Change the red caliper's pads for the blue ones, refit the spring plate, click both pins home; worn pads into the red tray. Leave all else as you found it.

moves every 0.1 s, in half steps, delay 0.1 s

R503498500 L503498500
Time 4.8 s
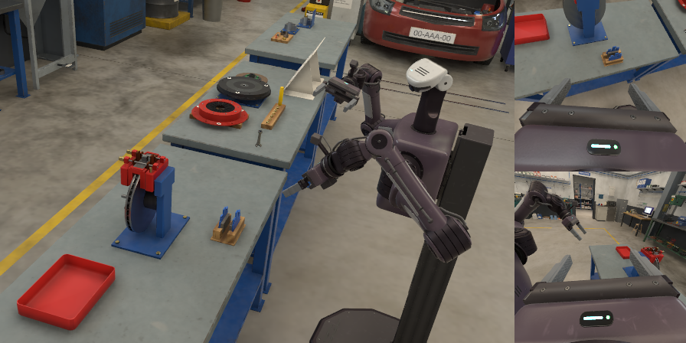C529 R577659672447512416416481550110e644713755 L547690578447573543559496580110e636680514

R503494500 L503494500
R503482500e500484500 L503482500e497482500
R503468500e503468500 L503466500e500466500
R504454502e500456500 L503454500e497456500
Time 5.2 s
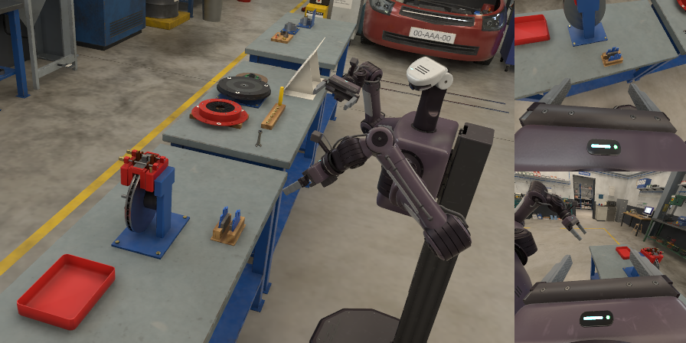C529 R577655672447512416416482550110e644709755 L547686578447573543559496580110e636676514

R504446502e496450501 L504446502e492452499
R503450500e496452501 L504448502e494452499
R503460500e500462500 L503460500e500458500
R504460502e500462500 L503462500e497460500
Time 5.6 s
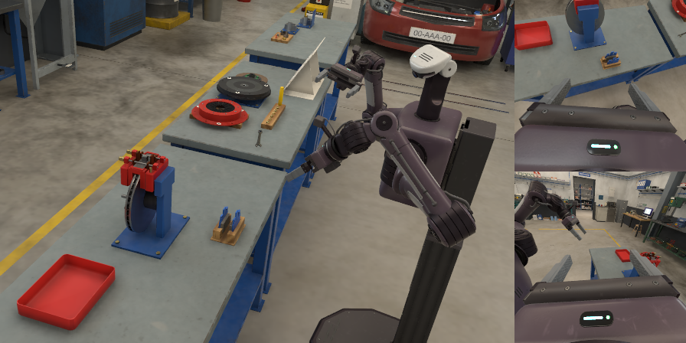C529 R577644672447512416416482550110e643699755 L547675578447573543559496581110e635666514

R503460500e500462500 L503460500e497460500
R503462500e502464499 L503462500e500462500
R503472500e509470498 L503470500e506464501
R506486501
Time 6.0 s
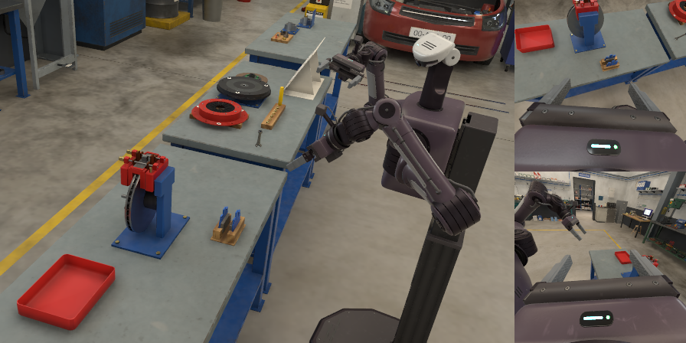C529 R577636672447512416416482550110e644691755 L547667578447573543559496580110e636658514

hold
hold
hold
hold
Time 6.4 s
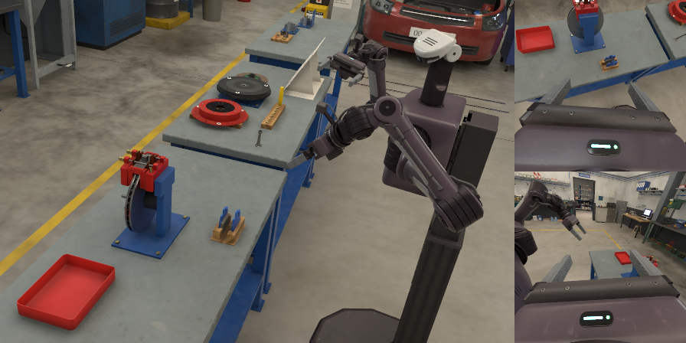C529 R577636672447512416416482550110e644691755 L547667578447573543559496580110e636657514

R503498500
B503503502
B509510505
B517518510
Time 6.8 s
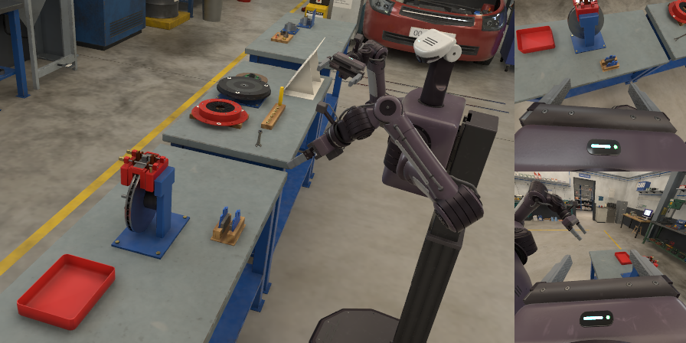C529 R576636671448512416415481550110e641691754 L547666577447573542559496581110e634657513

B524525514
B530531517
B535537520
B538541522
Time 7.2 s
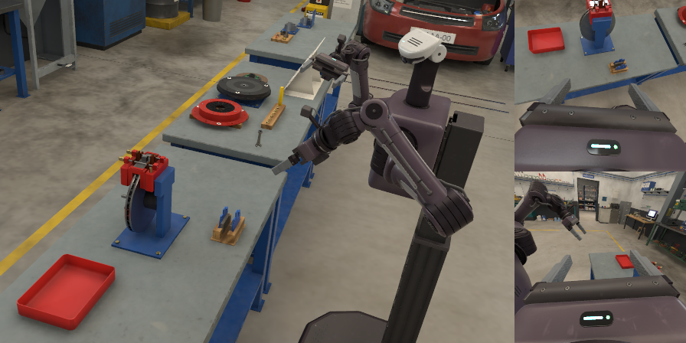C529 R556636659452512413413482545110e618691746 L531667564445573539554496584110e623657505

B541545524
B543547526
B545548527
B545548526
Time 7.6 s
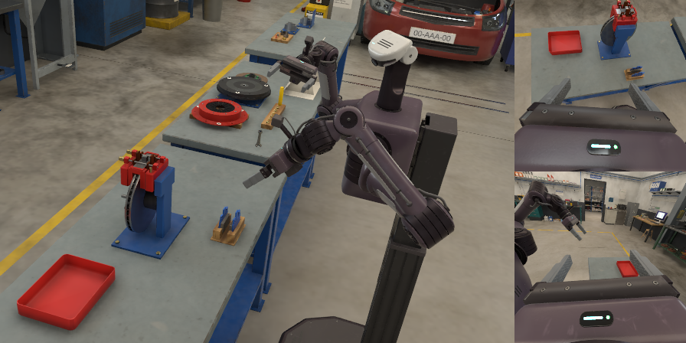C529 R528636639459512410409482538110e583691730 L511667542442573535548496588110e608657491

B544547525
B541544524
B537541523
B533536520
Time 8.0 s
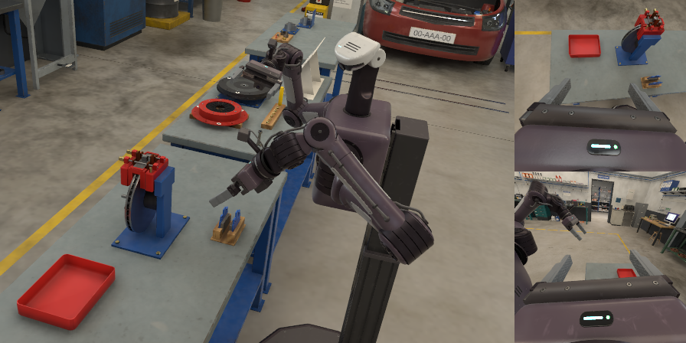C529 R502636618466512407407482531110e551691713 L493667520440574531541496591110e594658477

B528530516
B523523513
B516517510
B509510506
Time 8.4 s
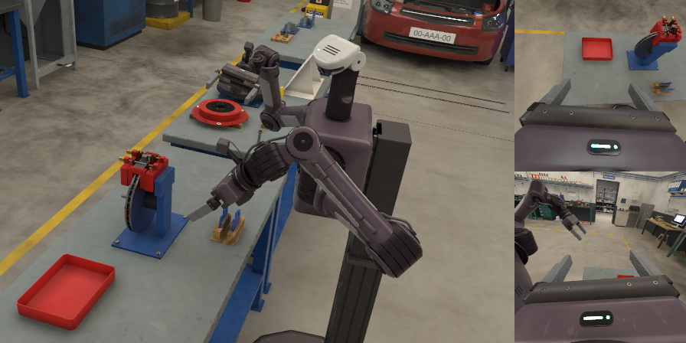C529 R489636605470513405406482527110e534691703 L484667507438573528537496593110e587658468

hold
hold
hold
hold
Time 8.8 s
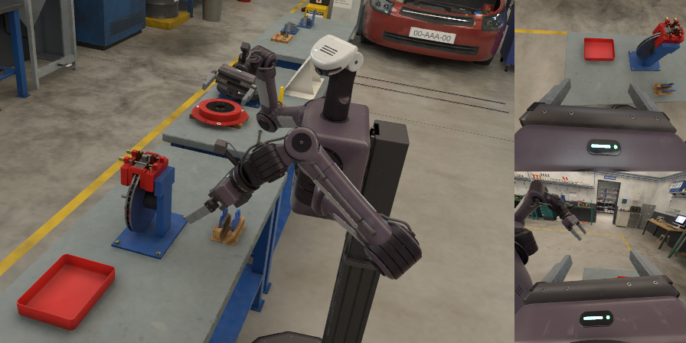C529 R489636605470512405406481527110e533691702 L485667506438573528537496593110e586658467

hold
hold
hold
hold
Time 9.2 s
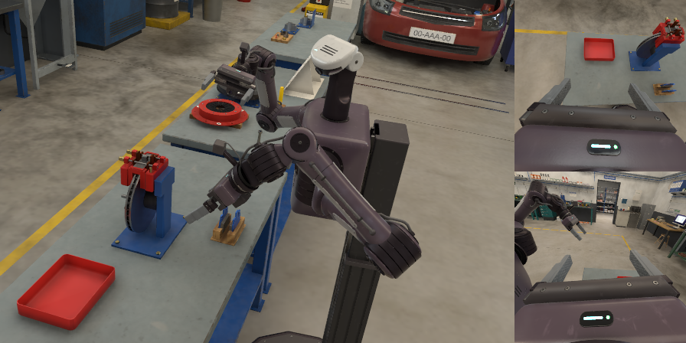C529 R488636604471512405405482527110e532691702 L484667506438573528537496593110e586657467

hold
hold
R493502501502504496460
R480504501504508492460
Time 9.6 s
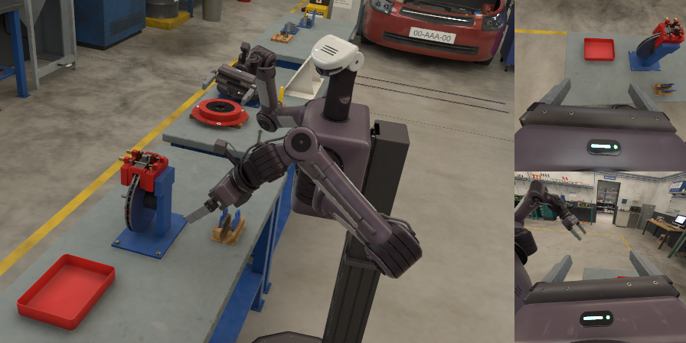C529 R488636604470513406406483528110e532690702 L484667506438573528537496593110e586657467

R464508504506514485460
R450514505508518478460
R438520507508522475460e488452510
R434524508507526474460e490452510
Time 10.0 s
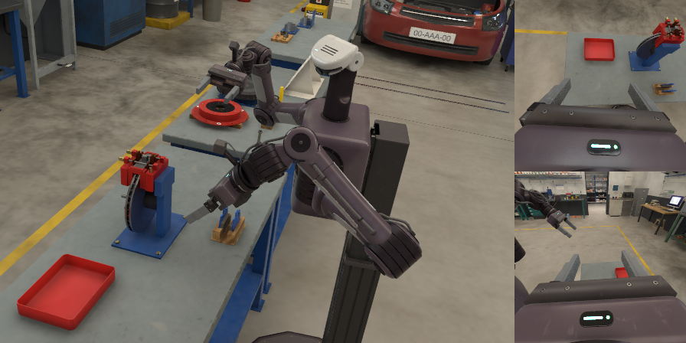C529 R477640605461524411408495539065e529682703 L484667506438573528537496593110e586658467

R435526512507528474465e488460505
R436530514505530475500e490462503
R435534515504530476500e490470500
R436538517501530476500
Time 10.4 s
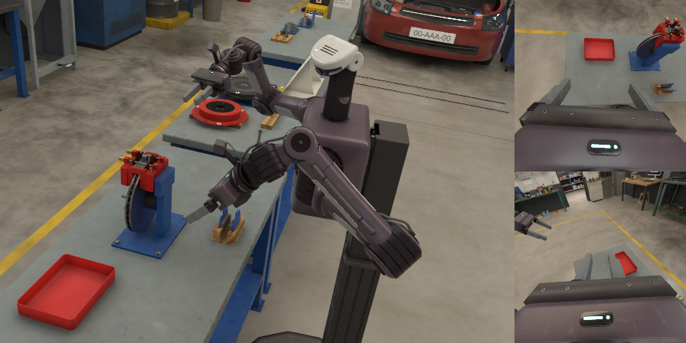C529 R461647608448536422420511559030e527674704 L484667506438573528537496593110e586658467

R437542518499530477500
R437544521501530479500
R440546521501530479500
R441548523501532479500e489480493
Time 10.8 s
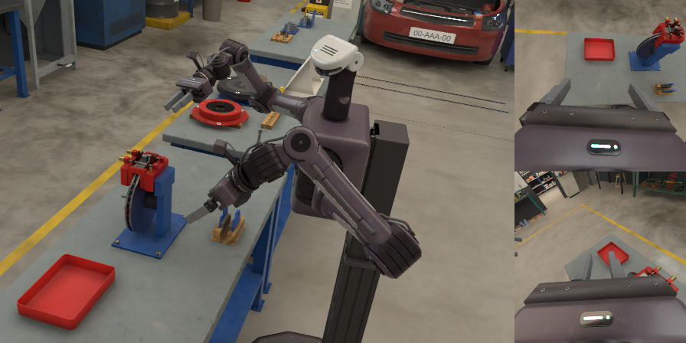C529 R447657612439546435438524575030e523673701 L484667506438573528537496593110e586658467

R444552526499532480500e491480495
R446552529499532480500
R449556529499532480500
R447556530499532480500
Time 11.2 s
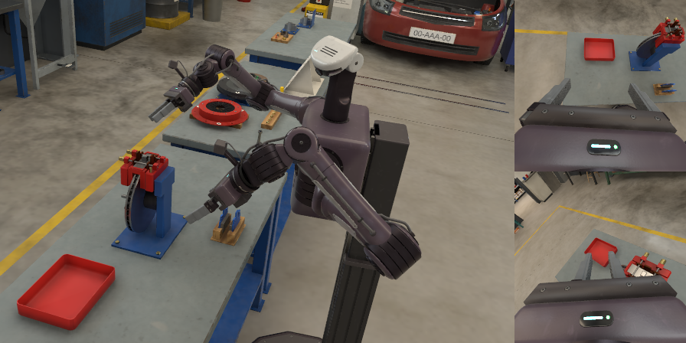C529 R434669618433556451463532587030e520670698 L484667506438573528537496593110e586658467

R451560532499532480500
R454560535500532482500
R458562537502534483500
R462560536502532483500
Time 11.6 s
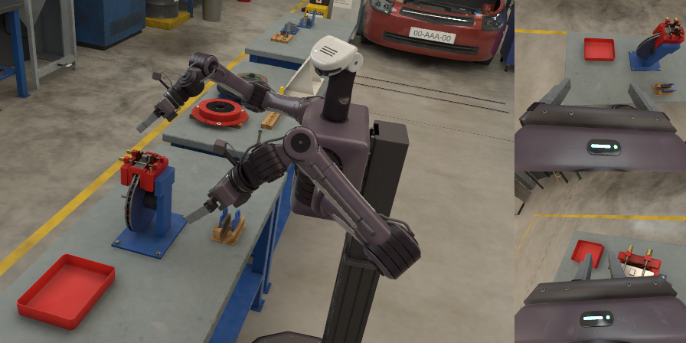C529 R422683625432566468491536593030e516671694 L484667506438573528537496593110e586658467

R467556535503530485500
R473550533503528487500
R477544529504524489500
R482536525504520492500
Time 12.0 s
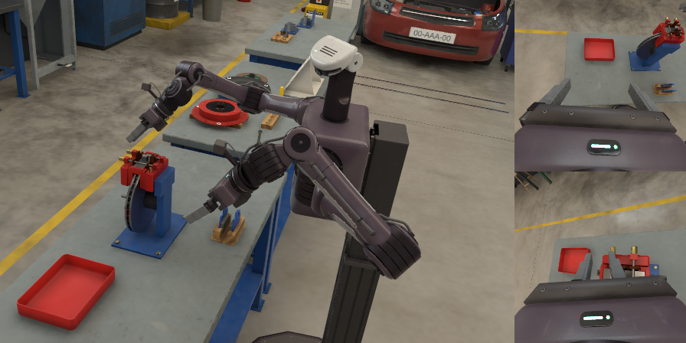C529 R415695632435574483514534593030e512671689 L484667506438573528537496593110e586658467

R488528520503514495500
R493522516502512496500
R497514513500508497500
R499506508502504499500
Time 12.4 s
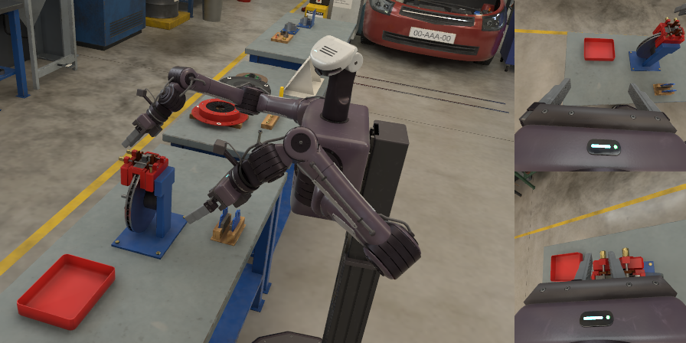C529 R413700635436577490524532592030e511671687 L484667506438573528537496593110e586658467

R501502504502502499500
hold
hold
hold
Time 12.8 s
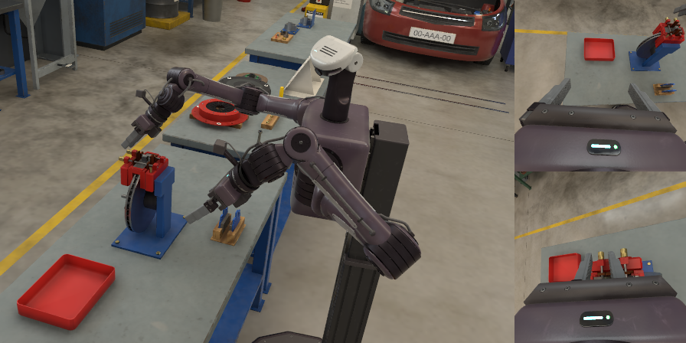C529 R412701636437577492525531592030e510671686 L484667506438573528537496593110e586658467

hold
hold
R503496503
R505496503
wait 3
R498504501
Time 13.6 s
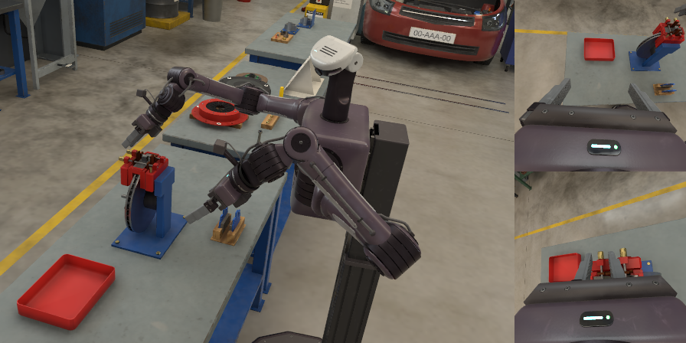C529 R413700636437577492525531592030e510671687 L484667506438573528537496593110e586658467

R494512499
R487524497
R482534494
R479538494
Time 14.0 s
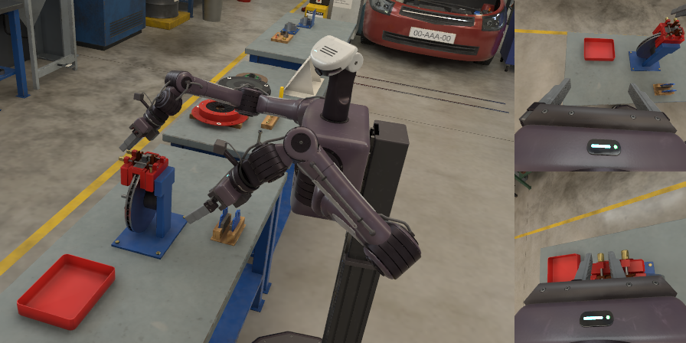C529 R410706635437577492525531592030e510672685 L484667506438573528537496593110e586658467

R482536494498500501500
R489526496
R496516498
R500506500
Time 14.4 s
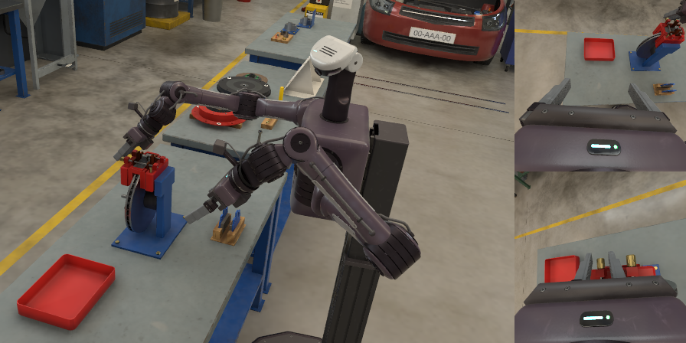C529 R406712634437577491525531592030e509675683 L484667506438573528537496593110e586658467

hold
hold
R503498503500500500470
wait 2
R503498500
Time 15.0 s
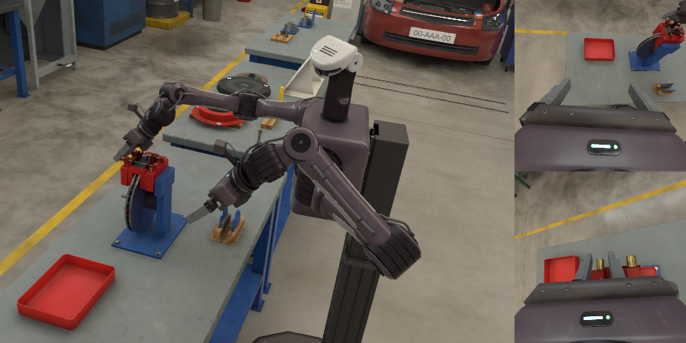C529 R406712634437577491525531592016e509675683 L484667506438573528537496593110e586658467

hold
hold
hold
R497498503
R488496505498500501500
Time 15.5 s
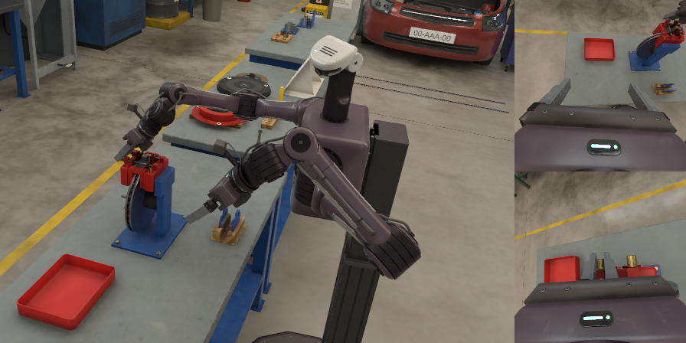C529 R406712634437577491525531592013e509675683 L484667506438573528537496593110e586658467

R470496511495502504500
R454496517493502504500
R443498519493502504500
R441498520
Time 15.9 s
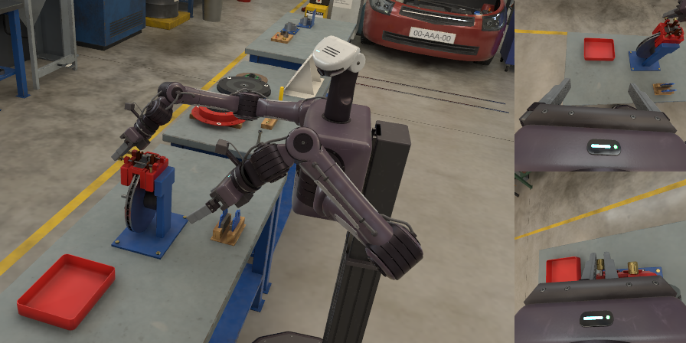C529 R401712635437577488524534591013e507673680 L485667506438573528537496593110e586658467

R444498520494504505500
R448496519
R453496518495504507500
R454496517494502505500
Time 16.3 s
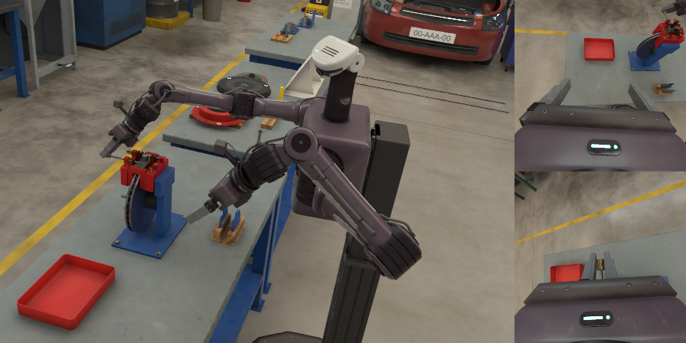C529 R391712637436576485524538589013e504671674 L484667506438573528537496593110e586658467

R465504511494500499500
R479506507495500494500
R494506505495502491500
R506506501497500490517
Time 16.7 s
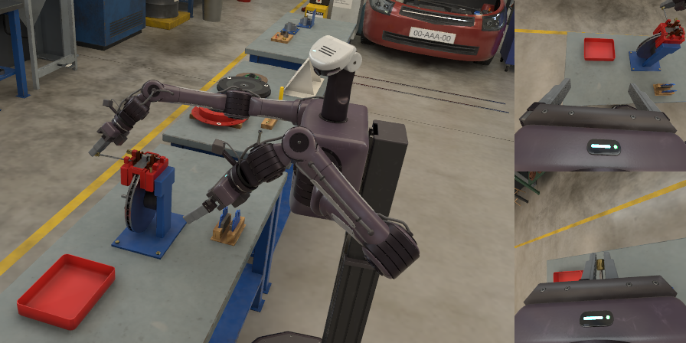C529 R383714640438576483526541587013e500666664 L483667506438574528537496593110e586658467

R508504501
hold
hold
hold
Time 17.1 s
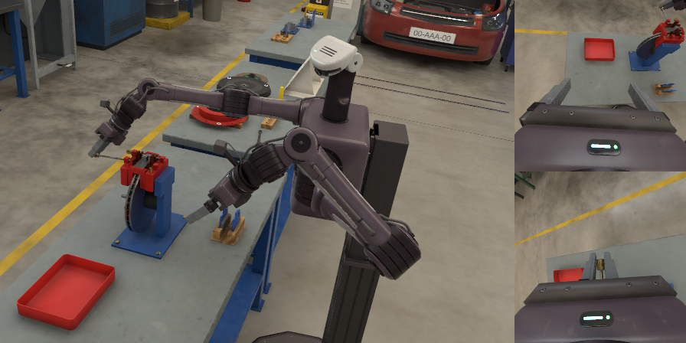C529 R383715640441578482527541587027e499664660 L484667506438573528537496593110e586658467

hold
R507496502
R509488505
R513478510
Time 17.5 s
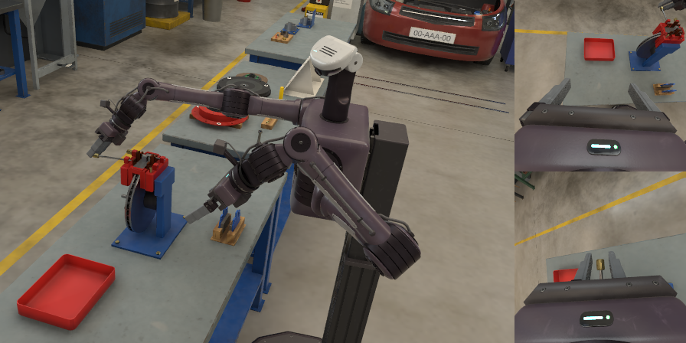C529 R383714640441578482527541587030e499664661 L484667506438573528537496593110e586658467

R528466516
R546460521504500502500
R564466525507500502500
R577478522508500504500
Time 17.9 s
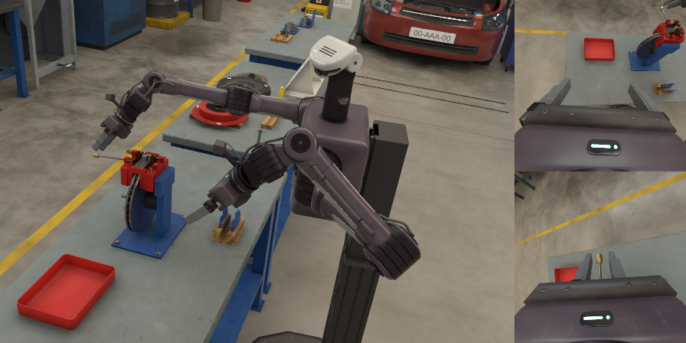C529 R390707643440578484527539588030e504667677 L484667506438573528537496593110e586658467

R579486518508500504500
R574488514508500504500
R563490513508498504500
R551492512507498502500
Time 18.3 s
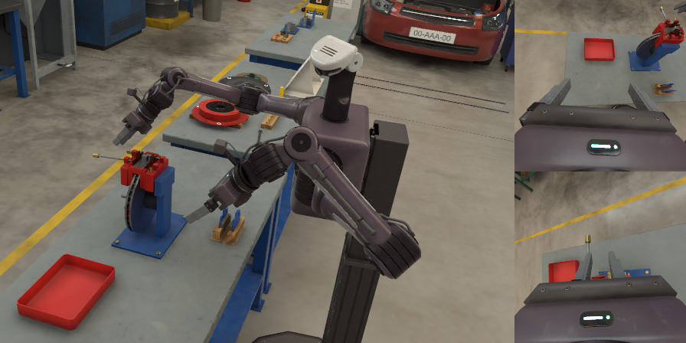C529 R407704647437577489526534590030e513672691 L484667506438573528537496593110e586658467

R539494509506500501500
R525496505
R515498503
hold
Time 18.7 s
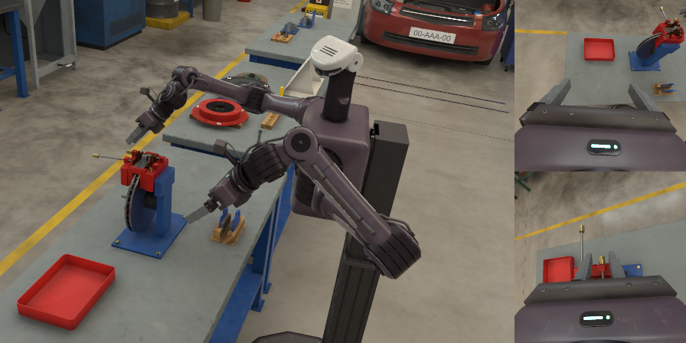C529 R414703648436577492526531592030e516672694 L484667506438573528537496593110e586658467

hold
hold
hold
R500502500
R497508500
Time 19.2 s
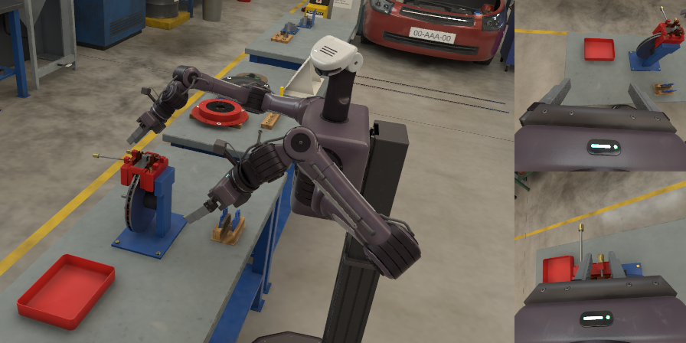C529 R414703648437577491526531592030e516672694 L484667506438573528537496593110e586658467

R495518497
R492524496
R489528496
R488530495
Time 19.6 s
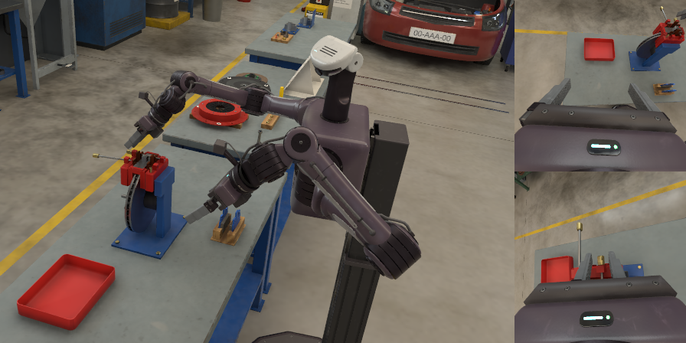C529 R411709647437577491526531592030e515674693 L484667506438573528537496593110e586658467

R492522496
R496512498
R500504500
hold
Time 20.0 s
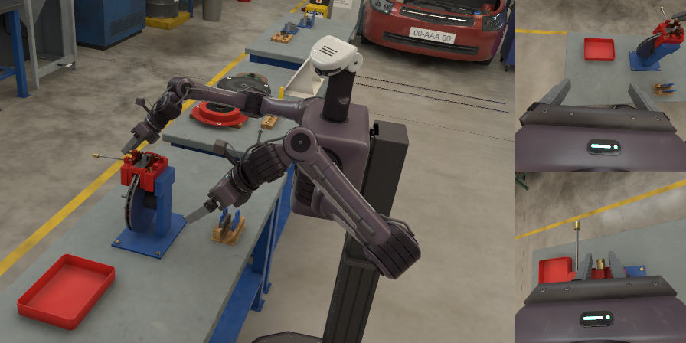C529 R410712646437577491526531592030e515676692 L484667506438573528537496593110e586658467

hold
R503498503500500500470
hold
hold
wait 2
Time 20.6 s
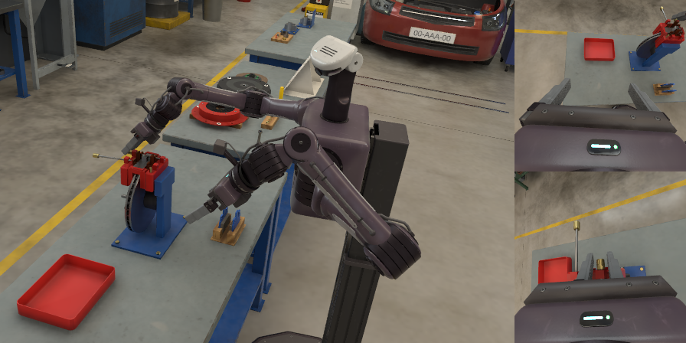C529 R410712647437577492526531592014e515675692 L484667506438573528537496593110e586658467

hold
R500498503
R493498504
R479498507
R462498513
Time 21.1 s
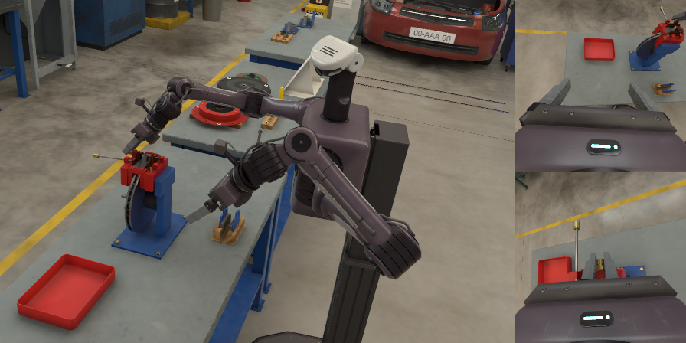C529 R409712647438578491525531592013e514675690 L484667506438573528537496593110e586658467

R447498518
R441498520
R443498519
R446498519
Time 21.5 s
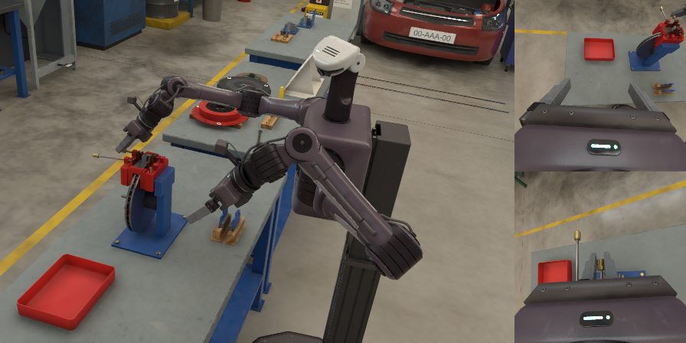C529 R401713649438578491525531592013e509672684 L484667506438573528537496593110e585658467

R450496518
R452496517
R457500514500502503500
R474506509499500496500
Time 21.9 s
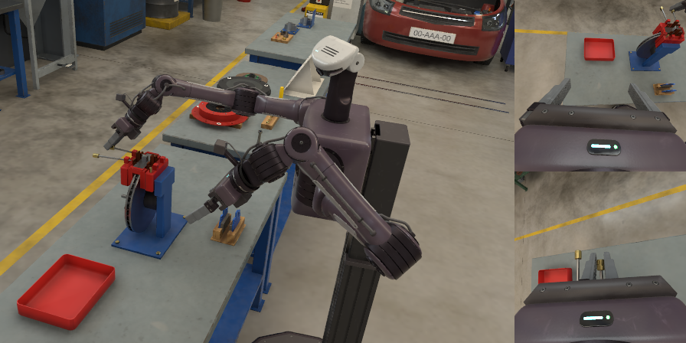C529 R390713652437577491526531592013e505668677 L484667506438573528537496593110e586658467

R487504506499500493500
R500506503497500490500
R507506502498500491517
R508502501499500496500
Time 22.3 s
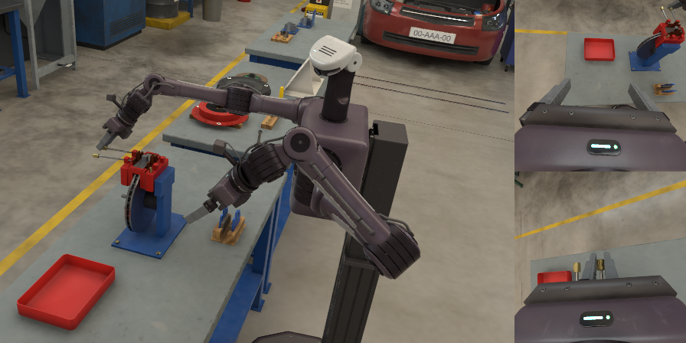C529 R387715653442581490527531591013e501664668 L484667506438573528536496593110e586658467

hold
hold
hold
hold
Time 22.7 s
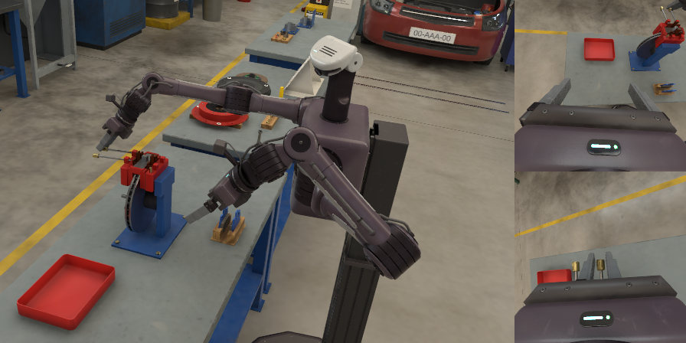C529 R387715653443582490528531591030e501663667 L484667506438573528537496593110e586658467

R507492502
R509482505
R521468503502500499500
R543458498505500496500
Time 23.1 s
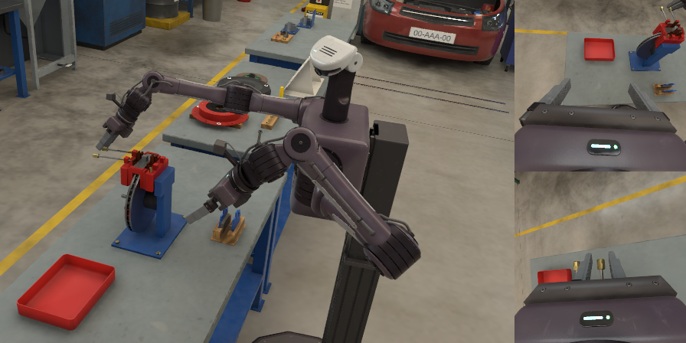C529 R388712653443582490528530591030e502663670 L484667506438573528537496593110e586658467

R565458485509500495500
R587470467515498493500
R595478455519496492500e513496525
R596480452521498491500e507474515 Le494496499
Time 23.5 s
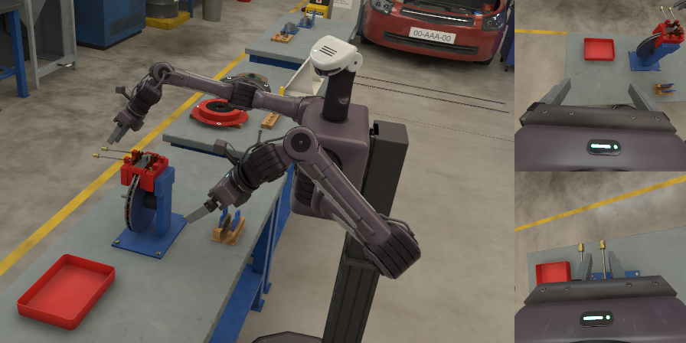C529 R403705648447585497528521594030e506663680 L484667506438573528537496593110e586658467

R590482455518498490500e505442509
R582486461516498492500e505420503
R570488471514498491500e506422495
R557492479511498491500e507434489
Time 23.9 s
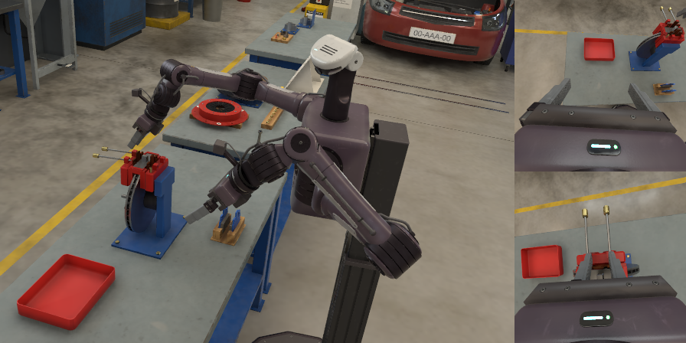C529 R421701638451587508527506596030e508649682 L484667506438573528537496593110e586658467

R541494484508500494500e504452486
R525496492e502472490
R513496497502500499500e501486494
R507498499
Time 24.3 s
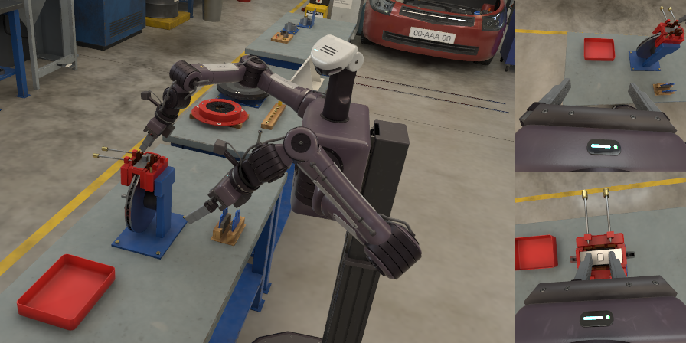C529 R428700635454588512527501596030e509641680 L484667506438573528537496593110e586658467

hold
hold
hold
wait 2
R503498500
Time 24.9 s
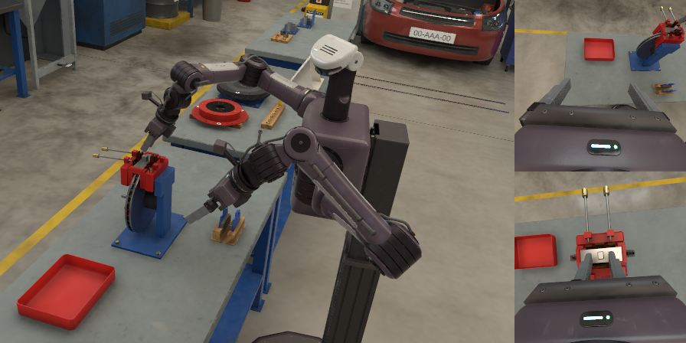C529 R429700634455588512527500596030e509641680 L484667506438573528537496593110e586658467

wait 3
R501502502
R500510503e499496496
R500520503e501488494
R497526503e499490493
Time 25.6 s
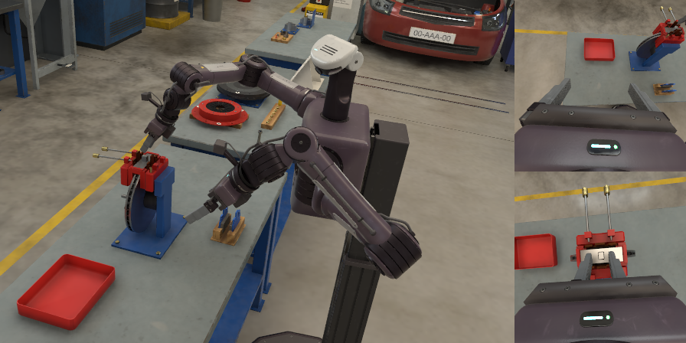C529 R428702635454588512527500596030e509640680 L484667506438573528537496593110e586658467

R497532503e499492493
R497534503e498494491
R498526504e498492491
R500514503
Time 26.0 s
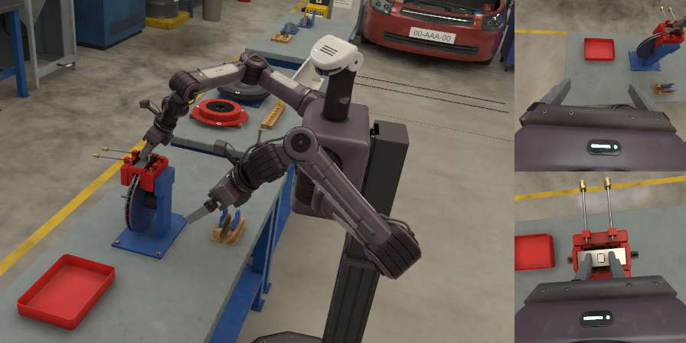C529 R427709635455588513527500596030e509638679 L484667506438573528537496593110e586658467

R501504502500498500500
hold
hold
R503500503500500500470
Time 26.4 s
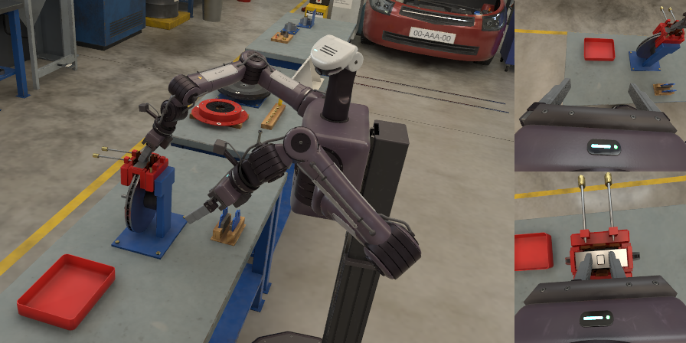C529 R427710635455588512526500597030e509638679 L484667506438573528537496593110e586658467

hold
hold
hold
hold
R503498500
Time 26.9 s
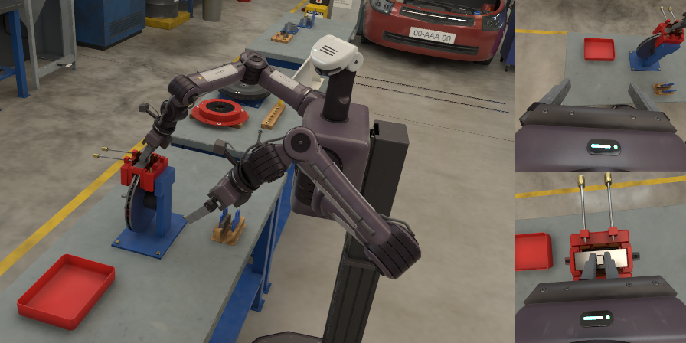C529 R427711635455588512526500597013e509638679 L484667506438573528537496593110e586658467

R503496500 L501498504500500500460
R504488502 L497502515500504500460e500486500
R504476502 L489506530497510500460e494472499
R503460503e505478493 L479510556497516500500
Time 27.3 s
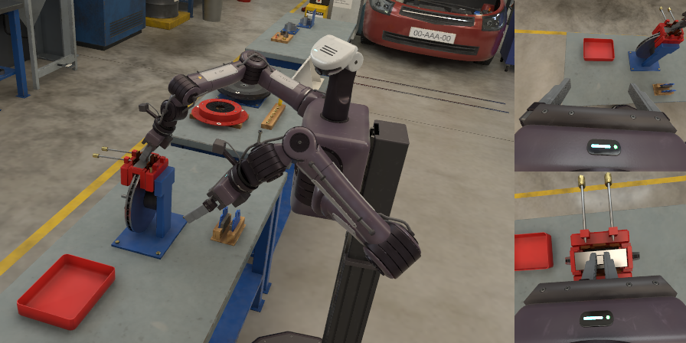C529 R427709635455588512526500597013e509637679 L483668508439574529539496592109e586655467

R506448508e514456491 L468516578497522500460
R522448521e529444507 L460520590494528499460
R539456538e544444526 L458520594494530499460
R557468557500498500500e558458548 L459520598497530500460
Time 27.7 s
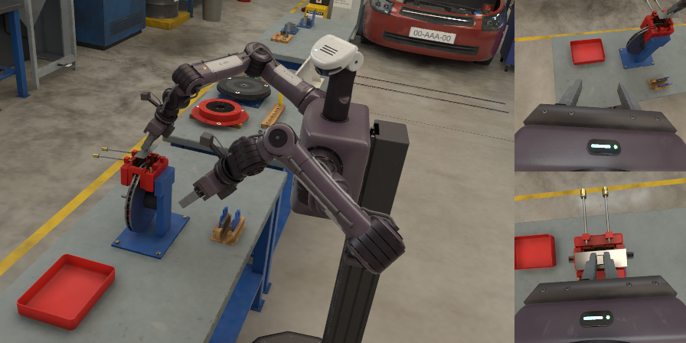C529 R430699638455588512526500597013e516626681 L475672525446575537555499584053e565651461

R569480568500496500500e562480566 L461520597497528500473
R570490569500496500500e560498570 L461518597494528499500
R565496566499496498500e558508564 L460520596494530499500e325552536
R560506560 L458522597494530499500e358532547
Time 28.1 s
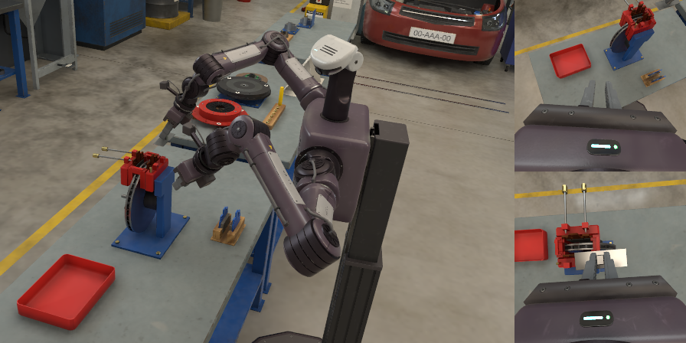C529 R444695652454588511523500597013e531624696 L465677546456577546572500569018e529660464

R557512554500496500500 L460520596494530499500e384508554
R555518551 L463520593494528499500e402496557
R552524548500498500500 L464520595496528501500e419484556
R547534544500496500500 L461520594496530501500e428474557
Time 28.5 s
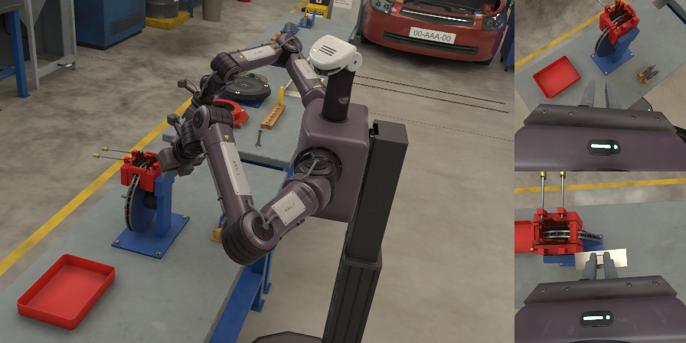C529 R456698664454588510521500598013e543630708 L456682567468580551586502551018e507659476

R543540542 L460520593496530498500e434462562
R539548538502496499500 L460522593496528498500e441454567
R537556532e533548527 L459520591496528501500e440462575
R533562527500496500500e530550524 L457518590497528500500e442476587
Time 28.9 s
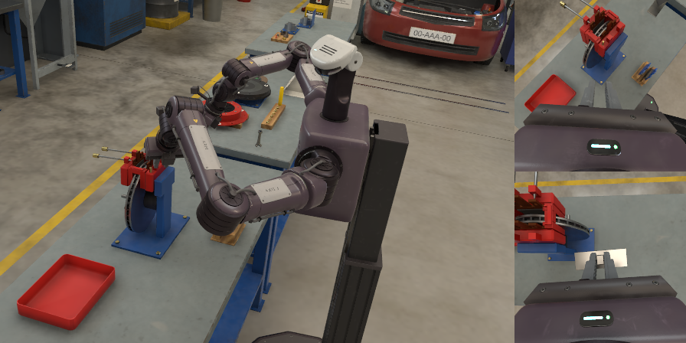C529 R465708672454588509518500598013e553639715 L446687588481582554595502530018e493650492

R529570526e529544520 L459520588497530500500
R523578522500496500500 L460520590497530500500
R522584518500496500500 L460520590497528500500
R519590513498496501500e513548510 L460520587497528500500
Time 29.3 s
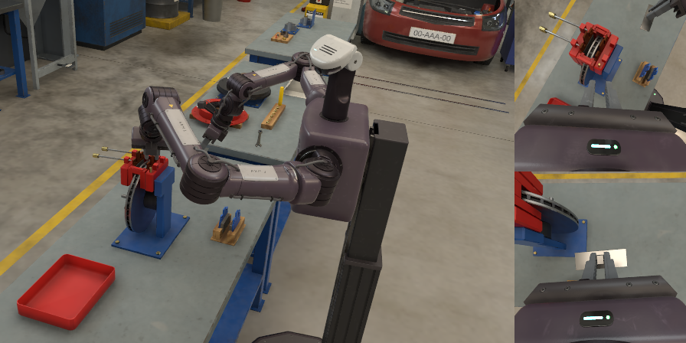C529 R470725678454588507515500599013e559649719 L437692608494584554600502508018e483647515

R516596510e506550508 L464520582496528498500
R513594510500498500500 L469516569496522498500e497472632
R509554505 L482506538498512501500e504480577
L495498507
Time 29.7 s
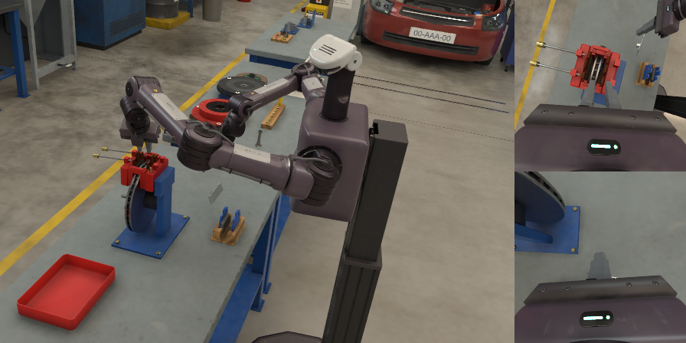C529 R473746681454589506514500599000e560656720 L429697626505586551599500489018e481642539

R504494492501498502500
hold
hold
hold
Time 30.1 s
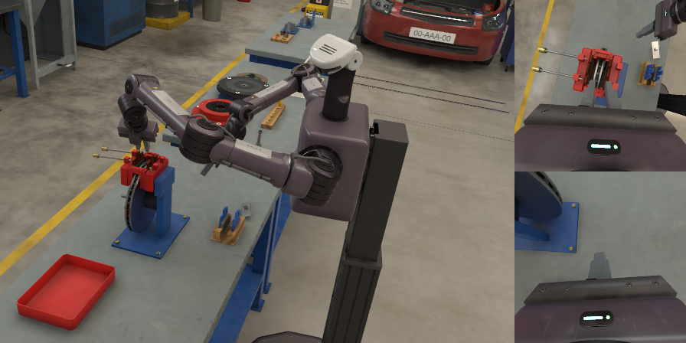C529 R473746680453588506513500599000e561656720 L428696625505586552599501488018e481642539

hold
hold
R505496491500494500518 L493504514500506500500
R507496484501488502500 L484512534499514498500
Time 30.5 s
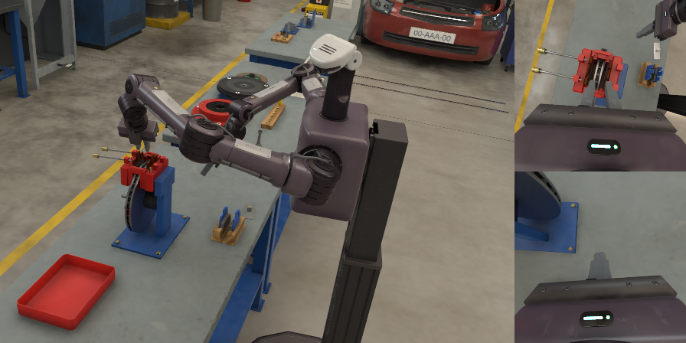C529 R473746681453588506512500599000e561656720 L428697626505586551599501488018e481641543

R510498481501482502500e510512502 L481514547497516500500e531500638
R515500477500474500500 L480510548498514501500e536514626
R519498469500468500500 L485500536498512501500e527524589
R522496461502466499500 L494498518498508501500
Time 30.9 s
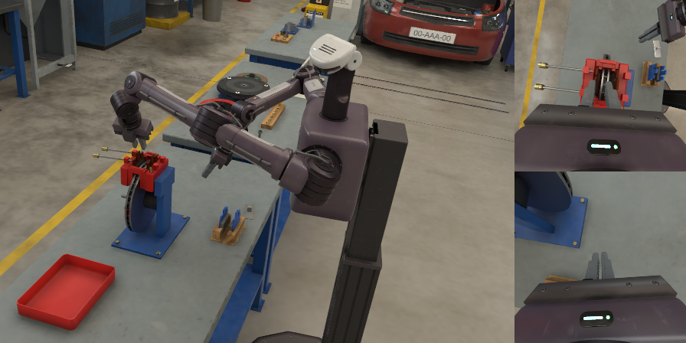C529 R475746676453588498496500600018e565658721 L423700637512586549597500476018e488643567

R523496458502464499500 L498500501500504500500
R519498461501462502500
R521502462500462500500
R523502465500464500500
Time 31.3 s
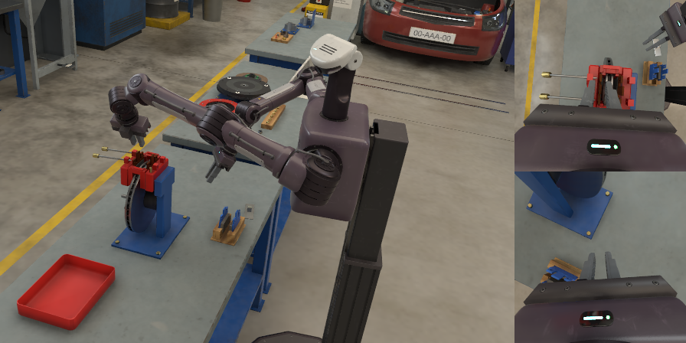C529 R480746668455588486468498595018e567659721 L422700638514587548596500473018e489645570

R523500465500464500500
R522502464500464500500
R522504464503462500500
R524504462503462500500
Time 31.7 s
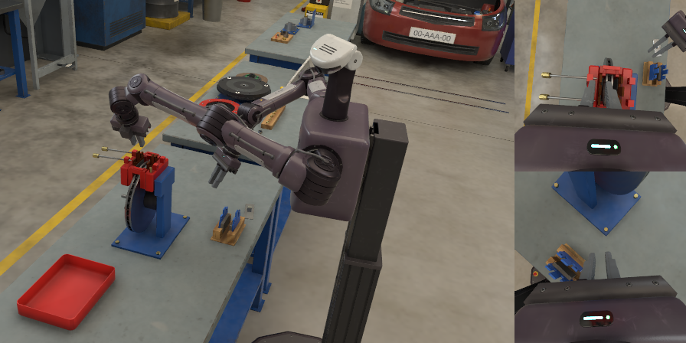C529 R484747660461588474443498582018e568660721 L422700639514587548596500473018e489645570

R524504462500464500500 L506500495
R523506465500464500500
R525506467500464500500
R525506467502464499500
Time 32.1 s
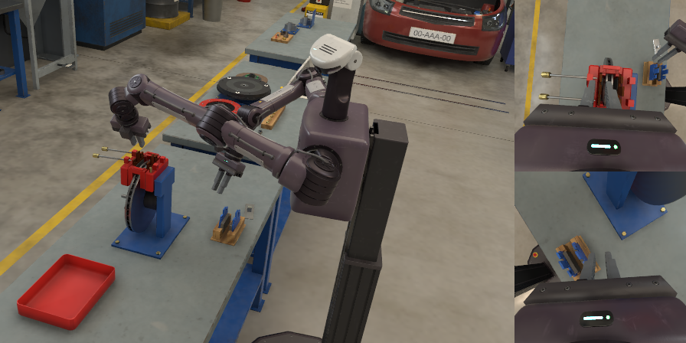C529 R489748653469589465422497562018e565660721 L422700639514587548596500473018e489645570

R521506469502468499500e471490496
R518506472500470500500
R517504476500474500500
R516504479500478500500
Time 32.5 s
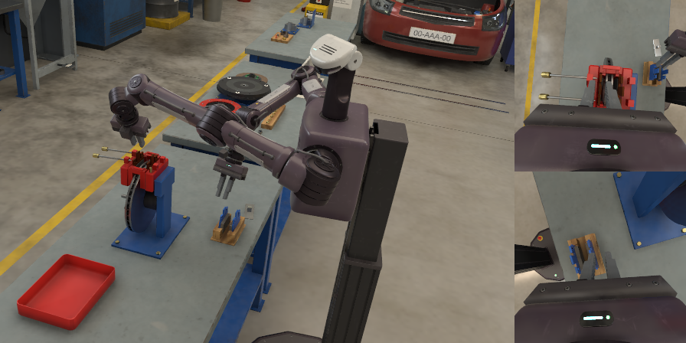C529 R493750646479589459409497541018e560658720 L422700639514587548596500473018e489645570

R513504484500482500500
R510504487500488500500
R507502489501492502500
R505500493501494502500
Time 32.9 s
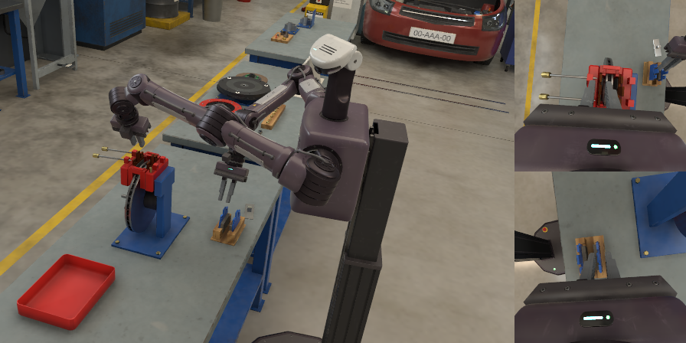C529 R496751643484589457405497530018e557658719 L422700639514587548596500473018e489645570

R505498496502496499500
R503498497
hold
hold
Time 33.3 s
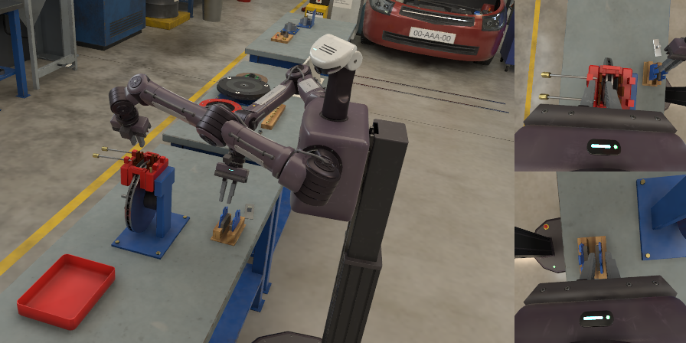C529 R496751643485589457404497527018e556658719 L422700639514587548596500473018e489645570

hold
hold
hold
R502500496
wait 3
R500504497 L506504495
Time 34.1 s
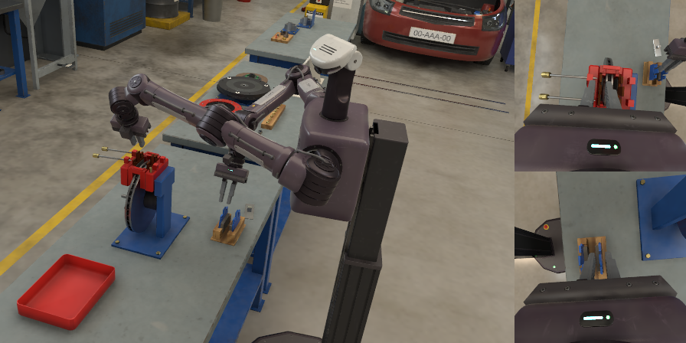C529 R496751643485589457404497527018e556658719 L422700639514587548596500473018e489645570

R500510497 L506510495e495504494
R503522497 L506522495e491504486
R503532497e490518498 L503530495e490506485
R502536496 L506536495e491510486
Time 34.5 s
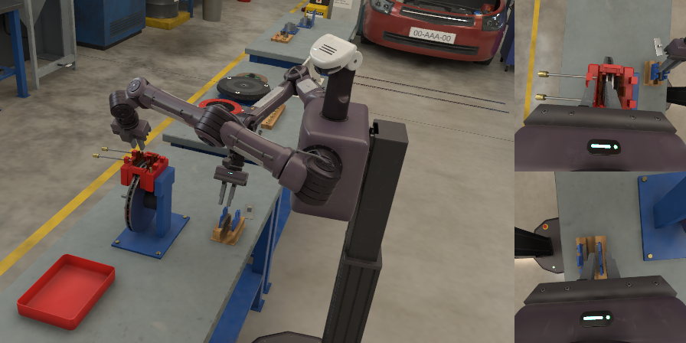C529 R496756642485589457404497527018e554660719 L422705639514587548596500473018e487645567

R500536497498502501500 L506536495
R502528499 L506528495
R502518499 L505514496
R503506497 L505504496
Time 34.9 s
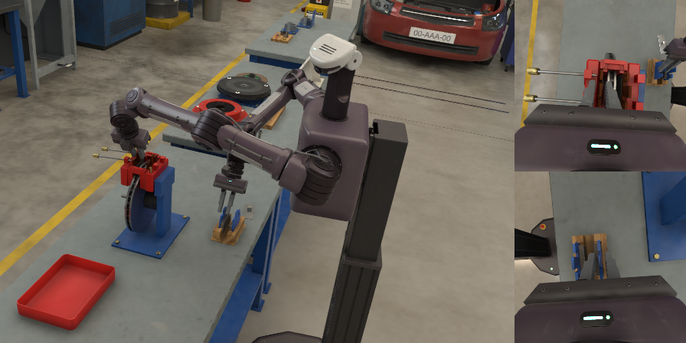C529 R496763642485589457404497528018e553663718 L422711638514587548596500473018e486646565

R503500497
L506500495
R502498499500500500482 L506500495501500502482
hold
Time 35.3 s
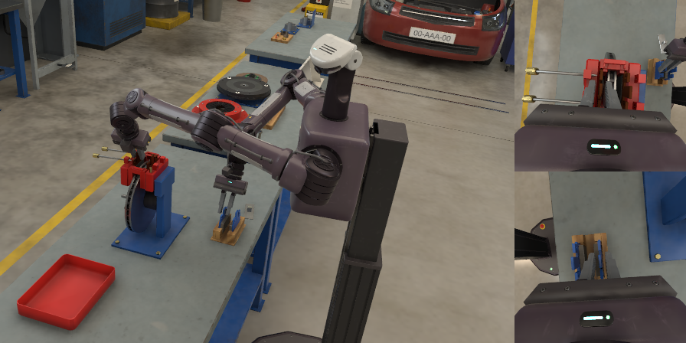C529 R496763642485589457404497528018e553663718 L422711638513587548596500473018e486646564

L505498496500500500500
hold
hold
hold
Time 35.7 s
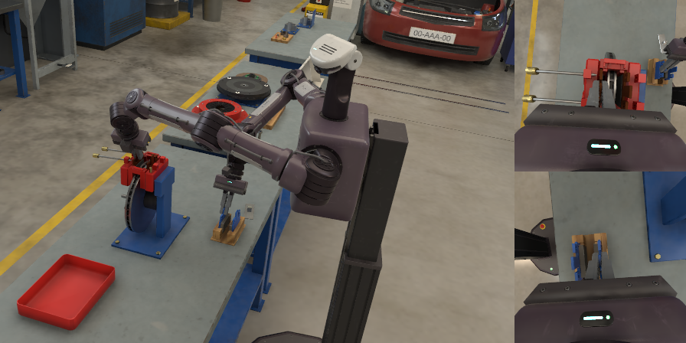C529 R496763642485589457404497528005e553663718 L422711638514587548596500473005e486647564

L505496496
R500488497 L505486496
R500474497 L505470496
R500452497500500497500 L505440496
R500432497 L506412495
R496420498500500500500 L505398493
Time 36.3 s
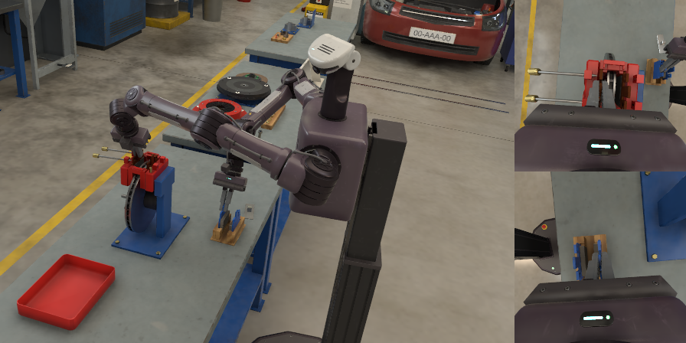C529 R495756642487589457404499528005e555660719 L422706639514587547596499473005e487642565

R487416497499500498500 L503388485503498503500
R471414493 L496400467501490507500e508464494
R454412491e467466488 L490434444498482510500e500466472
R444412492e460460486 L480470426495478512500e492468440
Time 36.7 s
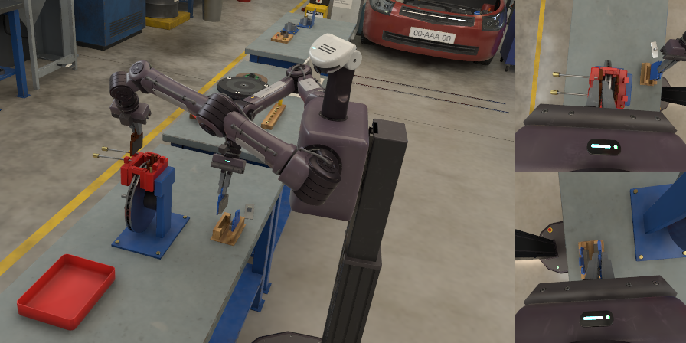C529 R491738642487589456404500528005e554654718 L421685635508588548598504478005e489632561

R440412490 L472486412491472515500e488468416
R443412490 L475498409491470515500e488480406
R444410492 L480508416493470516500e490494410
R445410493 L483522423491470518500e492506421
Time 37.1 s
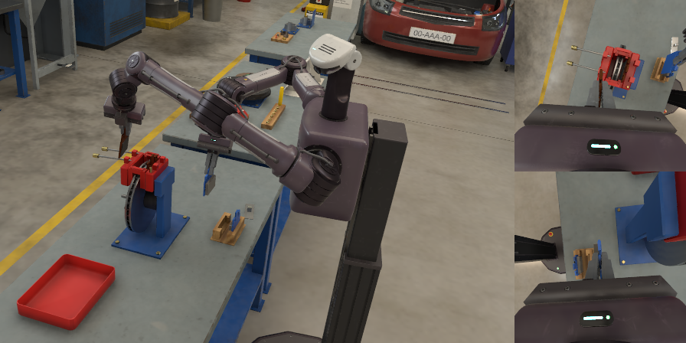C529 R477718641488589456404500528005e546646715 L414683616488590542599514499005e487626539

R445410493 L484536430491470518500e495512434
R444410492501498502500 L481552436491470518500e494518445
R443414490 L482566437491468518500e493524457
R441420491 L482574440492468519500e492528465
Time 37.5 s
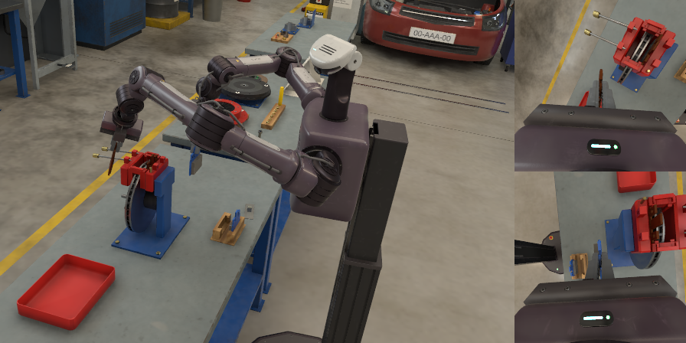C529 R464699639488589456404500527005e537636708 L410692602466589531594528520005e486629525

R438428491 L483578439492470519500e490532475
R436440491 L486576442492470519500e489532486
R434454492 L486578442491470518500e487534497
R431468492 L484578443491470518500e485540504
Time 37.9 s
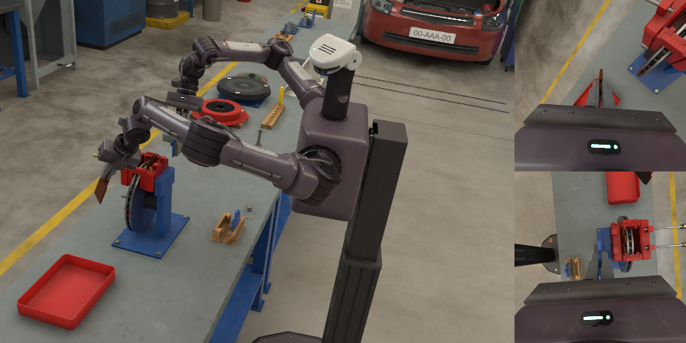C529 R450685638488589456404500527005e527628697 L405710589448584515581543539005e484636519

R428480492 L483576442492468519500e485540510
R433492491 L486576442492468519500e484540518
R440498493 L487574441492470519500e483544524
R449504495 L489574442491470518500e484548528
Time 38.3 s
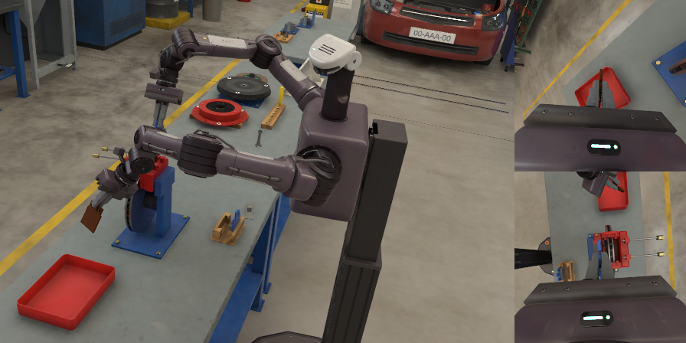C529 R434682636488589456404500527005e517626682 L401729576436577496563556554005e482644521

R455508496 L488572445491470518500e485556533
R463510496e476508458 L489568449491472518500e488562539
R473508496e470516447 L493562454493476516500e490570532
R484504500e472518450 L495546463495480512500e498564520
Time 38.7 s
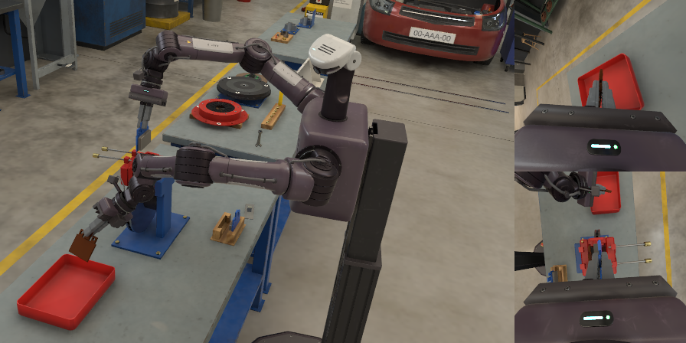C529 R423684635487589456404500527005e510627672 L397745564429567476542566562005e479657527

R495504497e482512466 L497536468496484508500
R502498499 L498522478498490507500
L502510490498494504500
L505502496
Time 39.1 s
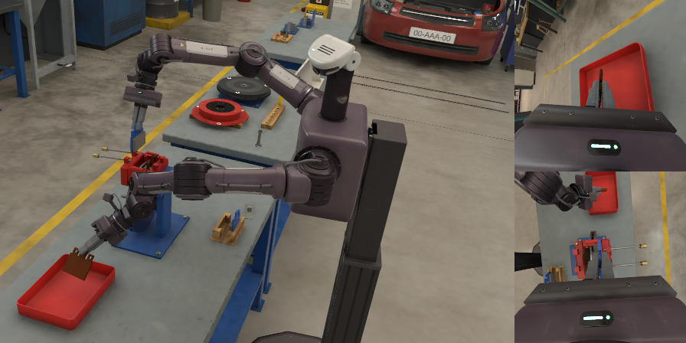C529 R421685635487589457404500527005e509628669 L396753558429562467531570564005e479664529

hold
L502496499498500501500
hold
hold
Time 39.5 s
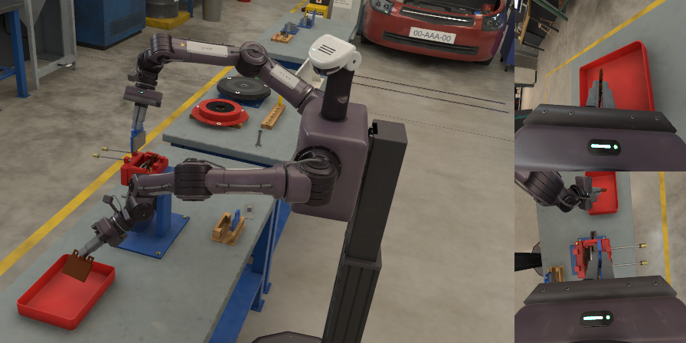C529 R421685635487589456404500527005e509628669 L396753558429561466531571564005e479664529

hold
R508500501
R511500501
hold
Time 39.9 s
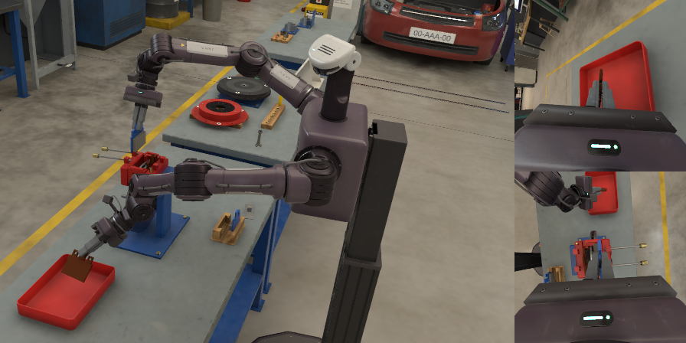C529 R421685635487589457404500527005e509628670 L396753558429561466531571564005e479664529

hold
hold
hold
R507506499 L504504499
R507516499 L504512499
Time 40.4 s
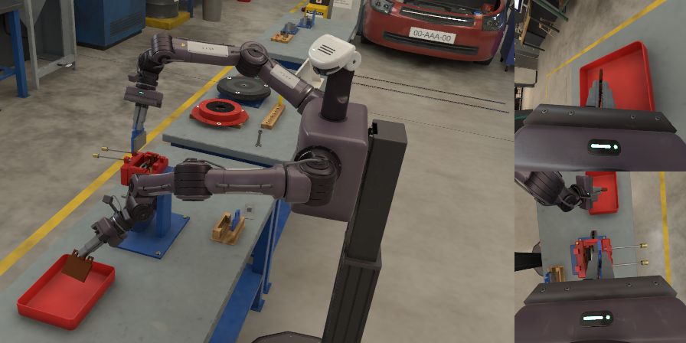C529 R421686635487589457404500527005e509628670 L396754558429561466531571564005e479664529

R506532501 L502524499
R506542501497498500500 L500534500
R504540499 L502542499
R506534501 L502542499
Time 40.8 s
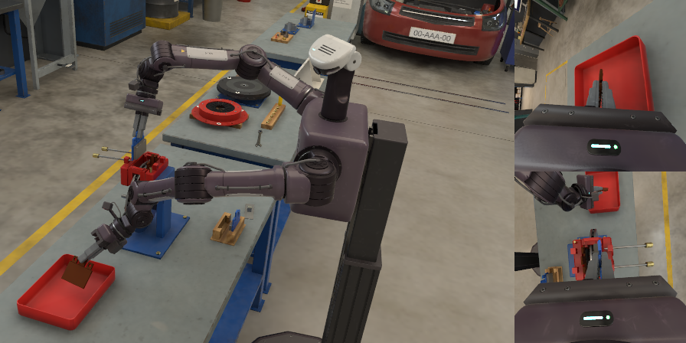C529 R421694635488589456404500526005e509633673 L396762558429561466531571564005e479669532

R507530499 L502534499
R507532499 L504526499
R507538499 L504516499
R507548499 L504506499
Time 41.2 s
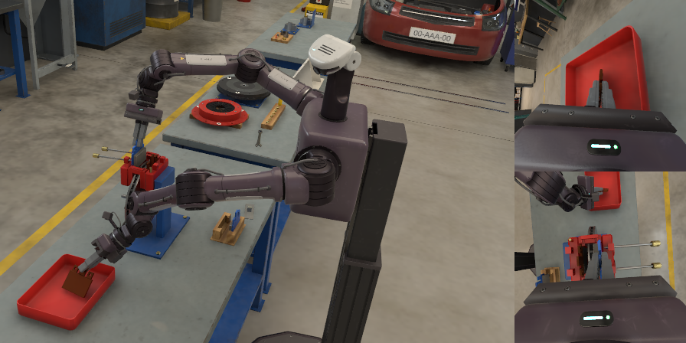C529 R422702635488589456403500526005e508637676 L395769557429561466531571564005e480674534

R504546499
R504536499
R506520501
R507508499
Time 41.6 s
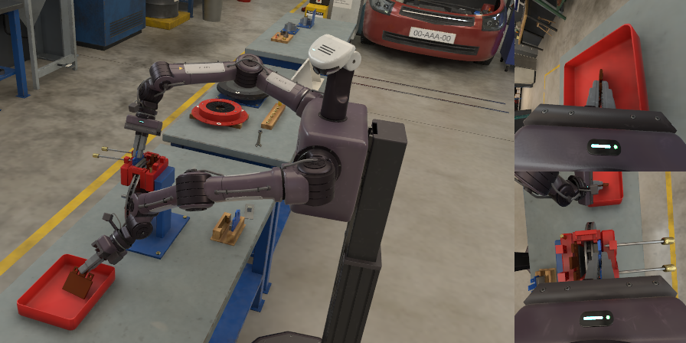C529 R421711635488589455403500526005e508641678 L396769558429561466531571564005e480674534

hold
hold
hold
R503496500500500500500 L506490501
hold
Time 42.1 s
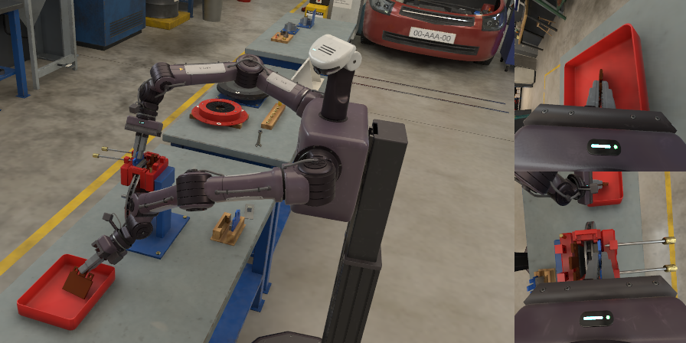C529 R421711635488589455404500526005e508641678 L396769557429561466531571564005e480674534

hold
hold
R504498499500500500513 L500504497500500500540
L500504497500500500540
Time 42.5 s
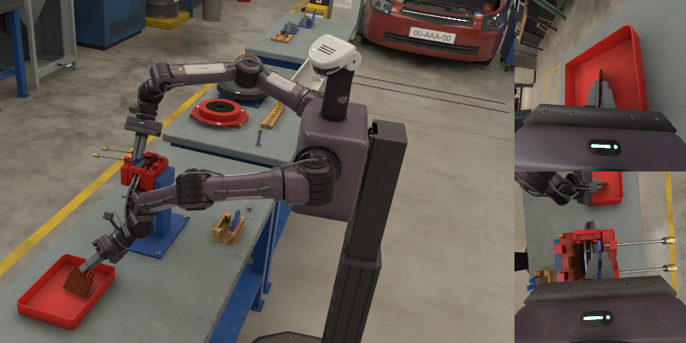C529 R421711635488589456404500526005e507641678 L396769557429562467531570564005e480674534

L503498500500500500540
L503496500500500500540
L504498499500500500533
hold
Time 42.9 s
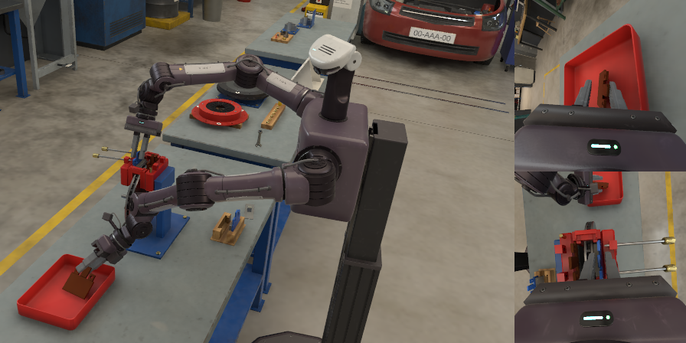C529 R421711635488589455404500526018e507641678 L396769558429562467531570564044e480674534

R504500499
hold
hold
R506492501 L504498499
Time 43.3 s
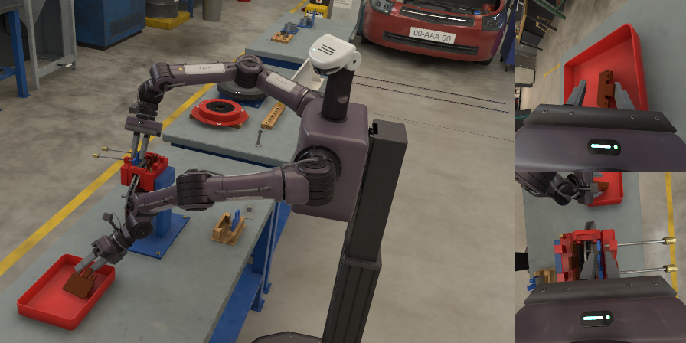C529 R421711635488589456404500526018e507641678 L396769557429562467531570564050e480674534

R507482499 L507498502
R509464498 L515490506500498503500
R514444499 L525478511
R540442501 L525456508500500500500
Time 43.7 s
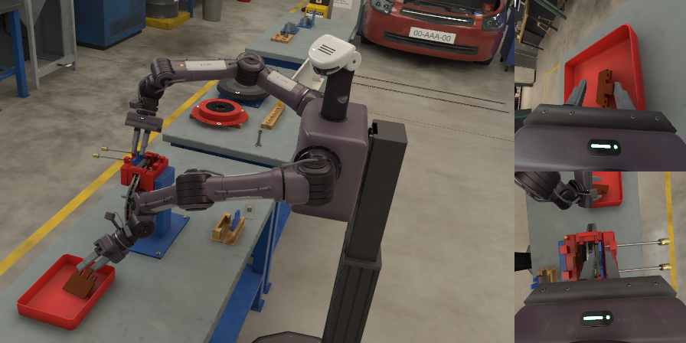C529 R422703635488589456404500526018e509637678 L398767559428561466530571564050e480673533

R569456502 L518434506
R590476506500502497500 L515418511500504497500
R598490505 L512414518502510493468
R596504506 L513420531505518491500
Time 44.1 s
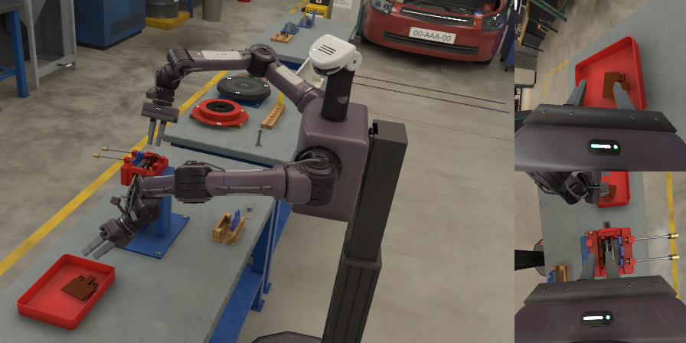C529 R440697636488589456404500527018e521635694 L402751562429563470534569563050e479662527

R592514505 L518430544507524486500
R588528503 L522436552507528484500
R585540502 L522438555508530481500
R582550502 L523440553508530481500
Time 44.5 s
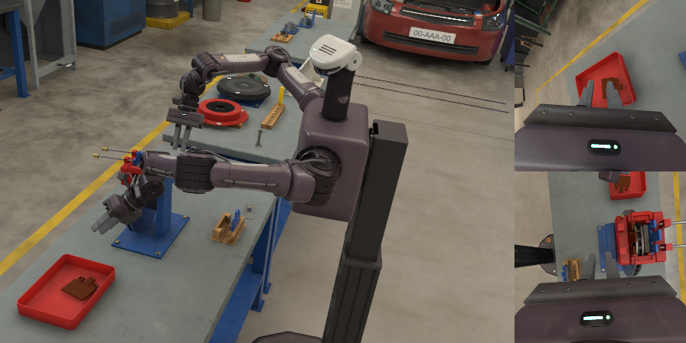C529 R459703637488589456404500527018e533640707 L406736573432573488555561558018e481651520

R579560502500500497500 L525438555509532482500
R577568502 L525438555509532482500
R574572501 L523438553509530482500
R572574503499500498500 L525436555509530482500
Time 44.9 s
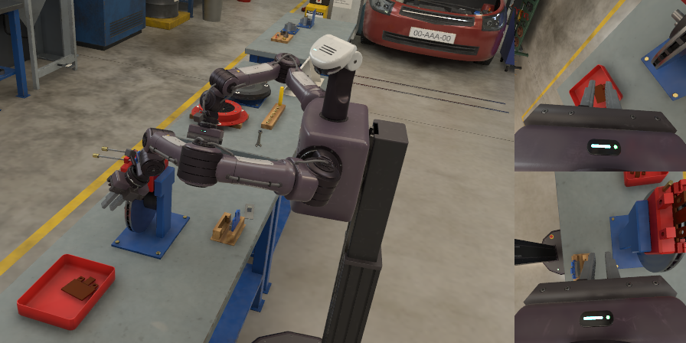C529 R476718637489589456404501527018e543649714 L411723585442581508575549545018e483644516

R573574504e541528521 L526436554508530481500e506470508
R573572504 L526440554508532481500
R572570503 L527444555510532481500
R565566501 L530450555510530481500
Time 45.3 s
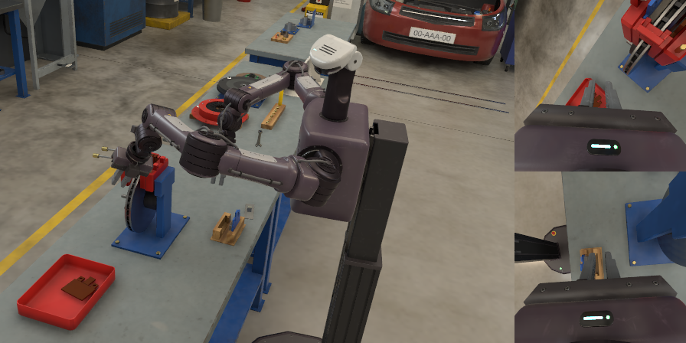C529 R492735638489589456404502528018e553655718 L417709598459587525590534528018e484638517

R558558501 L531456557509530482500
R551550502 L531464560509530482500
R543542501 L532472561508530481500
R536534499 L534478563509532482500
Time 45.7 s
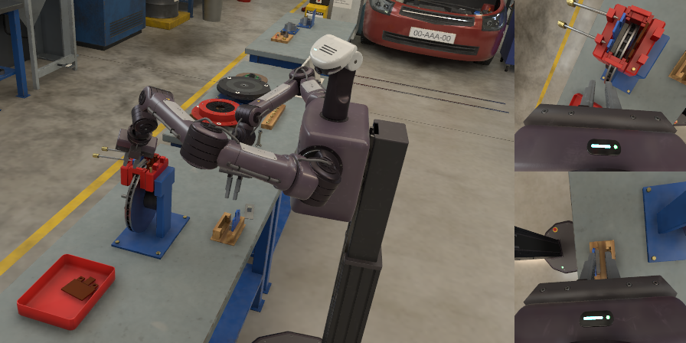C529 R503746639489589456404502527018e560660720 L423701611479590538598520508018e484636525

R528526500 L532484561509530482500
R520518499 L531492557507526484500
R514510499500500497500 L529498554507524486500
R507504499 L525502546505522488500
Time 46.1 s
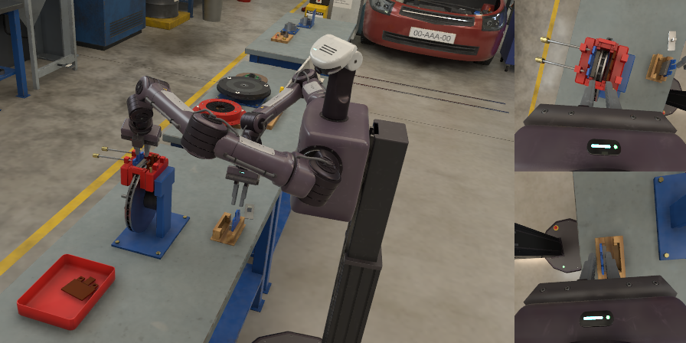C529 R508751639490589456404503527018e563662720 L430699625499589546599507487018e483636537

R502502499500500500500 L523504538505518491500
L520502530505514493500
R502498496 L518502524505512493500
L513502515503508495500
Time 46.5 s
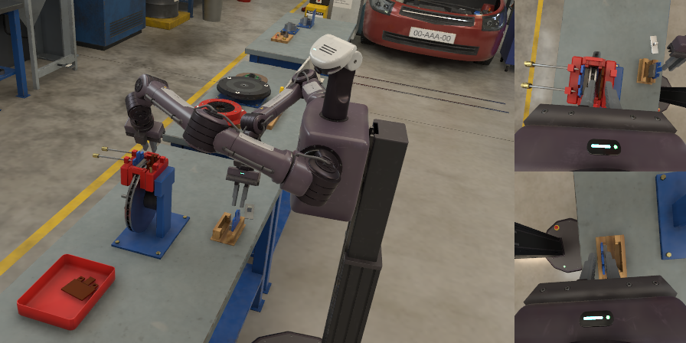C529 R508751639490589455404503528018e563662720 L434700633511587548597501475018e483638546

L509502508500504497500
R502498499 L505500503
hold
hold
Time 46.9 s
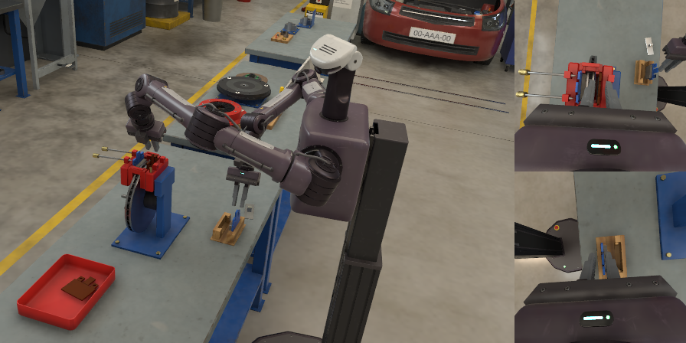C529 R508751639490589455404503527018e563662720 L434700635513587548596500474018e483638549

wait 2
R500498497 L505500496
R497498497 L506500495
L505498493
R500498497
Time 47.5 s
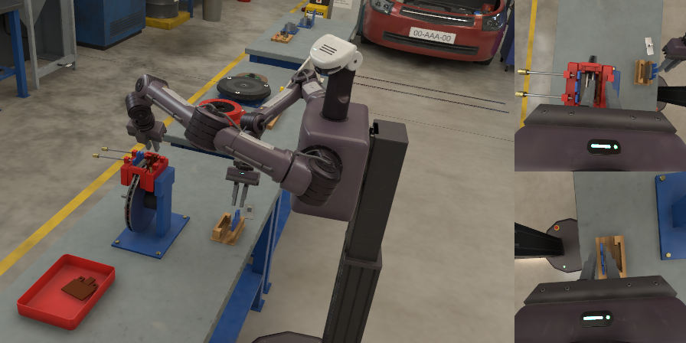C529 R507751639490589455404503528018e562662720 L435701634513587548596500474018e483638548

hold
hold
R502504499 L503504497
R502510499 L503510497
R502522499 L503520497
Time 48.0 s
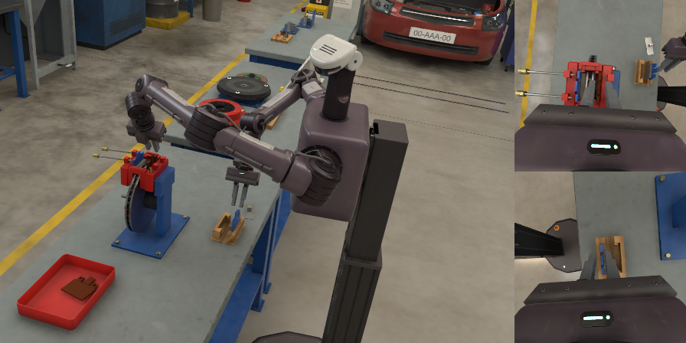C529 R507752639490589455404503527018e562662720 L435701634513587548596500474018e483638548

R502532499 L503530497
R502538499e479504497 L504534499
R502538499 L503534500
R500528500 L502526499
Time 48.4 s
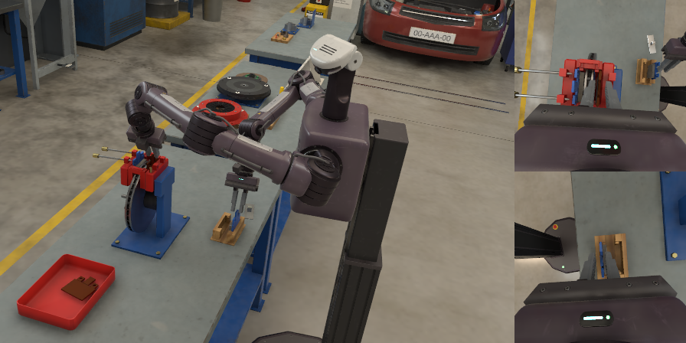C529 R507760639490589455404503527018e558663720 L435708635513587548596500474018e482642547

R503518500 L503514497
L505506496
R503500497
hold
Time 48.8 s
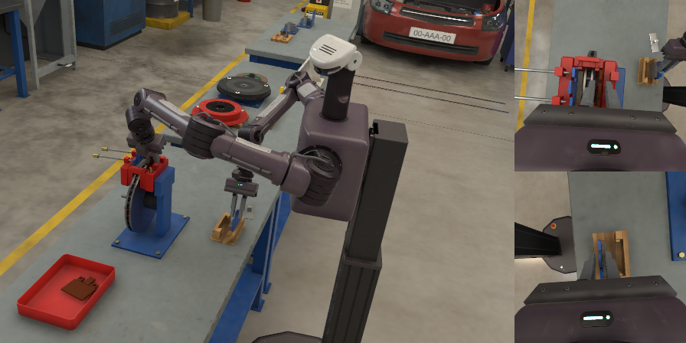C529 R507763639490589455404503527018e557664719 L435711635513587548596500474018e482643547

R500498497500500500482 L502498496502502499482
hold
L503500497500500500500
hold
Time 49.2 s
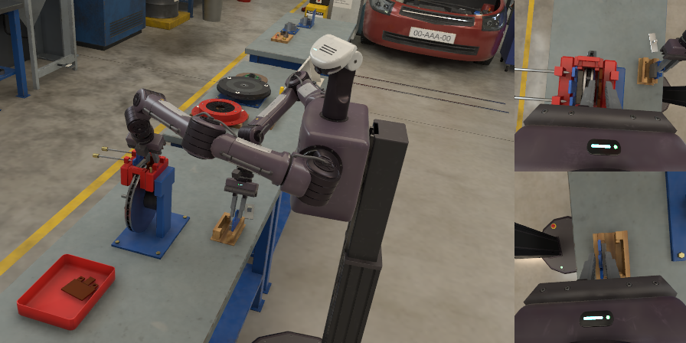C529 R507763639490589455404503527009e557664719 L435711635514586548596500473008e482643547

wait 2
L503496497
R502488499 L503486497
R503474497501500502500 L503472497
R503450497 L503442497
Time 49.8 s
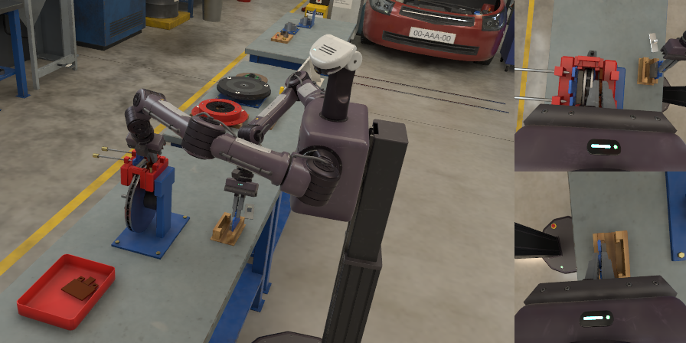C529 R507762639490589455404503528005e558664720 L435711635514587548596499473005e482643548

R503430497501500504500 L505412496
R499420496501500504500 L505400493
R488416495 L500390487503498503500
R465414492500500503500 L489406468499492506500
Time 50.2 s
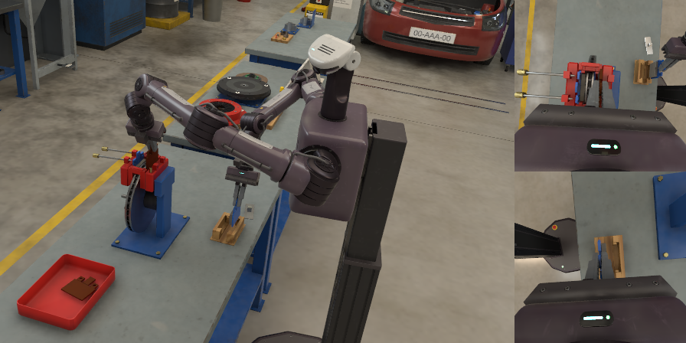C529 R506747639488589456404501528005e564660720 L435696635514587548596500473005e485633549

R448414491 L477440447496486511500
R437414490e452464485 L460474427493480514500
R434414489 L450488411491474518500
R436414491 L452498407491472520500
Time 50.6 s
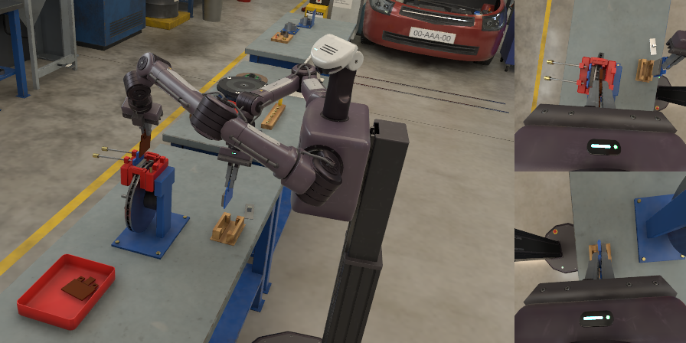C529 R495728638488589456404500527005e555653719 L427683623499589545599508485005e487627538

R438412491 L457504411491474520500
R441410491 L460514417491474520500
R438412491 L459524419491472520500
R436416491e449452467 L459536422491472520500
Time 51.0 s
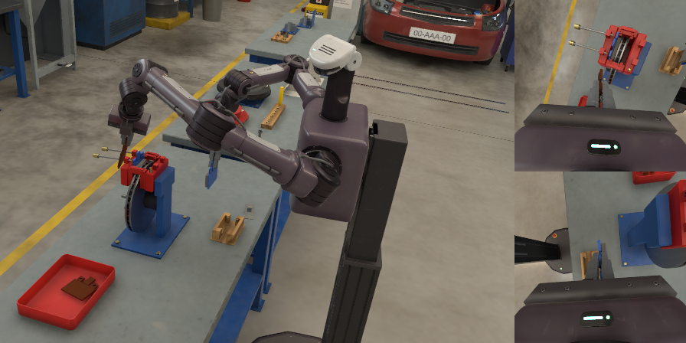C529 R480709636488589456404500528005e545645714 L417686604476590537597524505005e487628523

R434418489 L459546425490472519500
R433428491501498502500 L461558428490472519500
R430438490 L464564431491472520500
R424450490 L468572433491474520500
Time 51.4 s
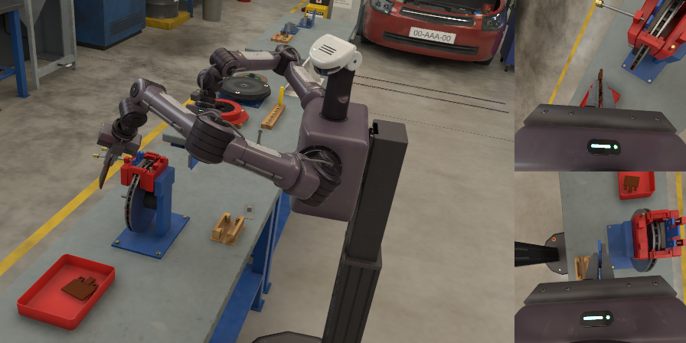C529 R465692635488589456404500527005e535635706 L407698588456587522589539523005e487632515

R424462490 L469574435491474520500
R427474490 L469574435491472520500
R432482493 L469574435491472520500
R441490494 L469574435491472520500
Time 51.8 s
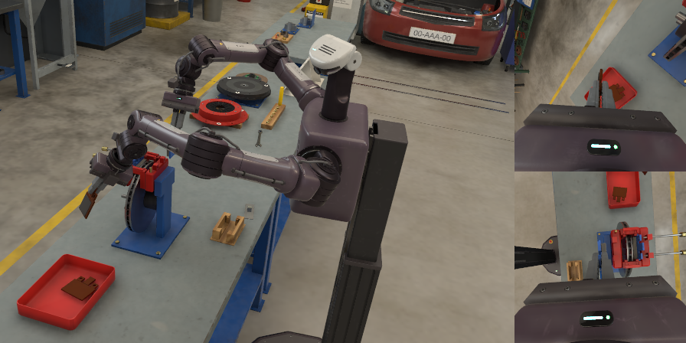C529 R448685633488589456404500526005e524630694 L399715573440580505576554537005e485640512

R449496495 L469572435491472520500
R459498495 L471572436489474522500
R469500497 L471574436489474522500
R480498498 L471572436491472520500
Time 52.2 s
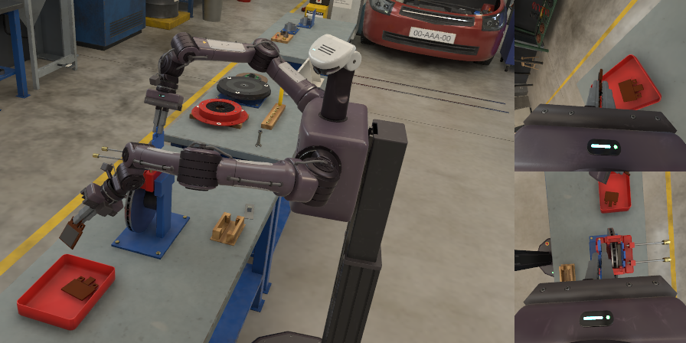C529 R436685631488589456404500527005e517629685 L391732559429569486557567547005e482650515

R490498500 L471570436491472520500
R498498501 L474564444491476520500
L479556450491478518500e495576535
L484546459493482514500
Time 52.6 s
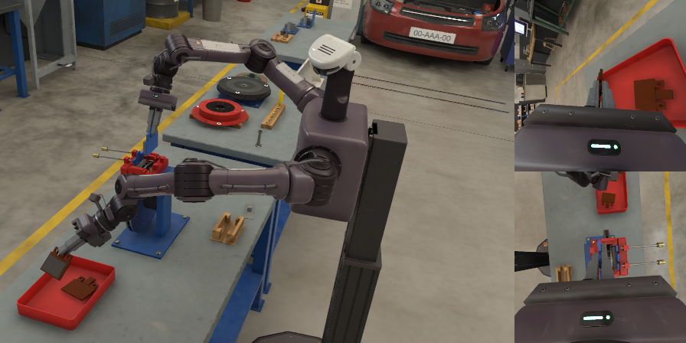C529 R433685631488589456404500527005e516629684 L384748545424557468536578551004e480665522

L489536465496486511500
L494520477496490508500
L498510488498494504500
L502502496
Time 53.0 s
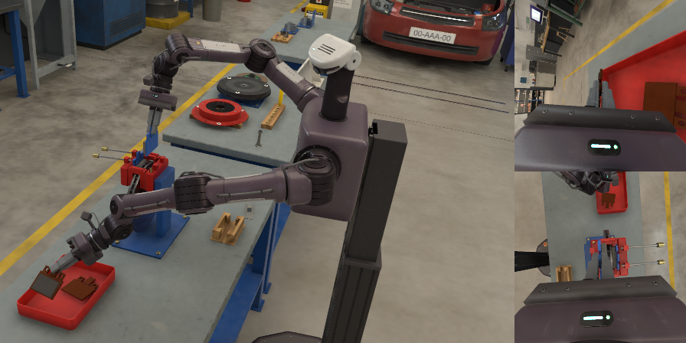C529 R433685631488589456404500527005e516629684 L381756538424550458526581552004e480672526

L503498500498500501500
L503496500
hold
hold
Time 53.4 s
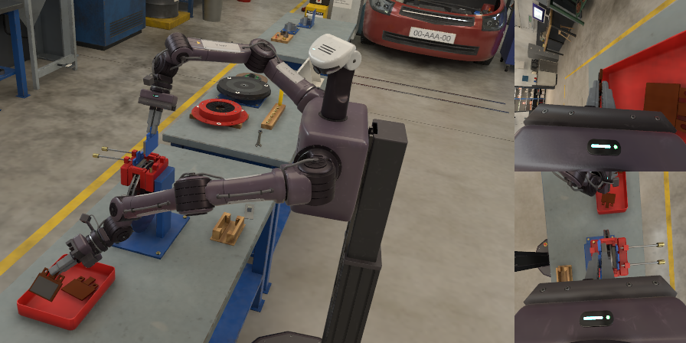C529 R433685631488589456404500527005e516629684 L381756538424550458525582552004e480672526

hold
R506498501
hold
hold
R506496501
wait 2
R506504501 L503502500
R506514501 L503510500
R506530501 L503522500
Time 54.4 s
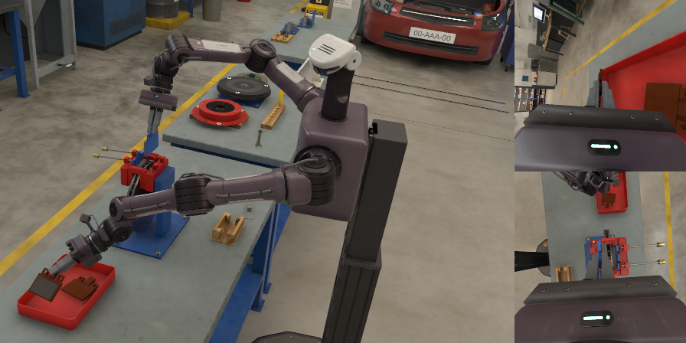C529 R434686631488589456404500527005e516630685 L381757538424550458525582552004e480673527

R506542501 L503532500
R503540500 L503540500
R504532499 L501540502
R506528501 L503534500
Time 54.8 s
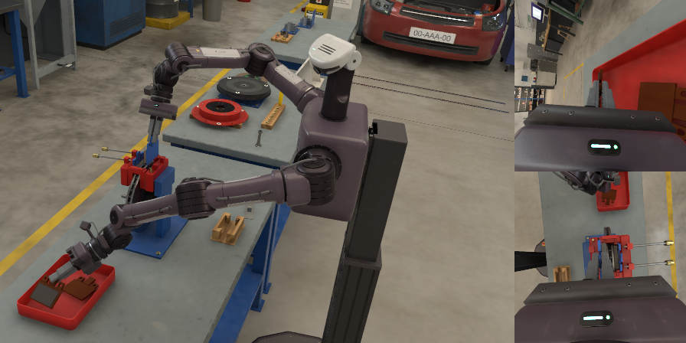C529 R434695631488589456404500527005e515634687 L380766538424550458525582552004e482681532

R506532501 L506524501
R504540499 L506512501
R503548500 L504506499
R503544500
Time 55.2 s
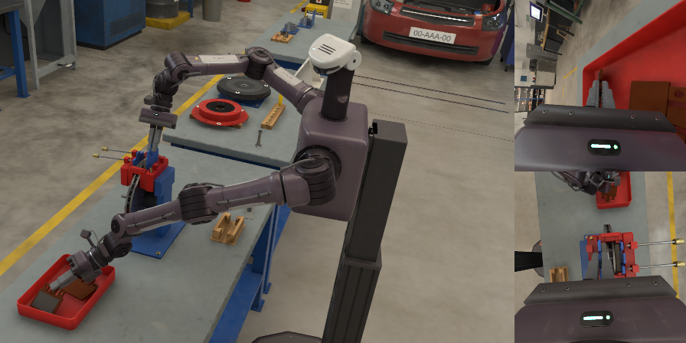C529 R434704631488589456404500527005e515639689 L380771538424550458525582552004e483685534

R506534501
R506520501
R504508499
R503500500
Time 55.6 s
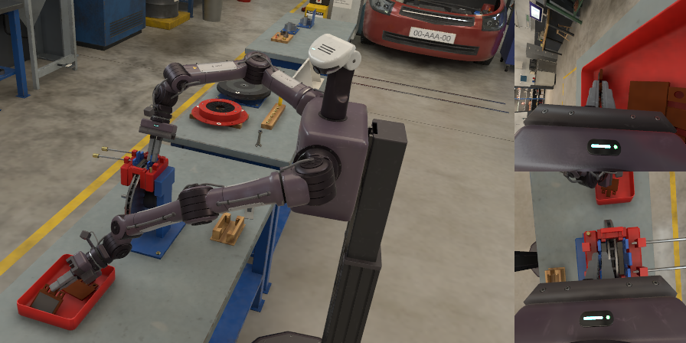C529 R434711631488589456404500527005e514642689 L380772539424550458525582552004e483685534

hold
hold
hold
R503496500 L506488501
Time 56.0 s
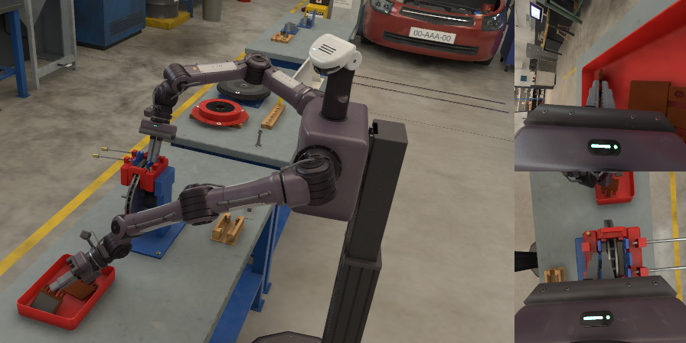C529 R434711631488589456404500527005e514642689 L380771538424550458525582552004e483685535

hold
L504492499
hold
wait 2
R504498499500500500513 L503502497500500500540
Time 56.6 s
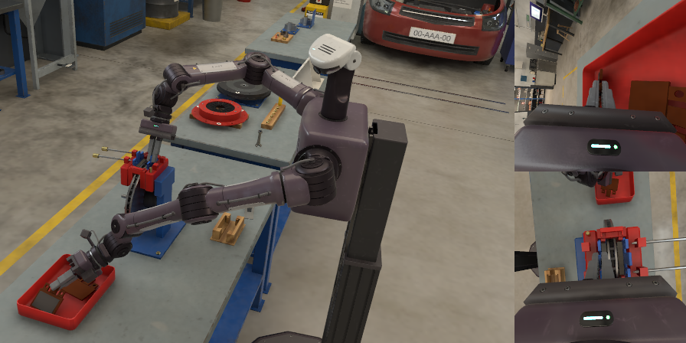C529 R434711632488589456404500527005e514642689 L381771539424550458525582552004e483684534

L503502497500500500540
L504498499500500500540
L503494500498500501540
L504496499498500501540
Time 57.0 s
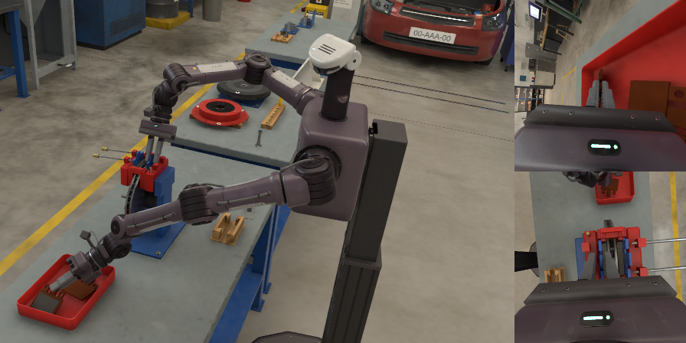C529 R434711631488589456404500527018e514642689 L380771538424550458525582552004e483685534

R503500500 L506496501500500500540
L504496499500500500540
L504496499500500500537
hold
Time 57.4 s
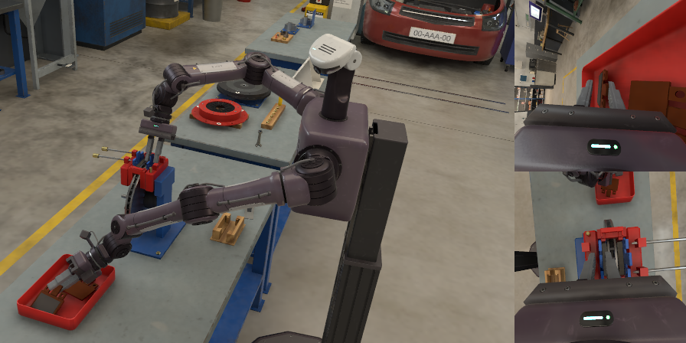C529 R434711631488589456404500527018e514642689 L380771538425550458525582552042e483685534

hold
hold
hold
R504492499 L506496501
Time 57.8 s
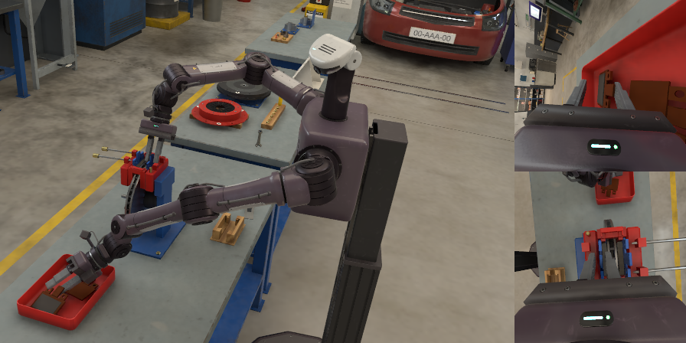C529 R434711631488589456404500527018e514642689 L380771538425550458525582552050e483685534

R504482499 L510498502
R507464502 L515492506
R511446504500502500500 L525482511498500501500
R529446513500510500516 L527460511
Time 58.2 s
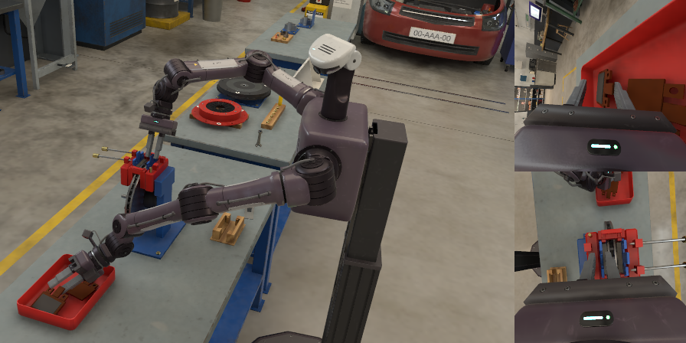C529 R434704632488589456404500527018e515638689 L383770540424550458525582552050e482682532

R558466530500520500500 L523438509
R581490542498526501500 L514420504504498499500
R588506547498528501500 L508418504512496498500
R587516545499530498500 L504428502520492496500
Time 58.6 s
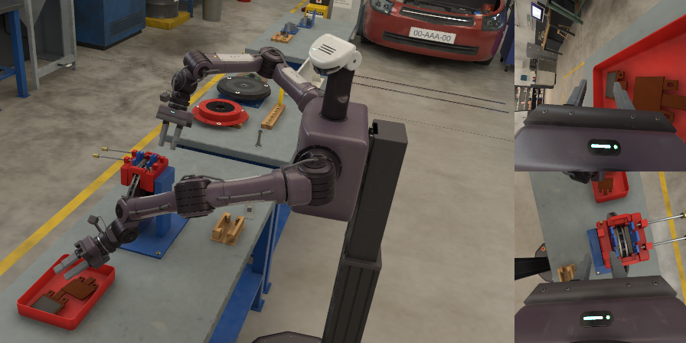C529 R450700640479589459410499545034e531641705 L386755542425552459525580555050e480671523

R581524542499530498500 L504444499528488493500
R579532539500530500500 L503454497531488490500
R577542540500532500500 L503456500534488490500
R574550540500532500500 L505456503535486492500
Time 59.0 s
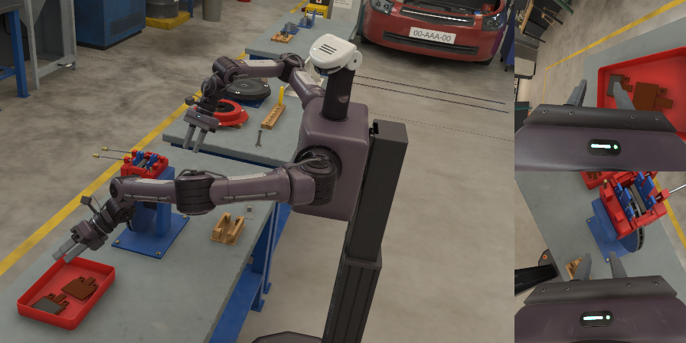C529 R467708650469589465424500565034e550649717 L387744542432565466524563574050e482664515

R572556537502530499500 L505454503532486492500
R569564536502530499500 L504460502529490491500
R565572535500530500500 L503468500526492494500
R564574533500530500500 L503476500517492496500
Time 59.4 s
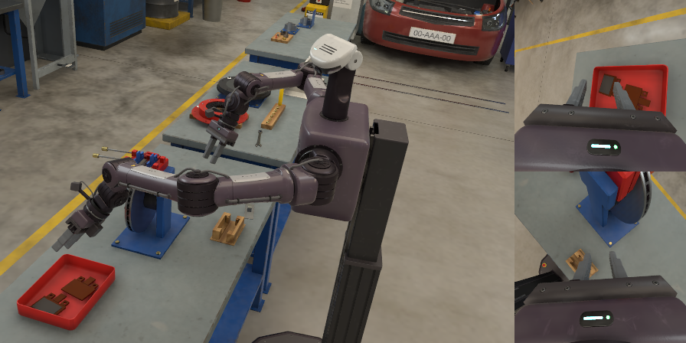C529 R482722658462589473441499581034e568657721 L387735543439576477519543588050e483661509

R564576533500532500500 L503484500510496497500
R565576535500532500500 L503492500506498498500
R565576535500530500500
R565576535498530501500
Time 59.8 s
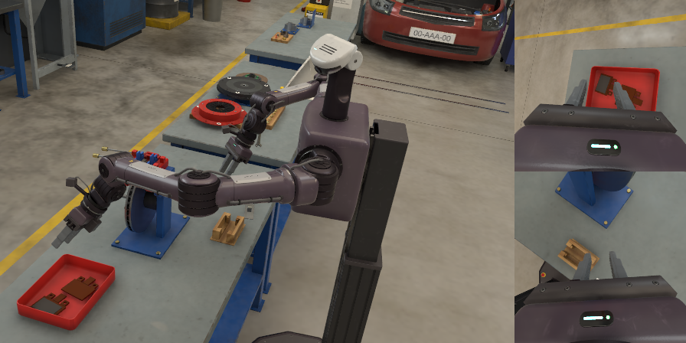C529 R496739666457589483463500593034e586662720 L387733543441578479518538591050e483660509

R565576535498530501500e574508480
R565576535500530500500e564504483
R564576533500530500500e545492486
R564576533500530500500e519478495
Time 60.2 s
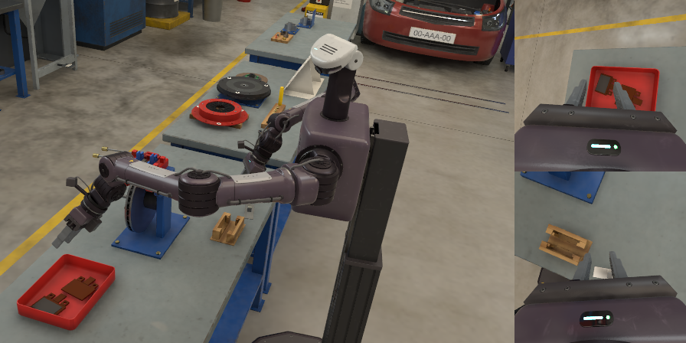C529 R511757673454588493486500599034e601662715 L387733543441578479518538591050e483660509

R558574533500528500500e490474503
R543568524501522502500e465488514
R526558515501516502500e450502515
R511548507e449514516
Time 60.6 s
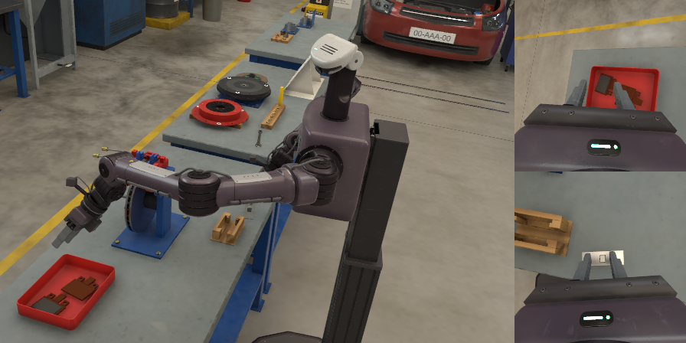C529 R520772679454589501503500600034e596659717 L387733543441578479518538591050e483660509

R501538502e453520515
R499528498
R497518497
R499508498
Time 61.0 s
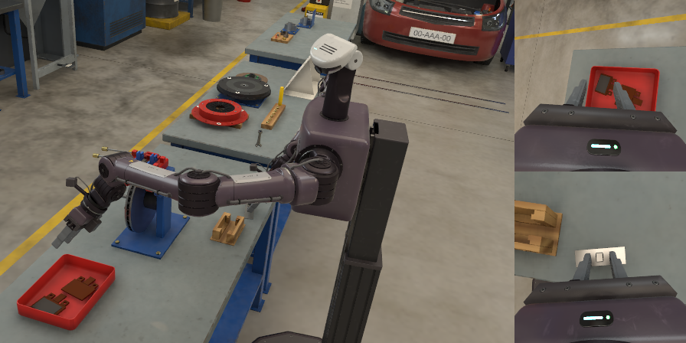C529 R520779679453588501503500600034e588662719 L387733543441578479518538591050e483660509

hold
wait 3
R500498497
R499498496
L502498499
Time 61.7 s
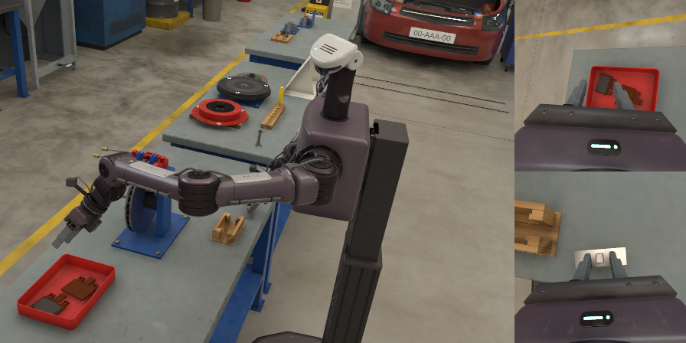C529 R520780679453588502503500600034e587662720 L387733543441578479518538591050e483660509

hold
R502498499
L503498500
R502498499500502500466
hold
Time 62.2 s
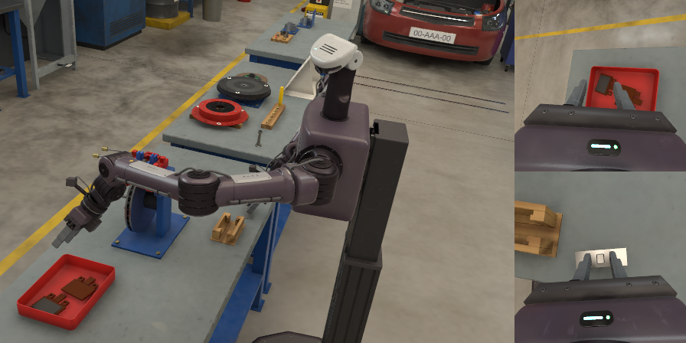C529 R520780679453588502504500600034e587662720 L387733543441578479518538591050e483660509

hold
hold
hold
hold
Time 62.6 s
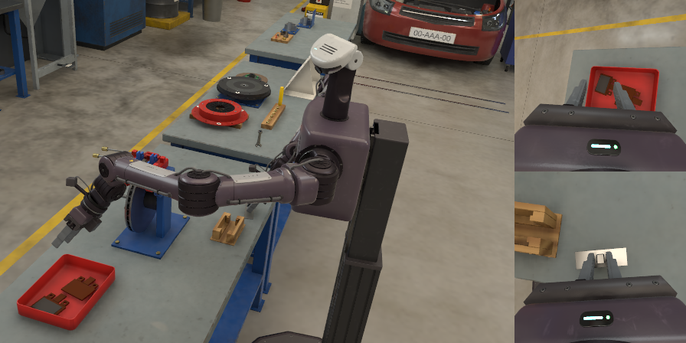C529 R520780679453588502504500600013e587662720 L387733543441578479518538591050e483660509

hold
hold
R502492499
R502478499
R493456495
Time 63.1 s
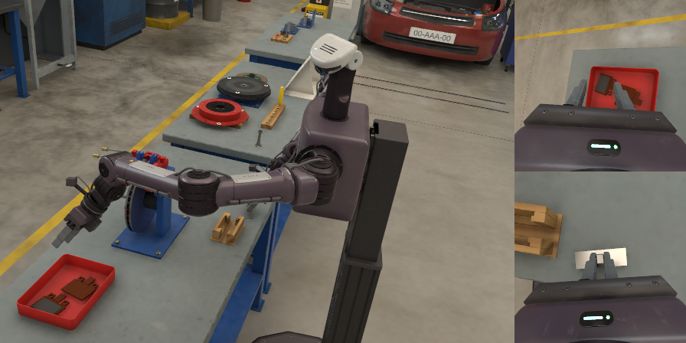C529 R519777679453588502504500600013e589661719 L387733543441578479518538591050e483660509

R480434488
R463420481500502500500
R451418473500504500500
R445418471500506500500
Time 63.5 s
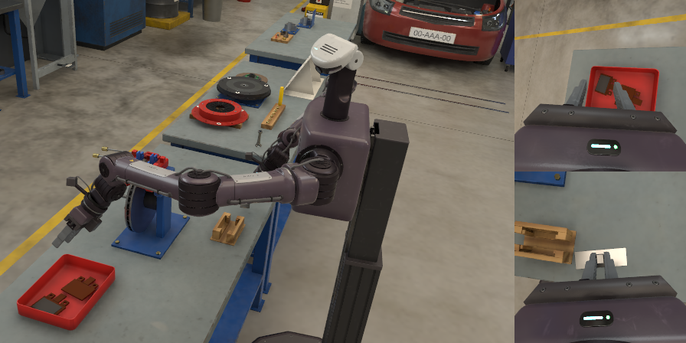C529 R512761675453588502506500600013e594659718 L387733543441578479518538591050e483660509

R442420470500506500500
R442420470500504500500
R443418472500504500500
R443418472502506499500
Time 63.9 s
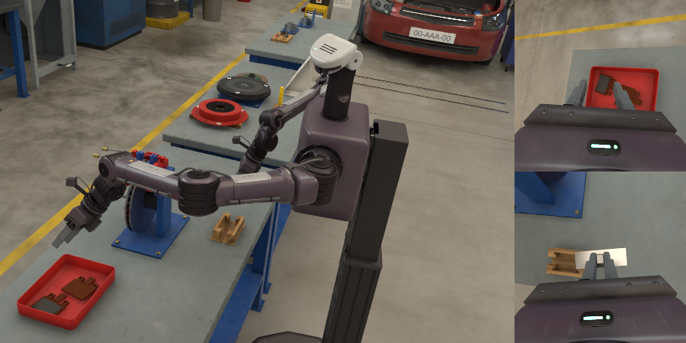C529 R498743669453588503509501600013e581662721 L387733543441578479518538591050e483660509

R443418472502506499500
R442418470502506499500
R443420469502506499500e394476484 Le499502508
R443418469500506500500e404454478 Le498502507
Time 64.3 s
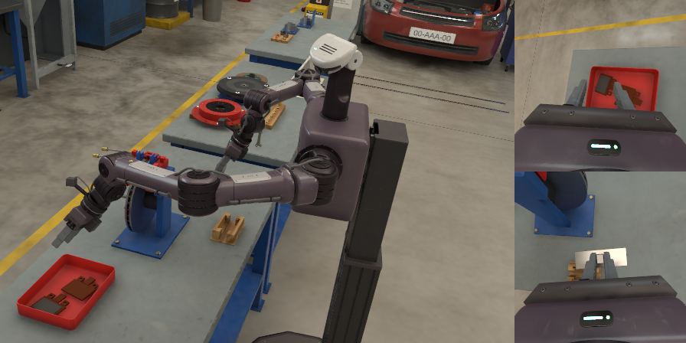C529 R485725663453588506513500599013e557659719 L387733543441578479518538591050e483660509

R445418471500506500500e420434472
R445420471500506500500e430424465 L503498497
R440422469500504500500e440418459
R438430468500504500500e448418452
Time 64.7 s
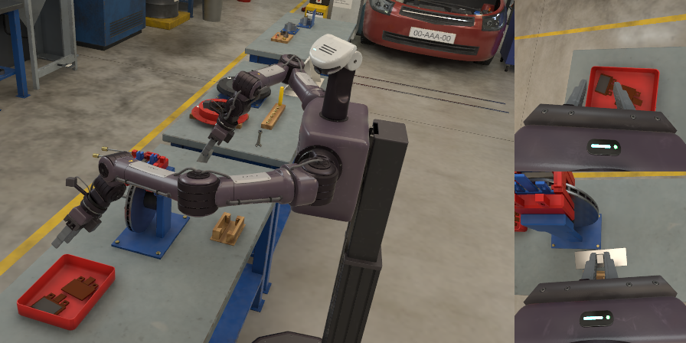C529 R471708656454589508518500598013e542643712 L387733543441578479518538591050e483660509

R435440468501504502500e453418446
R432450465500504503500e456422438
R428460463498506501500e458426431
R425470463500506500500e456436422
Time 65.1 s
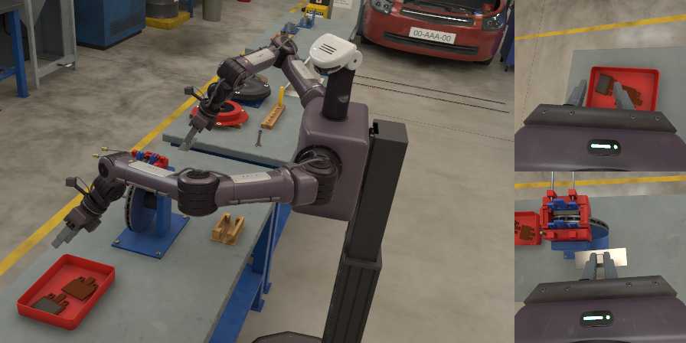C529 R456697649455589510522500598013e533625699 L387733543441578479518538591050e483660509

R421480461501504502500e449460423
R417492459500504503500e442488426
R416504458498504501500
R423512463498504501500
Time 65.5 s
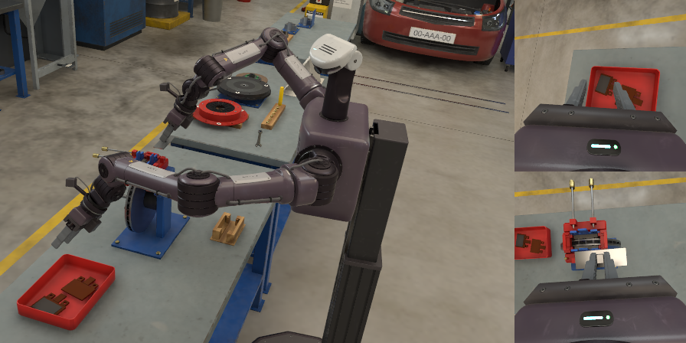C529 R437695640455588512525500597013e521620682 L387733543441578479518538591050e483660509

R439518470
R463522481501502502500
R486524493
R500518500
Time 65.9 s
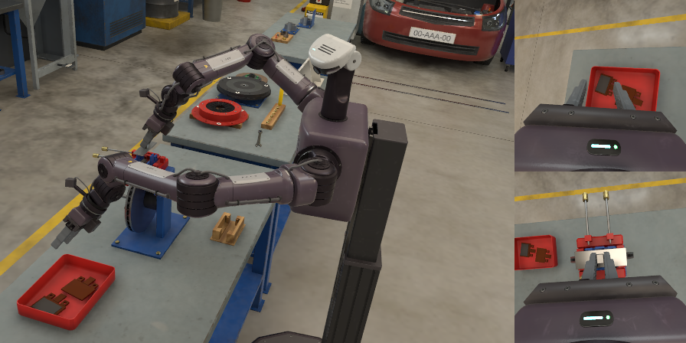C529 R427699635455588513527500596013e514623674 L387733543441578479518538591050e483660509

R504512502
hold
hold
R504500502
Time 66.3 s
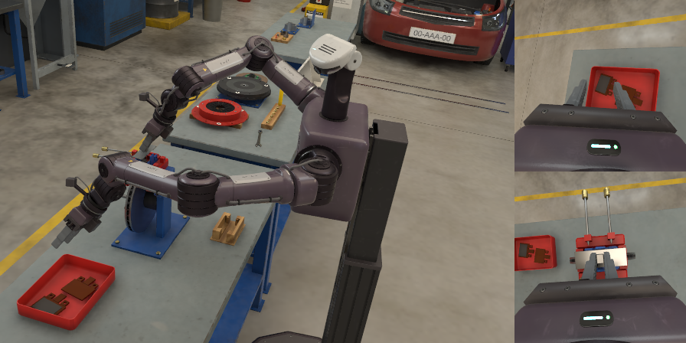C529 R427701635455588513527500596013e513624674 L387733543441578479518538591050e483660509

hold
hold
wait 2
R504498505
hold
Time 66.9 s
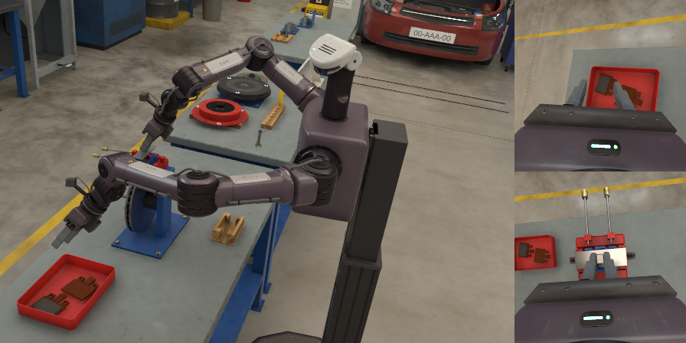C529 R427701635455588513527500596013e513624675 L387733543441578479518538591050e483660509

hold
hold
R504504499501500494500
R504510499500500487500
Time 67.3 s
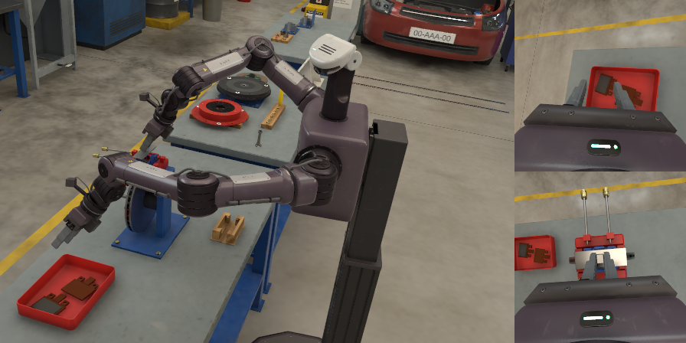C529 R427702635456589513527499596013e513624674 L387733543441578479518538591050e483660509

R506520501502500483500
R504528502500498482500
R503526503501498486500
R504520502
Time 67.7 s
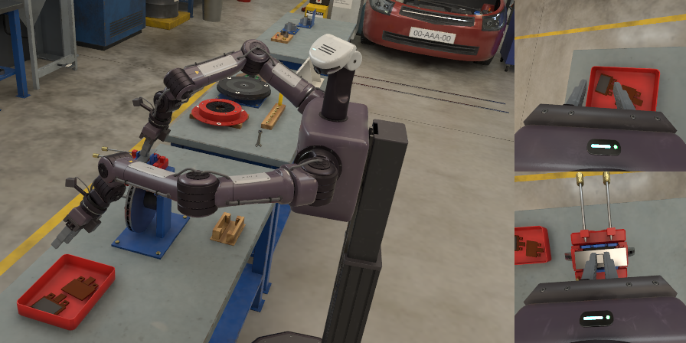C529 R427707635468594513526495597013e509627669 L387733543441578479518538591050e483660509

R503510497
R503504497499500498500
R502502499494502499500
R501504502490502503500
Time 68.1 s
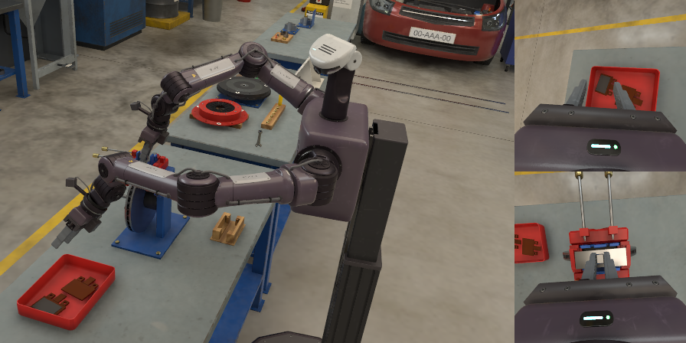C529 R427709635469594512526496596013e509628669 L387733543441578479518538591050e483660509

hold
R501502504498500504500
R503502503503500513500
R504502502505500519500
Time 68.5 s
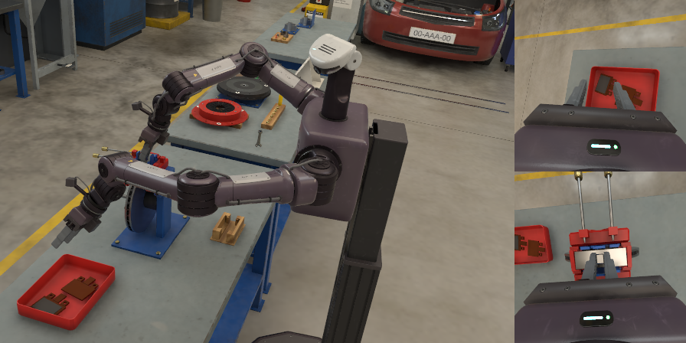C529 R427710635463592510527500596013e510629673 L387733543441578479518538591050e483660509

R507502502504500515500
R507502502503500510500e501498502
hold
hold
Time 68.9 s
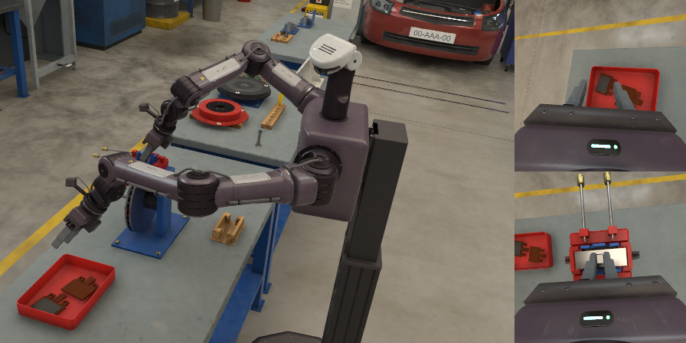C529 R427710635455588512526500596013e511628675 L387733543441578479518538591050e483660509

R503502500500500500500
hold
hold
R503498500
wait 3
R503498503500500500515
hold
hold
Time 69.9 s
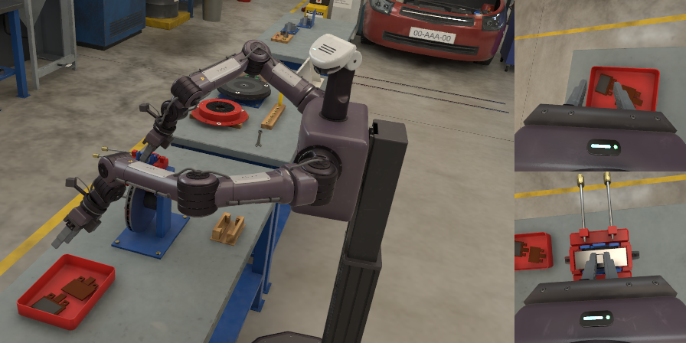C529 R427710635455589512527500596013e511628675 L387733543441578479518538591050e483660509

R503498500
hold
hold
hold
R504490502
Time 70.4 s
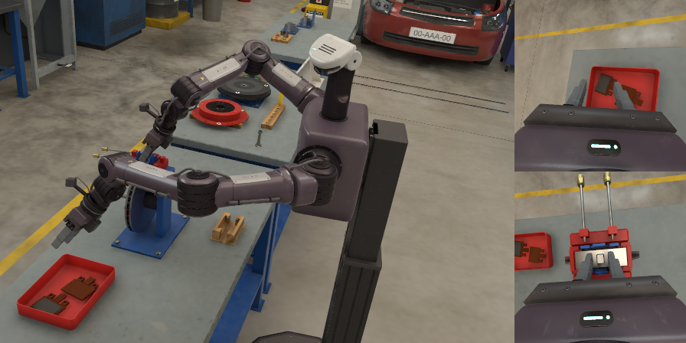C529 R427710635455589512527500596028e511628675 L387733543441578479518538591050e483660509

R504478502
R497462503497500503500
R485452504494500502500
R456466510487502506500
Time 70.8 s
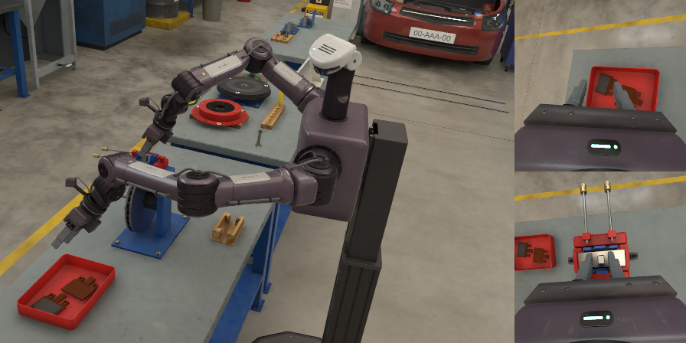C529 R425703636454588510527502596028e513626676 L387733543441578479518538591050e483660509

R422494515476504509500
R403512520472504510500
R400516520472504510500
R412514518473504512500
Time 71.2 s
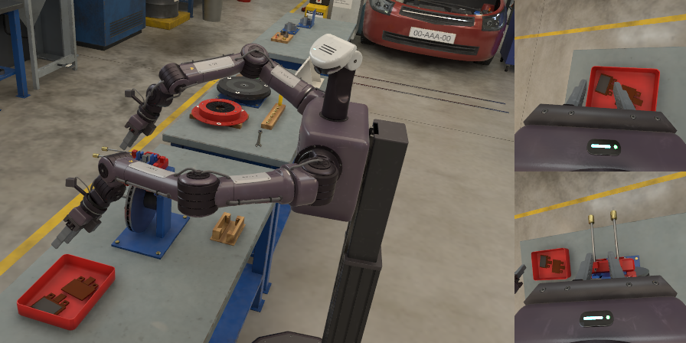C529 R405704639449586495529522593028e509634675 L387733543441578479518538591050e483660509

R425510515476502512500
R441506513482502510500
R452506508485502507500
R468504505489500506500
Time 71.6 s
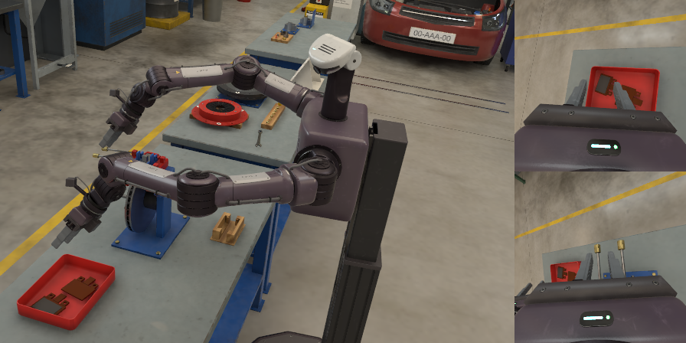C529 R390706642443581484529538588028e504643672 L387733543441578479518538591050e483660509

R483502504494500505500
R494500502
hold
hold
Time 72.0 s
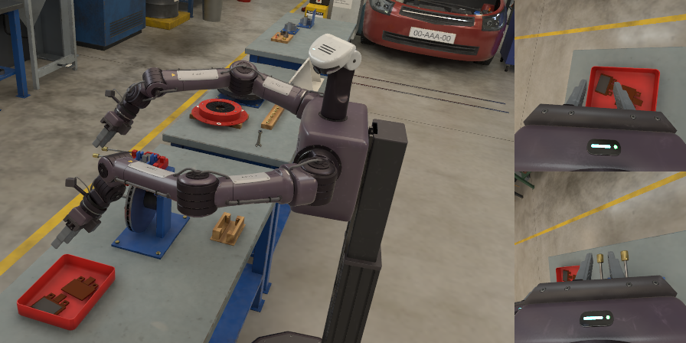C529 R387707643442579482528541587028e503645670 L387733543441578479518538591050e483660509

hold
hold
R503502500
R500508497
R498518494
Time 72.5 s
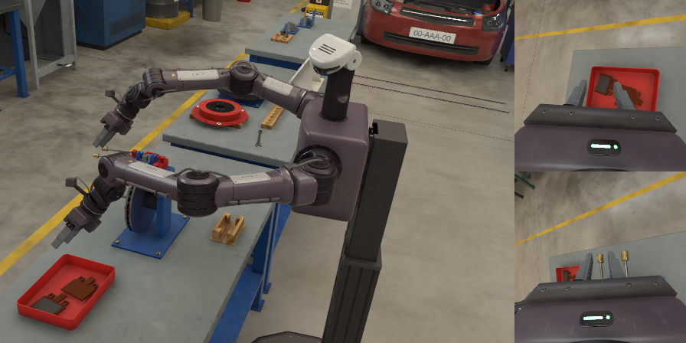C529 R387707642441579482528541587028e503645670 L387733543441578479518538591050e483660509

R495524491499498498500
R491528489
R491528489
R496522493
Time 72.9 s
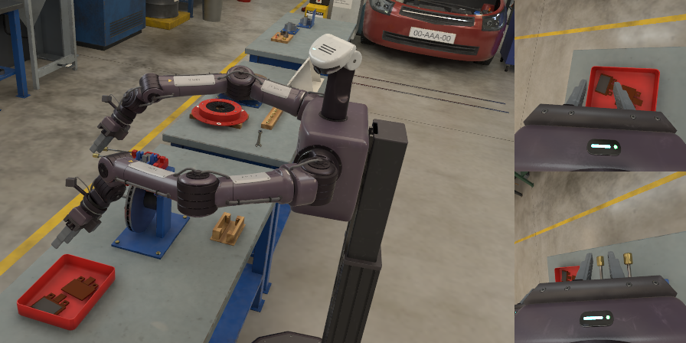C529 R384713640442579481527541587028e500650664 L387733543441578479518538591050e483660509

R500512497501498502500
R504506499
R506500501
hold
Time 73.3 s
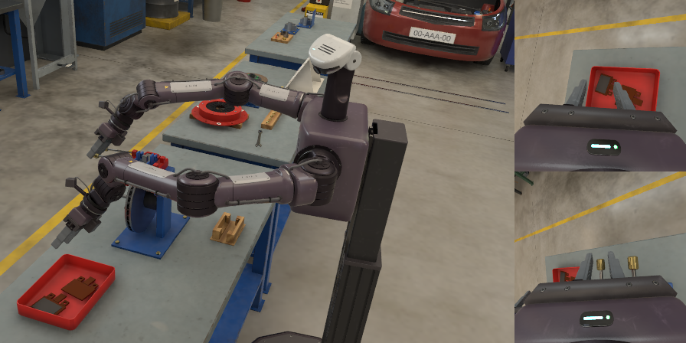C529 R383716639442579481526540588028e500651662 L387733543441578479518538591050e483660509

R507498502500500500472
hold
hold
hold
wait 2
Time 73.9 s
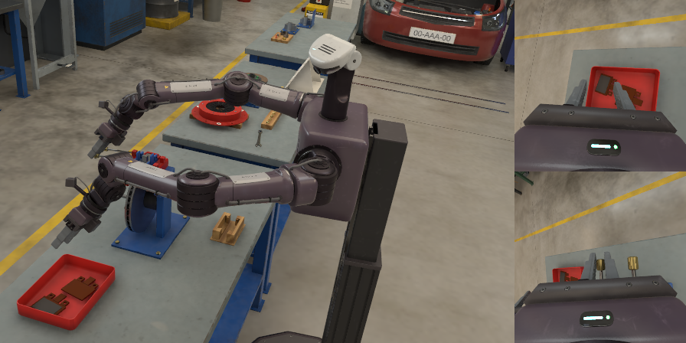C529 R383716639442579481526540588014e500651662 L387733543441578479518538591050e483660509

hold
R507494502501502504500
R507490502502502509500
R510486502502502512500
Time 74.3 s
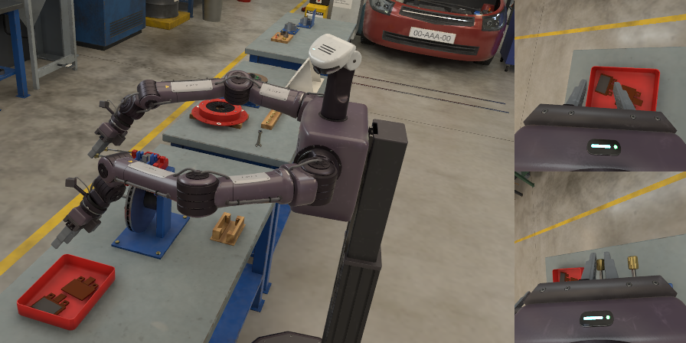C529 R383715639440578482525540588014e501650665 L387733543441578479518538591050e483660509

R515484503505504512500
R523488499
R532494495503500503500
R536498494503500500500e508486516
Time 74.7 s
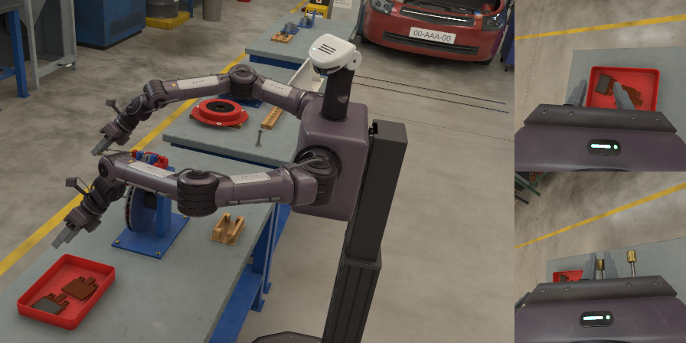C529 R387713639435574485524539589014e504648674 L387733543441578479518538591050e483660509

R540498493504500499500
R544498490506500498500
R554500487505498496500
R563502482503498495500
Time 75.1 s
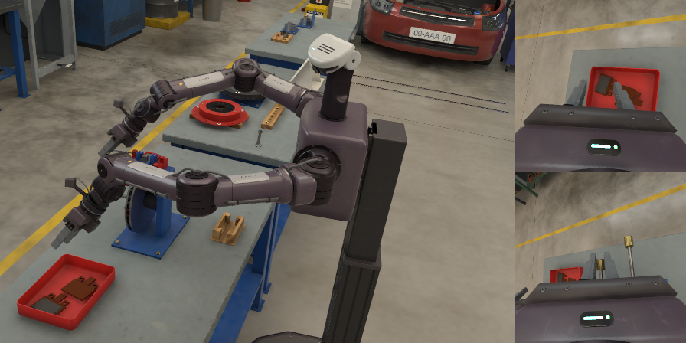C529 R394713637435575488525536590014e507643679 L386734543441578479518538591050e483660509

R568498482505498496500
R567498481506498495500
R564500483505498493500
R551500486503498495500
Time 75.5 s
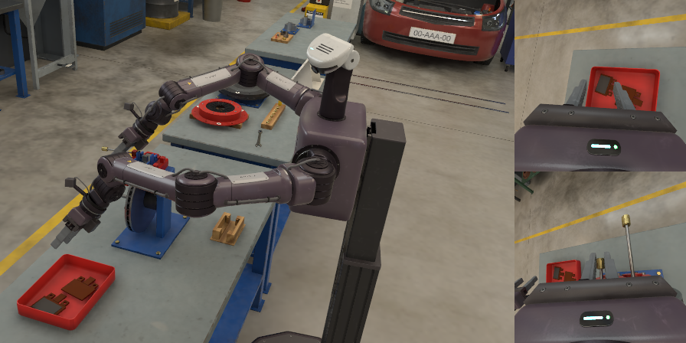C529 R404712634435576491526532591014e510641683 L387733543441578479518538591050e484660508

R538500489
R528500493
hold
hold
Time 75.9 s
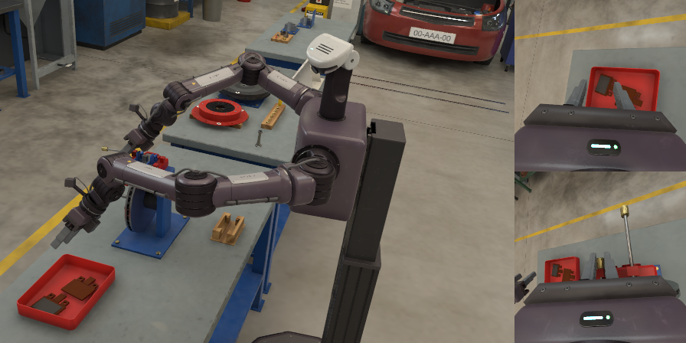C529 R407712634435576492526532591014e511640684 L387733543441578479518538591050e484660508

hold
R519500495
R515500496
R509500498
R503500500500498497516
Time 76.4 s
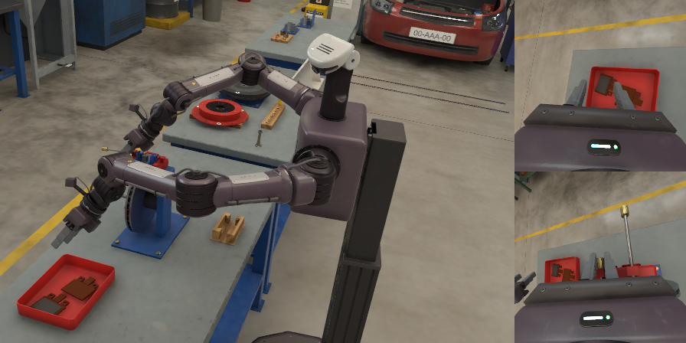C529 R407712634436576492526532591014e511640683 L387733543441578479518538591050e484660508

R501500502500498497500
hold
hold
hold
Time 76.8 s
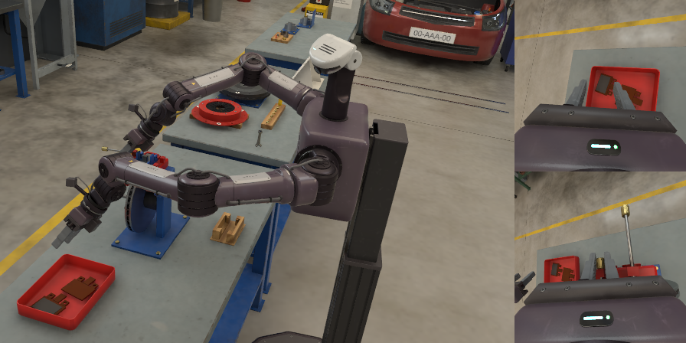C529 R406713633437577492525531592029e510641683 L387733543441578479518538591050e483660509

hold
R504496502
R507488502
R509476508
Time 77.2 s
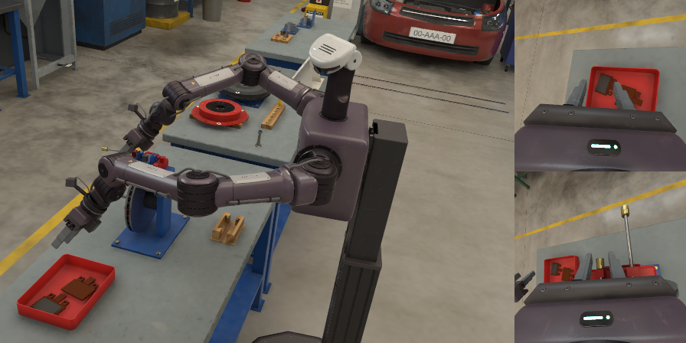C529 R407712634437577491525531592030e510640683 L387733543441578479518538591050e483660509

R508462516
R503454529499500498500
R480470545498500494500e497490490
R455494558498500491500
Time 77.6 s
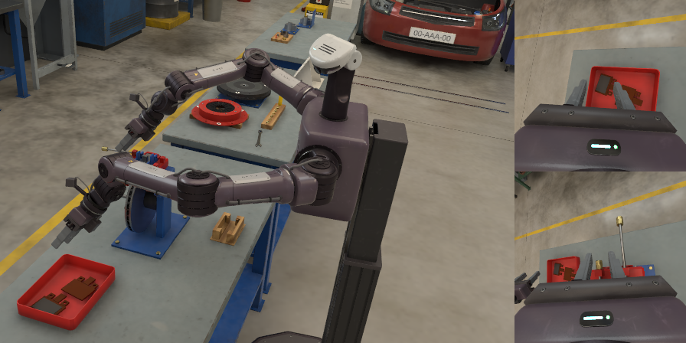C529 R405704640438578491526531591030e512637684 L387733543441578479518538591050e483660509

R446506557498500491500
R452508552499500493500
R465504542499500496500
R475502533499500496500
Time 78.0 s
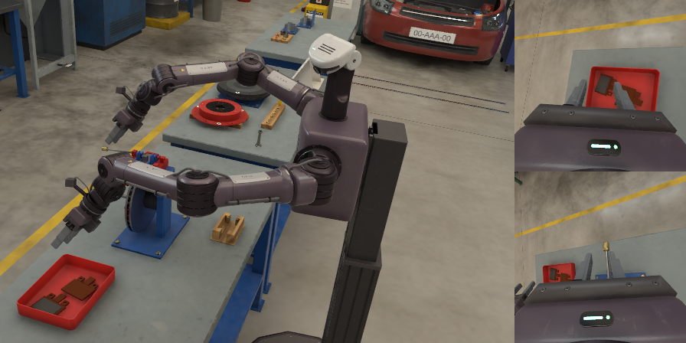C529 R394706651443582490528531591030e508640678 L387733543441578479518538591050e483660509

R485502523
R492500512
R498500507
hold
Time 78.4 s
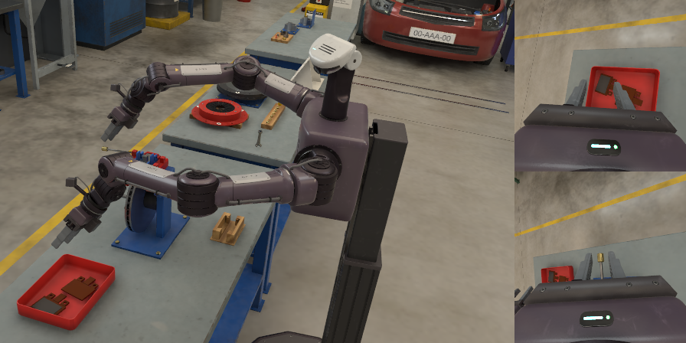C529 R391706655444582490528531591030e506642674 L387733543441578479518538591050e483660509

hold
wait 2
R504502499
R500508497
R496518495
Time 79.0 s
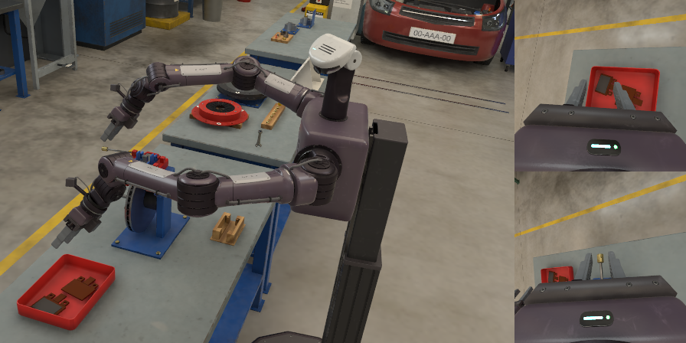C529 R391707655444582490528531591030e505642674 L387733543441578479518538591050e483660509

R495526494
R494530492500498500500
R492530491
R495520494
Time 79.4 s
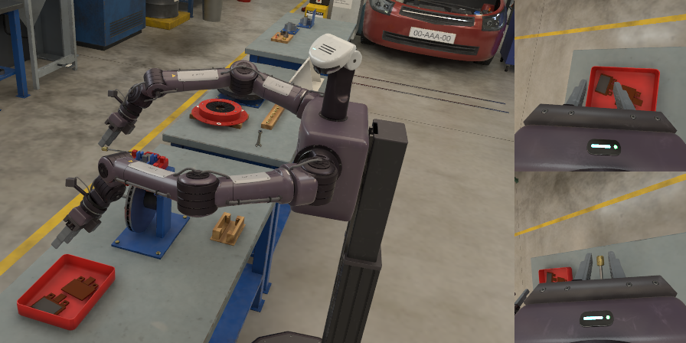C529 R388713653444582489528530591030e503647670 L387733543441578479518538591050e483660509

R500512497
R503504500
hold
hold
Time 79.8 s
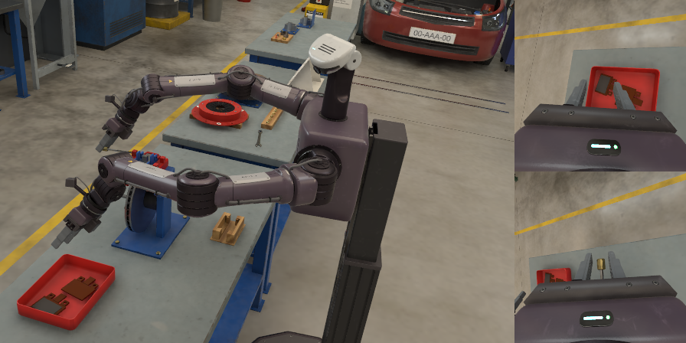C529 R387715652444582489527530591030e502648668 L387733543441578479518538591050e483660509

R506500501500500500470
hold
hold
hold
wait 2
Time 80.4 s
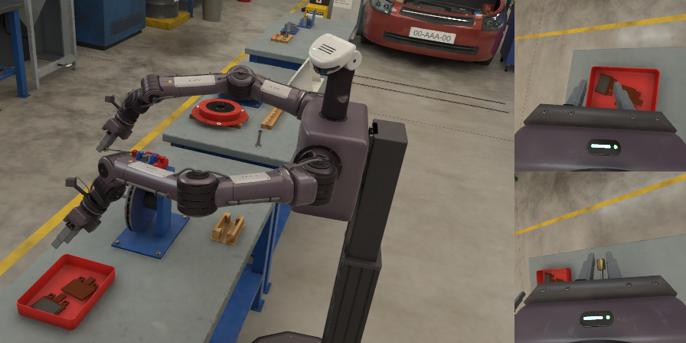C529 R387716652444582489527530591014e502648668 L387733543441578479518538591050e483660509

hold
hold
hold
R507494502501500504500
R507490502502500509500
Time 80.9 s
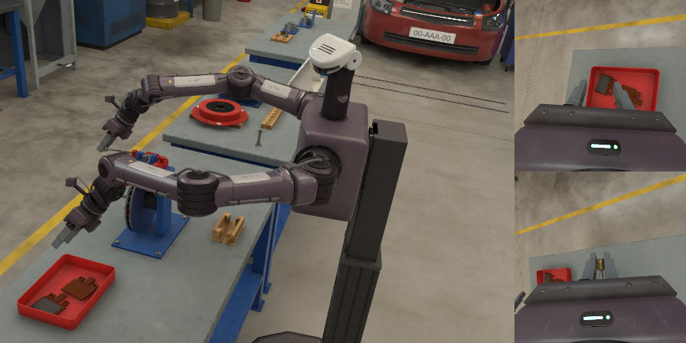C529 R387715652443582489527530591013e502648670 L387733543441578479518538591050e483660509

R508486504502502512500
R514484501503502513500
R523486497
R531492493500500503500
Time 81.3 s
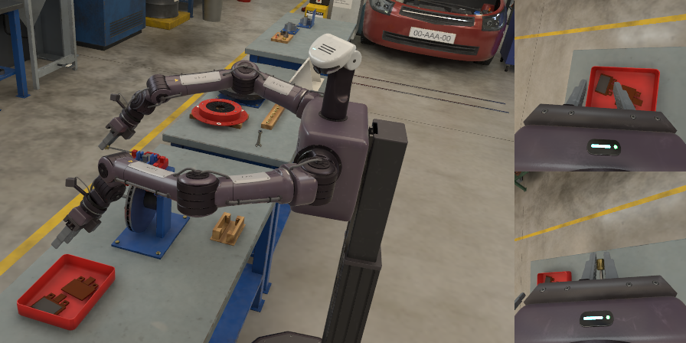C529 R390713652437577492526531592013e506645678 L387733543441578479518538591050e483660509

R535498492
R539498491
R544498490
R553500485
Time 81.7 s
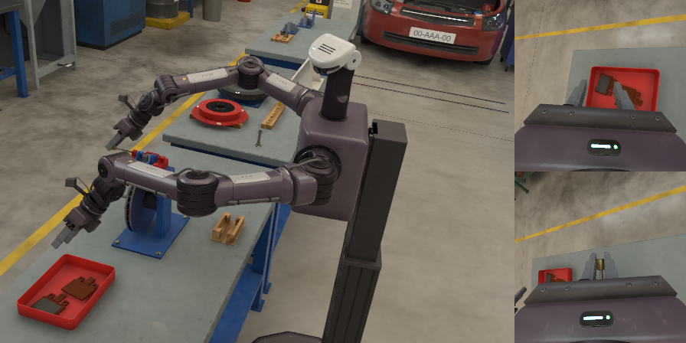C529 R396712651436576492526531591014e510643684 L387733543441578479518538591050e483660509

R563500482
R567496481e517490520
R567498481e516488516
R563500482
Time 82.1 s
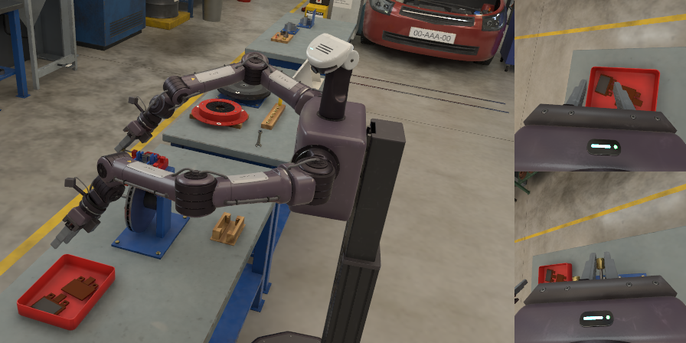C529 R406712648435576492526531591014e515641691 L387733543441578479518538591050e484660508

R551500486
R538500489
R528500493
hold
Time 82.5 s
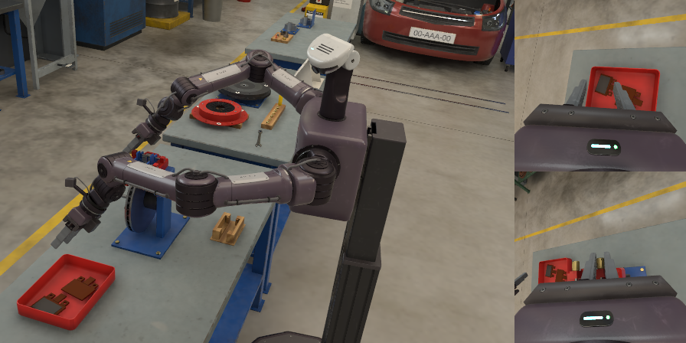C529 R410712647435576492526531591014e517640693 L386733543441578479518538591050e484660508

hold
hold
R519500495
R515500496
R509500498
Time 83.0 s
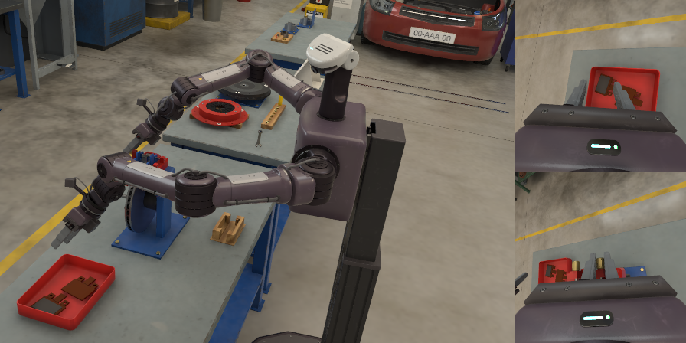C529 R410712647435576492526531591014e517640693 L387733543441578479518538591050e484660508

R503500500499498496516
hold
R503498500
hold
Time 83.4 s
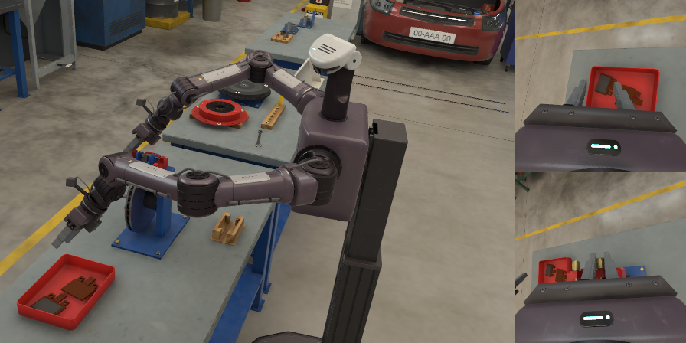C529 R410713646436577492526531591014e517641692 L387733543441578479518538591050e484660509

hold
hold
hold
R505490503
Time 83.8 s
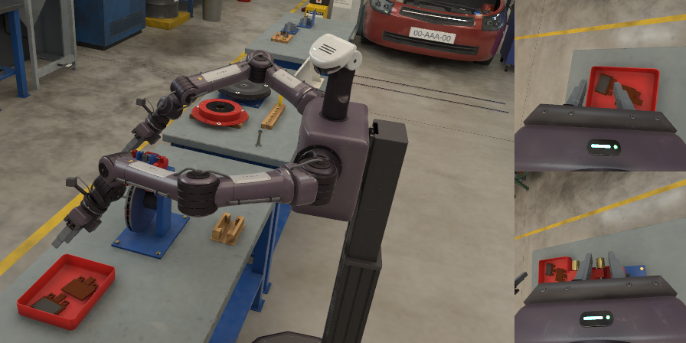C529 R410712647437577491526531591030e516641692 L387733543441578479518538591050e483660509

R509478505
R516456510
R527438514
R537430516
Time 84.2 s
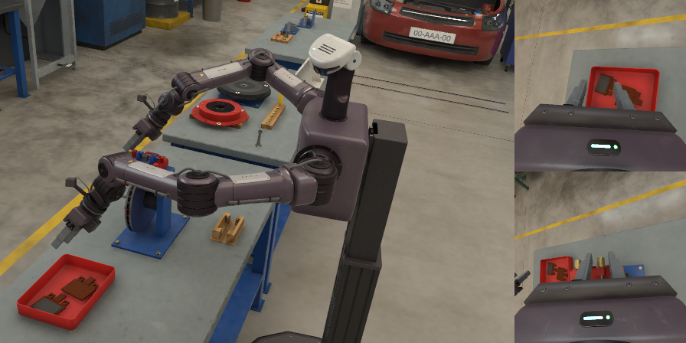C529 R412706648437577491526531592030e520637695 L387733543441578479518538591050e483660509

R543430514
R540438511
R532452507e521478506
R522468505
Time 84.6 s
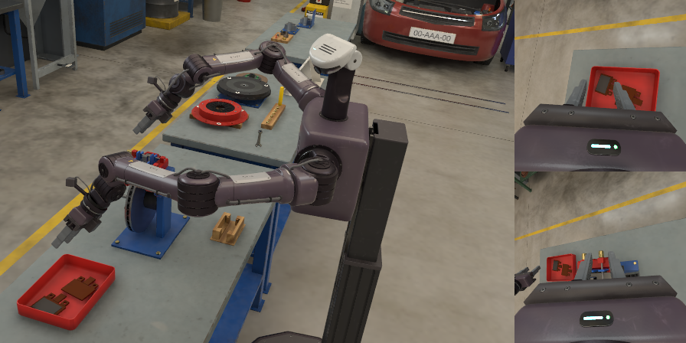C529 R421691651437577491526531591030e528632699 L387733543441578479518538591050e483660509

R513480503
R507492502
hold
R503498500
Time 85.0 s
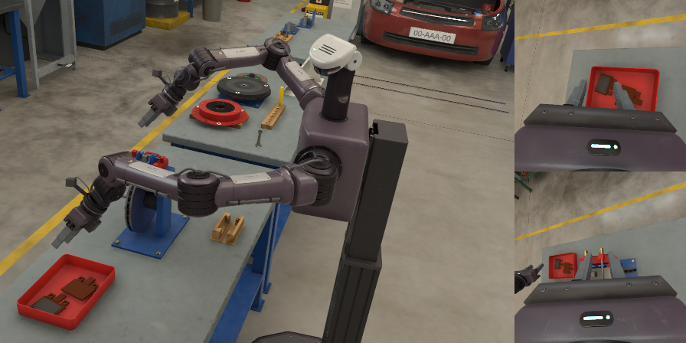C529 R423688651437577491526531591030e529631699 L387733543441578479518538591050e483660509

hold
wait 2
R503498497
hold
hold
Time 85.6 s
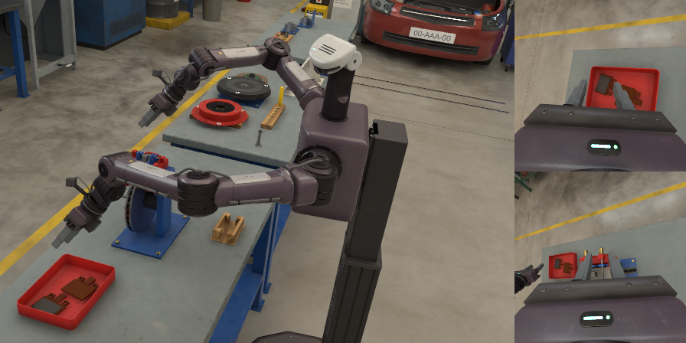C529 R423688651437577491526531591030e529630699 L387733543441578479518538591050e483660509

R502498499
hold
hold
hold
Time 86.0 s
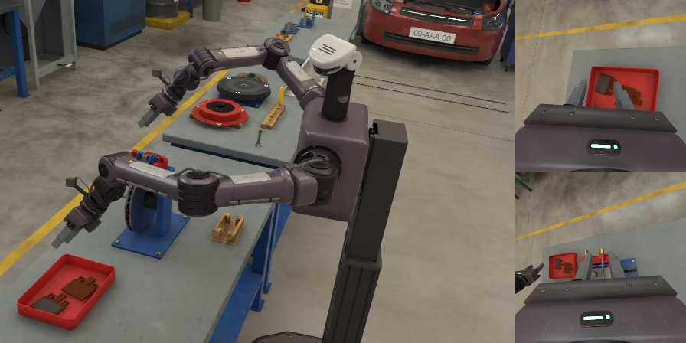C529 R422688651437577491526531591030e529630699 L387733543441578479518538591050e483660509

hold
hold
hold
hold
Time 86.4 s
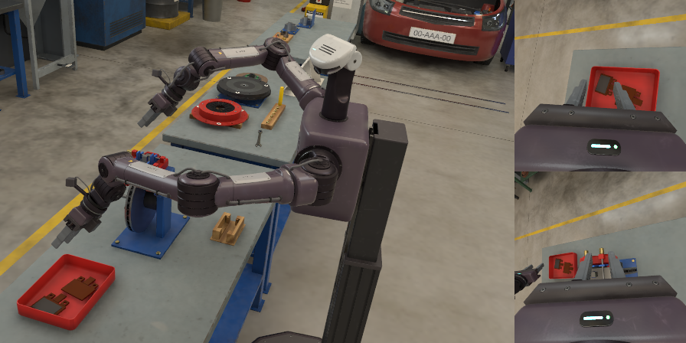C529 R422688651437577491526531591030e529630699 L387733543441578479518538591050e483660509

done
